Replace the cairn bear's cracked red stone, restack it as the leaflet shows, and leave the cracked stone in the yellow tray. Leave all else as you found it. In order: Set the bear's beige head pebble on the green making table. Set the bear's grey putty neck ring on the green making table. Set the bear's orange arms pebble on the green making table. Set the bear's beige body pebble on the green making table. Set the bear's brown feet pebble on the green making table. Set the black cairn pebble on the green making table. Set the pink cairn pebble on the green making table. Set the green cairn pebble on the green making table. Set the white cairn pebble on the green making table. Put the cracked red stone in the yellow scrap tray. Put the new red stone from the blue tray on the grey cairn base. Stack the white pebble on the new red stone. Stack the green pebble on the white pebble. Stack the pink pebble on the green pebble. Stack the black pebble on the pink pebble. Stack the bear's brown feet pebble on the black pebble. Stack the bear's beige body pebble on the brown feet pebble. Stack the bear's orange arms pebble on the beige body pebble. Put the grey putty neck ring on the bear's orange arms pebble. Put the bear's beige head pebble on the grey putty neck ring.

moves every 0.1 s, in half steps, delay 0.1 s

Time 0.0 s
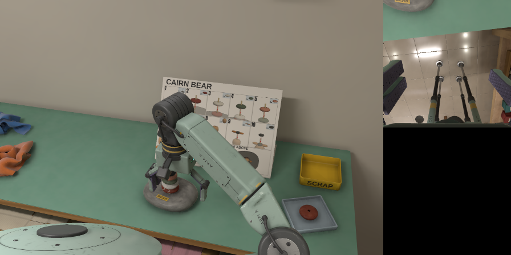C536 R483677429500600500593500463120e537659370

hold
R500494500
R500480500e500482500
R500464500e500464500
R500452500e500454500
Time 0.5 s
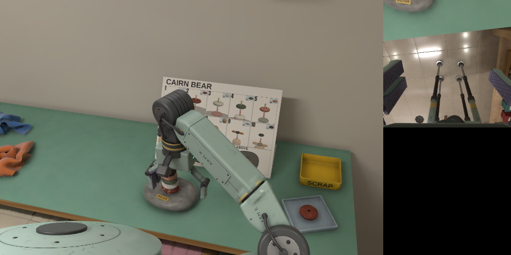C536 R483673429500600500593500463120e536655370

R500450500e497454501
R500454500e497456501
R500462500e500460500
R500474500e506466499
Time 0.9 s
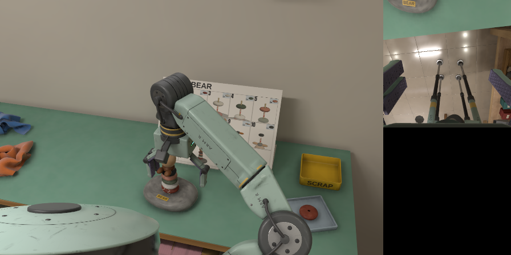C536 R483663429500600500593500463120e536646370

hold
hold
hold
hold
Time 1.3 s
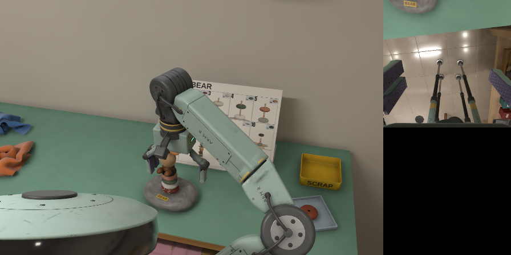C536 R483662429500600500593500463120e537644370

hold
R492500526500516500460
R486500553500532500460
R483500568500538500460
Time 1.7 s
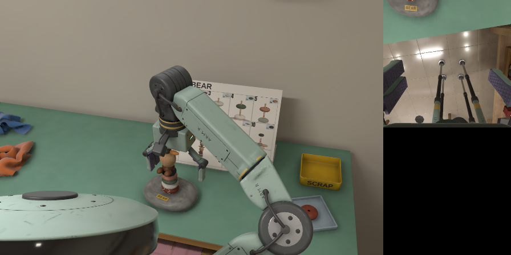C536 R482662434500600500588500453114e534641373

R482500570500538500460
R483498568500538500460
R482498570503540499463e463488547
R482500572503540499500e466502557
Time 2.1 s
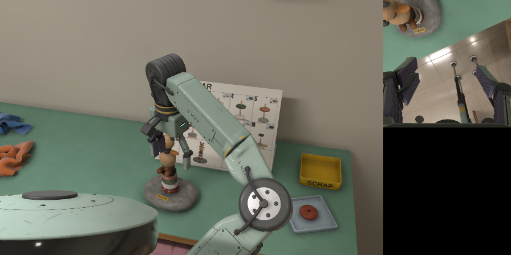C536 R478661449500600499571500430079e526637383

R482502572503538499500e463500555
R482500570502538501500
R482500570503538499500
R482500570501538498500
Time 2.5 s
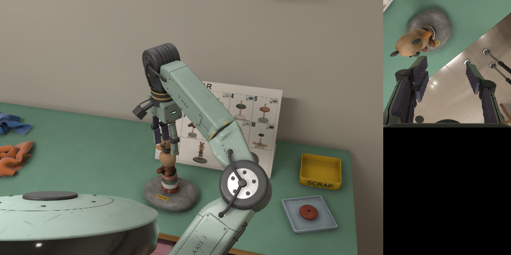C536 R474662464500600500549500413060e518636393

R480500571501540498500
R482500565503538499500
R487500554503536499500
R492500533502524501500
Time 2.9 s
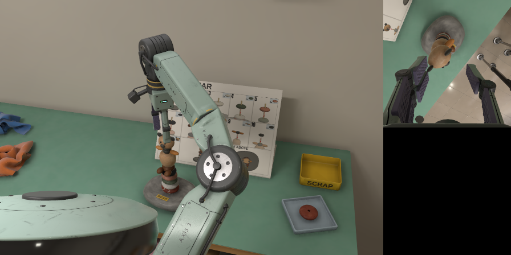C536 R471661478500600499523499403060e507635403

hold
hold
hold
R506500499
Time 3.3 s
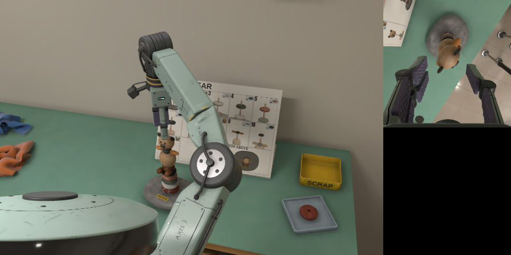C536 R470662479500600500519500402060e506636404

R511502498501500498500
R510502500
hold
hold
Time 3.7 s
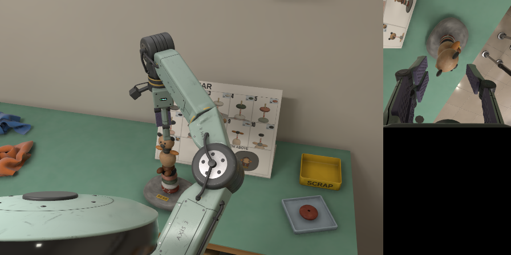C536 R472662479500600500519500402060e507636403

hold
R500514500
R500528500
R500534500
R500532500500500500493
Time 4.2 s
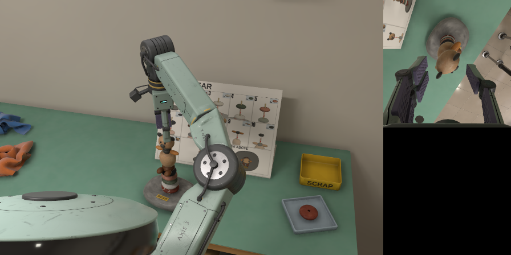C536 R472665479501600500519500402060e508637403

R500530500
R501528498
R500520500
R500510500
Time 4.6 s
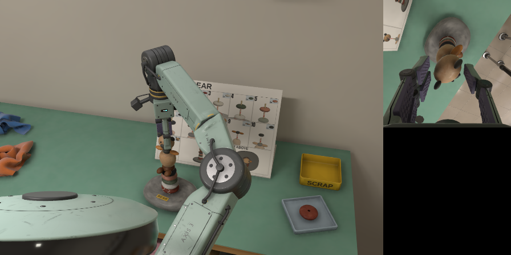C536 R472672479501600500519500402053e511639403

R500504500
hold
hold
R500500500500500500483
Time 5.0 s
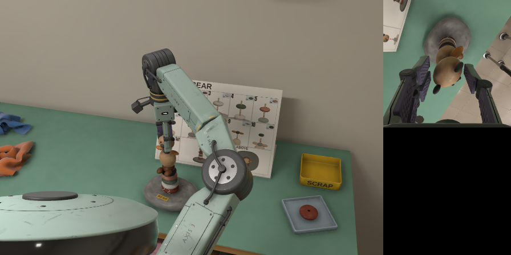C536 R472673479501600500519500402053e512640403

hold
hold
hold
hold
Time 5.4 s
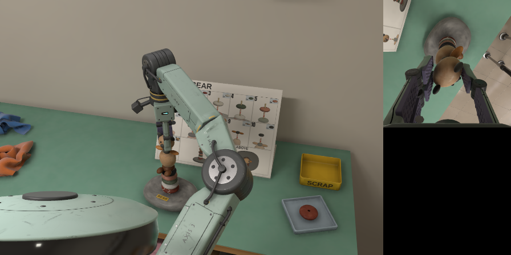C536 R472673479501600500519500402042e512640403

hold
R500500500500500500493
R500500500500500500504
hold
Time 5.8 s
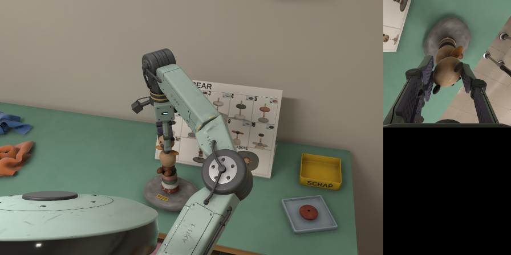C536 R472673479501600500519500402042e512640403

hold
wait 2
R500486500
R500472500
R498466499
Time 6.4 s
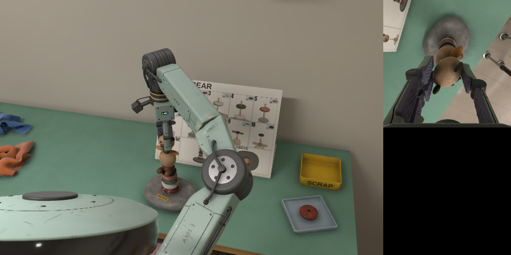C536 R472671479500600500519500402042e511639403

R498470499
R500480500
hold
hold
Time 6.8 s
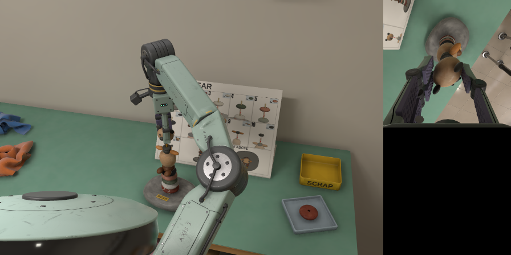C536 R472666479501600500519500402042e509637403

hold
R522500503500504500500
R549502507500510500500
R574516512499514502500
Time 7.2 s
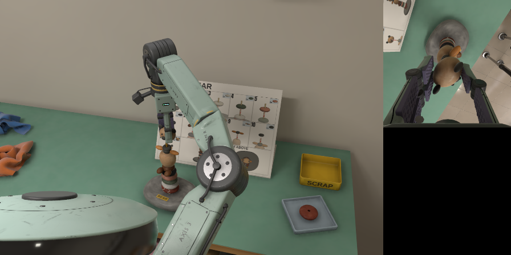C536 R477666480501600500516500401042e510638402

R588536514500514500500
R581562512500514500500
R566578509500514500500
R558592508500514500500
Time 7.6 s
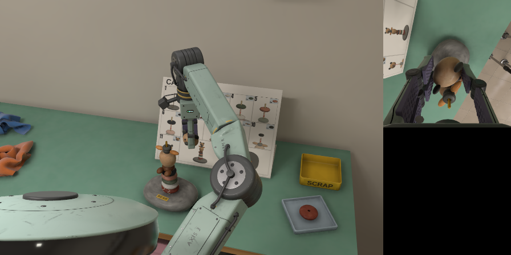C536 R492676482500600500507500400042e516642400

R550596508500514500500
R546596507501512498500
R544596506501512498500
R543600505502514501500
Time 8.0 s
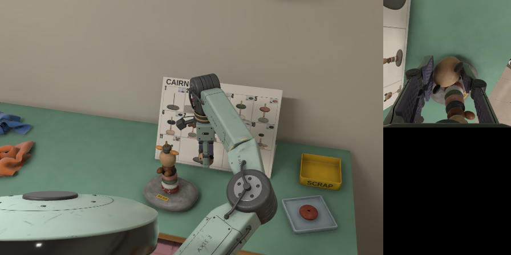C536 R504699484501600500496500400042e526653398

R535598505502514501500
R525590502500514500500
R513574502500512500500
R504556501
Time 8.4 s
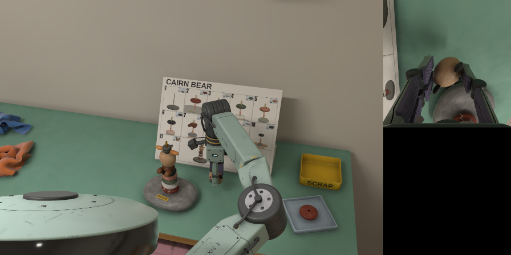C536 R509718484500600500486500401042e531662397

R503538499
R500522500
R500512500500502500500
hold
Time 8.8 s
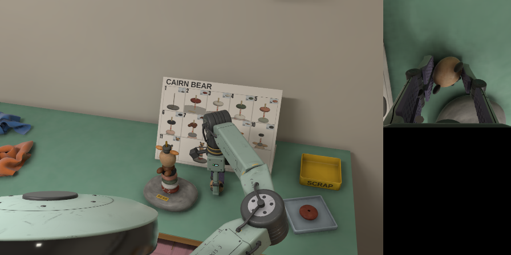C536 R509724484500600500485500401042e532665397

R500502500500500500516
hold
hold
hold
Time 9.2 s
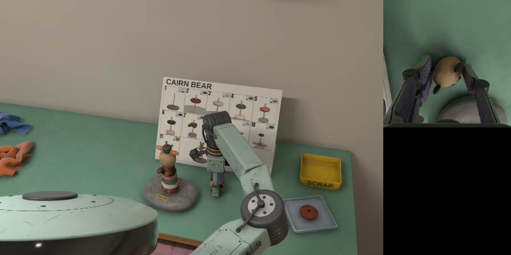C536 R509725484500600500485500401055e532665397

hold
hold
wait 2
R500474500
R498444499500500500484
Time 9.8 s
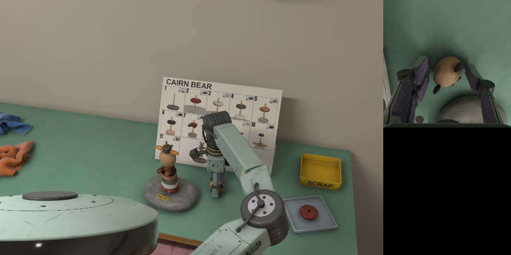C536 R510723484500600500485500401058e532664397

R489418498
R481412496
R472408498500506500500
R466410496500512500500
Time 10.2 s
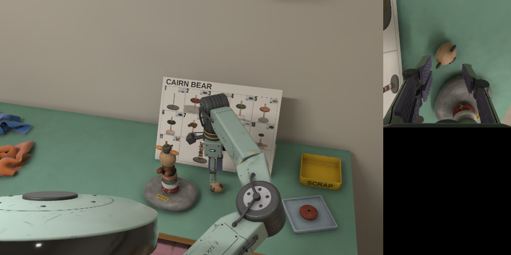C536 R506704484500600500483500401042e528656397

R460412495500516500500
R457410492498516499500
R457414492498516499500
R456414494500516500500
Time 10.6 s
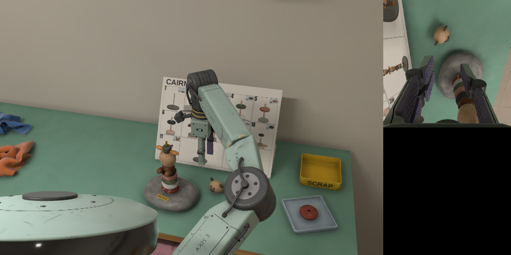C536 R497685482500600500471500404042e521646398

R451418493500516500500
R442426492499514502500e463472516
R427442489499514502500e467486521
R419462488500516500500
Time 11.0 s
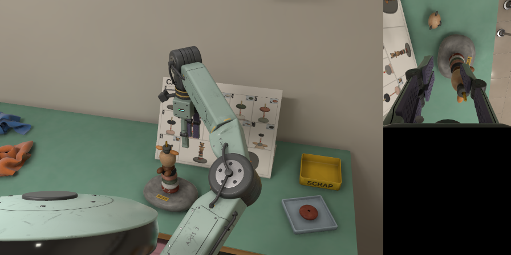C536 R484669481500600500461500408042e514640401

R425482490500516500500
R441492491500514500500
R467500495500508500500
hold
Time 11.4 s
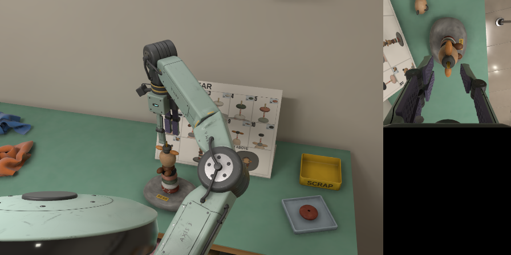C536 R472667479500600500452501412042e509638403

hold
hold
R500524500
R502544501500500500495
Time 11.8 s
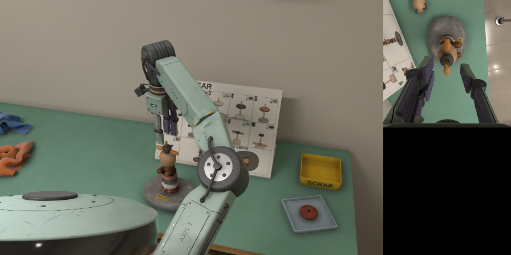C536 R472669479500600500452500412042e510638403

R502546501
R500532500
R500518500
R502510501
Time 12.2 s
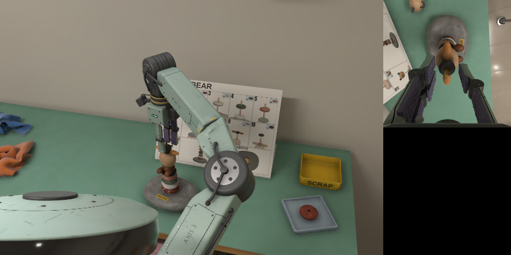C536 R472676479500600500452500412037e513641403

R500506500
R500502500
hold
R500500500499502502483
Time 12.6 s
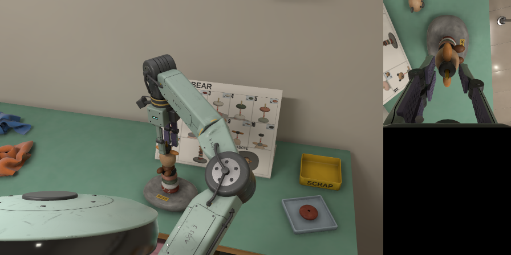C536 R472677479500600500452500412037e513641403

hold
R500500500500500500500
hold
hold
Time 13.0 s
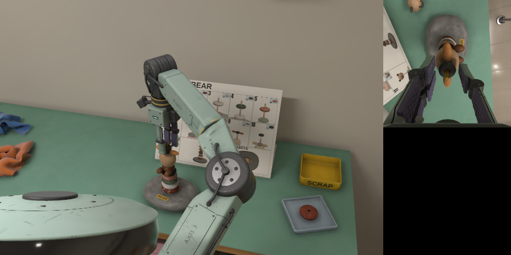C536 R472677479500600500452500412036e513642403

hold
hold
hold
R500500500500500500493
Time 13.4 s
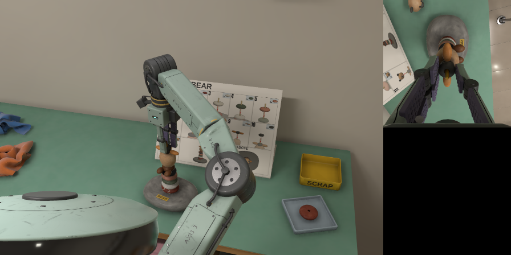C536 R472677479500600500452500412025e513641403

R500500500500500500504
hold
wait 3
R500484500
R500468500
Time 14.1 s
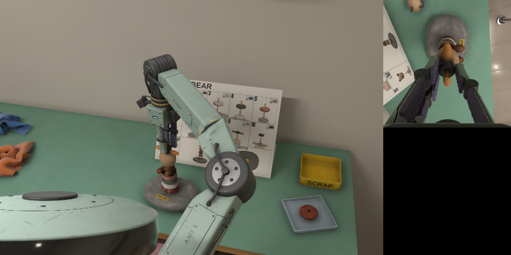C536 R472677479500600500452500412025e513641403

R500458500
R500458500
R500472500
hold
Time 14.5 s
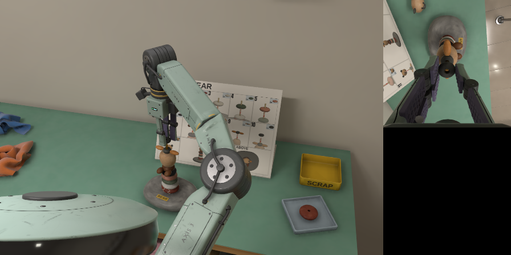C536 R472668479500600500452500412025e510638403

R500500500
hold
R502500497
R519500486
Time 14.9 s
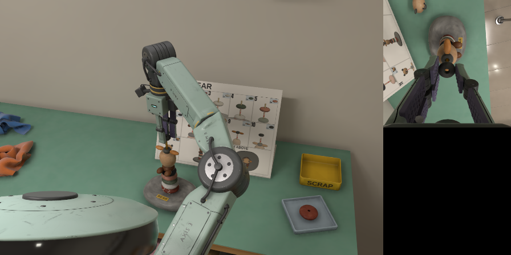C536 R472668479500600500452500412025e510638403

R538502473e537512477
R558512457e560526466
R571526449e570528451
R573544450
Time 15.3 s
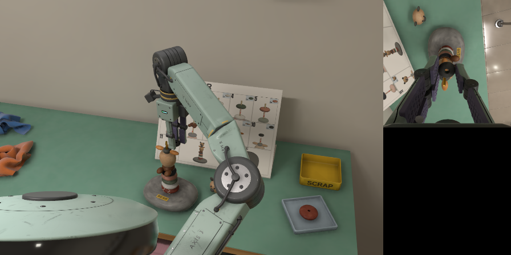C536 R483671471500600501452501412025e521642395

R566562453
R558572457
R553576461
R550578462
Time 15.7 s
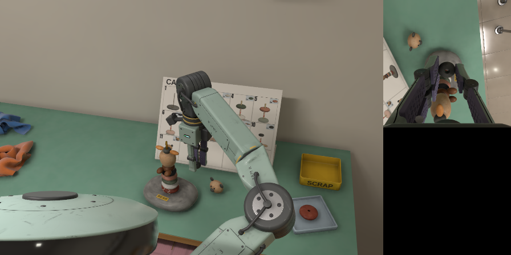C536 R497685461500600500452500412025e534650383

R553580461
R552580463e537528443
R552582463e531526444
R546582464
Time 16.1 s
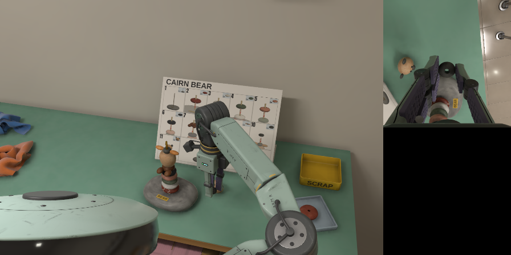C536 R508703453500600500452500412025e543657371

R540584469
R529580479
R518572488
R508556496
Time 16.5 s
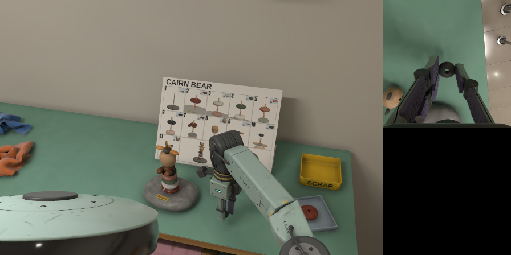C536 R514720448500600500452500412025e547666364

R501538498
R498524499
R500512500
R500506500
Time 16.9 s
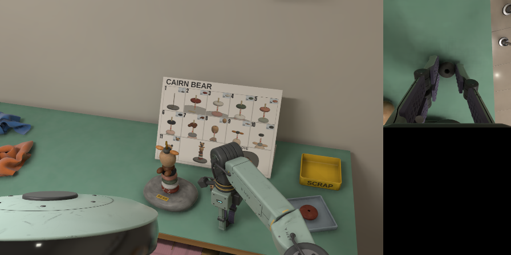C536 R514726448500600500452500412025e548669364

R500502500500500500515
R500502500500500500514
hold
hold
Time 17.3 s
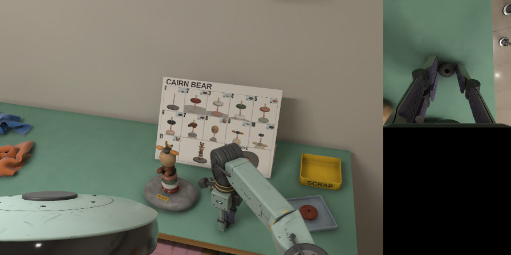C536 R514726448500600500452500412036e548669364

hold
hold
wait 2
R500474500
R496444502500500500505
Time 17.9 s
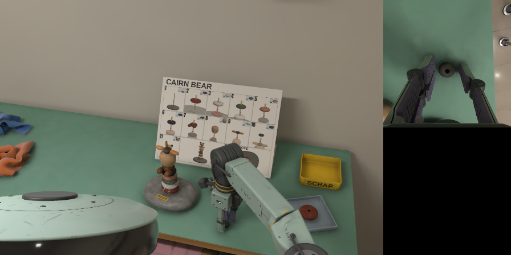C536 R514725448500600500452500412039e548668364

R486414510
R472404520
R460404531500500500497
R451408537
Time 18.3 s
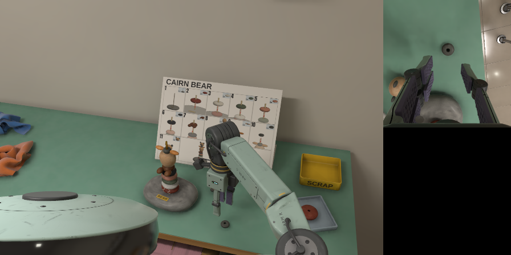C536 R509705452500600501452500412044e544658369

R446410541
R443412541
R442412543
R442414543
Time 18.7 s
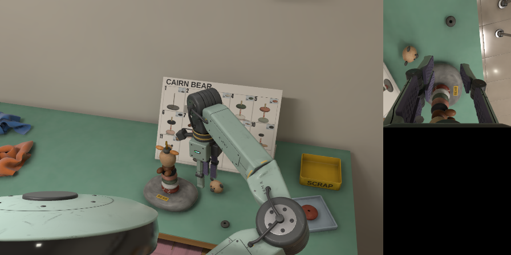C536 R497686460500600500452500412041e534648381

R438414545
R434422547
R427440554
R421460560
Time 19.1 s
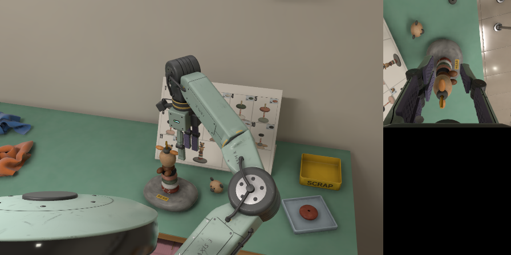C536 R485671469500600500452500412041e524642391

R431480552
R451496537
R475502519
hold
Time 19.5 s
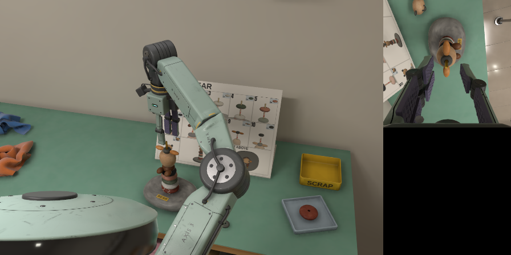C536 R472667479500600500452500412041e510639404

R502502501500500500500
hold
R500500500
R500502500
R500516500
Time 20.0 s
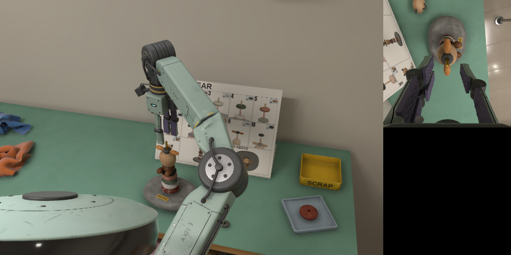C536 R472667479500600500452500412041e510639404

R500534500
R500542500
R502540501500500500494
R500536500
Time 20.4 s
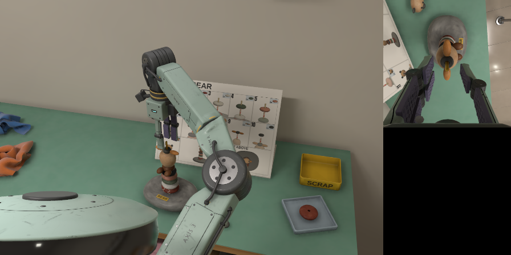C536 R472674479500600500452500412041e513642404

R500530500
R500518500
R500510500
hold
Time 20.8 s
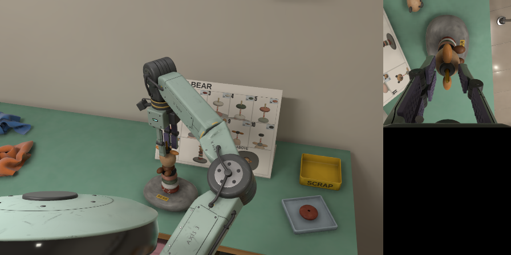C536 R472679479500600500452500412035e514644404

hold
R500500500500500500483
hold
hold
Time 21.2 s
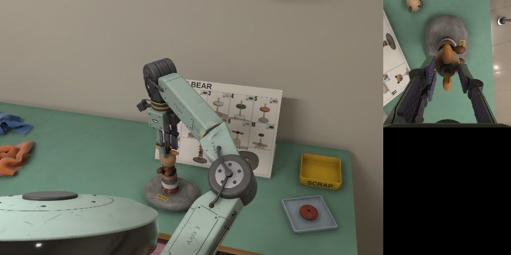C536 R472680479500600500452500412032e515644404

hold
hold
hold
R500500500500500500493
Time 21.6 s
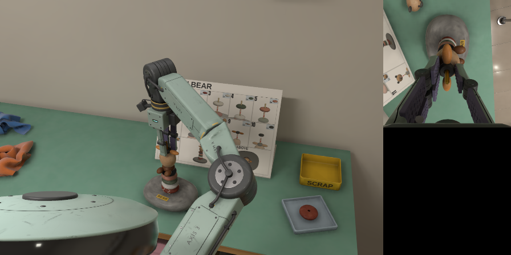C536 R472680479500600500452500412024e515644404

R500500500500500500504
hold
hold
hold
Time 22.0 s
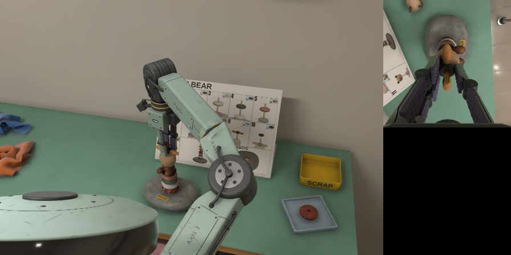C536 R472680479500600500452500412024e515644404

hold
R500484500
R500468500
R500462500
R500462500
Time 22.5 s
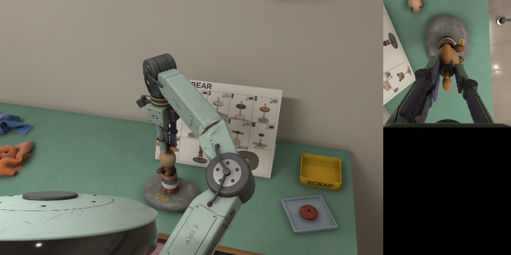C536 R472675479500600500452500412024e513642404

R500462500
R500466500
R500478500
hold
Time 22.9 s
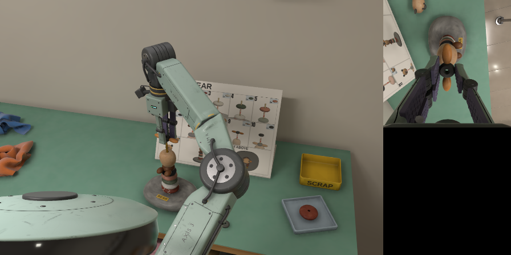C536 R472668479500600500452500412024e510640404

R500500500
hold
R502500497
R515500481
R532500464
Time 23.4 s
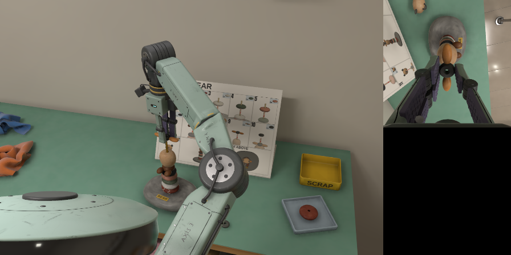C536 R472668479500600500452500412024e510640404

R549502446
R557508435
R558526433
R552546438
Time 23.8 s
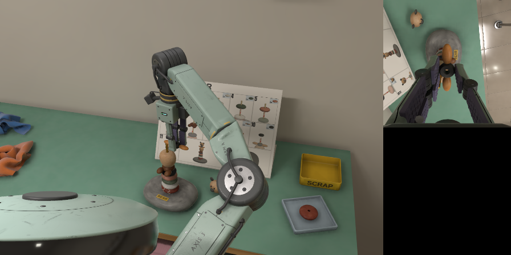C536 R483669466500600501452501412024e524640390

R541566453
R532580464
R522588474
R519592479
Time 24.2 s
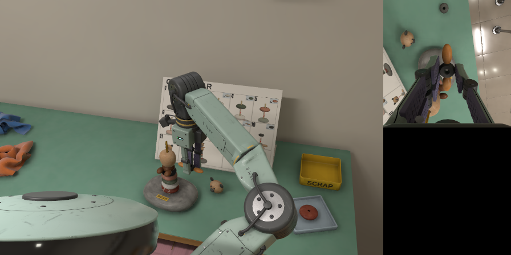C536 R491684457500600500452500412024e535648380

R518594481
R515594481
R514592483
R512592486
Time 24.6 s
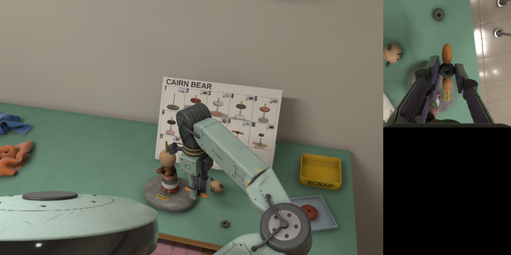C536 R494704453500600500452500412024e541657376

R507586490
R505576493
R502554497
R501538498
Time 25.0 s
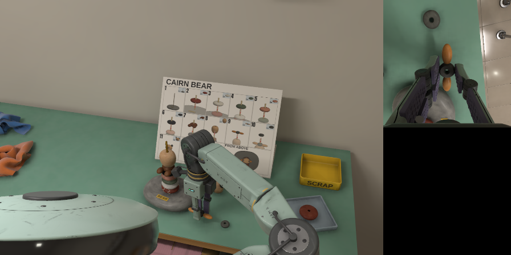C536 R496722451500600500452500412024e544665374

R500524500
R500512500
R500506500
R500504500500500500515
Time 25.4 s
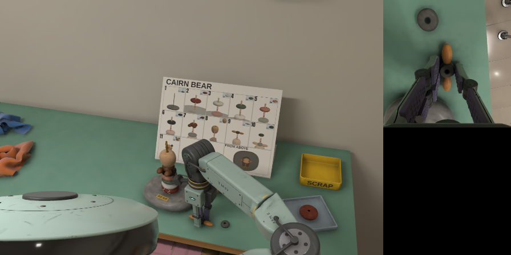C536 R496726451500600500452500412024e544666374

hold
hold
hold
hold
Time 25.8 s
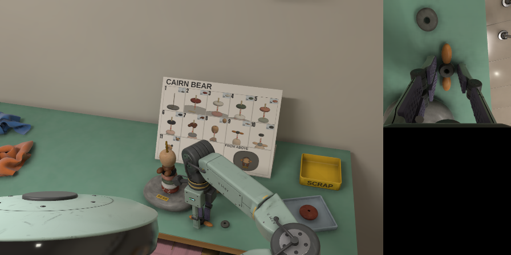C536 R496726451500600500452500412037e544666374

hold
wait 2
R500474500
R499444502500500500523
R495420507
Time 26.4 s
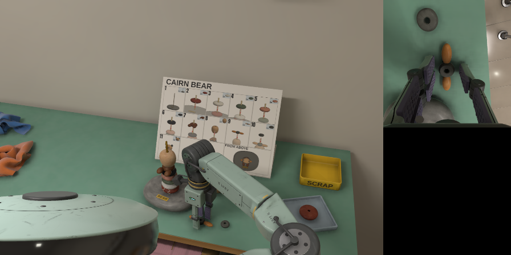C536 R496723451500600500452500412039e544664374

R488410514
R483406522
R478406526
R474410528
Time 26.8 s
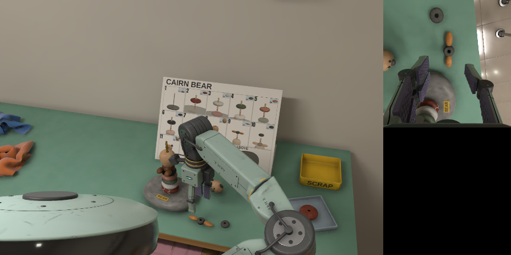C536 R494706454500600500452500412060e540657377

R474410531
R473410532
R470408533
R468414536
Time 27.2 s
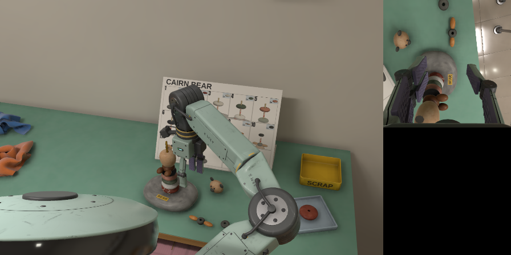C536 R488684461500600500452500412062e530645387

R464422543
R453438555
R447462563
R451482558
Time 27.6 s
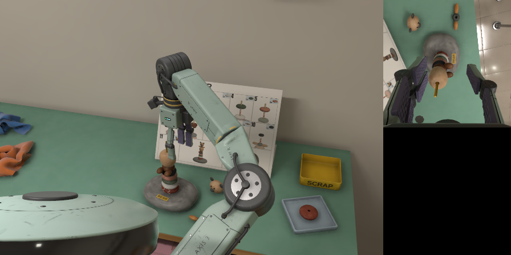C536 R479668471500600500452499412062e516640398

R461496546
R480502525
hold
hold
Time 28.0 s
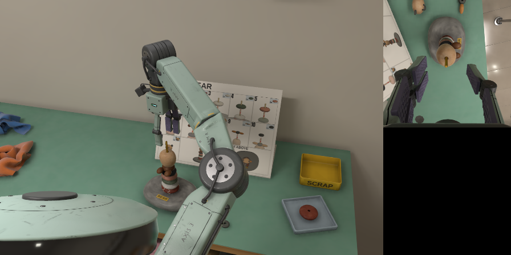C536 R472667479500600499452500412062e510640404

R500500500
R500504500
R500524500
R500548500
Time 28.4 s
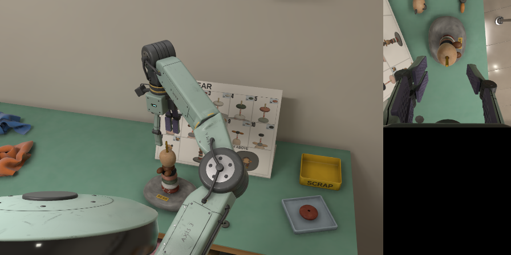C536 R472668479500600500452500412062e511641404

R500560500
R502560501
R500560500
R500554500500500500494
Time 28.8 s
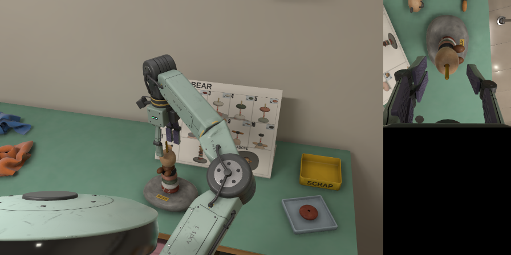C536 R472680479500600500452500412062e516646404

R500544500
R500532500
R500520500
R500510500
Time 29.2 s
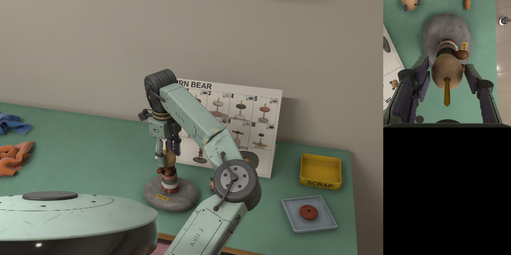C536 R472688479500600500452500412056e518648404

R500504500
hold
R500500500500500500483
hold
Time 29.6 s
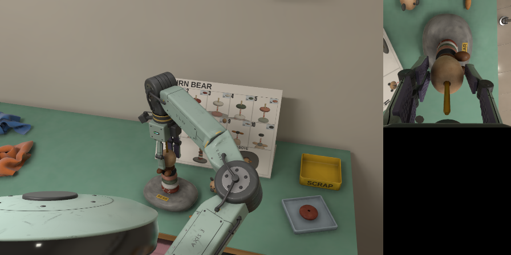C536 R472690479500600500452500412056e518649404

hold
hold
hold
hold
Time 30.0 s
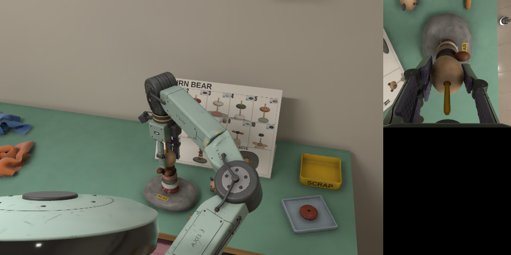C536 R472690479500600500452500412045e518649404

R500500500500500500493
R500500500500500500504
hold
hold
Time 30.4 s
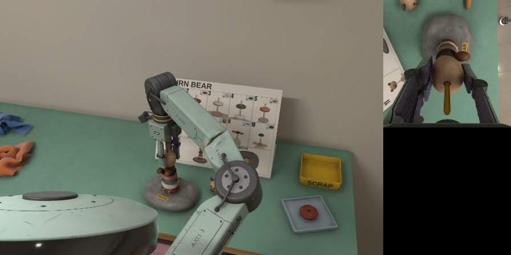C536 R472690479500600500452500412044e518649404

hold
hold
R500484500
R500466500
R498446499
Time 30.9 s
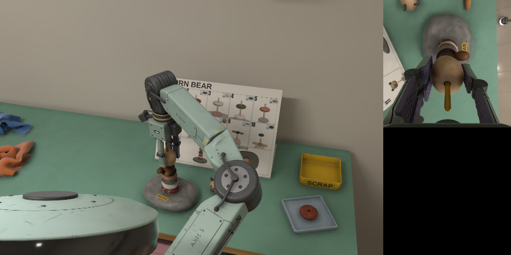C536 R472687479500600500452500412044e517648404

R498434499
R500428500
R500430500
R500436500500500500500
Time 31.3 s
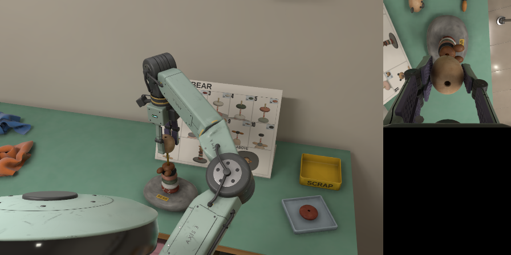C536 R472672479500600500452500412044e512642404

R500444500
R500466500
hold
R500498500
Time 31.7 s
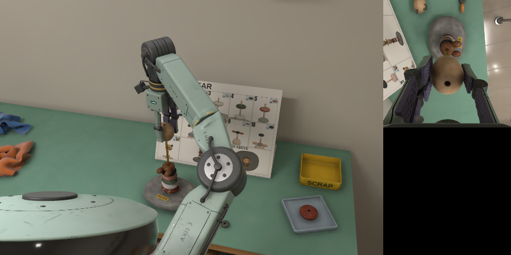C536 R472665479500600500452500412044e509639404

hold
hold
hold
R524500500500490500500
R550502500500480500500
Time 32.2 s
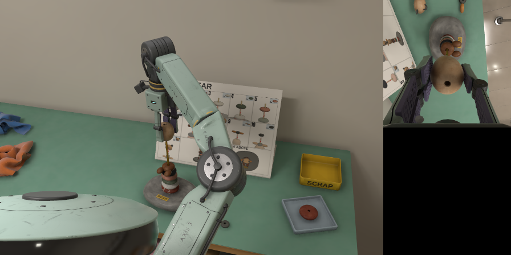C536 R472665479500600500453500412044e509639404

R578512500500476500500
R592526500500478500500
R592546500500478500500
R585560500500476500500
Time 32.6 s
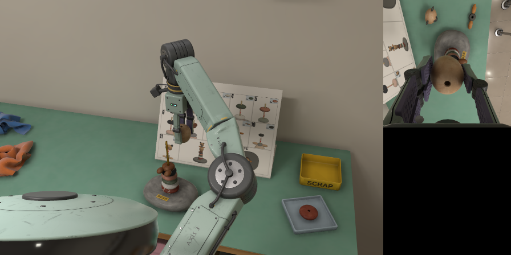C536 R487668479500600500466500406044e516642401

R578570500500476500500e546534475
R575578500500476500500
R570578500500478500500
R572578501500478500500
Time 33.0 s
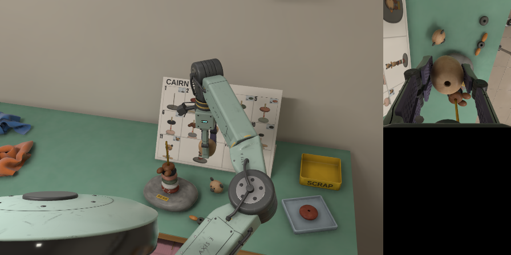C536 R504682479500600500483500401044e526650396

R570576500500478500500
R570580500501476498500
R566584499501476498500
R556586499500476500500
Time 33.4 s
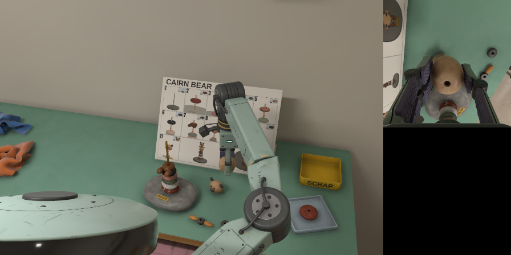C536 R519700479500600500500500400044e533660392

R540582501500476500500
R522570500501480498500
R508552498501488498500
R503536499
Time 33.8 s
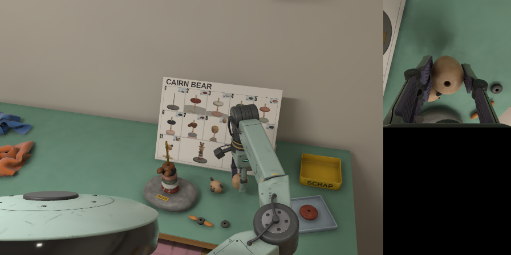C536 R528719479500600500518500402044e538671390

R500522500
R500512500
hold
R500502500500500500515
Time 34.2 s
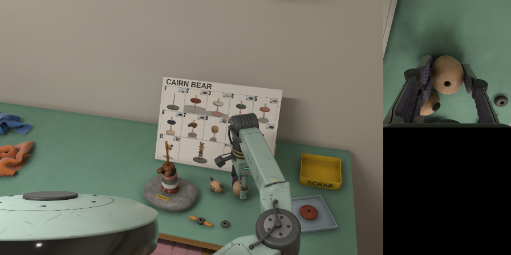C536 R529723479500600500519500402044e539672390

hold
hold
hold
hold
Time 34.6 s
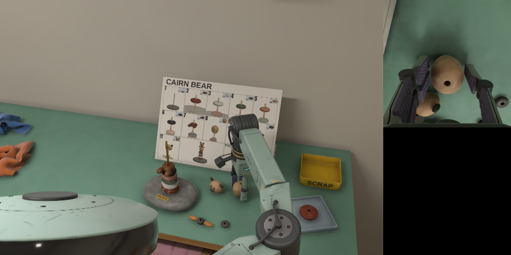C536 R529724479500600500519500402060e539673390

hold
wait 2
R498474499
R494444498500500500503
R474422492
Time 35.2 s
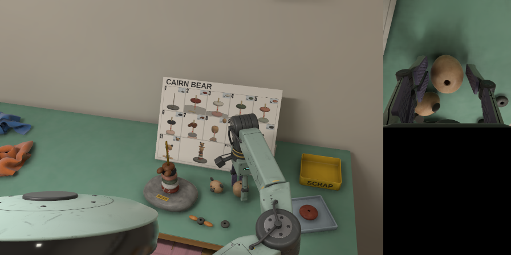C536 R529722479500600500519500402060e539672390

R450418485500498500500
R429426480501490498500
R415438476503482495500
R407448473506478495500
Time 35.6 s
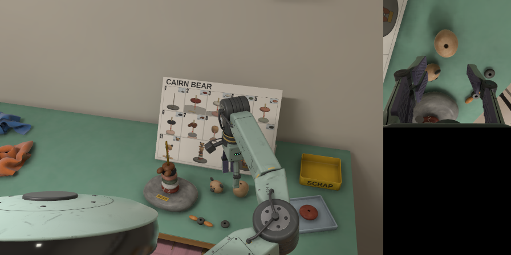C536 R517704476501600501524501403063e536661389

R405448472506476495500
R405450472503476495500
R404450474503476495500
R403450472506476495500
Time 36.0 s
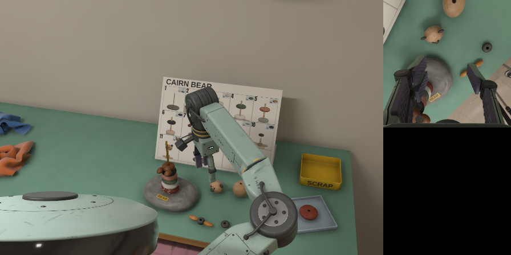C536 R497693470506600506540504409063e533654389

R405450472506478495500
R405450472505478496500
R404450474503476495500
R402452477505476493500
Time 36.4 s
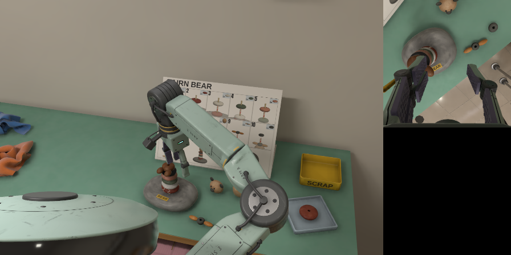C536 R476682464508599512555506417063e527646392

R409466484506478495500
R446510512506476495500
R492554540505476496500
R519566547503478495500
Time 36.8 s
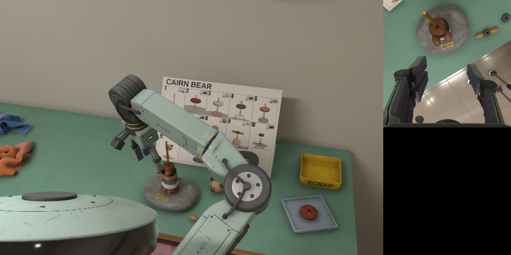C536 R461679463511598518569506428063e522646397

R521552536505478496500
R513524516505486496500
R507508505
hold
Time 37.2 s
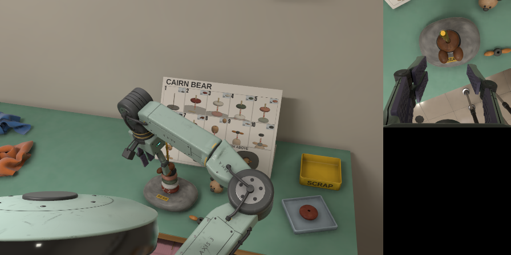C536 R465688470511597522578505438063e524650398

hold
R512512515
R522522527
R527528535
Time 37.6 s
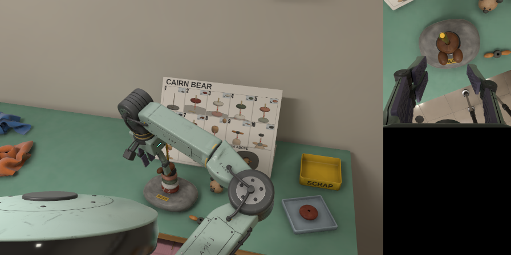C536 R466690471511597522578505437062e524651399

R525524534500498500495
R521520526
R516516518
R509510511
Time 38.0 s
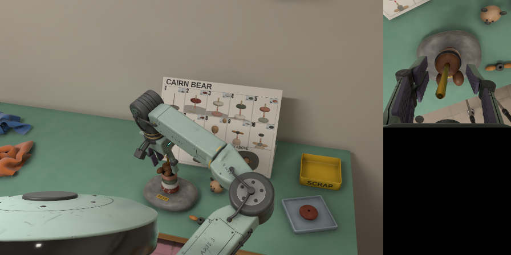C536 R471695478511597522578505438058e525654400

R504504508
R502502504
hold
hold
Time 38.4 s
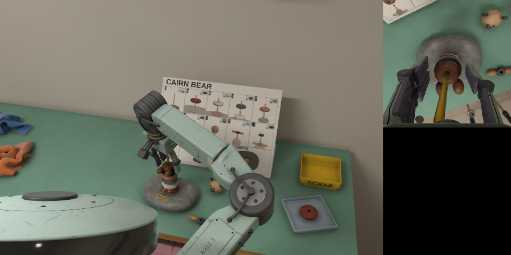C536 R472696479511597522578505438058e525655400

R500498500500500500476
hold
hold
hold
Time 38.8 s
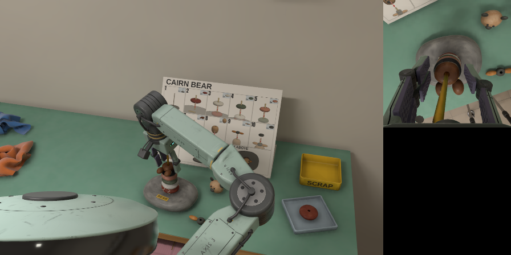C536 R472696479511597522578505438046e525655400

hold
hold
hold
R500502500500500500494
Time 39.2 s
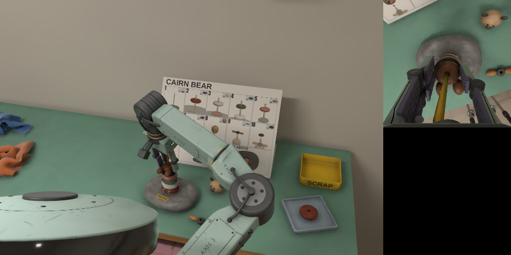C536 R472696479511597522578505438039e525655400

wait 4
R500486500
R500466500
R500438500
R500420500
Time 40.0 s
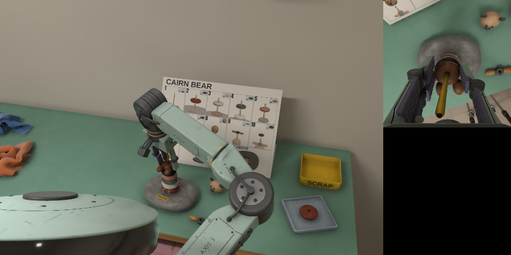C536 R472693479511597522578505438039e524653400

R500408500
R500410500
R500420500
R498440499
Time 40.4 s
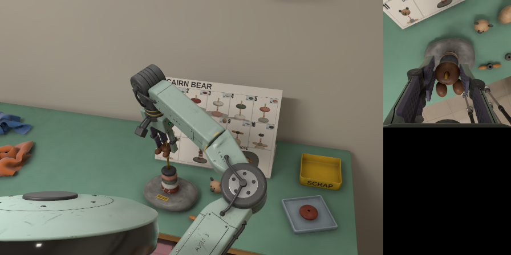C536 R472672479511597522578505438039e518644400

R500466500
hold
hold
hold
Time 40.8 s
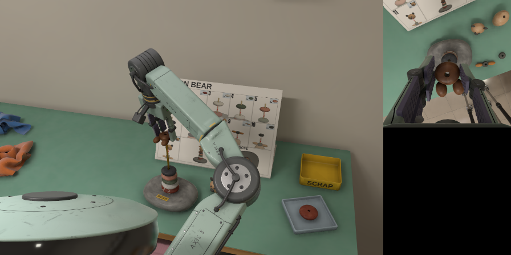C536 R472666479511597522578505438039e517642400

R478500493
R454504483
R429516476
R418534471
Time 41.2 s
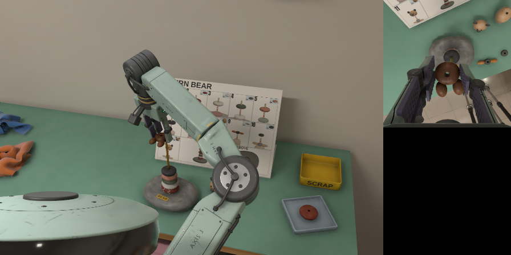C536 R466667477511597522578505438039e514641401

R426560474
R441580479
R451594483
R457598485
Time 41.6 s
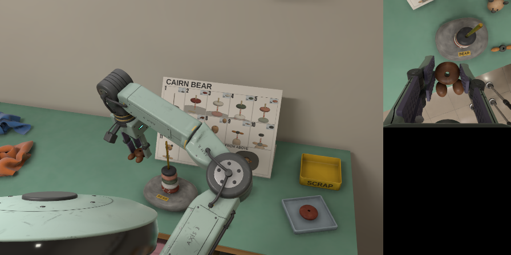C536 R452678472512597522578505438039e513643404

R460598485501500503500
R461596486
R465598488
R468600490
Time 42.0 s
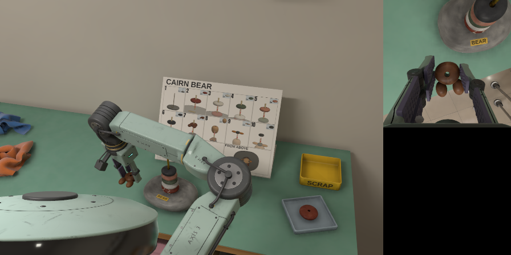C536 R442702469511597522578505438039e513652410

R478590493
R487574494
R495556497
R498538499
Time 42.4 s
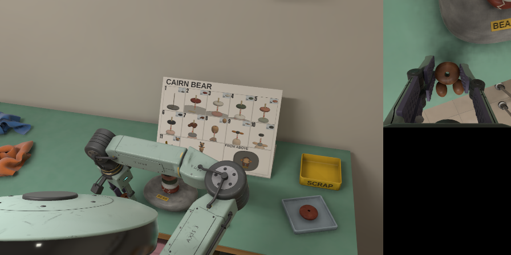C536 R438721467511597522578505438039e513659413

R500522500
R500514500500502500500
hold
R500504500500500500522
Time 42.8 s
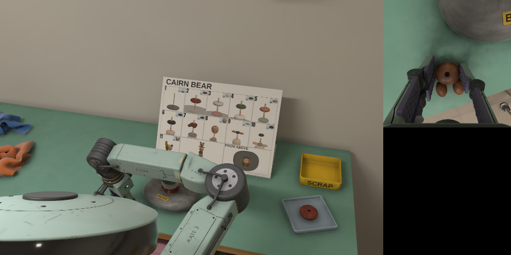C536 R438725467511597522578506437039e513661414

hold
hold
hold
hold
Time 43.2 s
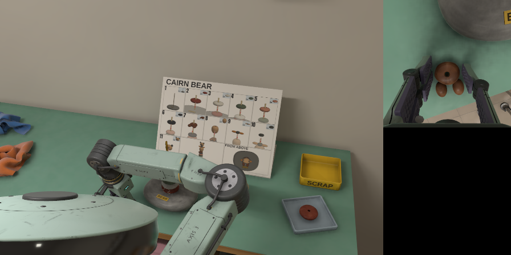C536 R438726467511597522578506438055e513661414

hold
hold
hold
R502472501
R504442501500500500504
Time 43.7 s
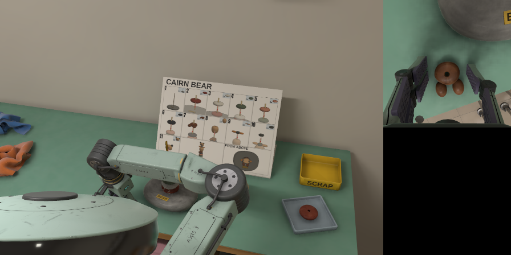C536 R438725467511597522578506438061e513660414

R521420497504496498500
R543410493507492493500e530482470
R563414489509490494500e544502464
R576424491509488494500e553498451
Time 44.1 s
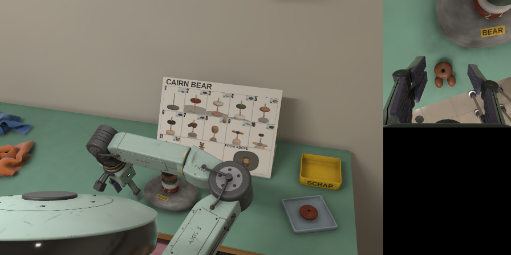C536 R444707466512596526580506441065e518656407

R585430492510488492500e553488439
R584436497510490492500
R566464509508490491500
R547488523507490493500
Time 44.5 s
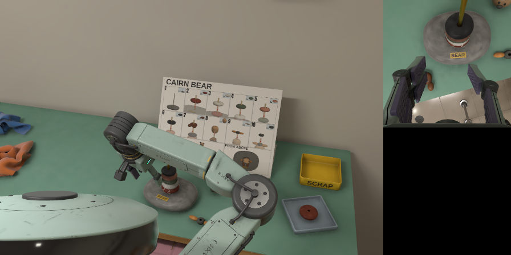C536 R462693465514593535585506448065e528654395

R524500519505494496500
hold
hold
hold
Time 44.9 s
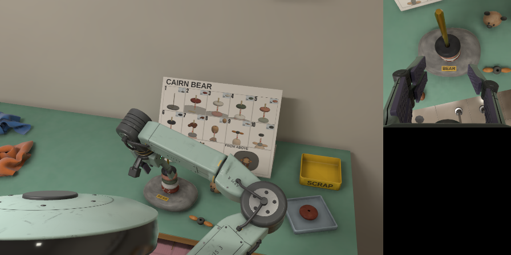C536 R466693468515591538587506452065e530655394

R508512517
R516522533
R519526537
R520524535500500500494
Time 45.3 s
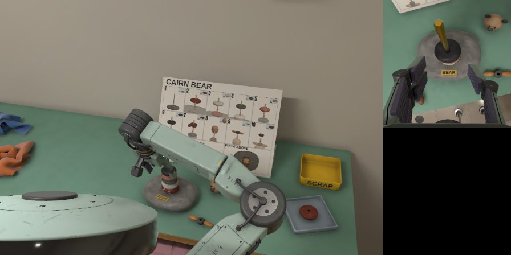C536 R469696473515591538587505452065e530657396

R517520528
R511516522
R507510514
R504504508
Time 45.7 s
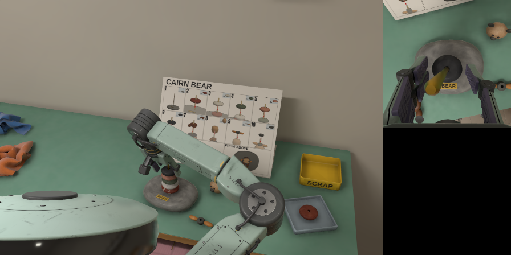C536 R472700478515592537587505452059e530659397

hold
hold
R500500500501500498484
hold
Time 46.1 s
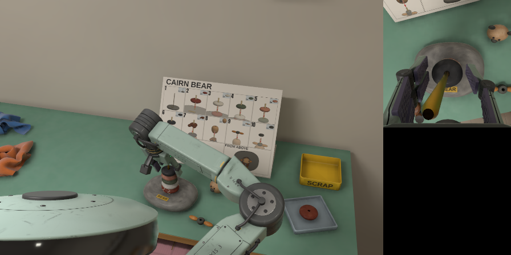C536 R472700479515591538587505452059e530659397

hold
hold
hold
hold
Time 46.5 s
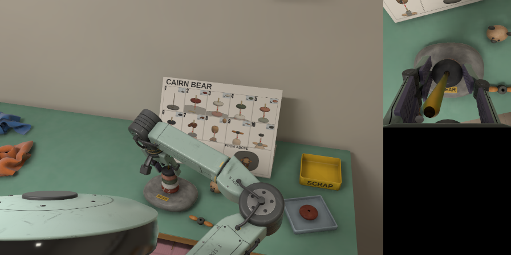C536 R472700479516591538587505452048e530659397

R500500500500500500494
hold
hold
hold
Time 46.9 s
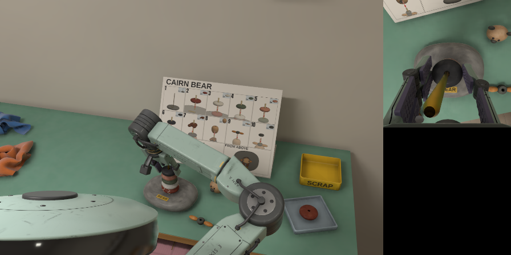C536 R472700479516591538587505452047e530659397

hold
R500486500
R500468500
R498446499
R498432499499500502500
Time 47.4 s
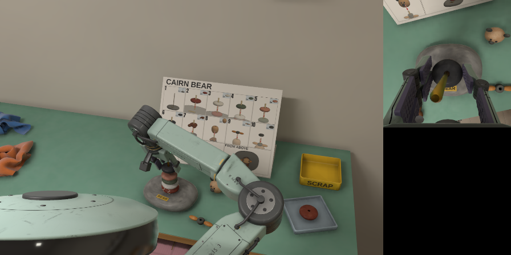C536 R472694479516591538587505452047e529656397

R500428500491500506500
R501426503480498511500
R501426503477498513500
R501430503478498511500
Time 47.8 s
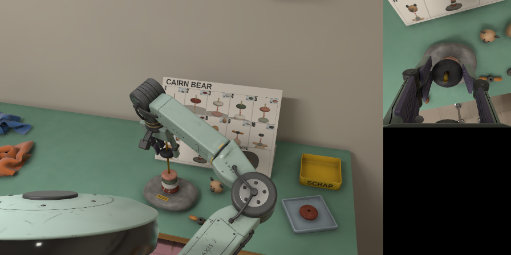C536 R472678479509596527588506452047e523650399

R502432501486500507500
R500440500
R500464500
R500488500
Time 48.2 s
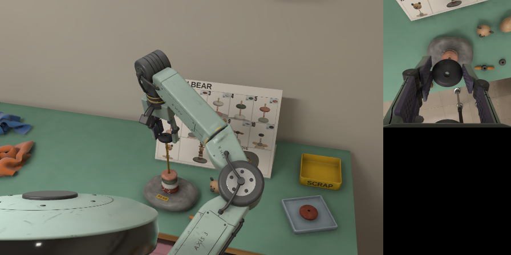C536 R472667479505598521587506452047e519646401

hold
hold
R521500490503500499500
R545502480
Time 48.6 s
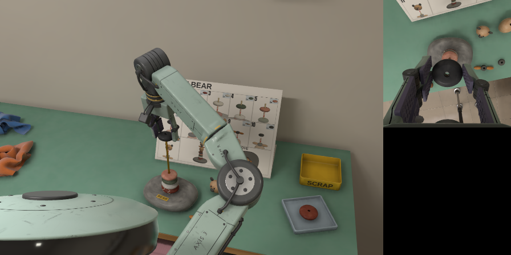C536 R474667479506598521587505452047e519645400

R570516468503500499500
R582536464501500498500e562534448
R576562467502500497500e564548449
R562580472
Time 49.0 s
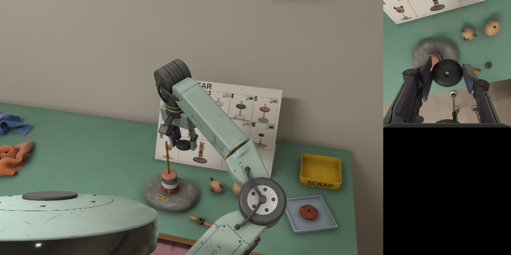C536 R489674472507597524588506452047e532652390

R552592477501500498500
R548596479503500499500
R545600480504500498500
R543600479
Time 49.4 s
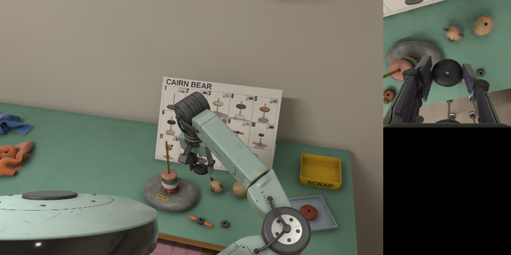C536 R500695467508596526588505452047e542664380

R540598481503500499500
R536600483503500499500
R524588490
R513576495501500498500
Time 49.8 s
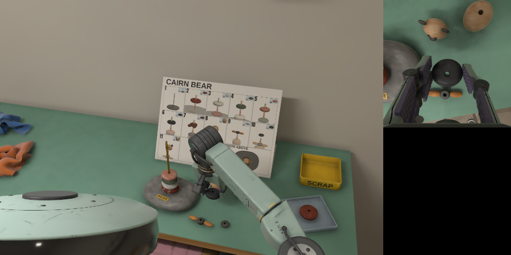C536 R507715464509596528588506452047e547676371

R504558498
R501540498501500498500
R501522498
R500512500
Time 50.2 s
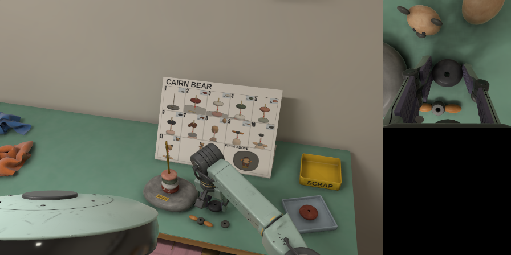C536 R508724464510595528588505452047e548680370

R500506500
R500504500500500500516
hold
hold
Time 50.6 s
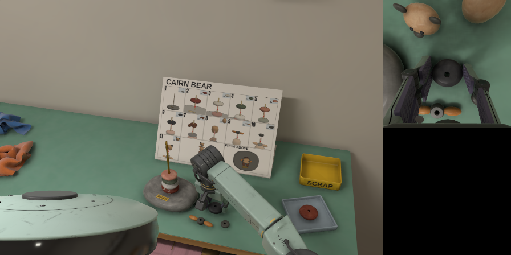C536 R508726464510595528588505452054e548681370

hold
hold
hold
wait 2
R500472500e500494500
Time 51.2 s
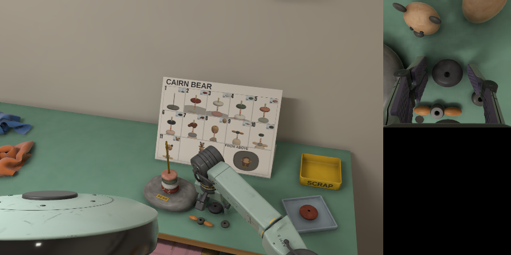C536 R508726464510595528588505452063e548681370

R497444501500500500504
R490420500504500498500
R481416499507500497500
R458424501508500496500
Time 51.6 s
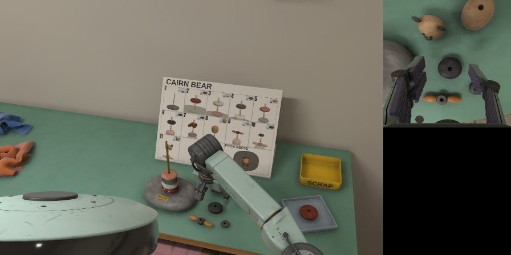C536 R506711463511594531588505452068e547674371

R437438501508502496500
R417456501508502496500
R411470500508500496500
R406478499508500496500e470472552
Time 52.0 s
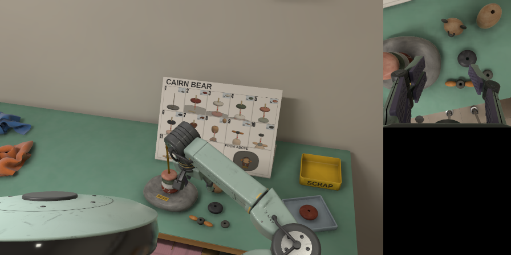C536 R489700464514592536588505452068e542665379

R408480500508500496500
R407482505508500496500
R413484506508500496500
R440494517508500498500
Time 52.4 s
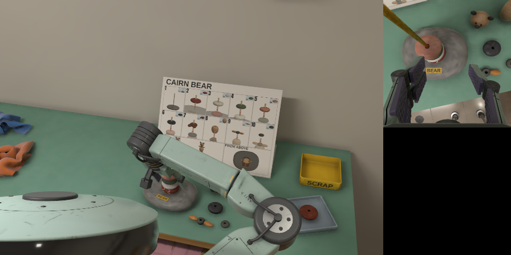C536 R470697464518589542588505452068e534658391

R470502526508500498500
R491506520
hold
R500500500500500500500
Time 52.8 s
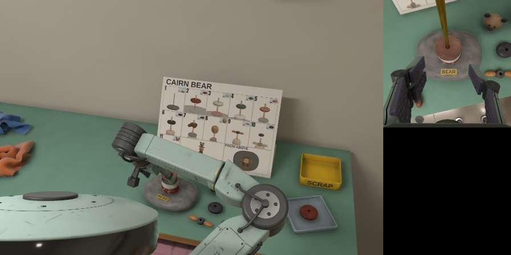C536 R466697468519587545588505452068e531657394

hold
R501502503
R509510516
R516520530
R521526536
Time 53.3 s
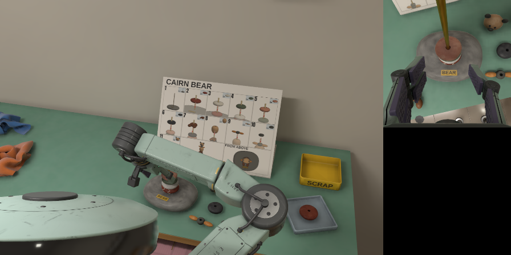C536 R467698470519587545587505452067e531658395

R520526535500500500494
R516522530
R513514521
R508508513
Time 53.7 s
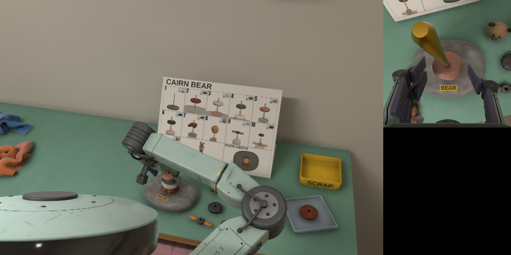C536 R471704477519588544587505452061e531661396

R504504508
hold
hold
R500500500500500500483
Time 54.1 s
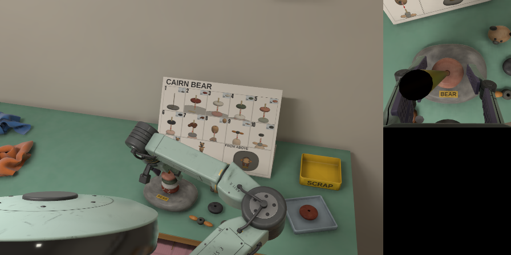C536 R472704479519588544587505452062e531661396

hold
hold
hold
hold
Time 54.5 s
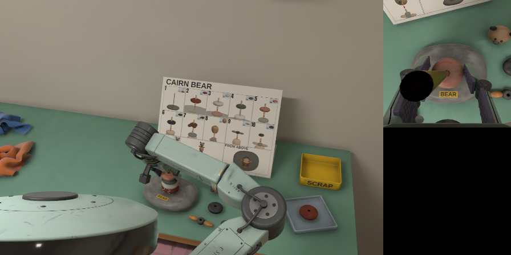C536 R472704479519588544587505452050e531661396

hold
R500500500500500500494
hold
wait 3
R500484500
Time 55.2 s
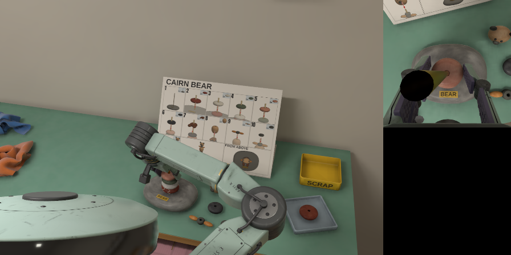C536 R472704479519588544587505452050e531661396

R500466500
R500442500e494480498
R500424500499500502500e490476500
R502414501487500508500
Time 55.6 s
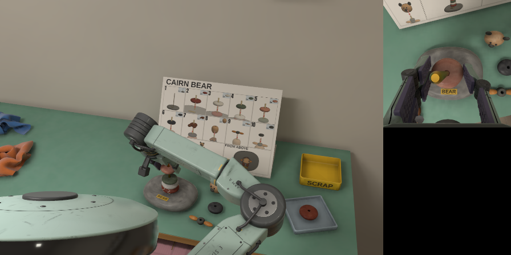C536 R472693479519588544587506452050e530658396

R502412504474498514500
R501414506466498518500
R502414504467498516500
R501422503482500509500
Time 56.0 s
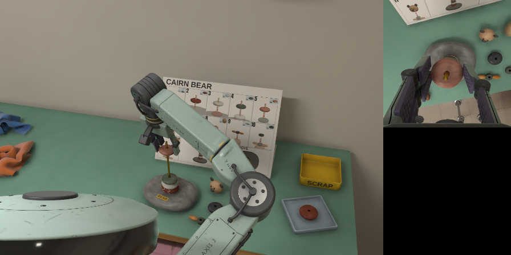C536 R472675479507597523588505452050e522651401

R500438500
R500466500
R500488500500500500500
hold
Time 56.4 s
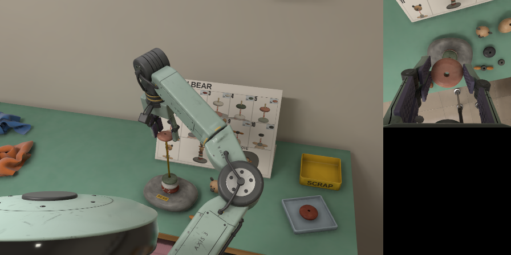C536 R472666479506598521587505452050e518646402

hold
R478500500
R451502501503500499500
R425512500504500498500
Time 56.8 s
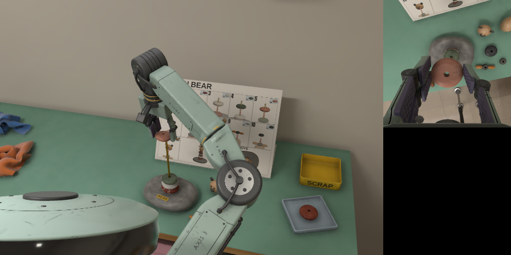C536 R467666479506597521587505451050e516646404

R412526498
R412544498503498499500
R421562499503498499500
R428574499503500499500
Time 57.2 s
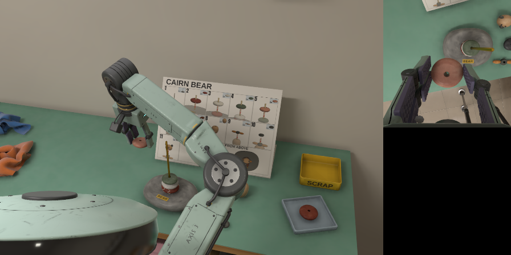C536 R449675479507597524588505452050e510647410

R431578499503500499500
R433580498503500499500
R433580498503500499500
R435578499503500499500
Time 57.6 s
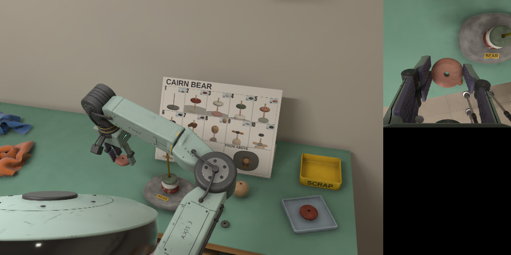C536 R435693479509596525587505452050e504653416

R435582499e468538534
R442584499503500499500
R450586500503500499500
R464580500504498501500
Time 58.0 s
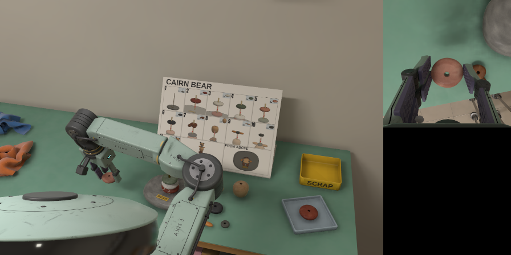C536 R422711479510596527587505452050e497660423

R477574499503498499500
R493554500
R498538499
R500522500
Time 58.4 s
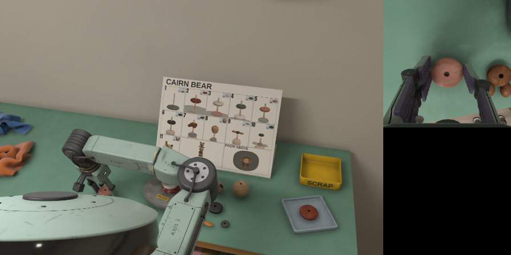C536 R419723479510595528588505452050e496665425

R500514500
hold
R500502500500500500515
hold
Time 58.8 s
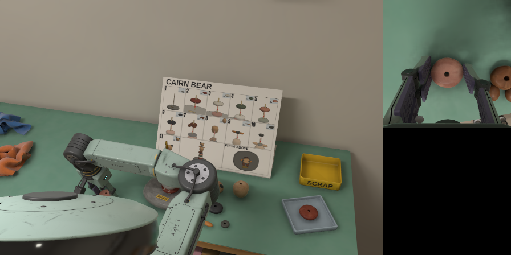C536 R419725479510595528588505452050e496666425

hold
R500500500
hold
hold
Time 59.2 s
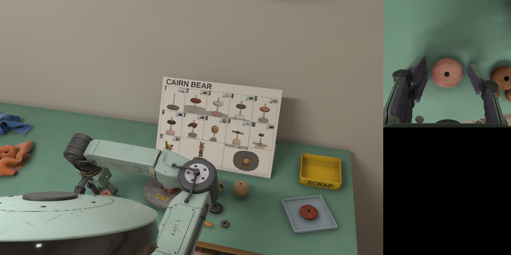C536 R419725479510595528588505452065e496666425

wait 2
R500474500
R507446497500500500504
R532426488504500498500
R561426478508502496500
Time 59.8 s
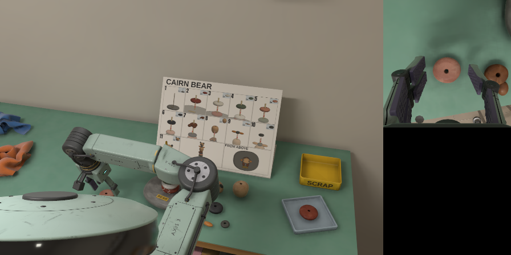C536 R422716478510595529588505453069e498661423

R587440472511502495500
R599458465509502494500e583480443
R604468464509500494500
R609472465509500494500
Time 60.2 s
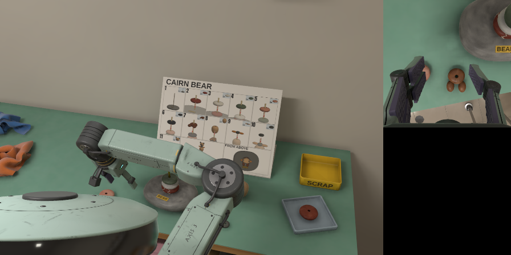C536 R442705471514592537588506452069e515656410

R610474466509502494500
R605478474509502494500
R584490494509502494500
R554502513506502495500
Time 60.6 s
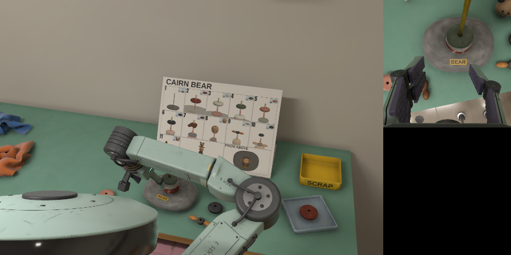C536 R463701466517588543588506452069e530655394

R527506514503502495500
R508502506
R500498500501500498500
hold
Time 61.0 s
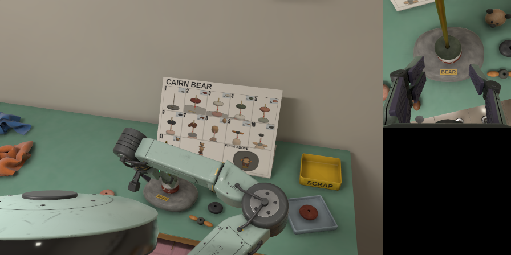C536 R466701468519587545587505452069e531655393

R501502503
R509512516
R516522530
R520528538
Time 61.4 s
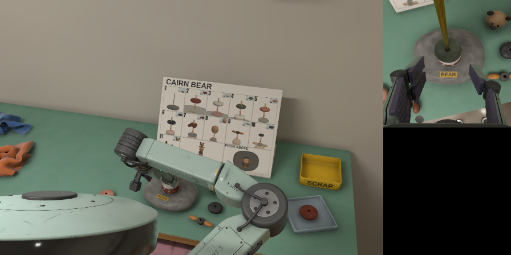C536 R467703470520587545587505452069e531656393

R521526536500500500494e503524509
R517520528
R511514522
R507508514
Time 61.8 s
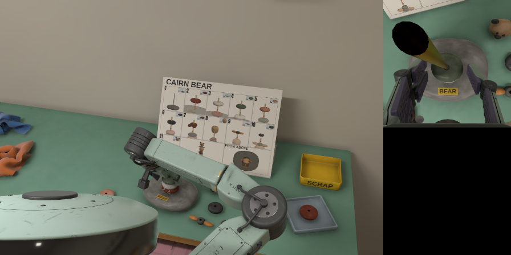C536 R471708477519587544587505452063e531660395

R503506507
hold
hold
R500500500500500500484
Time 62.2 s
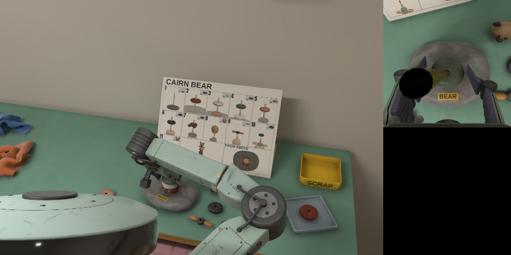C536 R472709479520587545587505452063e531661396

hold
hold
hold
hold
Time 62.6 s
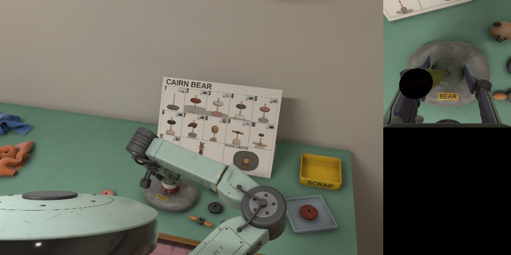C536 R472709479520587544587505452052e531661396

hold
R500500500500500500494
hold
hold
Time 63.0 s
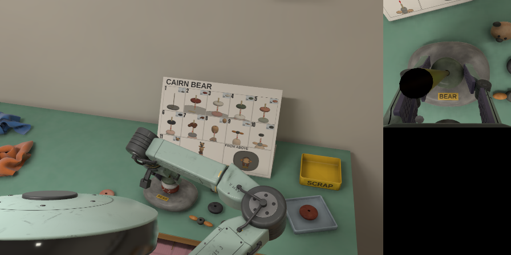C536 R472709479520587544587505452051e531661396

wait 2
R500484500
R500466500
R500446500
R500432500
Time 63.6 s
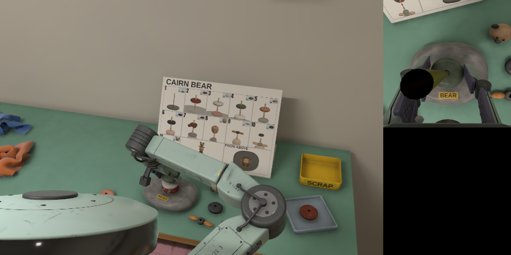C536 R472704479519587544587505452051e530658395

R500426500
R502424501499500502500
R502426501487500508500
R502428504474498514500
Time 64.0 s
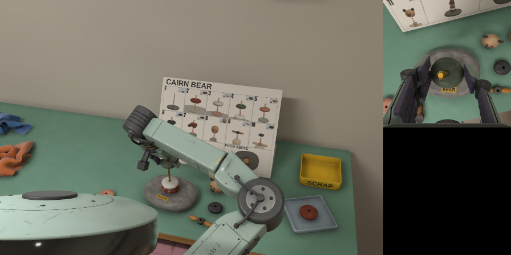C536 R472688479518588543587506452051e528651395

R501426506466498518500
R502428504469498517500
R501428503480498511500
R500440500
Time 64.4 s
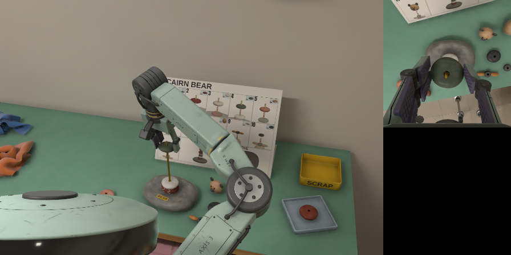C536 R472673479505598522588506452051e520647400

R500464500
hold
hold
hold
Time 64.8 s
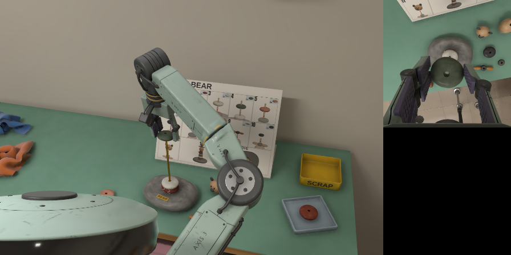C536 R473666479505598521588505452051e518644401

R476500503501508498500
R450502510501514498500
R421514516502516497500
R409530520504516498500
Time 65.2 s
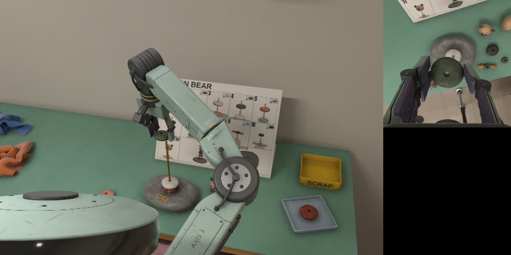C536 R466667481508597521584505446051e512643405

R406554521504518498500
R417572519504518498500e458524544
R428586517503516499500
R438592513503516499500
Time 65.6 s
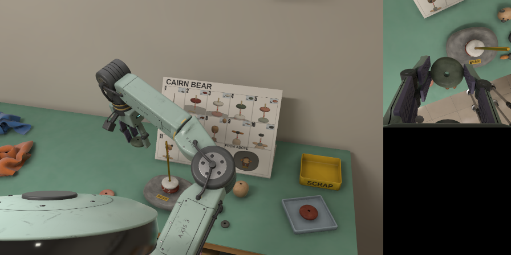C536 R447680485513597522577504436051e502647414

R449598511503516499500
R458606508504516498500
R475610505504516498500
R487608501503516499500
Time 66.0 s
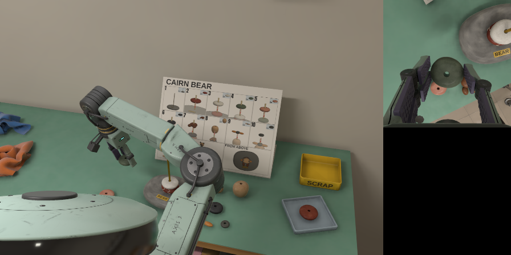C536 R437699487517596522569504428051e498652419

R497596501503516499500
R500578500503514499500
R500556500
R500536500500502500500
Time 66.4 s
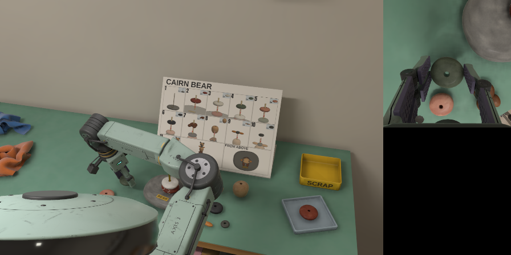C536 R436721488521595522560505420051e498661423

R501522498500502500500
R500514500
R500506500
R500502500500500500516
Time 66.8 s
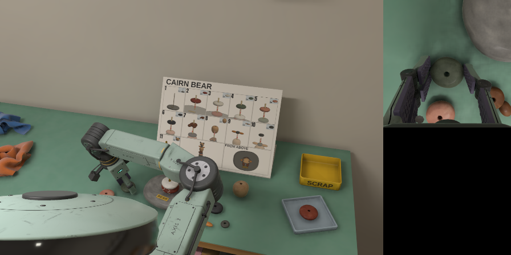C536 R436725488521595522559505420051e498663424

hold
hold
hold
hold
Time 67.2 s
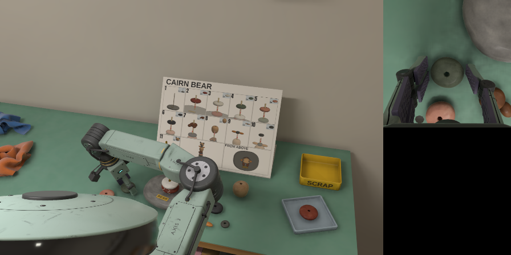C536 R436726487521595522559505420067e498663424

hold
hold
hold
R500474500
R504446498500498500505
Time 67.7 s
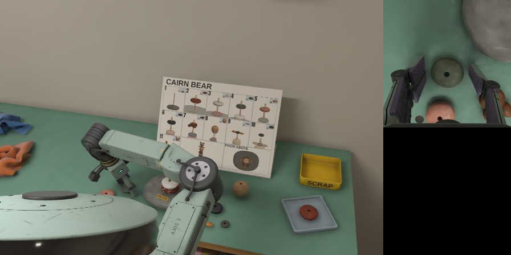C536 R436724488521595522559505420068e498662423

R518432484504490498500
R536436469506482495500
R551450457508478491500
R558466450508478491500e570496454
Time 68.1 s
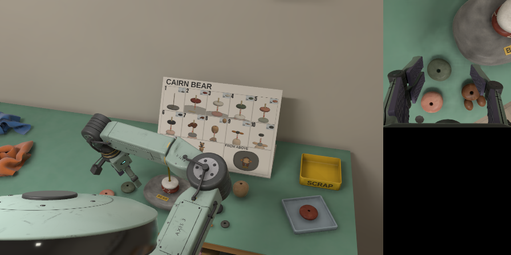C536 R442711482521594528568507427073e506654416

R566476446507478493500e580518450
R566482446507478493500e577512444
R568482447506478492500e575500432
R568484454506478492500e567500430
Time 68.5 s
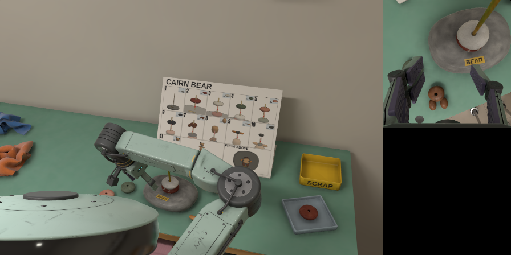C536 R456706470521590538580507440073e523656403

R559496477507478493500
R545504502507480493500
R523506509503488495500
hold
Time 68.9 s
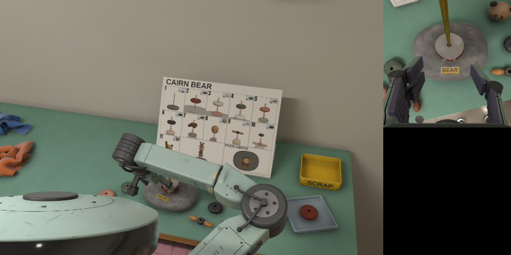C536 R466705468519587545587506452073e531658394

R502500501
hold
R503502502
R509512516
R516522530
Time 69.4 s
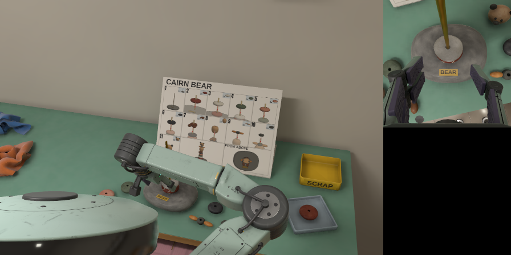C536 R466706469519587545587505452073e532658394

R520526535
R520524535500500500494
R517520528
R511516522
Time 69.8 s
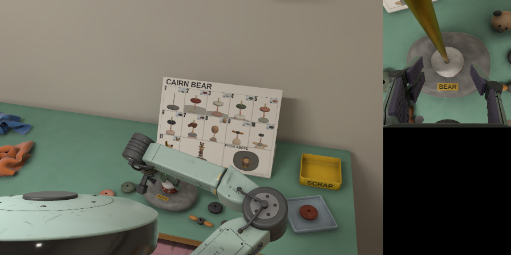C536 R470711475519588544587505452071e532661395

R505510513
R503504507
hold
R502500501
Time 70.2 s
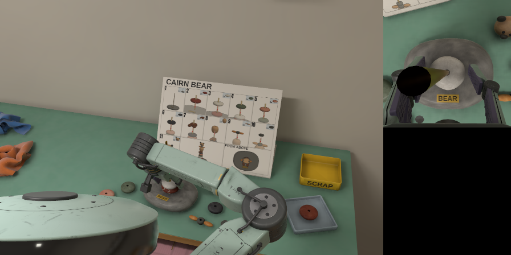C536 R472713479519588544587505452067e532663396

R500500500501500498483
hold
R500500500500500500500
hold
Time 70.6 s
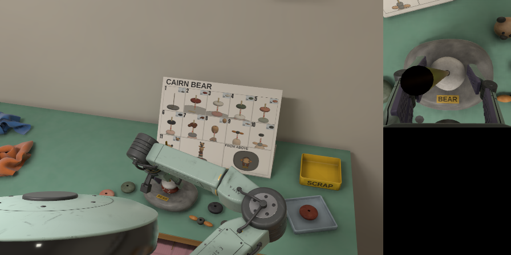C536 R472713479520587545587505452056e532662396

hold
hold
R500500500500500500493
R500500500500500500504
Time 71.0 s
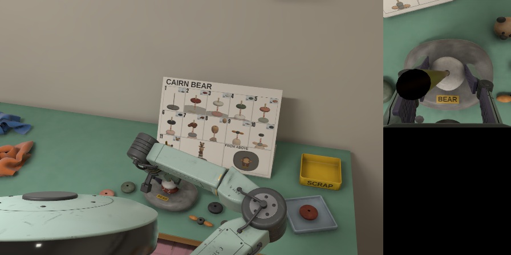C536 R472713479520587545587505452055e532662396

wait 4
R500484500
R500466500
R500442500
R500426500
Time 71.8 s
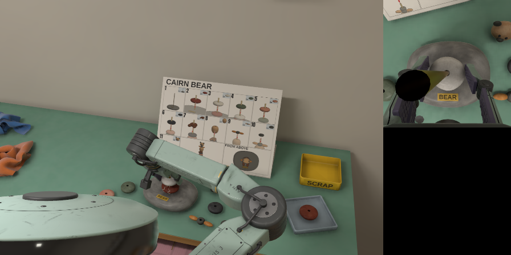C536 R472706479520587545587505452055e531659395

R500416500
R500414500497500501500e487468498
R501416503486500507500e482476509
R502418504474498514500
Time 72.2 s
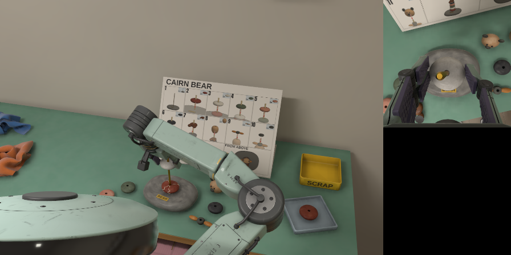C536 R472688479517590541587505452055e528653395

R502416504466498518500
R502418504469498517500
R501424503480498511500
R502436501
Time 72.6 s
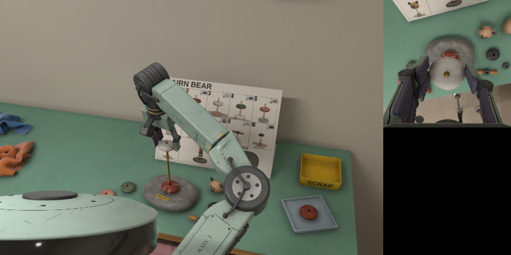C536 R472671479505598521588506452055e520647401

R500464500
hold
hold
hold
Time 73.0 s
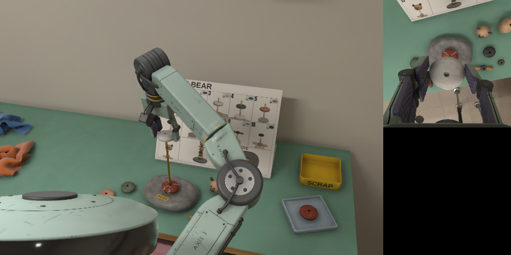C536 R472666479506598521588505452055e518645401

R523500491503502499500
R547502481
R575512471503500499500
R592526464
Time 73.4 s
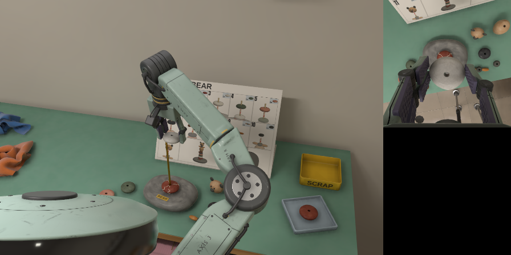C536 R481668476506597523587505452055e525646395

R592546464501500498500
R589562466501500498500
R582574469501500498500
R576578470501500498500
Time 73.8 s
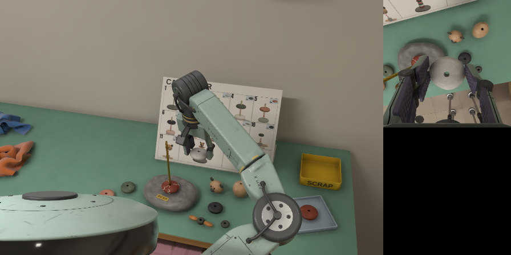C536 R500680468507597524588506452055e538656382

R576580470501500498500
R576578470503500499500
R576578470503500499500
R575580471502500497500
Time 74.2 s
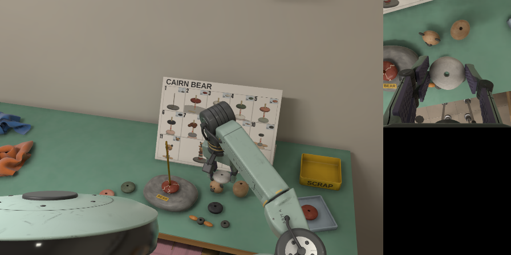C536 R515695463508596526588506452055e545665371

R572586472
R563588475503500499500
R543582483503500499500e514558459
R523572491e508546474
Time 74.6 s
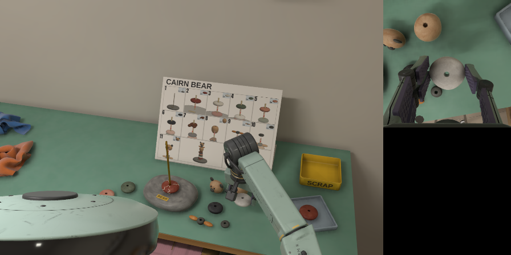C536 R530715457509596528588506452055e551680357

R509556497501500498500e503532488
R501538498e502524494
R499522497
R500512500
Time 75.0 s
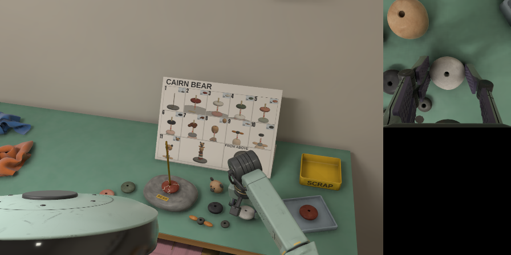C536 R531725456510595528588505453055e552686355

R500506500
R500504500500500500515
hold
hold
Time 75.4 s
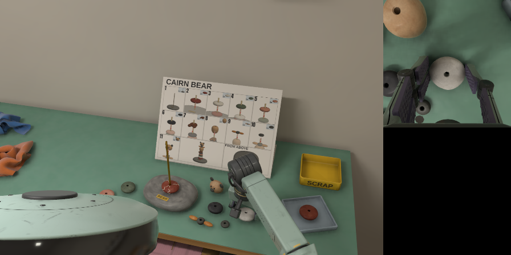C536 R531726456510595529588505453062e552686355

hold
hold
hold
R500472500
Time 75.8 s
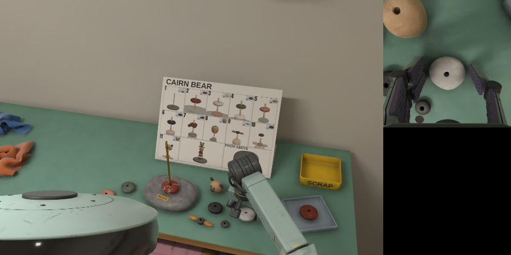C536 R531726456509595529588505453070e552686355

R493446500500502500506
R467434502503504499500
R437438503504506498500
R413458506505508496500
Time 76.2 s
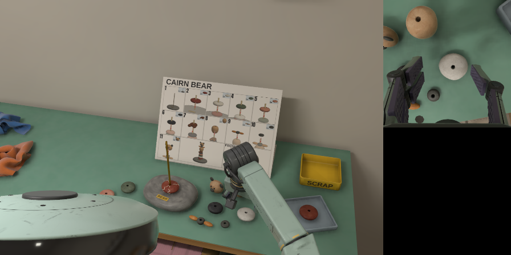C536 R524713457511595530587506450076e551679358

R399476506505510496500
R395488506507510497500
R397492505506508499500
R397492505506508499500e476476564
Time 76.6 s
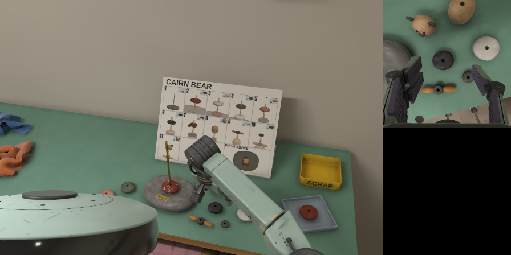C536 R503710458516593533583506445076e548672368

R395492506506508499500e470478572
R395492506506508499500
R395492506507508497500
R397492505505508496500
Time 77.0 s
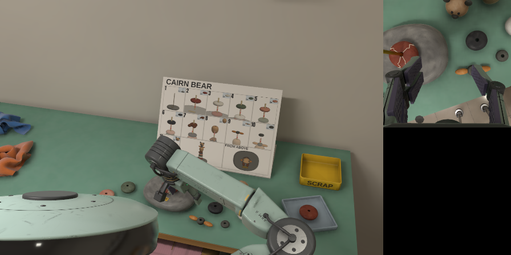C536 R480708459520591536579507439076e540666384

R400492509504508498500
R410498526506508499500
R433508542506508499500
R478512546507508497500e469504539
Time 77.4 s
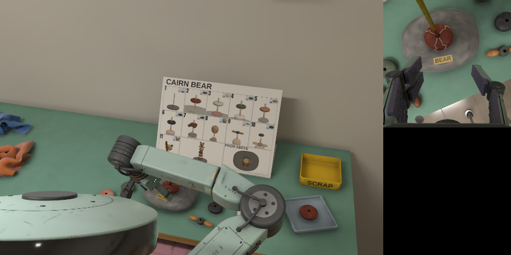C536 R462708464524589538575507435076e527660400

R515514539506508499500
R521510522
R509504508503502499500
R502500501
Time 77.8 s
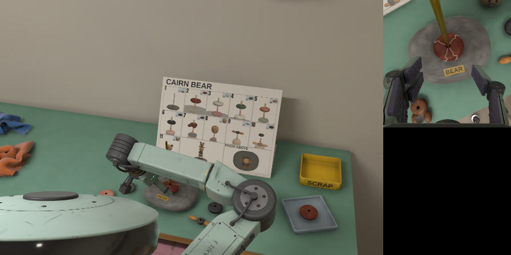C536 R464710470526588539573509432076e527661402

hold
hold
hold
R511510512
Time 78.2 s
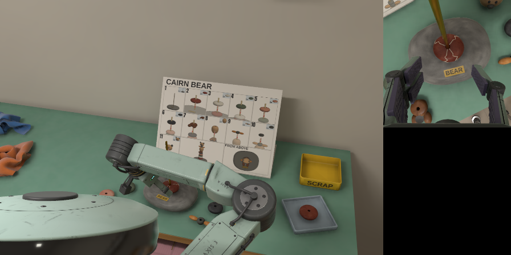C536 R464710470527588540573509432076e527661402

R524522526
R529526532
R529524532500500500494
R524520526
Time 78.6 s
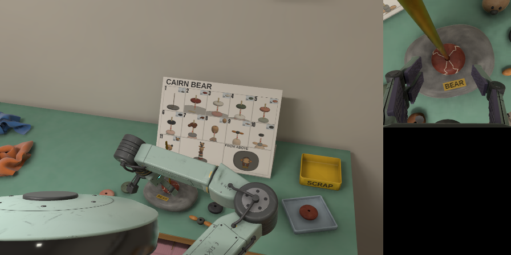C536 R469714476527588539573508432075e528664401

R518516517
R510510510
R505504506
hold
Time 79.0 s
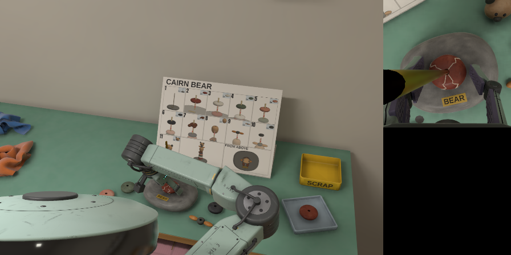C536 R472717478527588539573509432070e529666401

hold
R500500500500500500483
hold
hold
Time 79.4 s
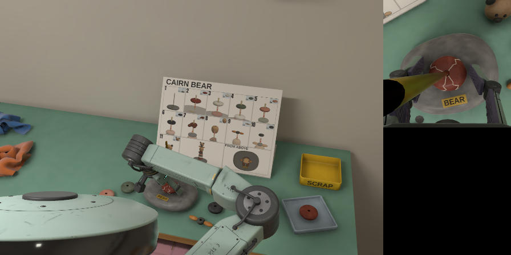C536 R472717479527588540573509432065e529666401

hold
hold
hold
hold
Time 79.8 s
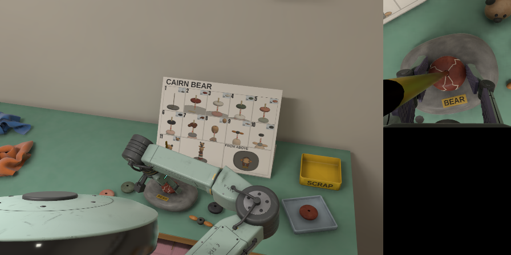C536 R472717479527588540573509432058e529666401

hold
R500486500
R500466500
R500440500
R500420500
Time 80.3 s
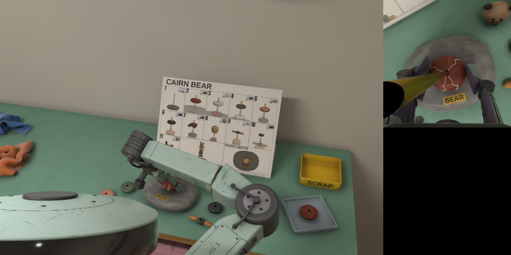C536 R472710479526588540573509432058e528663400

R500406500e489462495
R500404500e488464497
R500402500
R500404500
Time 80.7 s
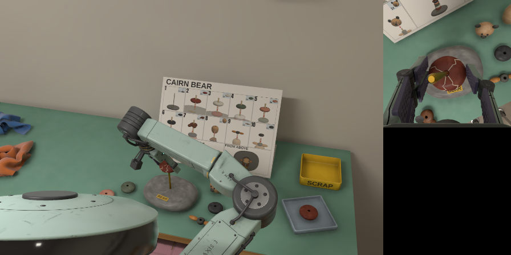C536 R472690478526588539573509432058e525654399

R500402500
R500404500
R500420500
R499442502
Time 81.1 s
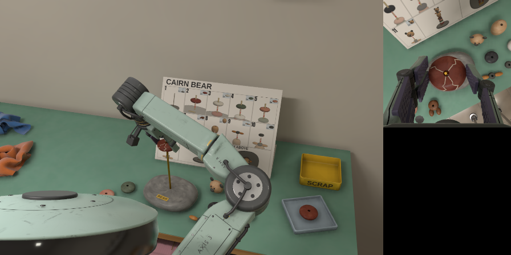C536 R472672478526588539573509432058e522647398

R499466502
hold
hold
hold
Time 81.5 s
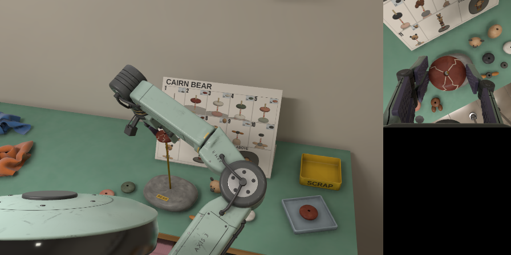C536 R472666479527588540573509432058e519643398

hold
R524500504501502498500
R550500508
R580504514503504499500
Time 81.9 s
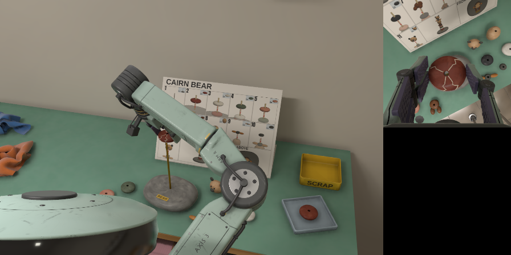C536 R477666479528588540572508431058e521643396

R600510517504506498500
R609518518503506495500e540528469
R604522518503504495500
R602526517502504497500
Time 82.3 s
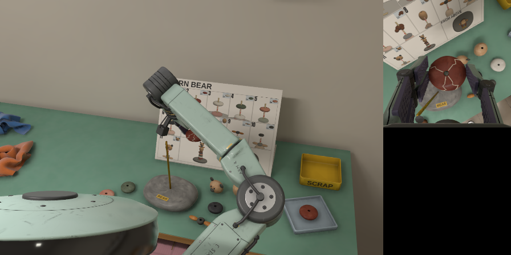C536 R499670483531586540570508429058e530649390

R602530517502504497500
R605532516504506498500
R604530518505506496500
R604530518503504495500
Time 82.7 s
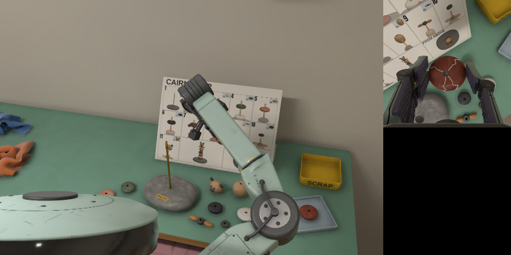C536 R521676487534585541567509426058e536654384

R601532518502504497500
R602532517504506498500e519532486
R602532517505506496500e516532494
R604530518503504495500
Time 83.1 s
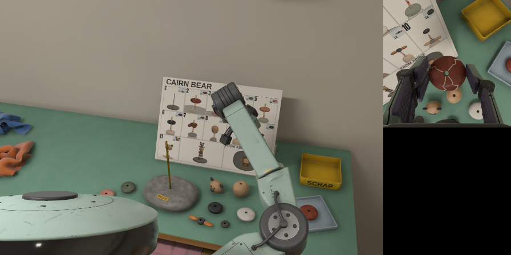C536 R544683490537583541565509424058e540661381

R600530517502504497500
R601530515502504497500
R604532518503504495500
R603532519505506496500
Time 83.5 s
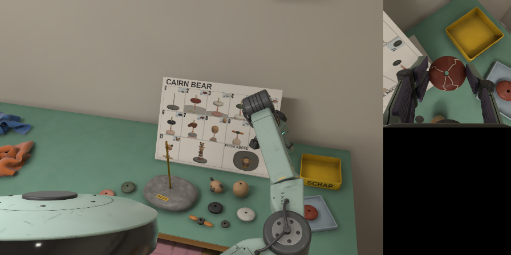C536 R566690494540582541563508422058e541666382

R601530518505506496500
R600532517503504495500
R600538517503504495500
R582556517505504496500
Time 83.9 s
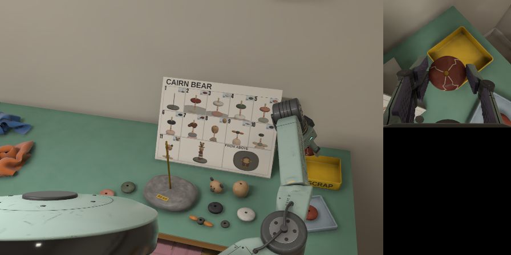C536 R588698497543580541560508420058e540670387

R566572513505504496500
R535570509502504497500
R511558502
R496530502
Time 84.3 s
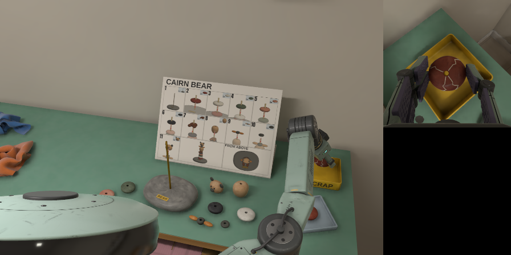C536 R597712499546579541558509419058e540678389

hold
hold
hold
hold
R499522502
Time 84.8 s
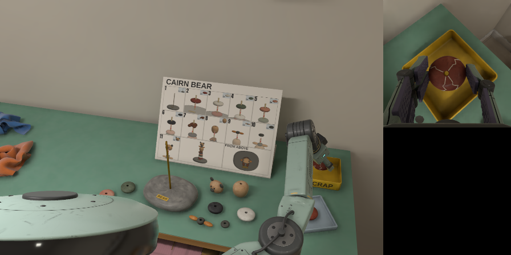C536 R597713499546579541558509419058e540678389

R501544503
R501548503
R500534500e503522495
R498522499e502520497
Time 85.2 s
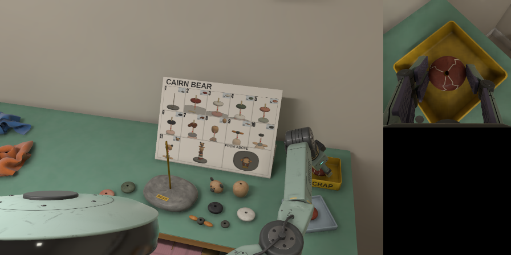C536 R597722500546579541558509419058e540683389

R500512500
R500506500
R500502500500500500515
R500502500500500500512
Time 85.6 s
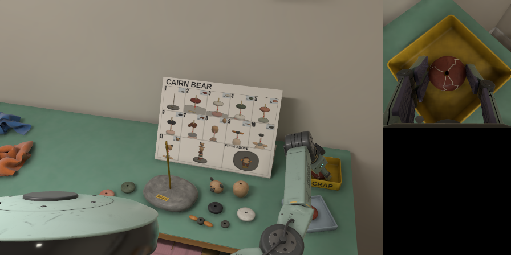C536 R597724500546579541558509419058e541684389

hold
hold
hold
hold
hold
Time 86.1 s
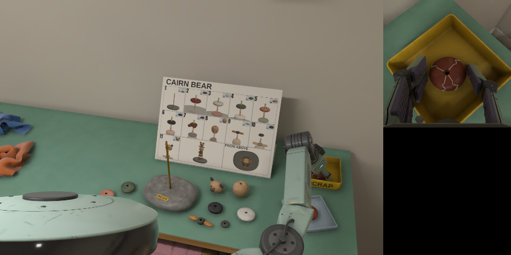C536 R597724500546579541558509419070e541684389

hold
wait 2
Re500492500
Re499476497
Re499468494
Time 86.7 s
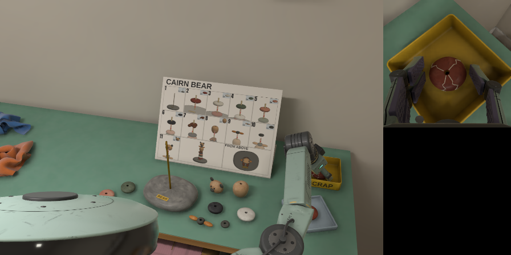C536 R596724500546579541558509419070e541682389

R500498500e497464498
Re496466499
hold
hold
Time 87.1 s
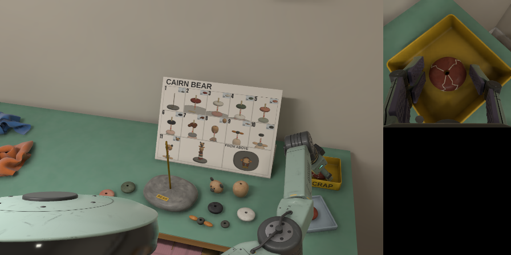C536 R597724500546579541558509419070e540677388

hold
hold
R500480500
R500460500
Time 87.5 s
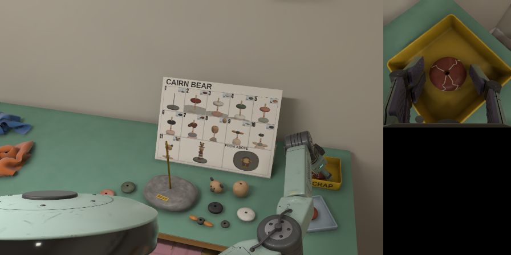C536 R597723500546579541558509419070e540676389

R498450496
R497454491502502501506
R496458485502512508500
R492462480503524517500
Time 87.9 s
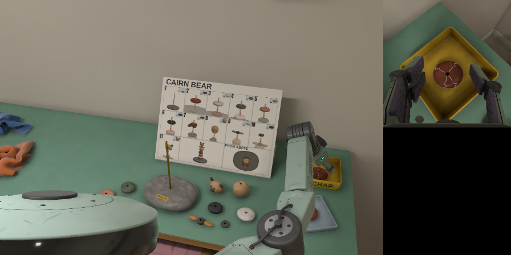C536 R596713498546579540555511417075e540670387

R486464474504530519500
R488466468503532521500
R488470465503532521500
R485474468502530518500
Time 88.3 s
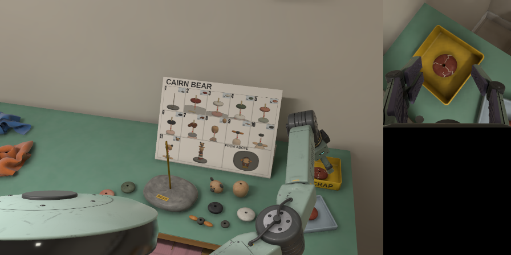C536 R593705491542585533532520407076e539666387

R490484479500520510500
R497494493499508504500
hold
R500502500
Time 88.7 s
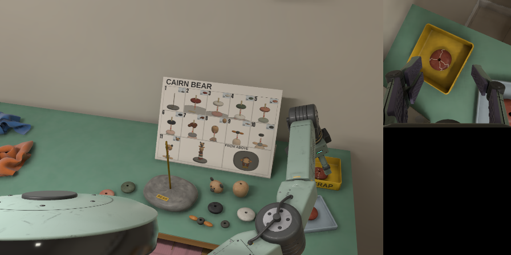C536 R592703489540587529523522405076e538664386

hold
hold
R496490485500514507500
R487480469503528514500
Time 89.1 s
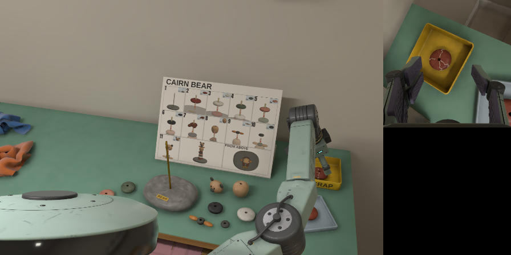C536 R592703488539588528519522404076e538664386

R484472460503534517500
R485474461500534517500
R484476463499534516500
R483478464500534514500
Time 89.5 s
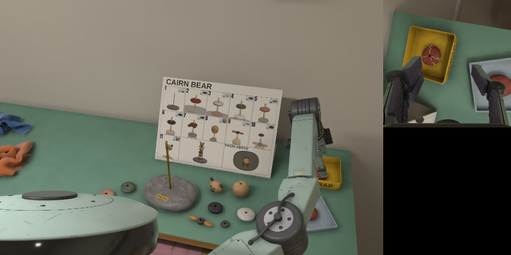C536 R588697479535592520492524403076e538659383

R483476462500536514500
R484476463498534513500
R485476461498536513500
R486478464498534511500
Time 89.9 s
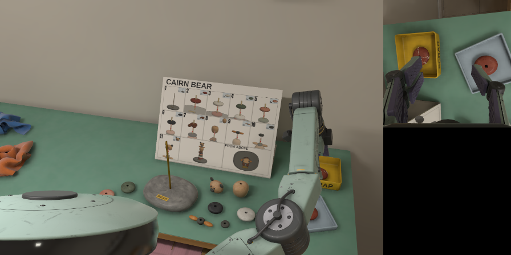C536 R585692471530595511465522409076e538656381

R491484477498522506500
hold
hold
hold
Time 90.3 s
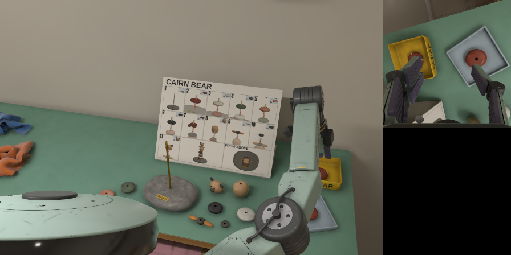C536 R584690468528596508456520413076e538654381

R492494483499514504500
R485488465497530508500
R482492456496536509500
R482506459496538509500
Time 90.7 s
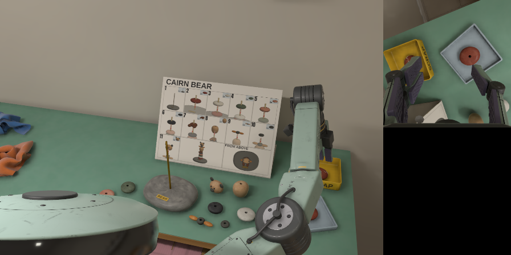C536 R581689463525597502441517421076e538652379

R488524468497538508500
R490538479495536507500
R495544487494536505500
R497548493494538505500
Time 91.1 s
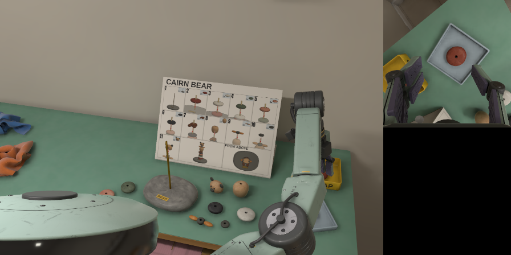C536 R579696457520598493421512440076e539655378

R499548497494536505500
R497544501495534504500
R498528499496522502500
hold
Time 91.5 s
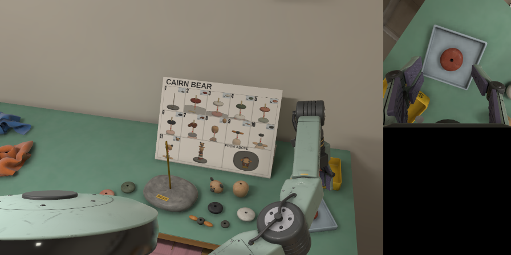C536 R579704457514598485409507460076e539659382

hold
hold
hold
R500520500497516501500
R500538500494530501500
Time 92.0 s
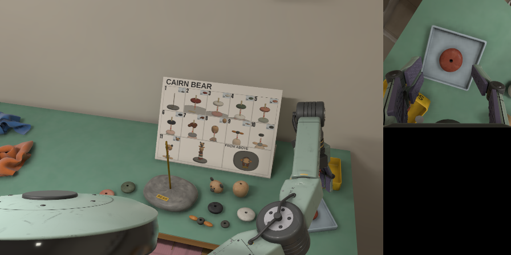C536 R579705457513598484407507464076e539660383

R500550500493536500500
R499546502493534500500
R500526500496522499500
hold
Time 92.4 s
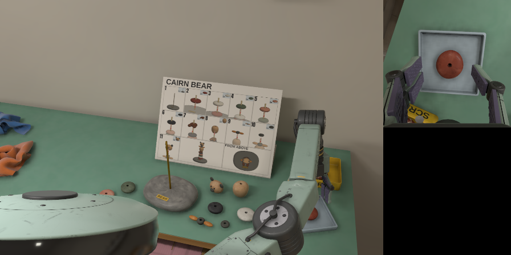C536 R578714457509597477401505485076e538664388

R500500500
hold
R500500500500498500500
R501500498500484500500
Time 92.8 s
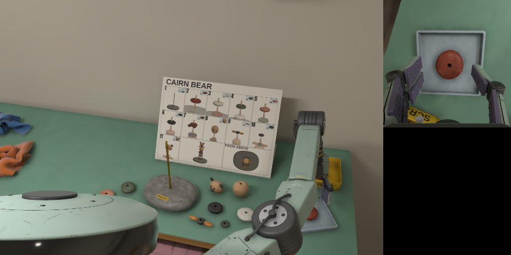C536 R578714457509597477401505486076e537665389

R499500497500470500500
R499500497500464500500
R500498500500464500500
R500498500500462500500
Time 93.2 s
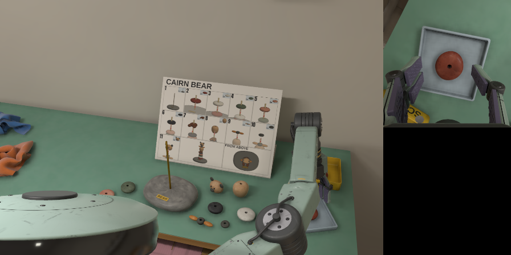C536 R578714457514597480408506462076e539664384

R498500499500462500500
R498502499500464500500
R500500500500464500500
R500500500499462502500
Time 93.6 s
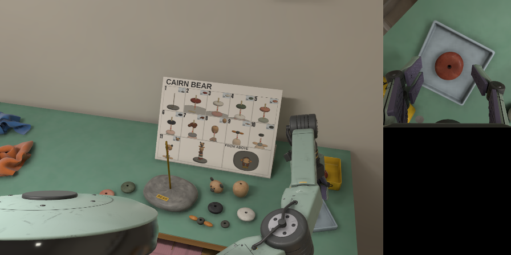C536 R578714457519597484421506438076e541663380

R499500497499462502500
R498500499500462500500
R498500499500464500500
R498500499502464501500
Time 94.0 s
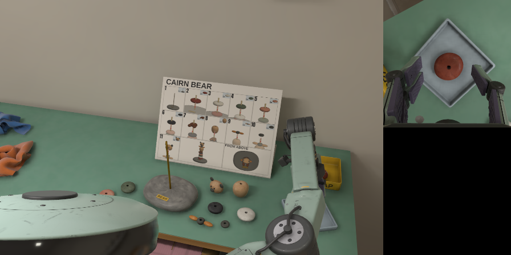C536 R578714456523597490442505419076e543662375

R501500498500464500500
R500500500500464500500
R498500499500464500500
R498500499500464500500
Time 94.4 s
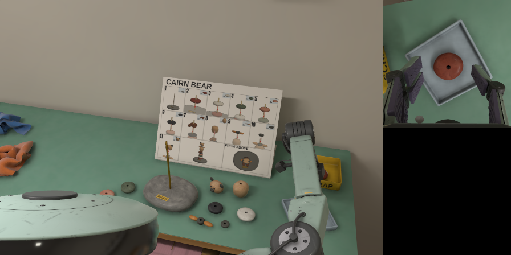C536 R578714456525597497466505406076e545662370

R499500497500464500500
R498500499500464500500
R498500499500462500500
R499500502501462503500
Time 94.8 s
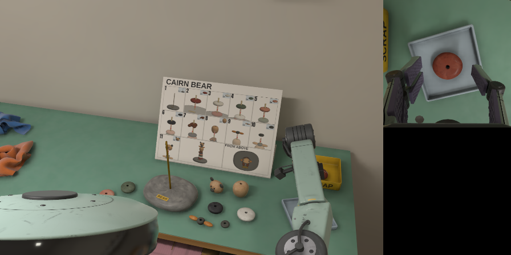C536 R577714456525597503493505400076e546662365

R500500500499466502500
R498502499500480500500
hold
hold
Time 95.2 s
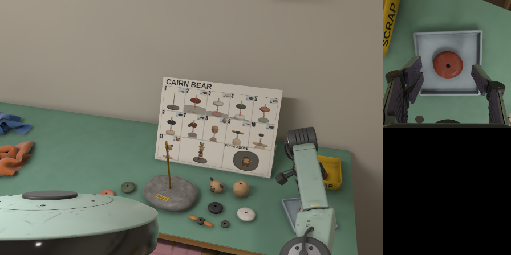C536 R577714456524597507510505401076e547663362

R502498501500500500500
hold
R500500500
R501504498
R503524499
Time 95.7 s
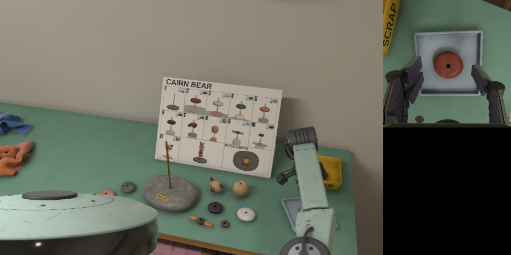C536 R577714456524597508510505401076e547663363

R506544502500500500494
R506546502
R504536501
R503518499
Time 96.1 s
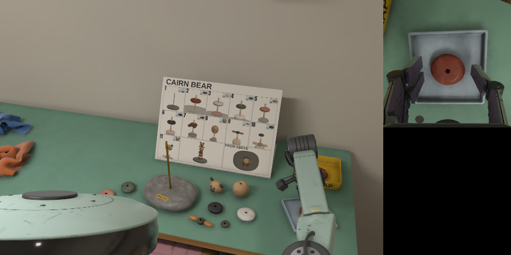C536 R578722456524597507510505401070e548667363

R501510498
hold
hold
hold
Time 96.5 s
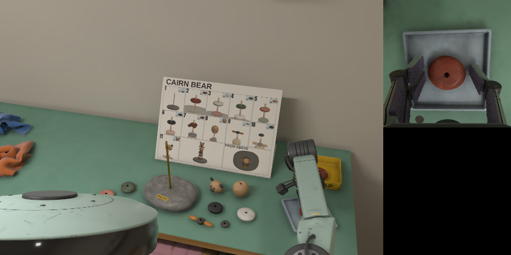C536 R579724456524597507510505401070e548668362

R500500500500500500484
hold
hold
hold
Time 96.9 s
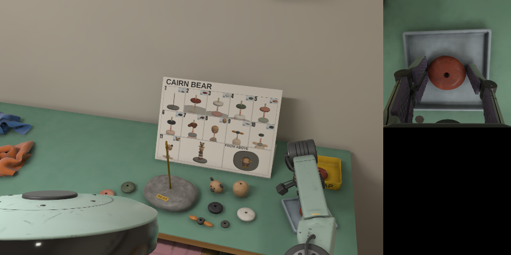C536 R579724456524597507510505401059e548668362

hold
hold
R499500502500500500494
hold
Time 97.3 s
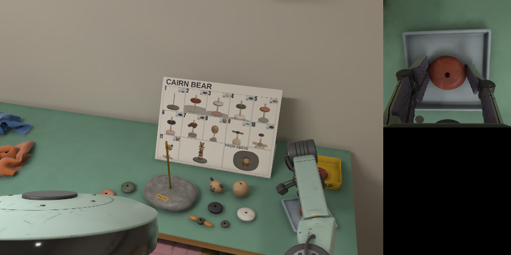C536 R579724456524597507510505401059e548668362

hold
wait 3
R500478500
R500456500
R500436500
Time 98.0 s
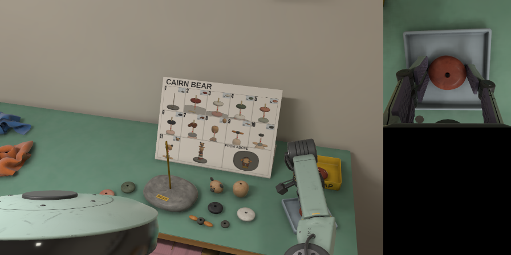C536 R579723456524597507510505401059e548667362

R500432500
R500452500
R500484500
hold
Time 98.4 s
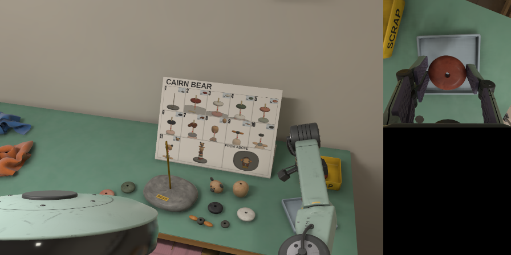C536 R578710456524597507510505401059e546661363

hold
R472486505500490500500
R443470512500480500500
R420456518500476500500
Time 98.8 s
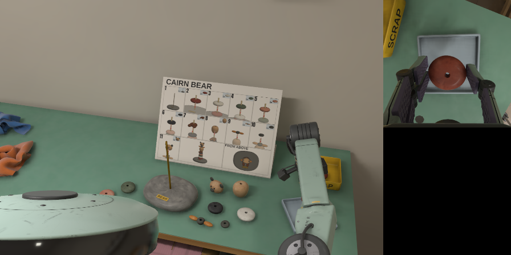C536 R575709457523597509515505401059e546659363

R410454519499478502500
R402452520499476502500
R402450523500476500500
R402450523500476500500
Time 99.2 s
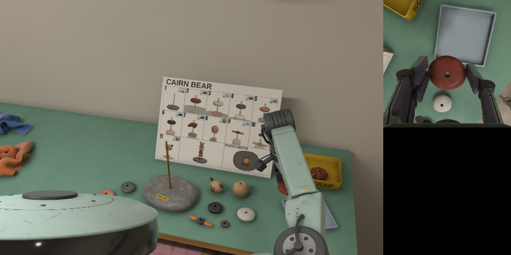C536 R556699461522597513532505405059e543654365

R400450522499476502500
R403452521499478502500
R403450521500476500500e486500541
R400450522500476500500e486504541
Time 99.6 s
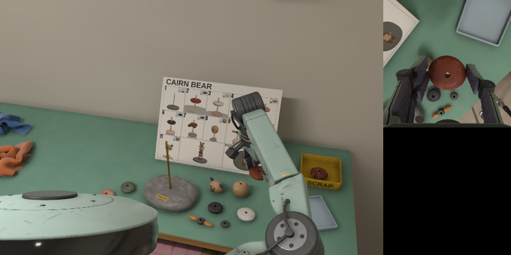C536 R535688466519597516547505412059e540650371

R400450522499476502500
R403450521499476502500
R403450521500476500500
R403452521502478501500
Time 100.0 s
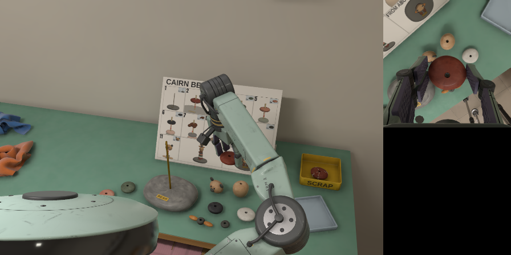C536 R513677470516597519563505422059e534646380

R402452523502478501500
R403452521500476500500
R402450520500476500500
R402450520500476500500
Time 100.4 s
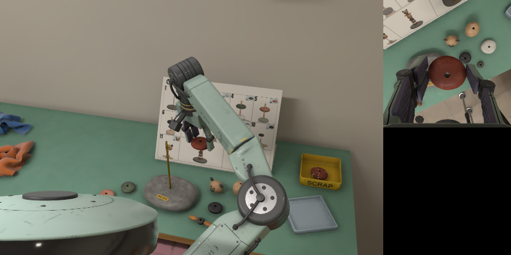C536 R492667475512597521575505434059e524640390

R406450521500476500500
R426462517502476501500
R449474511502478501500
R474486506
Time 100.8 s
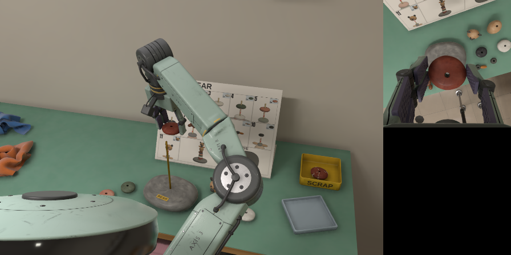C536 R474658479508597523586505448059e515637397

R491496503500496500500
hold
R501500498
R501502498
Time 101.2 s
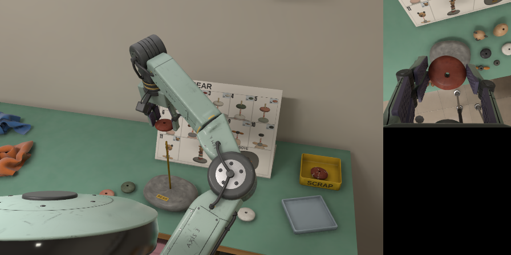C536 R472657480507597524587505452059e514637398

R500524500
R500546500
R500548500
R500536500
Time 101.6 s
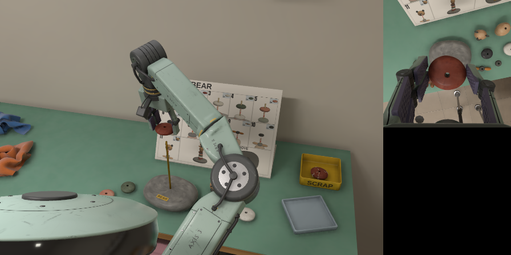C536 R472663479508597524587505452059e517640398

R500524500
R500518500
R500514500
R501516498
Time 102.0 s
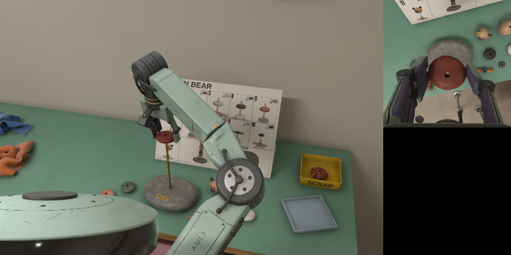C536 R472668480507597524587505452059e519642398

R501522498
R500530500503500499500
R498546499511500495500e526536501
R499564497522500489500e538548494
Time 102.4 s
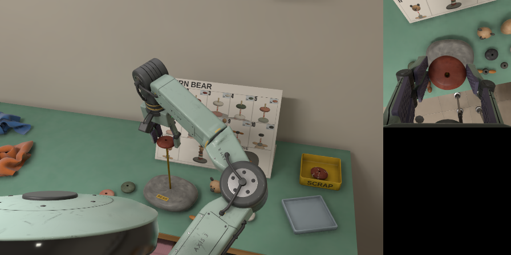C536 R472674479508596525587505452059e522646398

R499582497530502484500e538540483
R498590496530502484500e536546486
R499584497518500491500e527558504
R500572500505500496500e518552510
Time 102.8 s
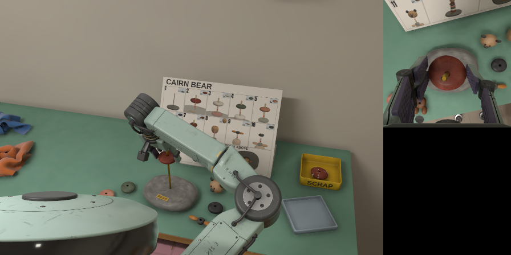C536 R472691479519588544588506452059e530657396

R500562500
R500560500
R500562500
R500562500
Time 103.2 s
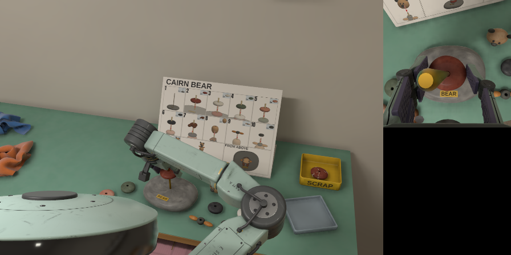C536 R472705479520587545587505452059e531663397

R501550498
R500536500
R500522500
R500512500
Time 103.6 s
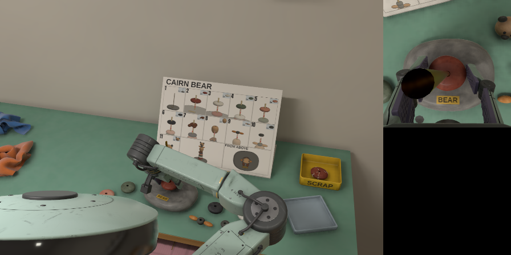C536 R472715479520587545587505452059e532667397

R500506500
R500504500500500500515
hold
hold
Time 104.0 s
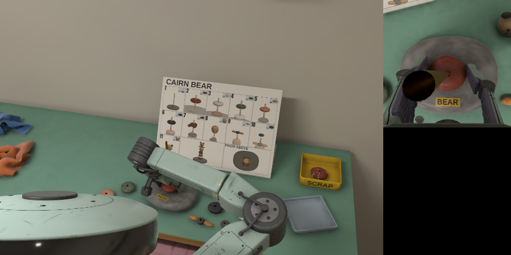C536 R472717479519587545588505452062e532667397

hold
hold
hold
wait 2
R490484479
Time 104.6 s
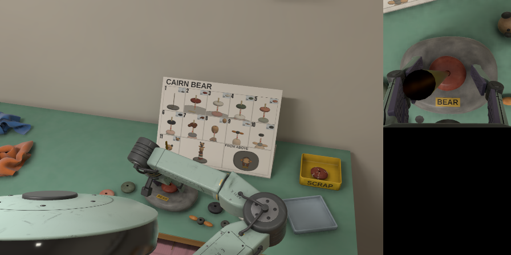C536 R472717479520587545588505452074e532667397

R482470456500500500503
R492458437e514482473
R519460433499500502497e527490453
R558474447495500504500e541502433
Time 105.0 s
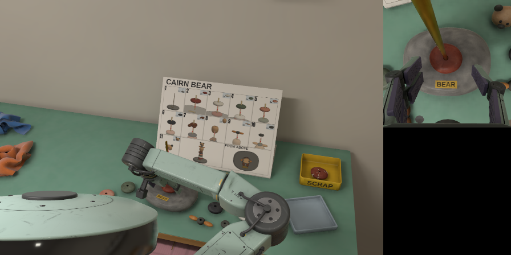C536 R470710469519587545588505452077e536664391

R589492466491500503500e547518423
R604504479489500505500
R606506483488500507500
R608506484488500507500
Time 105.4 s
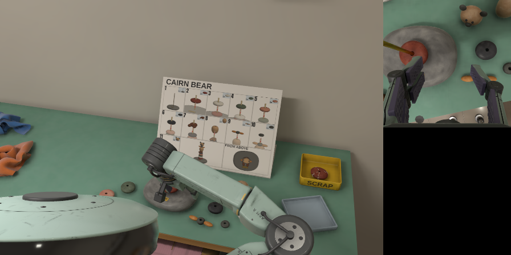C536 R486708462517590541588505452072e543667379

R607506485489498505500
R606508487489498505500
R607508485489500505500
R605510484489500505500
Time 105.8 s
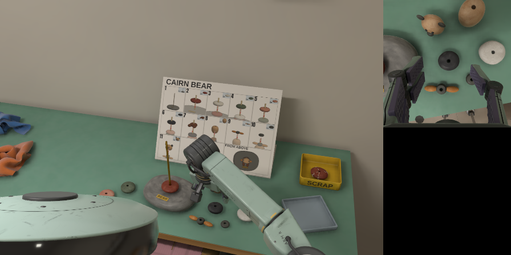C536 R511710459511594533588506453073e549674361

R602514485489500505500
R574526490489500505500e506524485
R539532495491500503500
R516522498
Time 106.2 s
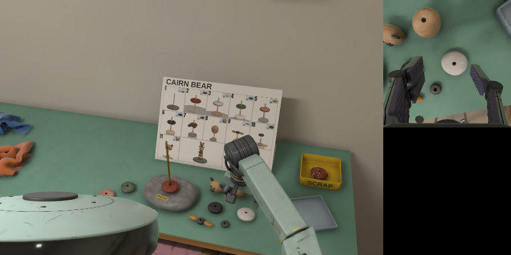C536 R529714456507596526588506453073e551678357

hold
hold
hold
R501526503
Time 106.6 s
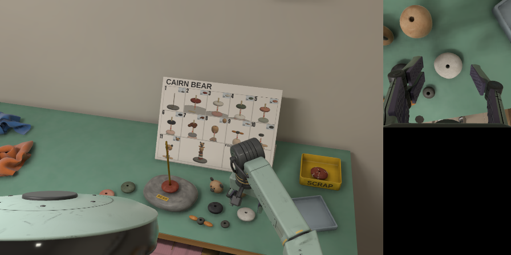C536 R531716456507597524588506453073e551679357

R502548504500500500494
R504548505
R502532504
R501518503
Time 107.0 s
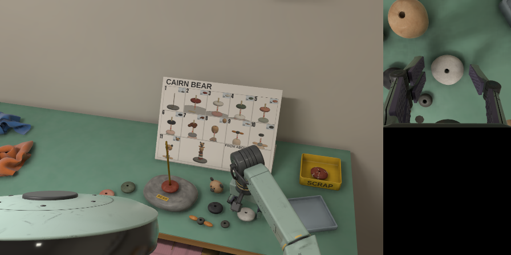C536 R531724457507597524588506452067e551683357

R499510502
R500504500
R500502500
R500500500500500500483
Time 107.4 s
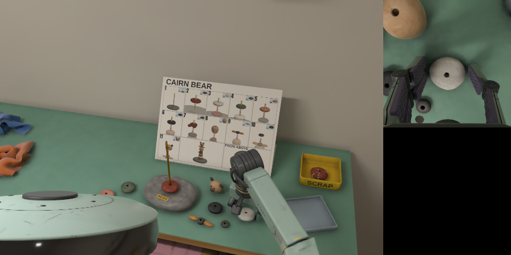C536 R531726457507597524588505452067e551684357

hold
hold
hold
hold
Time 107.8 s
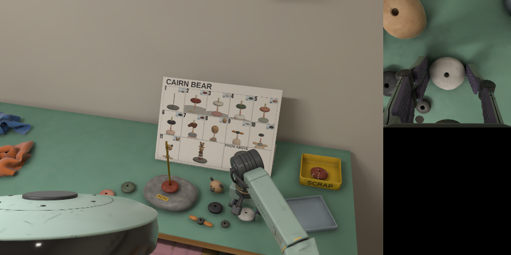C536 R531726457507597524588505453056e551684357

hold
R500500500500500500493
R500500500500500500504
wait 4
R500478500
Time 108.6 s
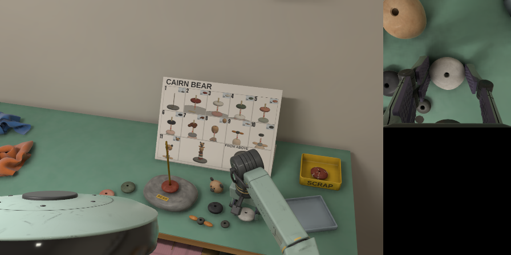C536 R531726457507597524588505453055e551683357

R500456500
R500436500
R500434500
R500454500
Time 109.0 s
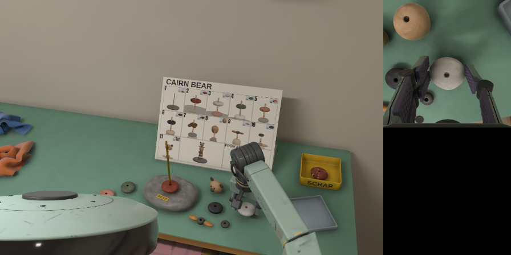C536 R531716457507597524588506453055e551677358

hold
hold
R500500500
R496496502
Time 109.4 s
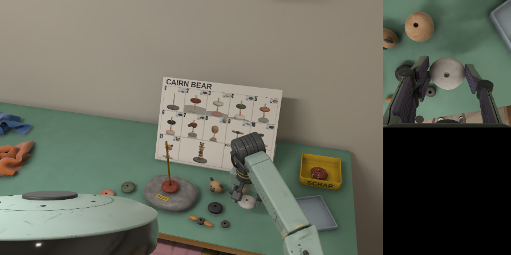C536 R531712457507597524588505452055e551676358

R477478509
R457458517
R438442523
R429432527
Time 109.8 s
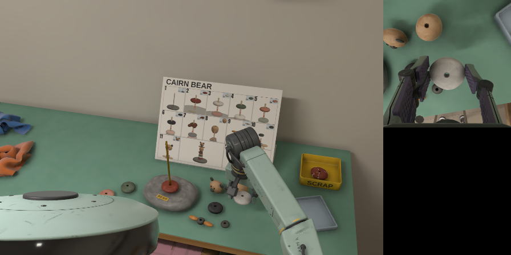C536 R525706459507597524588505453055e549671364

R424428530
R422428529
R424428530
R425428529
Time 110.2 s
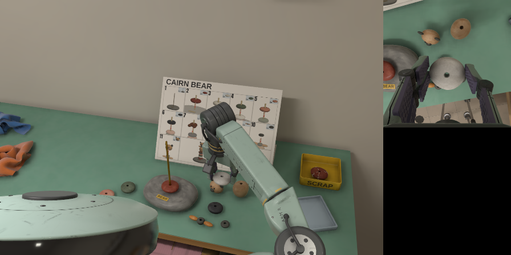C536 R511693465507597524588505452055e544663373

R425428529
R425428529
R424428530500500500500
R422428529
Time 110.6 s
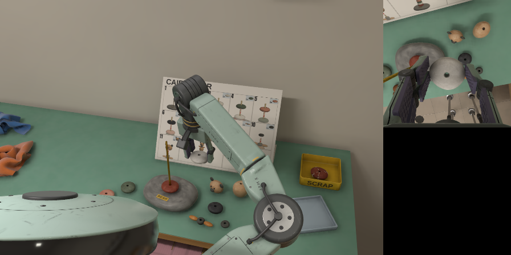C536 R493675472507597524588505452055e531649388

R422428529
R428432528
R441444523
R457460517
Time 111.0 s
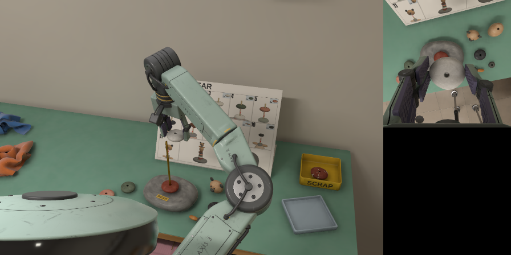C536 R477660478507597523588505452055e517640398

R478480507
hold
hold
R502500501
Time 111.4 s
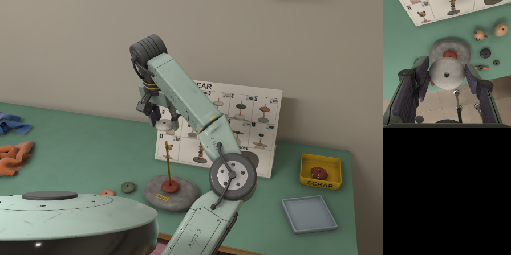C536 R472657479507597524588505452055e514639399

R500504500500502500500
R500524500
R502544501
R502546501
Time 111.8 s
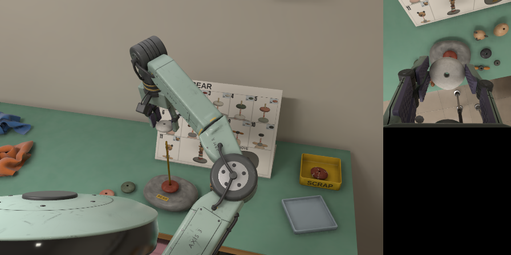C536 R472660479507597524587505452055e517641399

R500536500
R500526500
R500518500
R500516500
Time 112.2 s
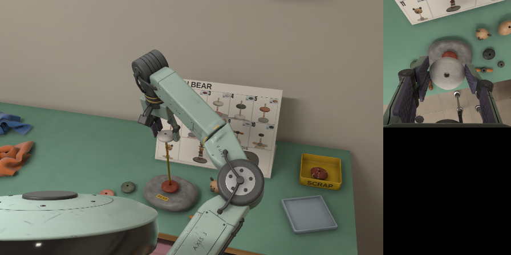C536 R473667480507597524587505452055e519644399

R500516500
R500522500
R498530499
R498548499511500495500
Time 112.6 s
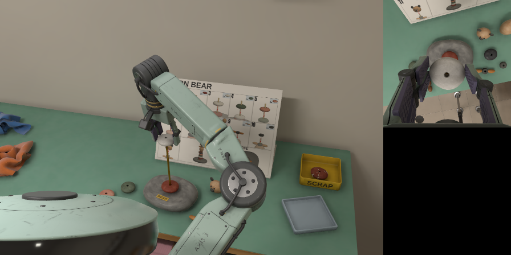C536 R472672479507597524587505452055e521646399

R499564497523500487500e533524479
R499582497530502484500e539534478
R499592497530502484500e536556493
R499590497518500491500e529562503
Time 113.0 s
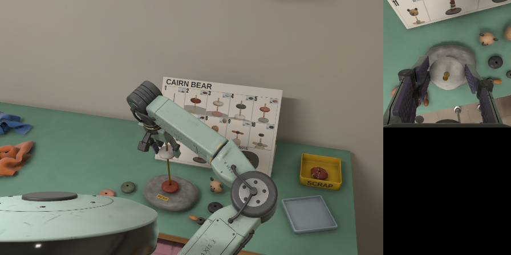C536 R472687479517590540587505452055e528654395

R500584500e518548505
R500580500e510538507
R500572500e509534504
R500558500
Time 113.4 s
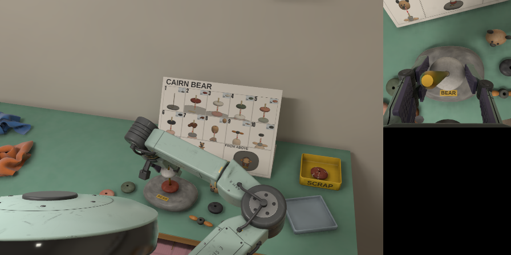C536 R472705479519587545588505452055e531663396

R500540500
R500522500
R500514500
hold
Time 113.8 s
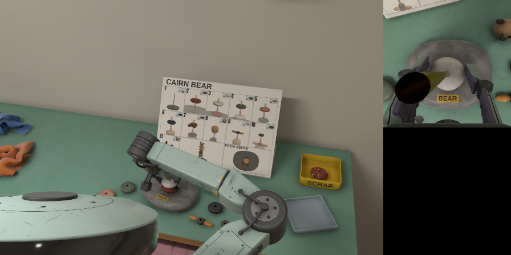C536 R472712479519588544588505452055e532665397

R500502500500500500515
hold
hold
hold
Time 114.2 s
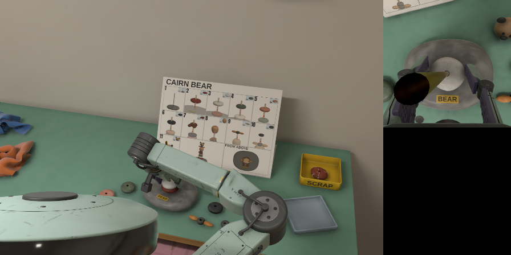C536 R472713479519588544588505452062e532666397

R500500500
hold
hold
hold
R489486480
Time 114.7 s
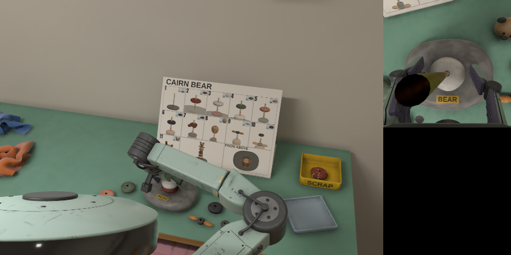C536 R472713479519588544588505452070e532666397

R475470461500500500503
R455462455
R437466464500502500500
R426484495495512504496
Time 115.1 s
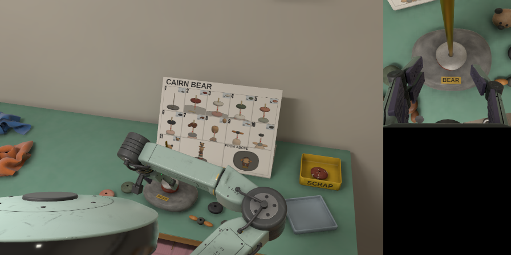C536 R463706471519587545587506452073e529660398

R418500524489522509500
R421514545485528512500e418506582
R425518553485528512500e417516576
R427522554488528511500
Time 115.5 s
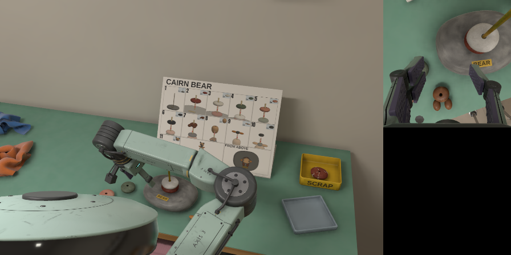C536 R447708479520593532577506436069e513660414

R429526551489528512500
R448534537489528512500
R471538521489524512500
R488526511493516507500
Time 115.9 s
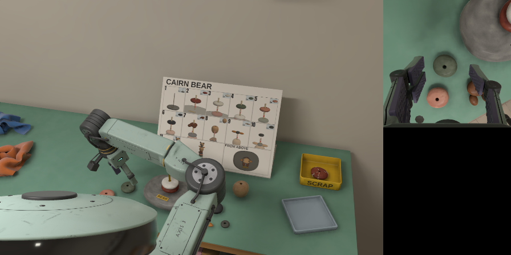C536 R435714487517596520561505421069e499665424

R498510503498506503500
hold
hold
R503524502
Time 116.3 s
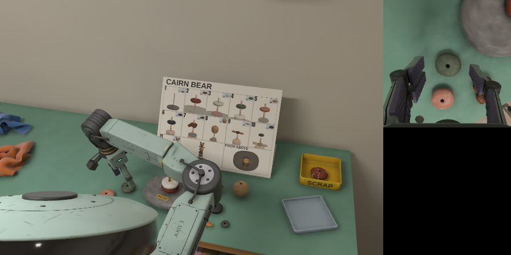C536 R435716487516597518559505420069e498666424

R505546503500500500494
R505548503
R502532501
R502518501
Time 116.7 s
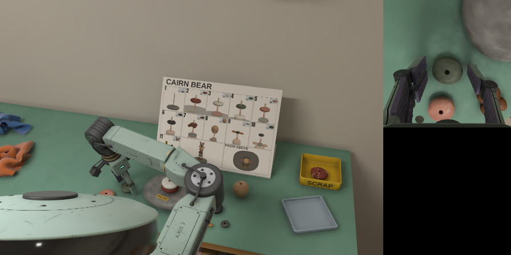C536 R436724488516597518559505420063e500670425

R502510501
hold
R500502500
R500500500500500500483
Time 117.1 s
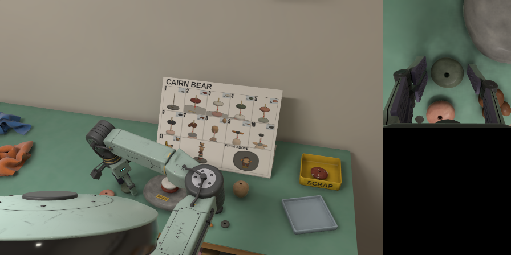C536 R436726488516597518559505420063e500670425

hold
hold
hold
hold
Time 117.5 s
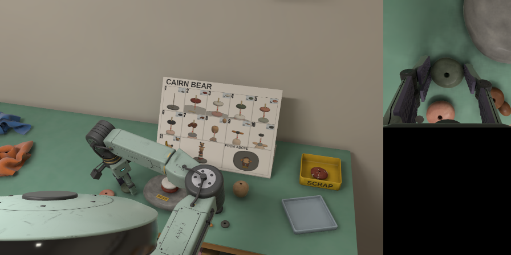C536 R436726488516597518559505420052e500670425

hold
R500500500500500500494
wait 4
R500480500
R500456500
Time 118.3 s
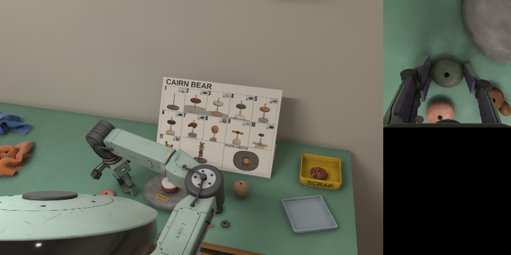C536 R436725488516597518559505420051e500670425

R500436500
R500432500
R500454500
hold
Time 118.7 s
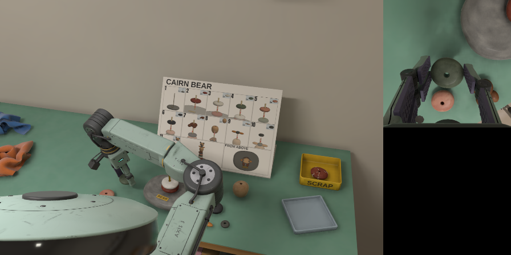C536 R436712488516597518559505420051e498664424

hold
hold
R500468500500492500500
R500436500500486500500
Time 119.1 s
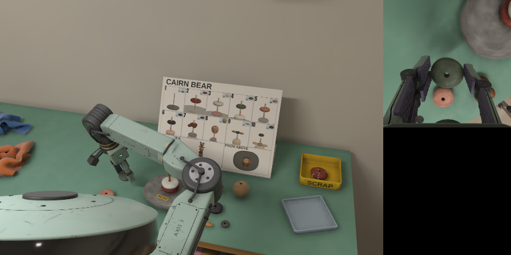C536 R436712488516597518560505420051e498663423

R507410497500484500500
R518404495500484500500e507466483
R534404492500484500500
R551410489500484500500
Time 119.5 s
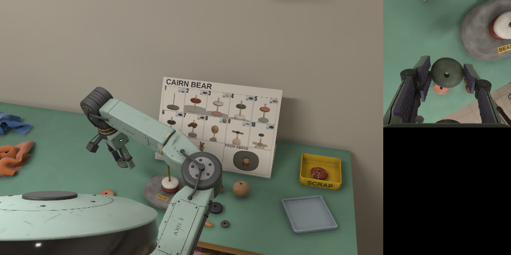C536 R438692487514597520569506428051e500655420

R565418486500484500500
R573426485500484500500
R576428484500484500500
R576428484499484497500
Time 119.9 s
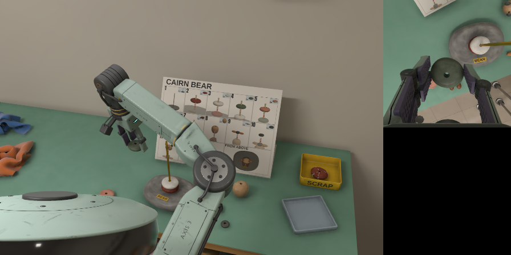C536 R453675484510597522577506437051e508649412

R576430484499484497500
R572432483498484499500
R559444487500484500500
R543462490500486500500
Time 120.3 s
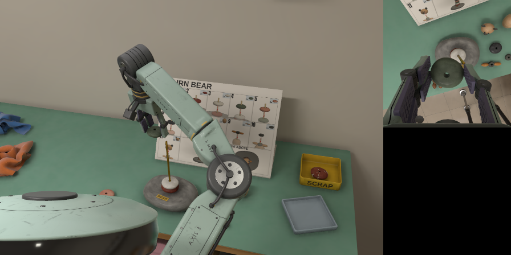C536 R467662481509597523584505446051e513645406

R522482496
R506494499
R500500500501498498500
hold
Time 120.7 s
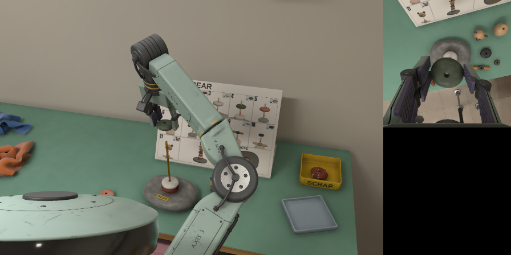C536 R472657480507597524587505451051e515644403

R500500500500500500500
R500504500
R500524500
R500544500
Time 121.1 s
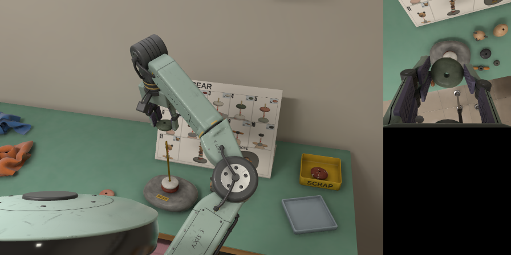C536 R472657479507597524587505452051e516645403

R500546500
R500536500
R500524500
R500518500
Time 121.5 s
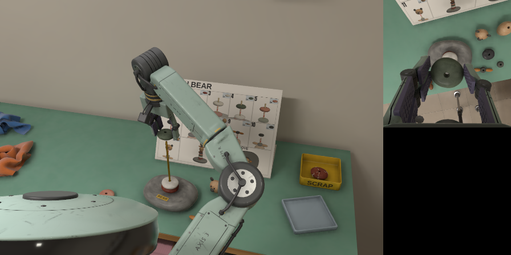C536 R472666479507597524587505452051e519649403

R500516500
R500518500
R500522500
R498530499501500498500
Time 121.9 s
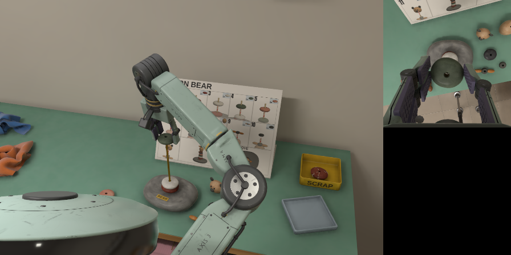C536 R473670480507597524587505452051e520651403

R498546499511500495500e523530494
R499564497522502489500e536534483
R499582497530502484500
R498590496530502484500
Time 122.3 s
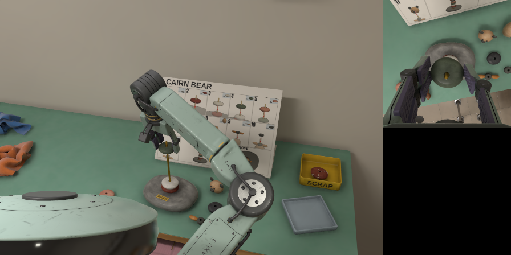C536 R472679479512594532587505452051e525655401

R498584499518500491500
R500566500
R500558500
R500556500
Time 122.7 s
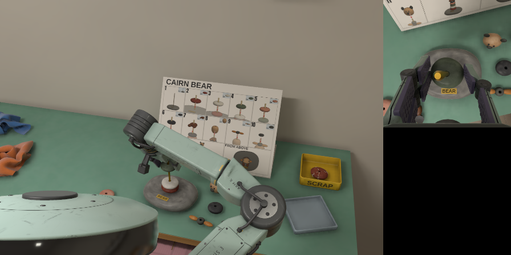C536 R472698479519587545588506452051e531663397

R500548500
R500536500
R500522500
R500514500
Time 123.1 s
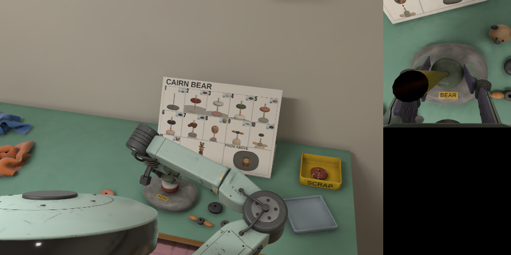C536 R472707479519587545588506452051e532666397

hold
R500504500500500500516
hold
hold
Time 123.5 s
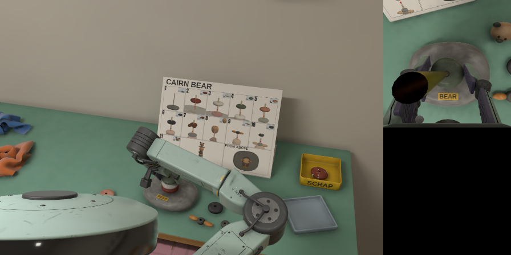C536 R472709479519587545588506452054e532667398

hold
hold
hold
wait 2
R489484480e498496499
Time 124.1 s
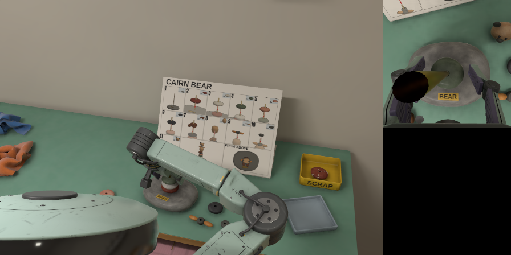C536 R472709479519587545588506452068e532667398

R475470459e497486498
R454464450e487474505
R437468454e474472521
R418486475494500501500
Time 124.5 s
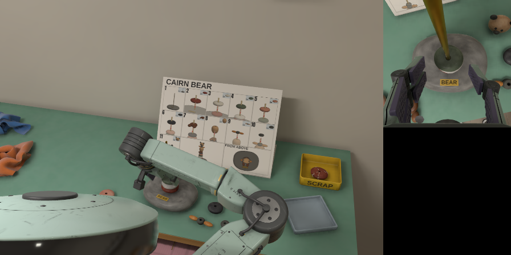C536 R467704472519587545588506452068e531664397

R406502496489500505500
R402516516486500507500
R404522524487498508500
R404526527487498508500
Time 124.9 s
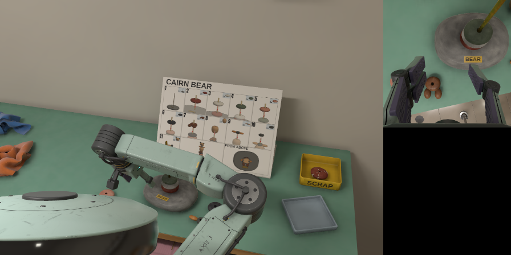C536 R446704471516591538587505452068e516661412

R407526526488500507500e425518558
R410526526488500507500
R415532525488498507500
R437538518490498508500
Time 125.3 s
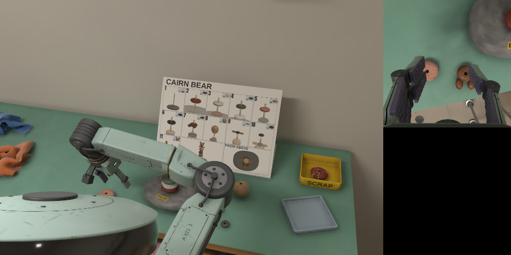C536 R426709476512595529587504451068e499665424

R464538510490498508500
R485524504
R496510502498500503500
R500500500
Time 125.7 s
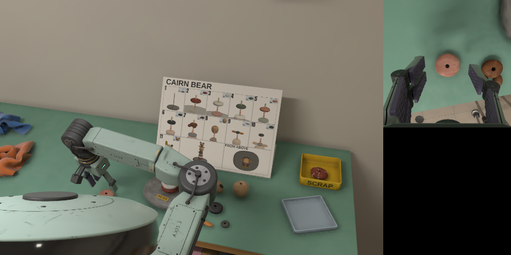C536 R419716478508597523588504452068e495668426

hold
R500504500
R502524504
R504544505500500500493
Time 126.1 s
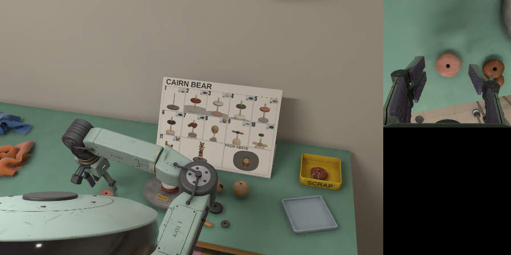C536 R419716478507597523587505452068e496669426

R504546505
R503534502
R502518501
R502510501
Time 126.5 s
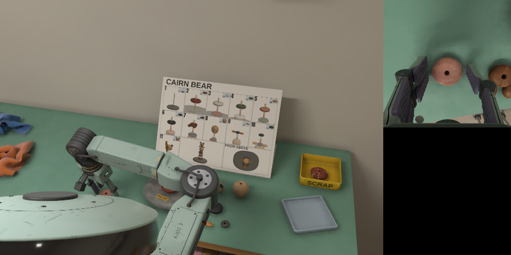C536 R420724479507597523587505452061e497673427

hold
hold
R500500500500500500484
hold
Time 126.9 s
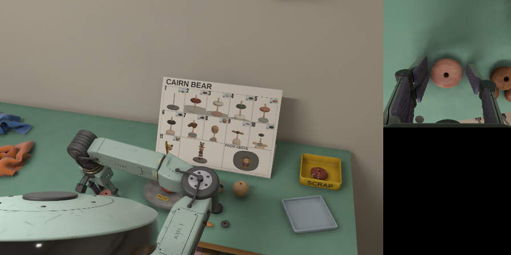C536 R420726479507597523587505452061e497673427

hold
hold
hold
hold
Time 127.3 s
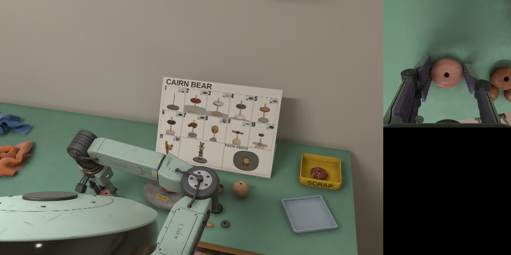C536 R420726479507597523587505452050e497673427

R500500500500500500494
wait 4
R500478500
R500456500
R498434499
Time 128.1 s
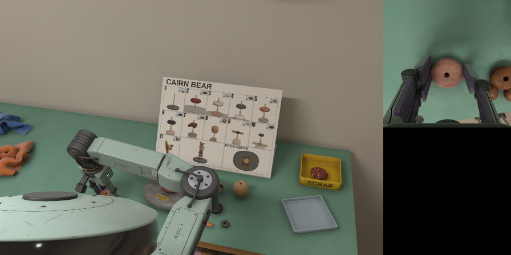C536 R420723479507597523587505452050e497671426

R498432499
R500456500
hold
hold
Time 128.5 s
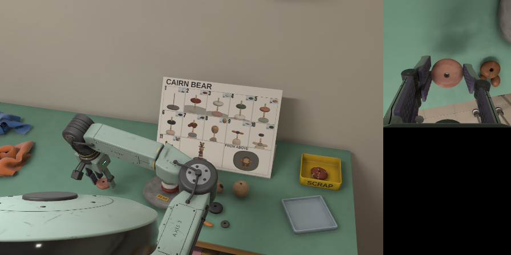C536 R420712479507597523587505452050e495666426

R500500500
R503496499
R522476500e517498492
R543456500
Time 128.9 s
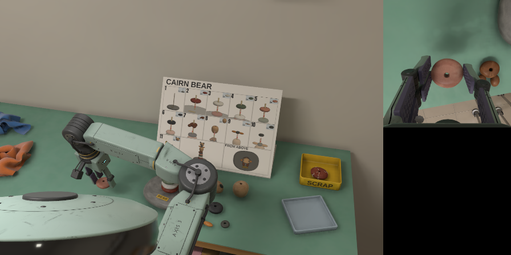C536 R420711479507597523587505452050e497666425

R558438501
R565432501
R568428500
R568430500
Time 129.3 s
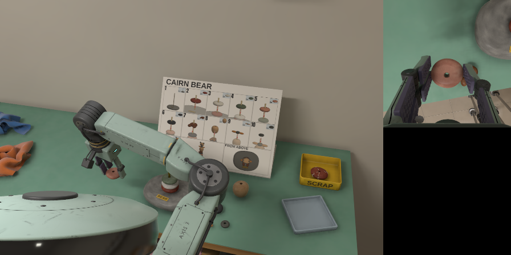C536 R433698479507597524587505452050e505660419

R567430502
R567430502
R568428500
R568430500
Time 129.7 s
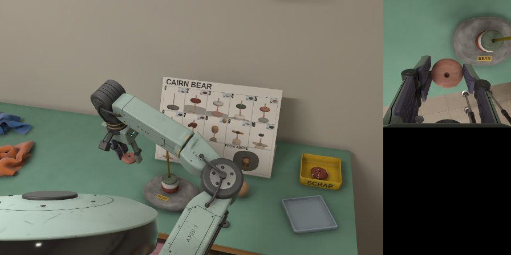C536 R447683479507597523587505452050e511654413

R568430500
R567430502
R567430502
R565432501
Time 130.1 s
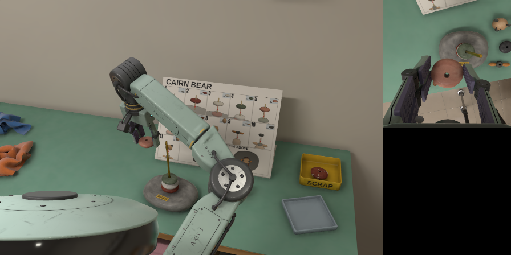C536 R462668480507597523587505452050e514648407

R553444500
R540458501
R522478500
hold
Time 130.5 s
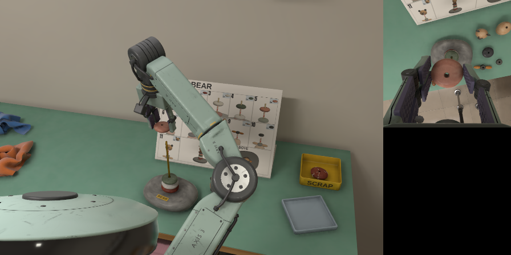C536 R472657480507597523587505452050e515645404

hold
hold
R499524502
R499546502e519532504
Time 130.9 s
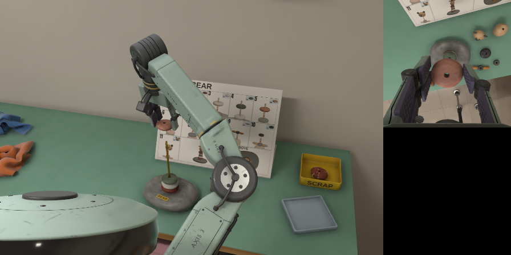C536 R472657479507597523587505452050e515644404

R500550500
R501536498
R501524498
R500518500
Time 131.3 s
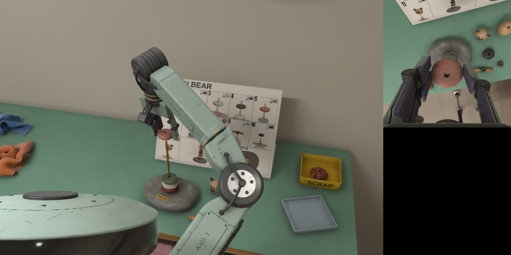C536 R472666480507597523587505452050e518650404

R499518502
R500518500
R500522500
R500528500503500499500
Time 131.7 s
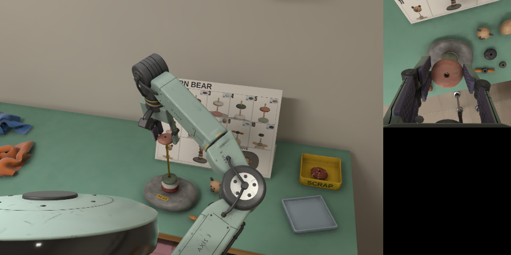C536 R472670480507597523587505452050e520653404

R498546499512500493500
R499566497522500489500
R498584496530502484500
R497588498529502486500
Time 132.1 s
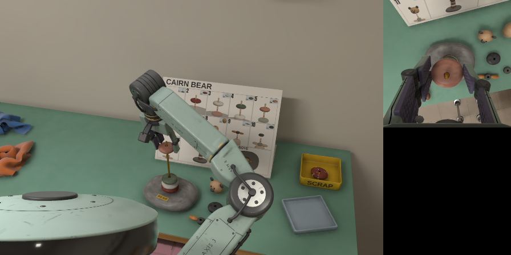C536 R472682479514593535588505452050e527658400

R498572499518500491500
R500552500e513532499
R500538500
R499538502
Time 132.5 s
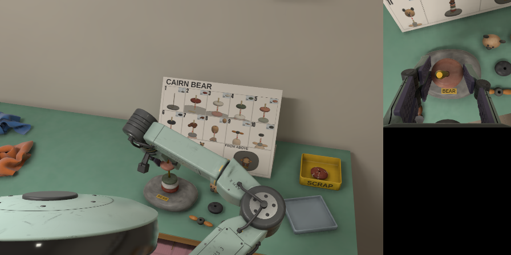C536 R472696479519587545588506452050e531665398

R500536500
R500532500
R500522500
R500512500
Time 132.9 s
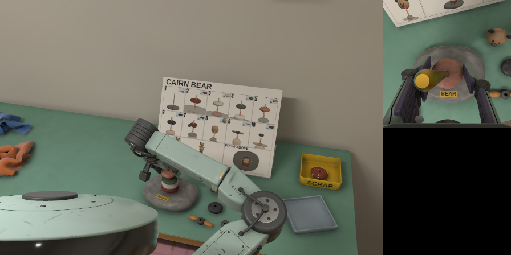C536 R472703479519587545588505452050e531667398

R499506502
R499504502500500500515
hold
hold
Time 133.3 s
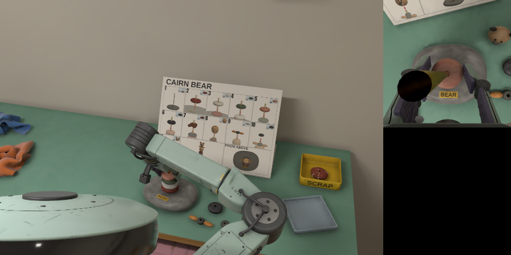C536 R472704479519587545588505452054e531668399

hold
hold
hold
R490486479
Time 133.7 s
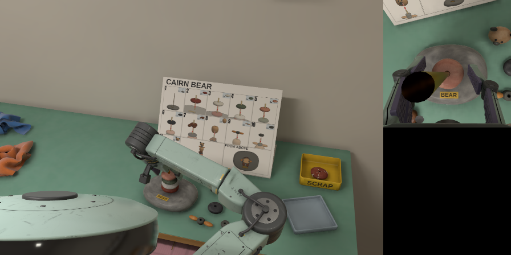C536 R472704479519587545588505452065e531668399

R483472457
R498466438
R524476432497500501500
R561500450492500504500
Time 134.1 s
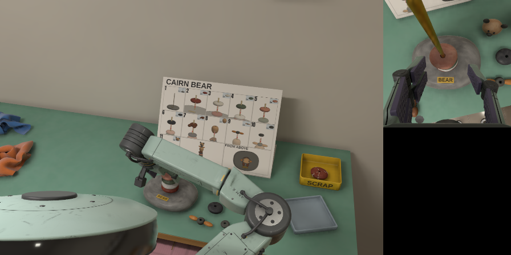C536 R471699469519587545588506452065e533665396

R589524476486500507500e546540439
R606538490483500508500e543550440
R605540494483500508500e537546443
R604542493484500509500e530542445
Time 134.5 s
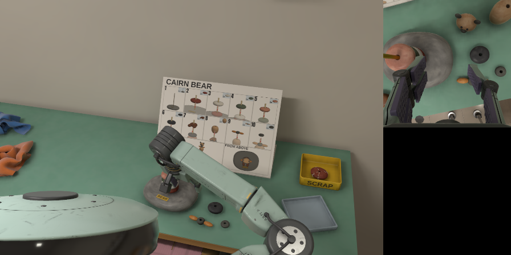C536 R492705464514592536588505452065e544674380

R595544495484500509500e524542454
R567546497486498507500
R538544497486498507500
R514528497491500503500
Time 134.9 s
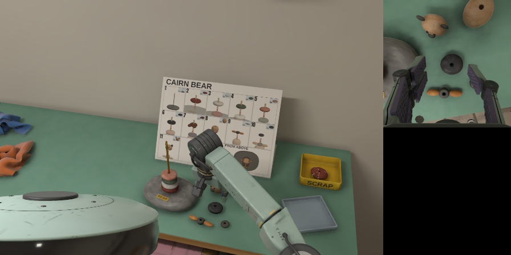C536 R506714463508596526588506453065e547680373

hold
hold
hold
R502524504
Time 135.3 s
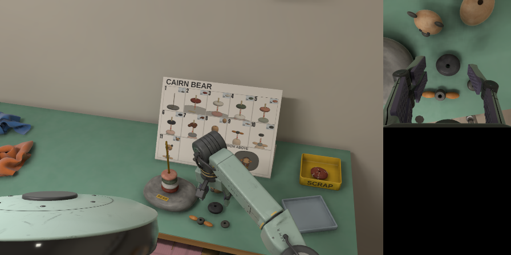C536 R507716463507597524588505452065e547681373

R504546505500500500494
R502548504
R501534503
R501518503
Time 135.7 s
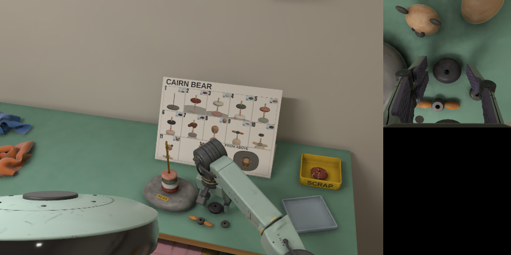C536 R508724464507597524588505452059e548686373

R501510503
hold
hold
R500500500500500500484
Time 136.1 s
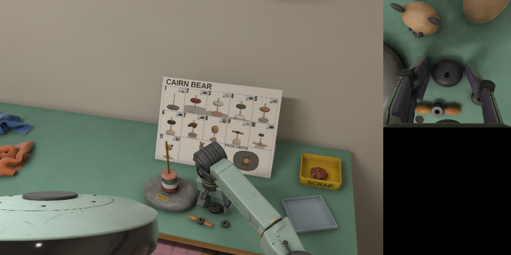C536 R508726464507597524588505452059e548686373

hold
hold
hold
hold
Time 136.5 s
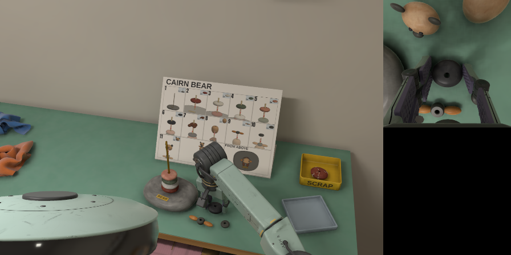C536 R508726464507597524588505452048e548686373

hold
R501500498500500500494
hold
hold
hold
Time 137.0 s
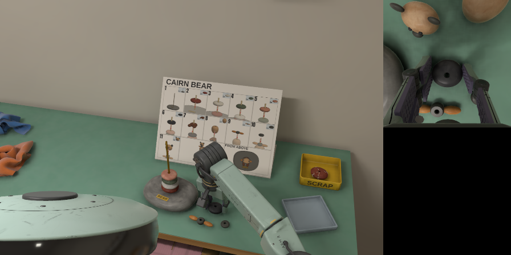C536 R508726464507597524588505452047e548686373

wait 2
R500478500
R500454500
R499434502
R499434502
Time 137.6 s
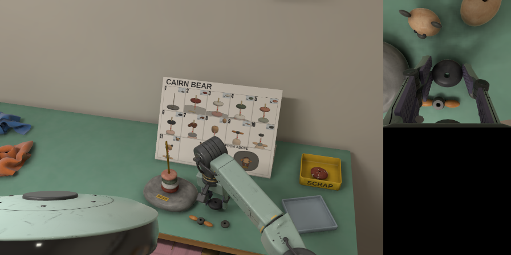C536 R508717464507597524588505452047e547682374

R500456500
hold
R500498500
R500500500
R500494500
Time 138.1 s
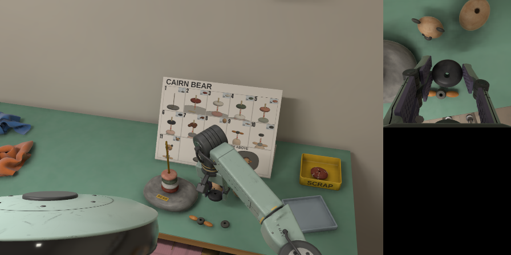C536 R508712464507597524588505452047e547679374

R500470500
R500438500e492456504
R491412503e485426504
R480402508e478424514
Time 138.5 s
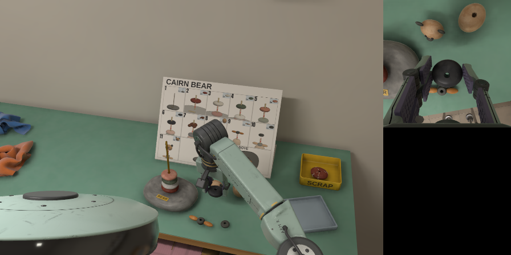C536 R508705464507597524588505452047e546674374

R465404515
R451410522
R438420528
R431426530
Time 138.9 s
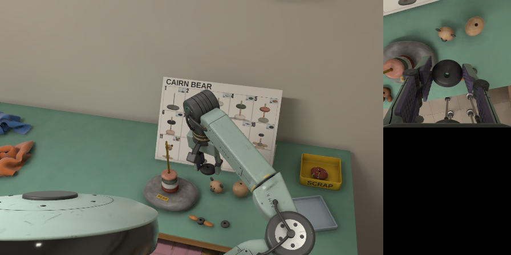C536 R499683468507597523588505452047e537657383

R427428533
R426430534
R424428533
R428432531e432466553
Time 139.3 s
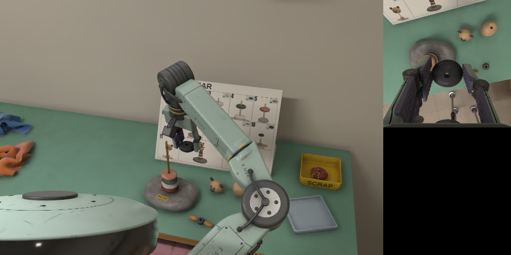C536 R484667475507597523588505452047e524646395

R442446526e444478544
R458462520e456482528
R479480510e477490513
hold
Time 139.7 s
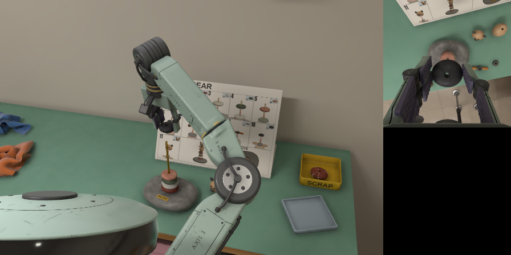C536 R473657479507597523588505452047e515642401

hold
hold
R500524500
R500546500
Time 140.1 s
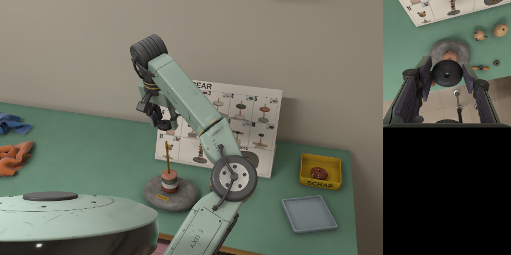C536 R472657480507597524588505452047e515643402

R502550501
R500536500
R500524500
R500518500
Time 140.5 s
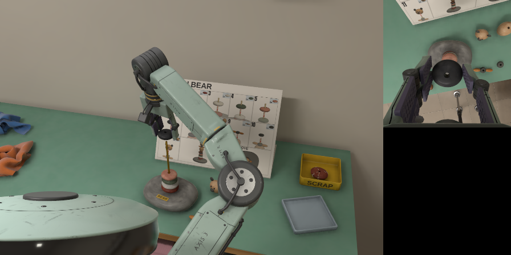C536 R472666480507597524588505452047e518646402

R500516500
R500516500
R500522500
R501530498
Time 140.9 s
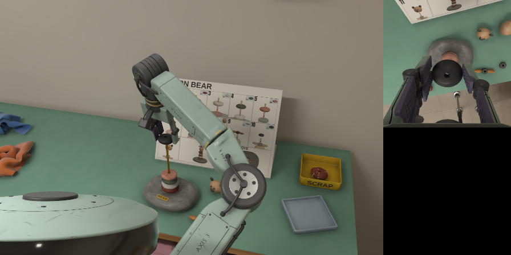C536 R472670480507597524588505452047e520649402

R499548497508502496500
R499564497516502491500
R498574499520500489500
R498580499518500491500
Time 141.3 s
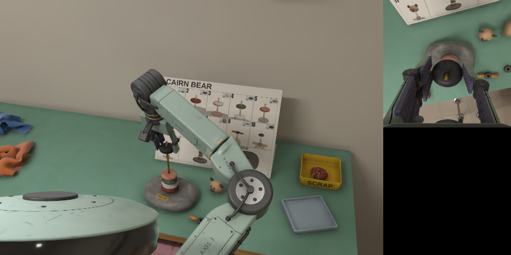C536 R472681479512594531587505452047e526654399

R499572497513500495500
R500556500
R500542500
R500534500
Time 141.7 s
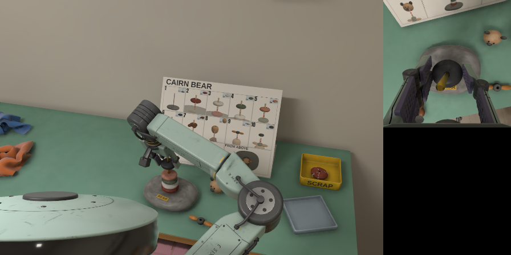C536 R472695479515591538588505452047e529659397

R500524500
R500512500
R500504500
R500504500500500500516
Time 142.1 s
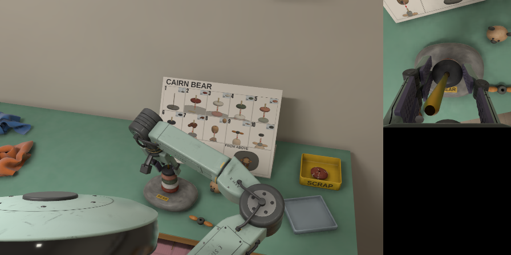C536 R472700479515591538588505452047e530660397

hold
hold
hold
hold
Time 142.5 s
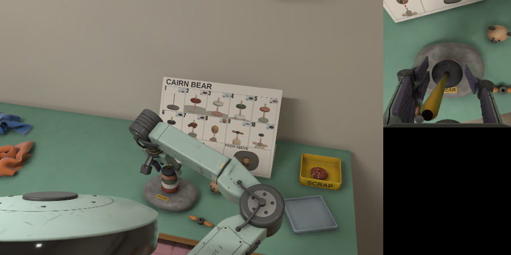C536 R472700479515591538588505452064e530660397

hold
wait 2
R489486480
R475472459
R459468446e494480498
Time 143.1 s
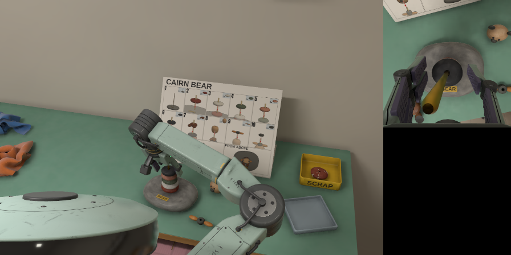C536 R470698476515591538588506452064e530658396

R447478447e487484508
R432504461496506502500
R425528475491510506500
R425544490488512507500
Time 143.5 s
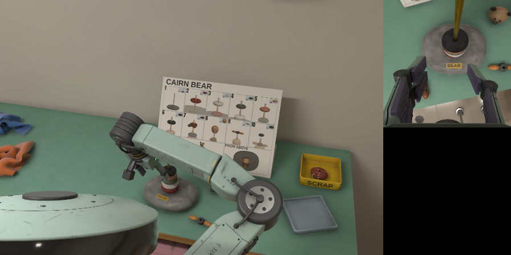C536 R460695467515591538587506451063e527656398

R426550498488512507500
R430554503490510508500
R436558502490510508500
R454556500490512508500
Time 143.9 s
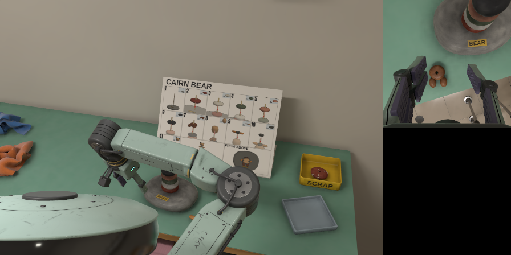C536 R443707466513595528581505442063e515659412

R471548500491510506500
R488530499495506504500
hold
R500500500
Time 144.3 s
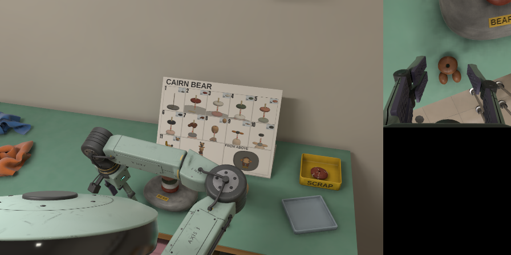C536 R437715466512597522578505437063e512662415

hold
hold
hold
R503524502
R504546505500500500487
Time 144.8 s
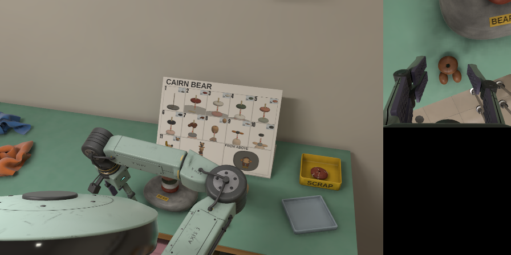C536 R437716466512597522578505437063e512663415

R504546505
R502532501
R502518501
R502512501
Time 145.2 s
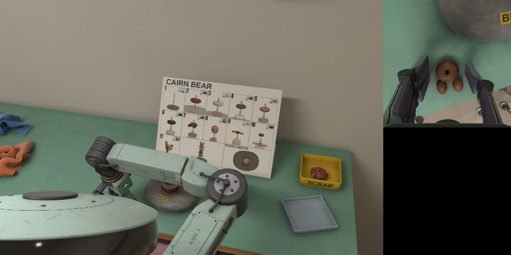C536 R438725467512597522577505437050e513667416

hold
hold
R500498500500500500483
hold
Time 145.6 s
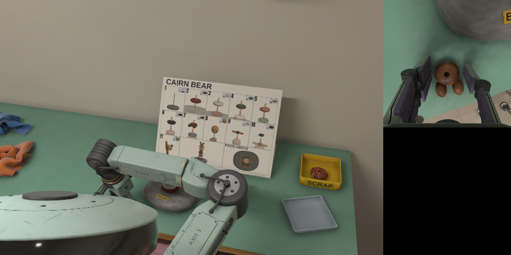C536 R438726467512597522577505437050e513667416

R500500500
hold
hold
hold
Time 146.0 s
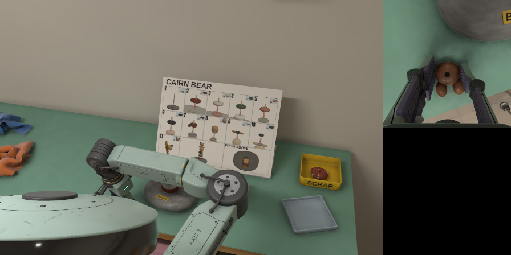C536 R438725467512597522577505437039e513667416

R500500500500500500494
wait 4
R500480500
R500456500
R500436500
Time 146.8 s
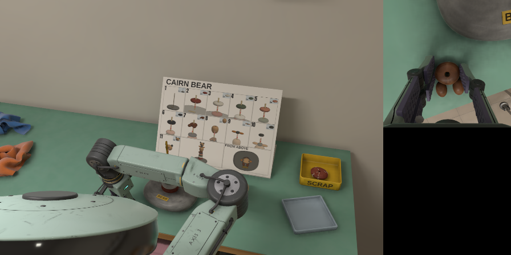C536 R438723467512597522578505437039e513665415

R500432500
R500456500
hold
hold
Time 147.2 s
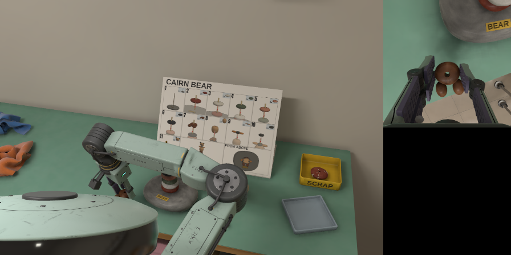C536 R438712467512597522577505437039e512660414

hold
R500468500e498494499
R500436500
R506414502
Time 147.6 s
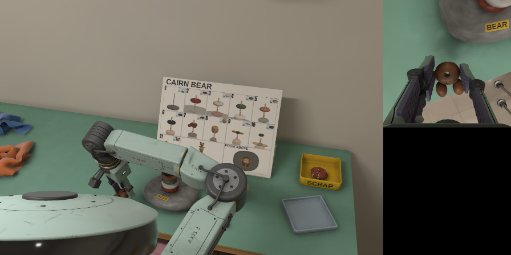C536 R438707468511597522578505437039e512658414

R515410506
R531412511500500500500
R545418516
R559426521
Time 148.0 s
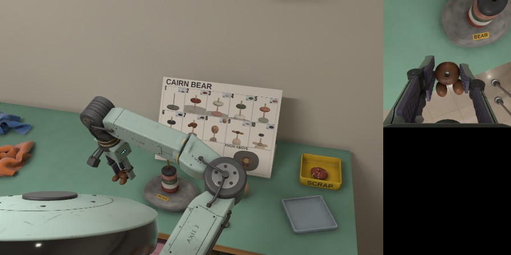C536 R443688469511597522578505437039e512651410

R566434523
R570436526500498500500
R571436524
R572438525
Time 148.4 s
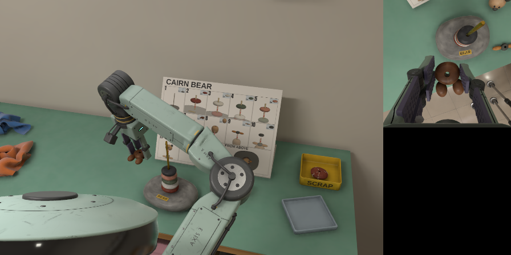C536 R455676473511597522578506438039e514648406

R568440524
R559450521
R543464515
R522482507
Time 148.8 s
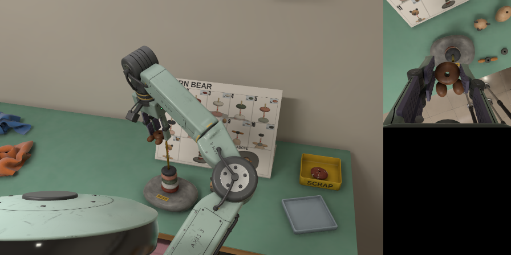C536 R471662479510597522578506438039e515643403

hold
hold
hold
R500520500
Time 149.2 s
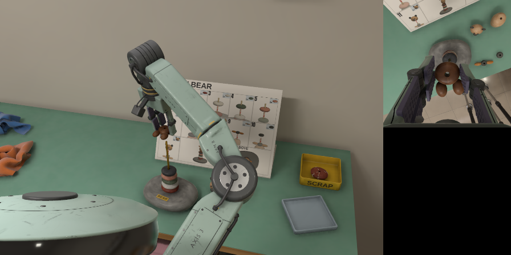C536 R472661479511597522578505438039e515643403

R500540500
R500538500
R500524500
R500516500
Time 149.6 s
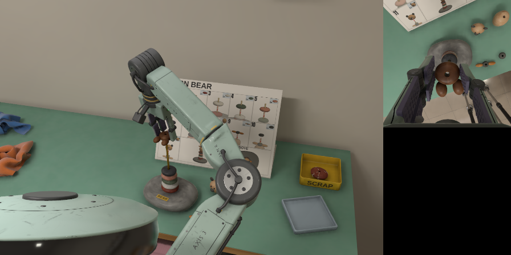C536 R472667479511597522578505438039e517646402

R500516500
R500522500
R500528500
R500540500
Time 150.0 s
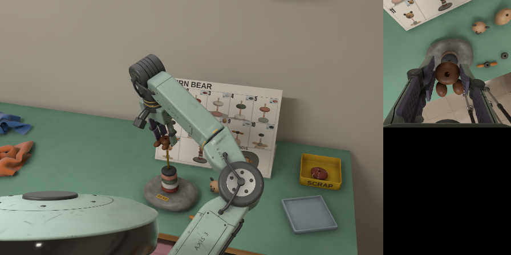C536 R472671479511597522578505438039e519649402

R500550500
R500554500
R500556500
R500556500
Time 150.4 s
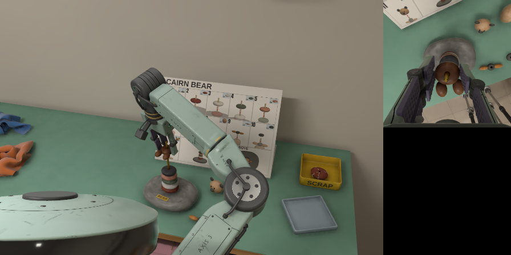C536 R472682479511597522578505438039e523654402

R500552500
R498546499e512530503
R500536500
R500524500
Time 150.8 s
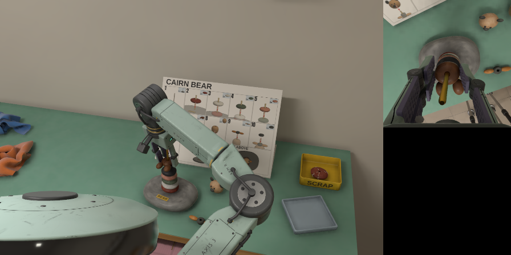C536 R472692479511597522578505438039e525658402

R500512500
R500504500
R500502500500500500522
hold
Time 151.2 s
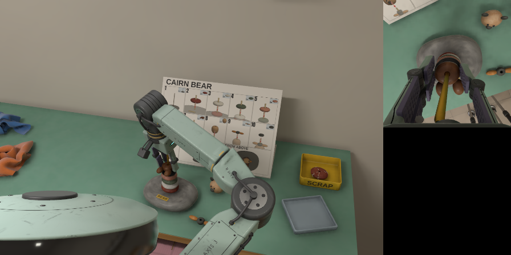C536 R472695479511597522578505438039e525660403

hold
R500500500
hold
hold
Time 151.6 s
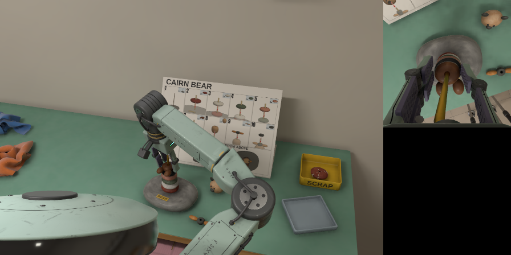C536 R472696479511597522578505438051e526660403

hold
hold
hold
hold
R486486481
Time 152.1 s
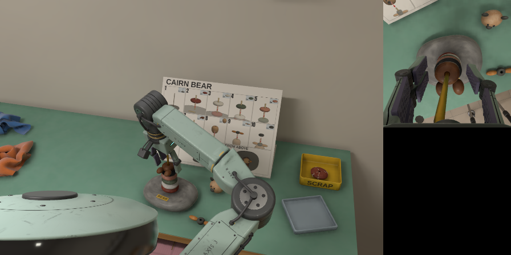C536 R472696479511597522578505438061e526660403

R471470461
R456454444
R450446432
R466448429496508502500
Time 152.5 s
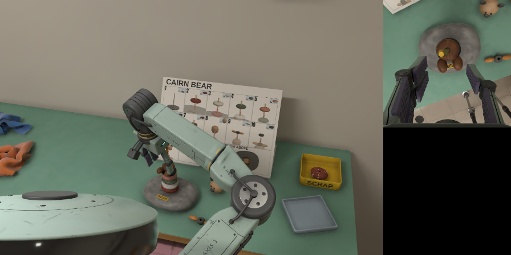C536 R464687469511597523578506438061e525655401

R497460437494518505500
R544490472493524507500
R582520507493526507500
R601538525493526507500
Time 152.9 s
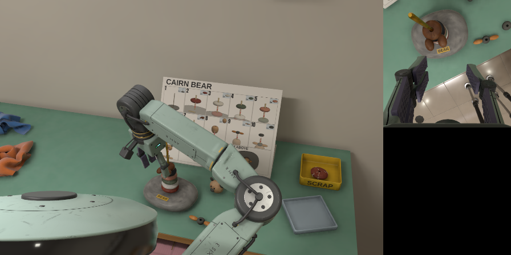C536 R471684462510598517567506426061e529654395

R601538530493522507500
R598536530494522505500e523506470
R598538530494524505500e517498471
R599536529495524504500
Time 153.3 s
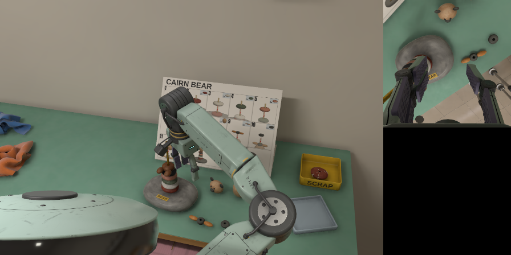C536 R493692468507599510553505415061e535657389

R599538529495522504500
R598538530495522504500
R598538530495524507500
R599540529495524507500
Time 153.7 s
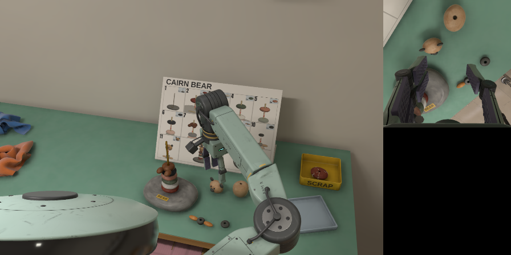C536 R514700474504600505538503408061e537662388

R595544528495524504500
R566548521495524504500
R534542511495522504500
R511524505
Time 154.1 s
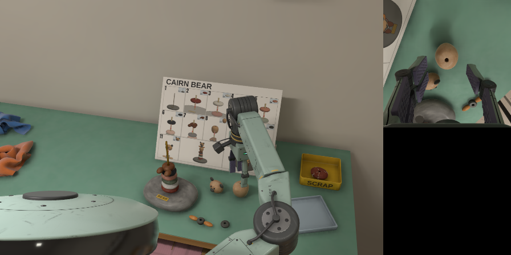C536 R528710479500600500521500402061e537668391

R503510502500504500500
hold
hold
R500516500
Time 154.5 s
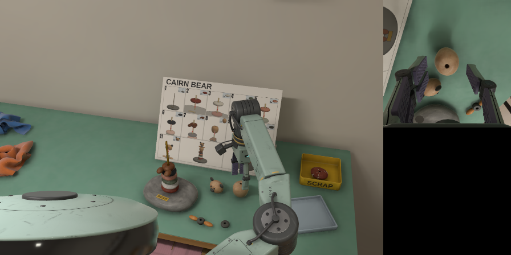C536 R529711479500600500520500402061e537668391

R500532500
R500542500
R500540500500500500495
R500534500
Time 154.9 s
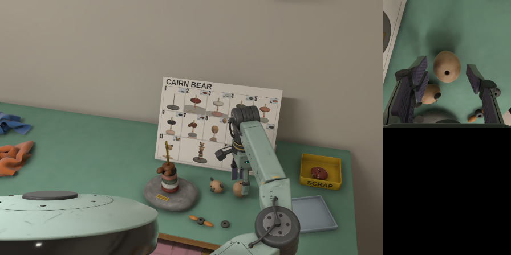C536 R529719479500600500520500402061e538672390

R498528499
R497520501
R499510502
R500504500
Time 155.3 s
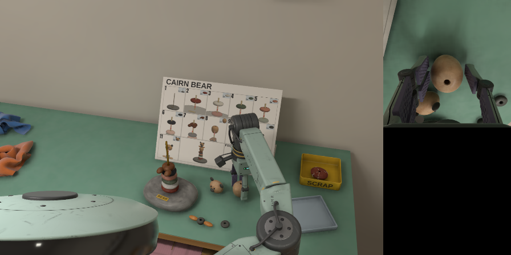C536 R529723479500600500520500402056e539674390

hold
R500500500500500500483
hold
hold
hold
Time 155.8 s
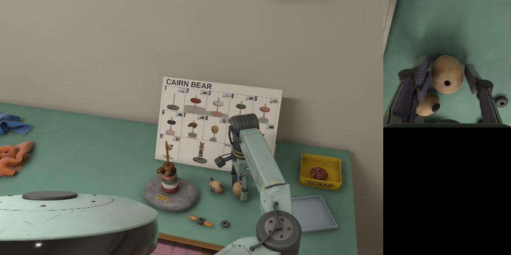C536 R529723479500600500520500402053e539674390

hold
hold
R500500500500500500493
R500500500500500500504
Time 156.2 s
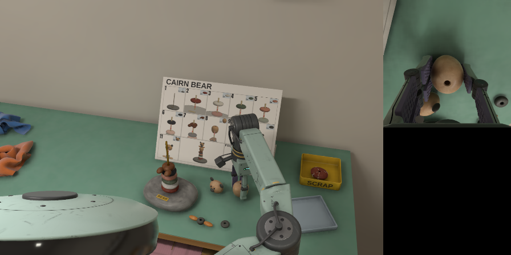C536 R529723479500600500520500402045e539674390

hold
hold
hold
hold
R500478500
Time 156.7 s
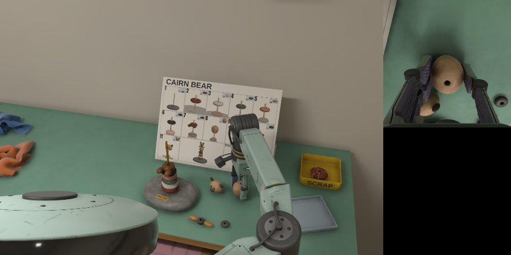C536 R529723479500600500520500402044e539674390

R500456500
R500434500
R498430499
R500452500
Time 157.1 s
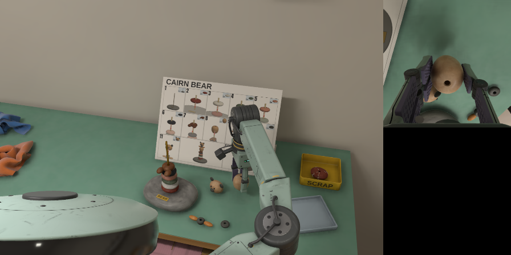C536 R529712479500600500520500402044e537668391

R500482500
hold
hold
R478476500500510500500
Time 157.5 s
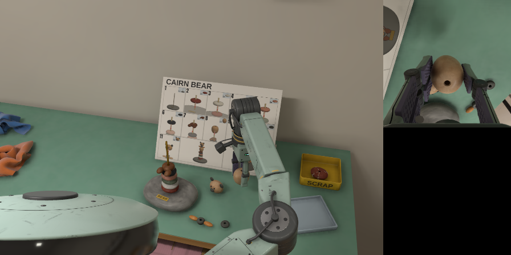C536 R529710479500600500520500402044e537667391

R457452500500520500500
R442436499501524498500
R438430499500524500500
R437428501500522500500
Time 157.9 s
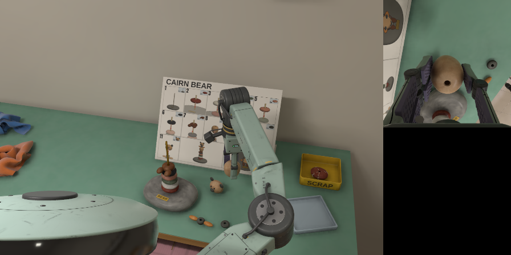C536 R518698479500600500504500400044e533660393

R435426499500524500500
R435428499500524500500
R437428501499522502500
R434428501499522502500
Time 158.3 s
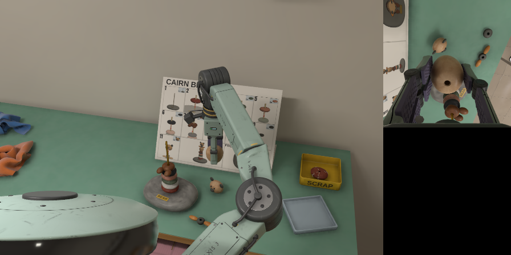C536 R504682479500600500486500401044e526652397

R432428500500524500500
R428432499500524500500
R425442500500524500500
R417456501500524500500
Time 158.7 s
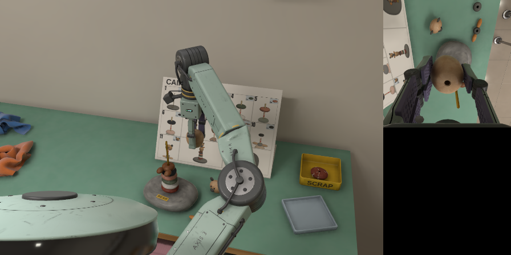C536 R491670479500600500471500404044e519645400

R415472500500522500500
R425486500500522500500
R442496499502522501500
R471500500502514501500
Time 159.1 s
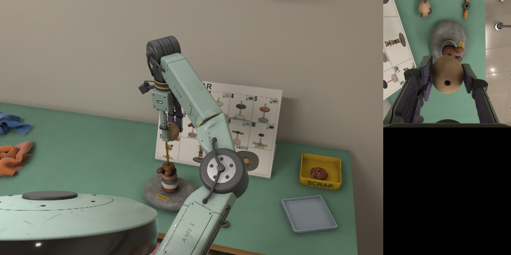C536 R473665479501600500453500412044e509640405

R491500499
hold
hold
R502502501
R502506501
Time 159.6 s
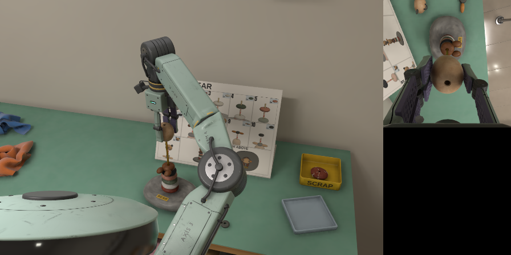C536 R472665479500600500452501412044e509640405

R502512501
R500516500
R500522500
R500528500
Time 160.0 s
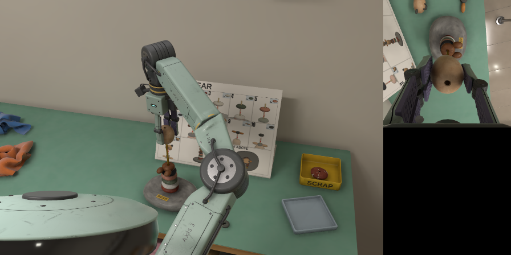C536 R472669479500600500452501412044e511641405

R500542500
R500556500
R500566500
R500562500499500502500
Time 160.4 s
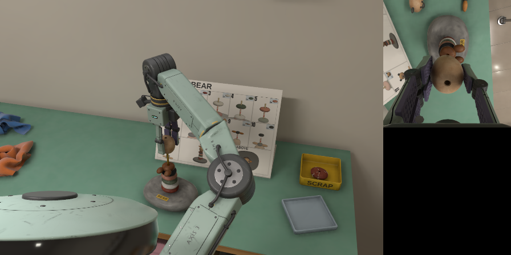C536 R472678479500600500452501412044e514644404

R501550498
R501536498
R500522500
R500510500
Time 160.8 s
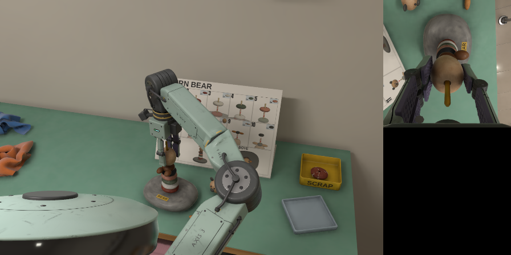C536 R472689479500600500452500412044e518650404

R500504500
R500504500500500500515
hold
hold
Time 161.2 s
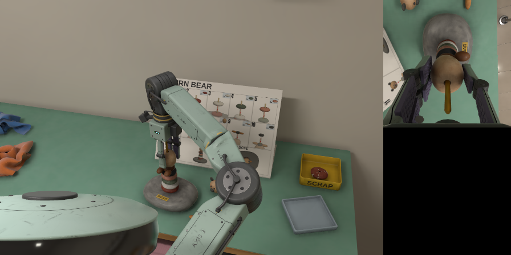C536 R472690479500600500452500412053e518650404

hold
hold
hold
R500472500
R500442500
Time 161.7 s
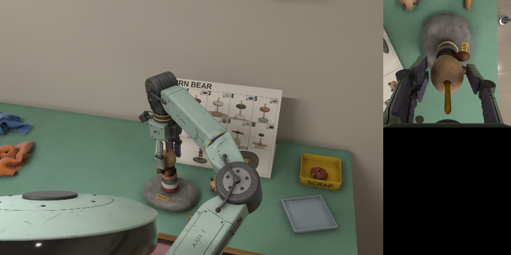C536 R472689479500600500452500412060e518650404

R498414499
R503408492500500500482
R524422472
R544448450
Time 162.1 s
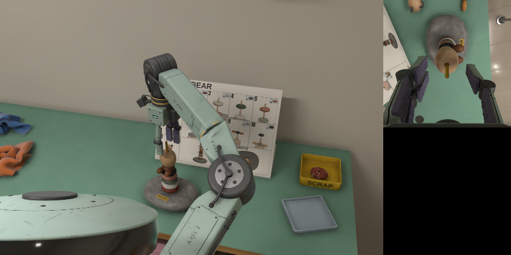C536 R473672478500600500452500413058e514642403

R556492439
R556532436
R546568447498500499500
R534588460
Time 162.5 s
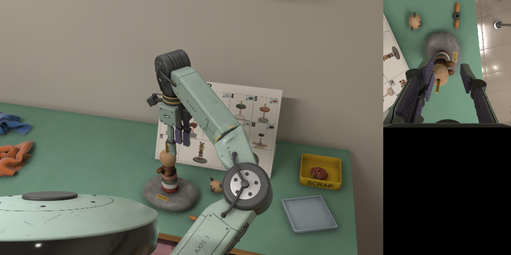C536 R483670467500600501451501413042e523642393

R530598467
R530598467
R528594466
R528596466
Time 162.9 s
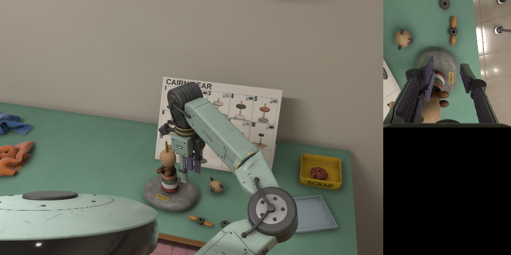C536 R489690459500600500452500413042e535651384

R526594469
R525592471
R518578481
R510560490
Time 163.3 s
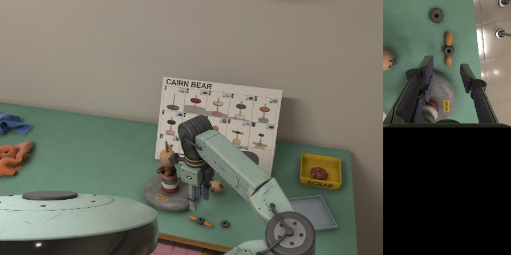C536 R495710452500600500452500413042e542661376

R502532497
hold
hold
hold
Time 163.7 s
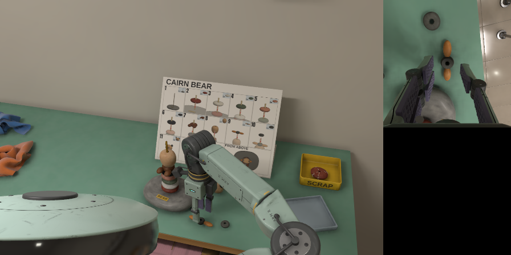C536 R496718451500600500452500413042e544665375

R500516500
R500532500500500500494
R500536500
R500530500
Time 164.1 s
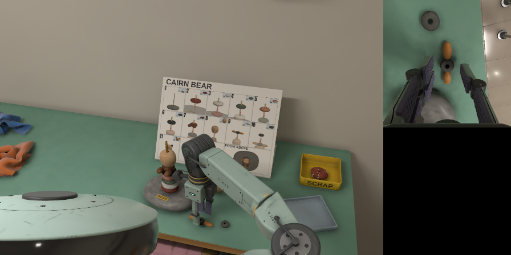C536 R496724451500600500452500413038e545668375

R500518500
R500510500
R500504500
hold
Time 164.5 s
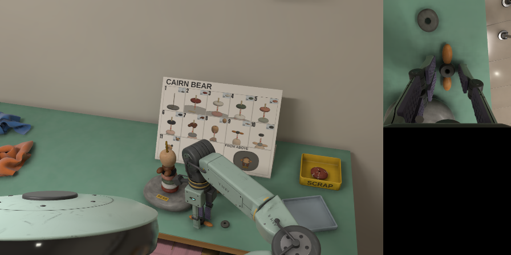C536 R496726451500600500452500413036e545669375

R500500500500500500483
hold
hold
hold
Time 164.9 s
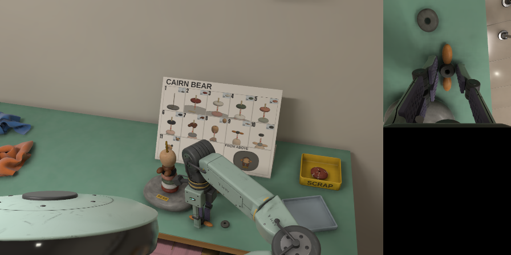C536 R496726451500600500452500413024e545669375

hold
hold
R500500500500500500493
R500500500500500500504
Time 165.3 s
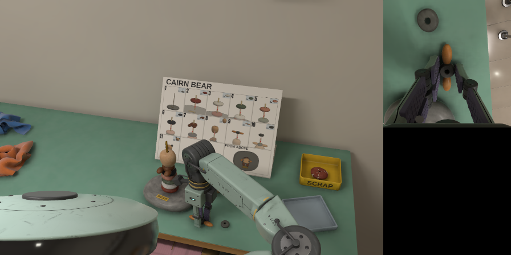C536 R496726451500600500452500413024e545669375

hold
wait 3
R500478500
R500454500
R500436500
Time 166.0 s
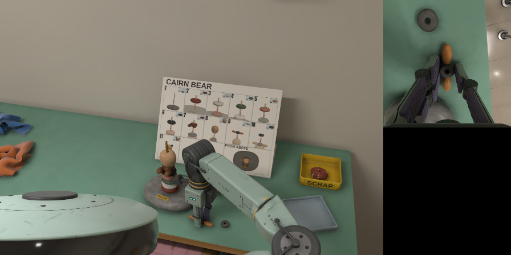C536 R496723451500600500452500413024e544667375

R500432500
R500456500
hold
hold
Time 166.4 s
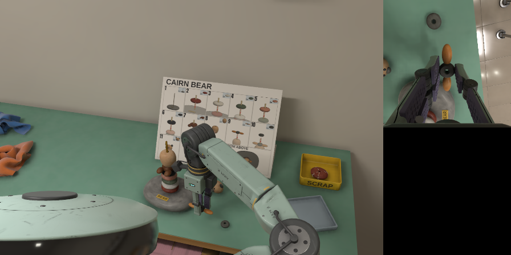C536 R496712451500600500452500413024e543662374

hold
R494470505
R489438512
R486416517
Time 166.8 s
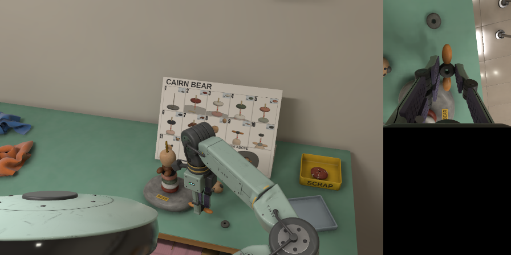C536 R495708452500600500452500412024e542659376

R483408518
R482404519
R481404521
R479404524
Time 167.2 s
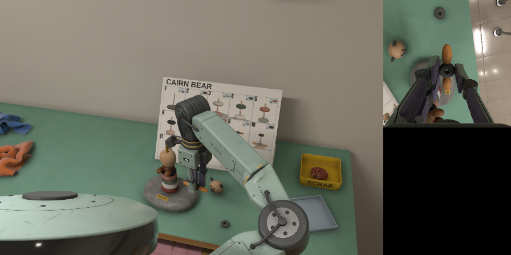C536 R492691455500600500452500413024e537652380

R474412531
R462424545
R451442558
R441468569
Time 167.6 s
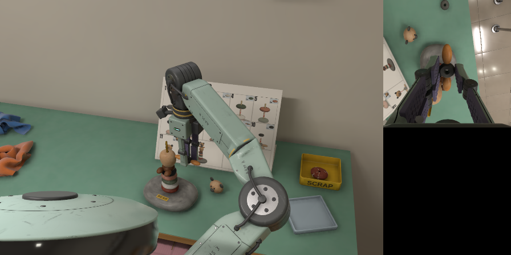C536 R487672462500600500452500413024e527643388

R436486573
R447498561
R461500546
R480502525
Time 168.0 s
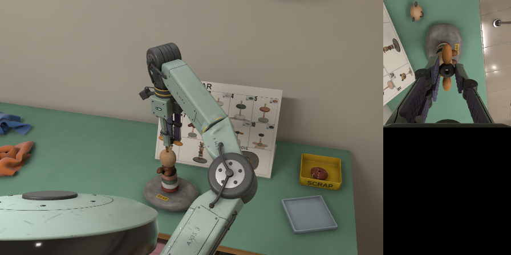C536 R474667476500600499452499412024e513640402

hold
hold
hold
R500506500
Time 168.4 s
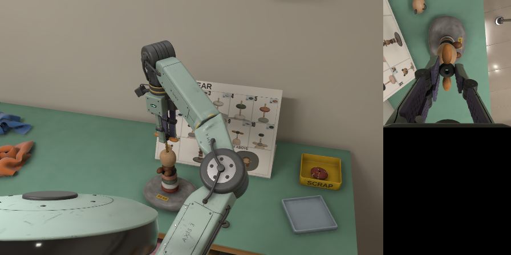C536 R472667479500600500452500413024e510641405

R500510500
R500514500
R500516500
R500518500
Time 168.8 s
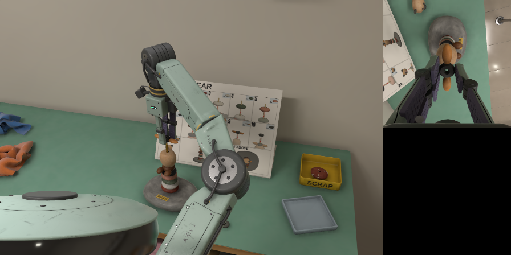C536 R472670479500600500452500412024e511642405

R500522500
R500524500
R500524500
R500524500
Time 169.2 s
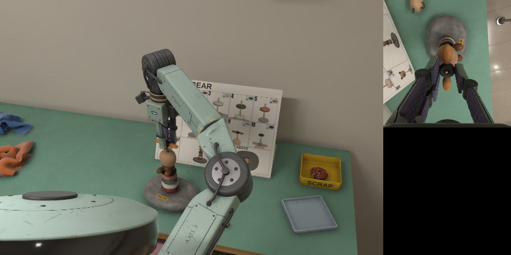C536 R472674479500600500451500413024e513643405

R500522500
R500518500
R500512500
R502506501
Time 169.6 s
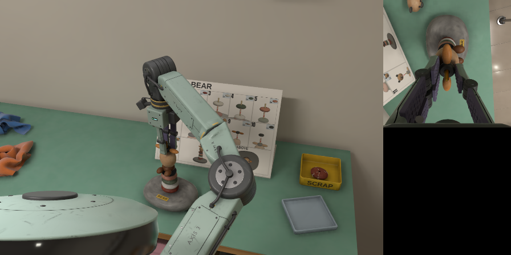C536 R472679479500600500452500412024e515646404

R500504500500500500515
R500502500
hold
hold
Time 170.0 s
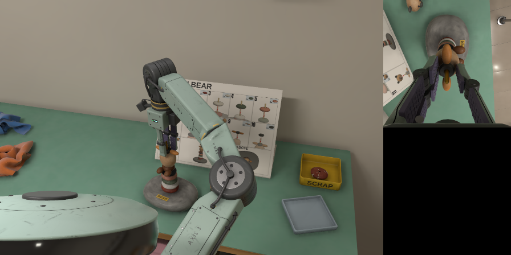C536 R472680479500600500452500412035e515646404

hold
hold
R500472500
R505446496500500500503
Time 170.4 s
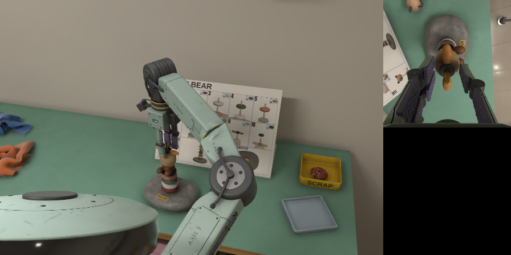C536 R472679479500600500452500412039e515646404

R522436481
R546446464
R566478453
R575514447
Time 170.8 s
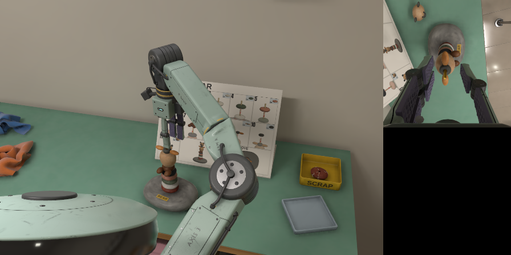C536 R481667472500600500452500413042e518641398

R569550452
R558570457
R552578463
R552580463
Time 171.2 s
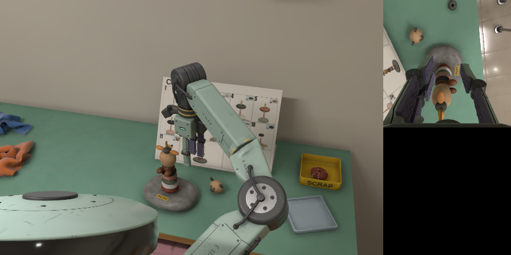C536 R492679464500600500452500412042e529645388

R549580463
R550582462
R552582463
R552582463
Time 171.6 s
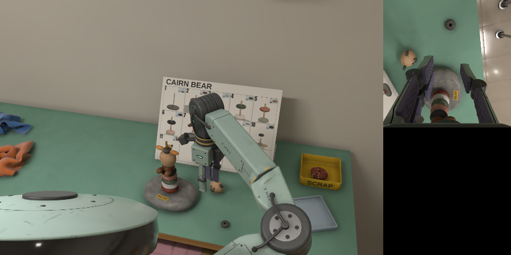C536 R505698455500600500452500412042e541657375

R549582463
R544578467
R533572476
R517556490
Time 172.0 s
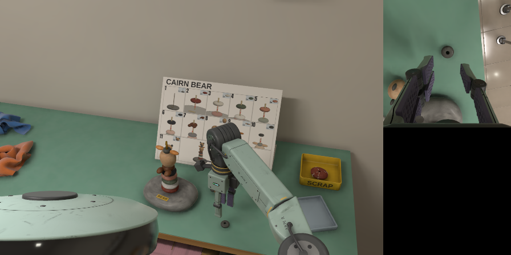C536 R514715448500600500452500413042e547666365

R505532496
hold
hold
hold
R500514500
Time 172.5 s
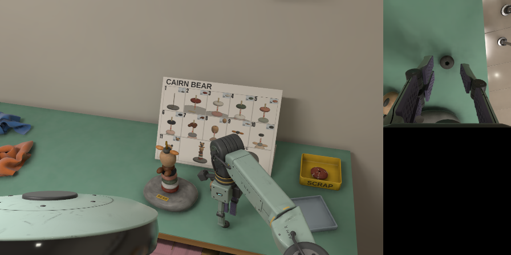C536 R514719448500600500452500412042e548668364

R500528500500500500495
R500534500
R500528500
R500518500
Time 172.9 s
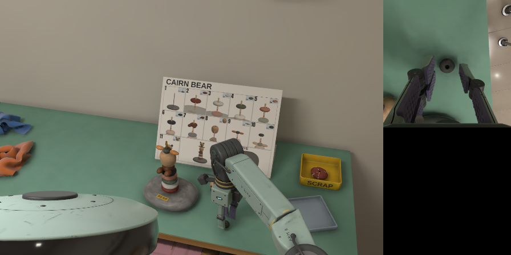C536 R514724448500600500452500412037e548671364

R500510500
hold
hold
R500500500500500500483
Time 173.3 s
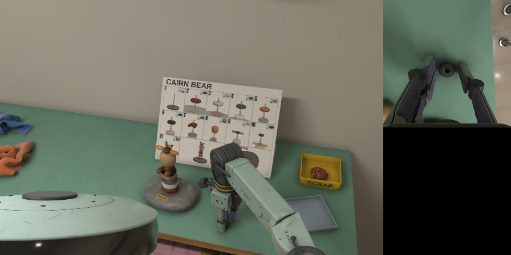C536 R514726448500600500452500412037e549672364

hold
hold
hold
hold
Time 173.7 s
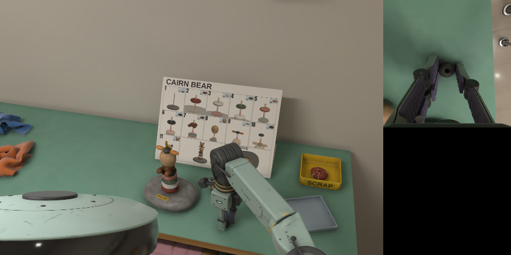C536 R514726448500600500452500412026e549672364

hold
R500500500500500500493
hold
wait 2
R500478500
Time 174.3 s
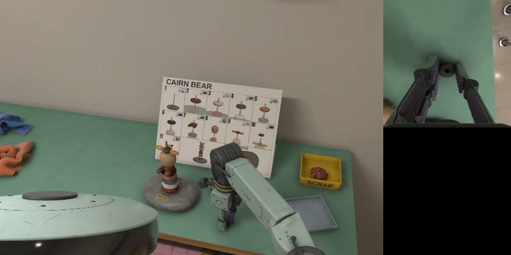C536 R514726448500600500452500412025e549672364

R500456500
R500438500
R500434500
R500454500
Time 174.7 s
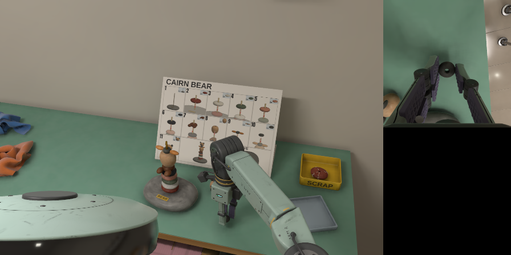C536 R514717448500600500452500413025e547666364

R500484500
hold
hold
R485476512
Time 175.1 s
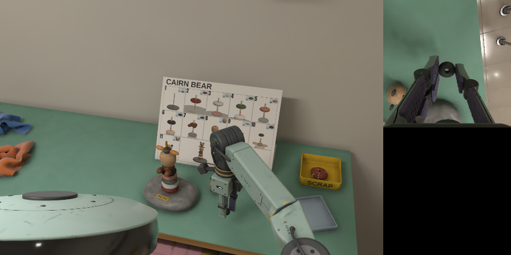C536 R514713448500600500452500412025e547665365

R467450524
R453430533
R447422539
R445414542
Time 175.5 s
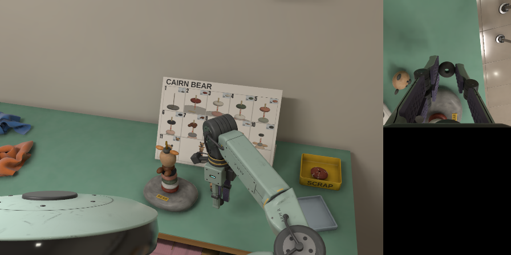C536 R507701453500600500452500413025e542657374

R446416541
R443412541
R443416541
R438418545
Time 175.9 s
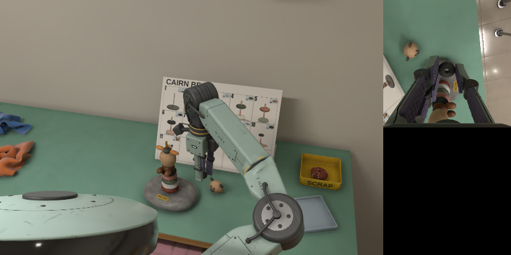C536 R495683462500600500452500412025e531647386

R434426547
R427444554
R423466556
R436486548
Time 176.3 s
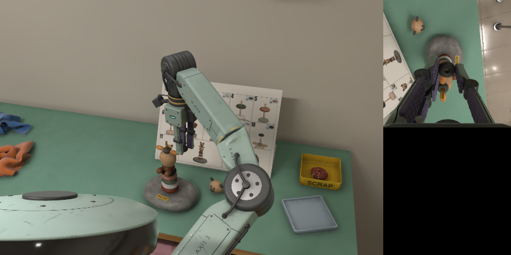C536 R483669471500600499452500412025e520642396

R454496536
R475500519
hold
hold
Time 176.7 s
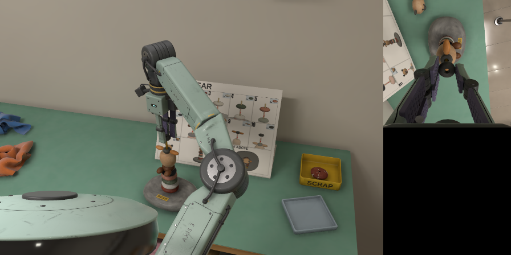C536 R472667479500600500452500412025e510641405

hold
R500506500
R500510500
R502514501
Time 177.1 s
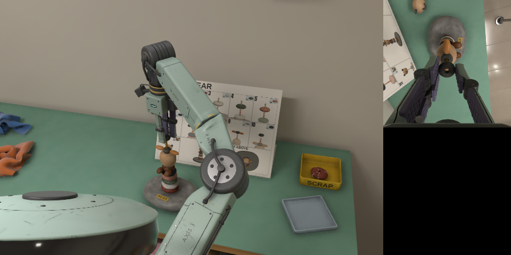C536 R472668479500600500452500412025e510641405

R502516501
R500520500
R501522498
R500522500
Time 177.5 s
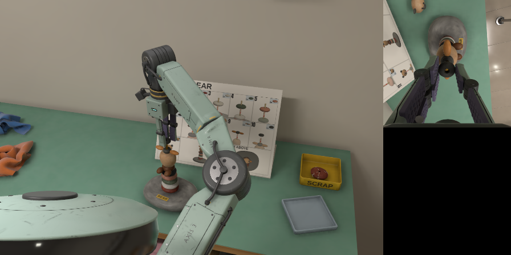C536 R472672479500600500452500412025e512643405

R500520500
R500516500
R500512500
R500506500
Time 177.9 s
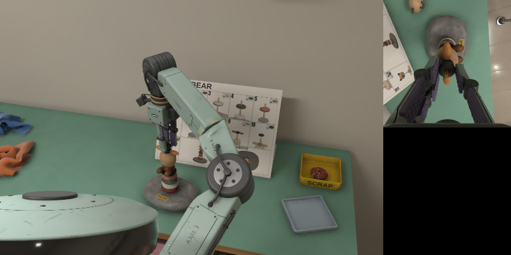C536 R472676479500600500452500412025e514644404

R500504500500500500515
R500502500500500500514
hold
hold
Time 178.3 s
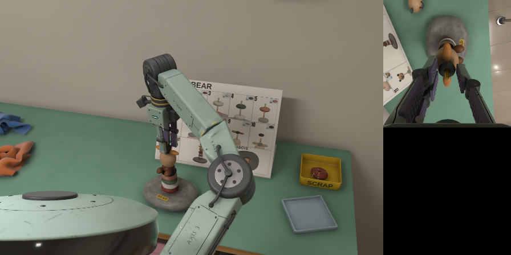C536 R472677479500600500452500413037e514645404

hold
hold
R502472501
R511448502500498500521
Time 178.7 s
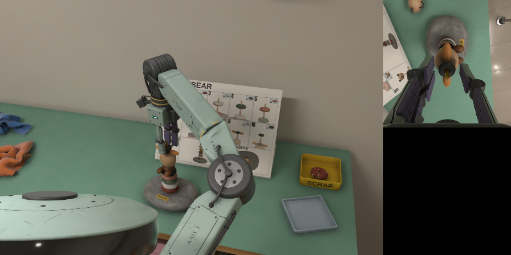C536 R472675479500600500452500413040e513644405

R544448506500492500500
R580472511500488500500
R596514515500484500500
R583554513500484500500
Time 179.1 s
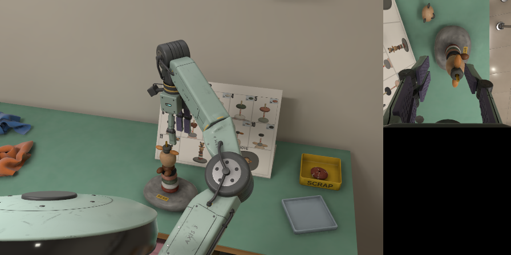C536 R486669481500600500459500409061e515643403

R570584511500484500500
R556594509500484500500
R555602508501484498500
R552602506501484498500
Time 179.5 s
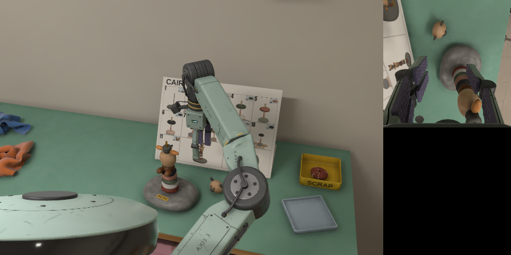C536 R498685483500600500469500405061e522651401

R552602506500482500500
R546598507500482500500
R530582506500484500500
R515560503500486500500
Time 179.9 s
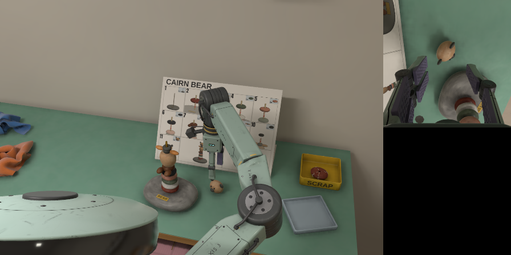C536 R509709484500600500482500402061e530664398

R504532501
hold
hold
R500498500500498500500
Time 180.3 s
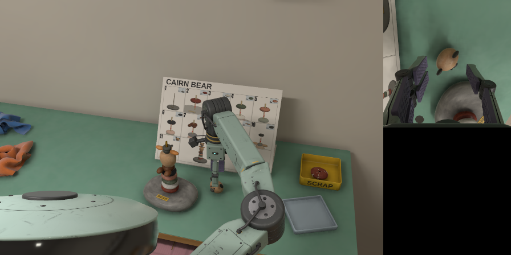C536 R509713484500600500486500401061e531666398

hold
hold
R500516500
R500532500
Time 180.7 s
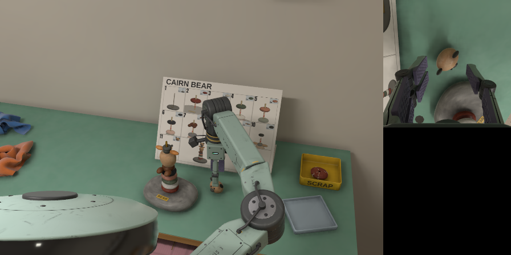C536 R509714485500600500487500401061e531667398

R500540500
R500538500502502501493
R500534500
R500528500
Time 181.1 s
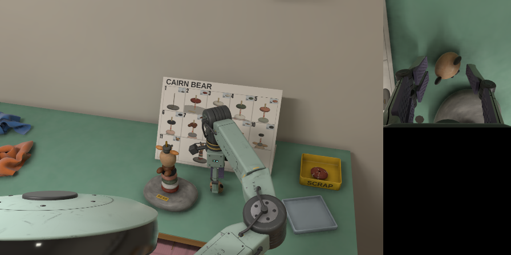C536 R509721484500600500486500401058e533670398

R500520500
R501510498
R500504500
hold
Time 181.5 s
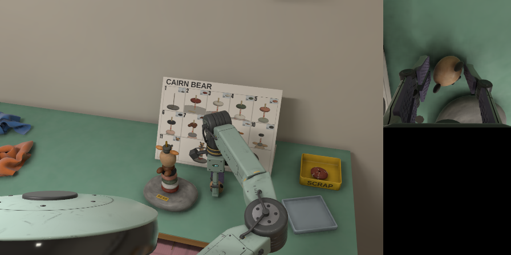C536 R509725484499600500486500401054e533672398

R500500500500500500483
hold
hold
hold
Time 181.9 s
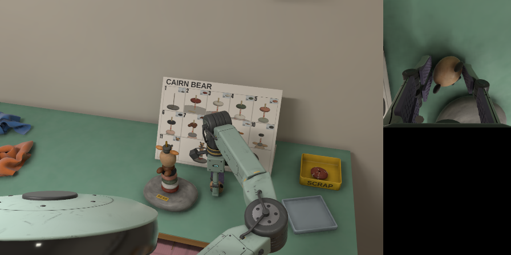C536 R509725484499600500486500401042e533672397

hold
hold
R500500500500500500493
R500500500500500500504
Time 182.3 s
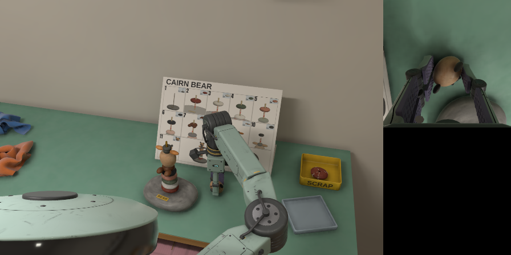C536 R509725484500600500486500401042e533672397

hold
hold
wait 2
R500480500
R500456500
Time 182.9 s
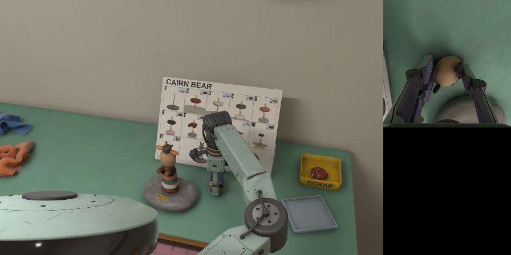C536 R509724484499600500486500401042e533672397

R500436500
R500430500
R500454500
hold
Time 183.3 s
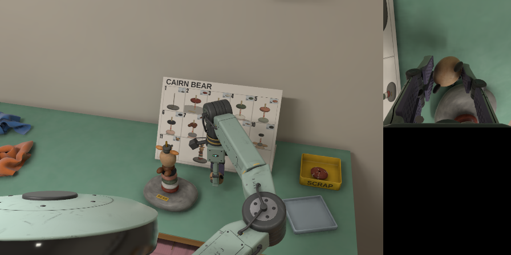C536 R509711484499600501486500401042e531666398

hold
R500500500
R497494501500498500500
R487470498500494500500
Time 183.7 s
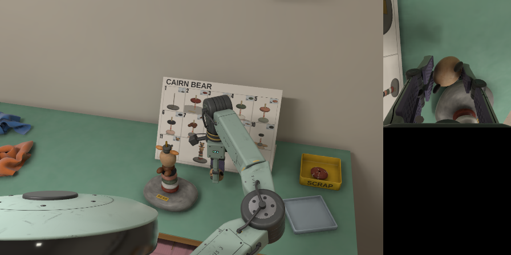C536 R509711484499600500486500401042e531666398

R473444496500490500500
R463424494501488498500
R461418493498488499500
R461416493498488499500
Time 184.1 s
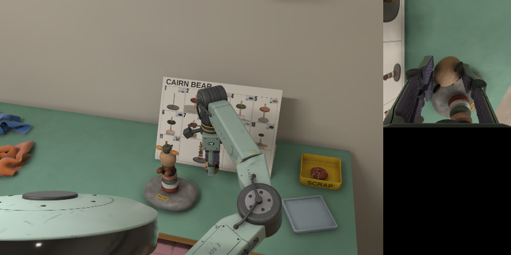C536 R503699484500600501493501400042e527658399

R460414495500486500500
R458414494500486500500
R458418494500488500500
R451422493500488500500
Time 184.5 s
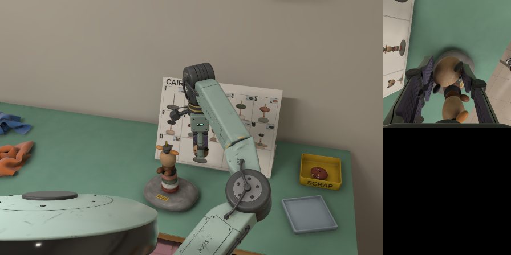C536 R495680482500600500503500400042e520650402

R442428492500488500500
R430444489500488500500
R424466487500488500500
R430484489500488500500
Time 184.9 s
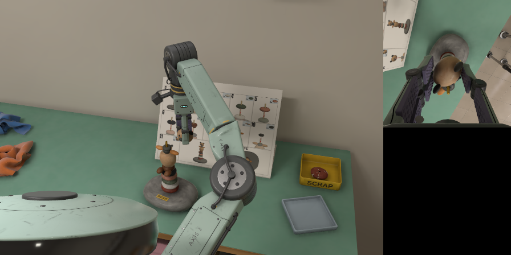C536 R482667480500600501512501401042e513643405

R445494492499488502500
R469500496499492502500
hold
hold
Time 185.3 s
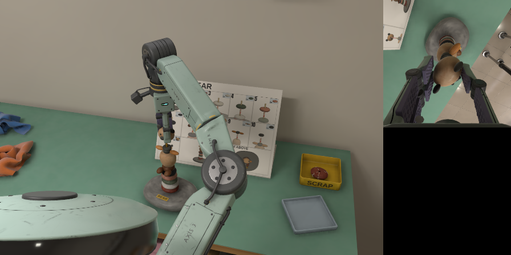C536 R472666479500600500519500402042e510643406

hold
R500504500
R500508500
R502512501
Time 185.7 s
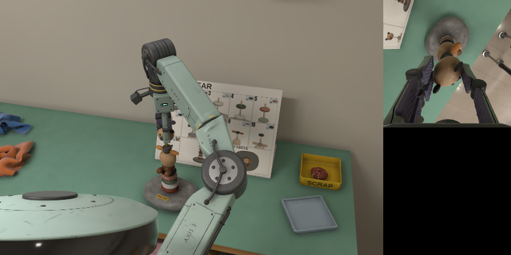C536 R472666479500600500519500402042e510643406

R502514501
R500518500
R498522499
R500518500
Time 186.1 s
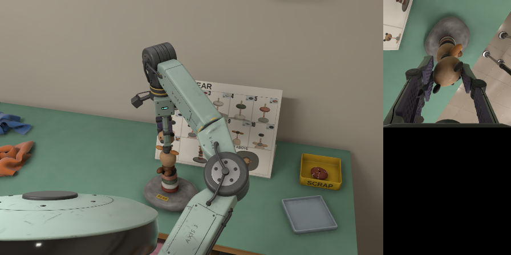C536 R472670479500600500519500402042e512645406

R500512500
hold
R500502500500500500516
hold
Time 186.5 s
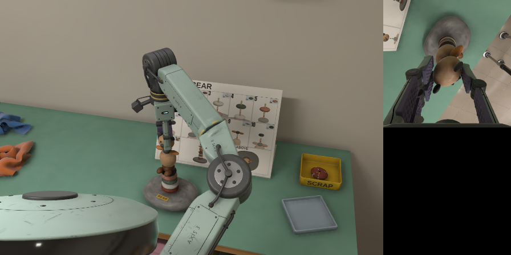C536 R472672479500600500519500402042e513646406

hold
R500500500
hold
hold
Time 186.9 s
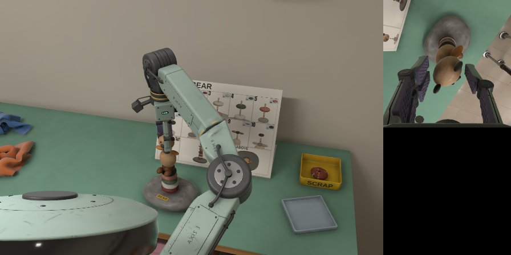C536 R472673479500600500519500402058e513646406

hold
hold
R500472500
R499446497500500500532
R496442481
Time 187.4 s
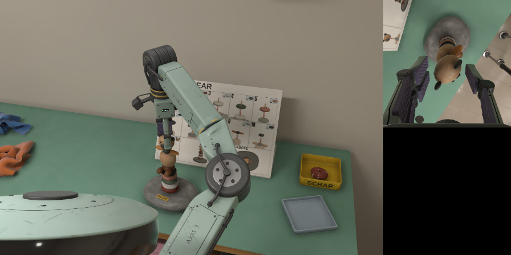C536 R472669479500600500519500402058e512645406

R497454462
R498474443
R495490429
R494500423
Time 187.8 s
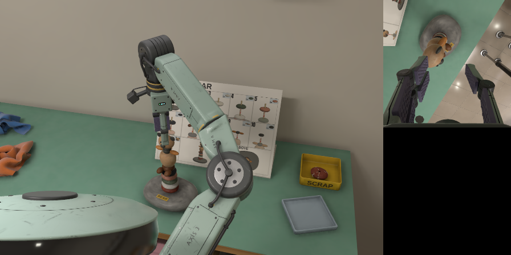C536 R471661468500600501519501402059e515640400

R494500423
R496500432
R496500442
R498502464
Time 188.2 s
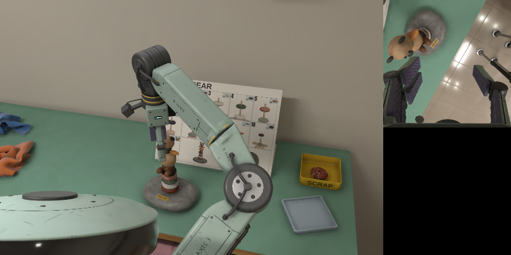C536 R470661453500600501519501402089e523639391

R499502487
hold
R500500500
hold
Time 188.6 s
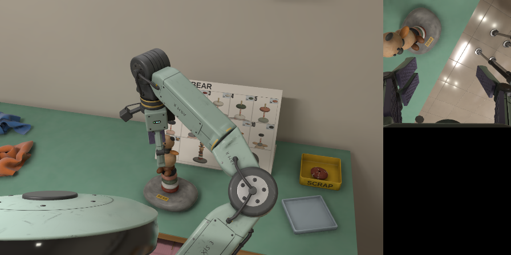C536 R470661452500600500519500402090e523640390

hold
hold
hold
hold
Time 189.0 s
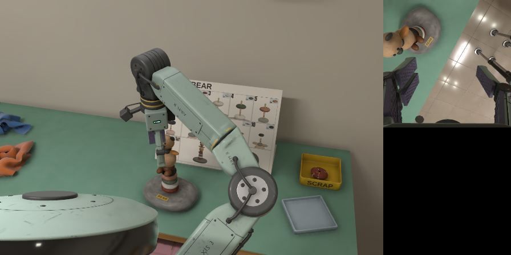C536 R470661451500600500519500402090e523640390

hold
hold
hold
hold
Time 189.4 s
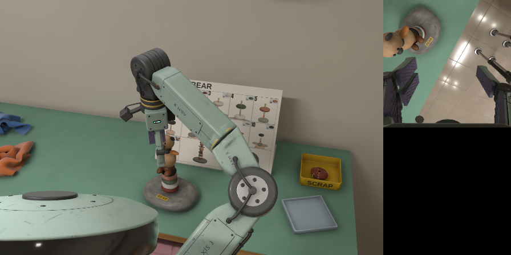C536 R470661451500600500519500402090e523640390

done
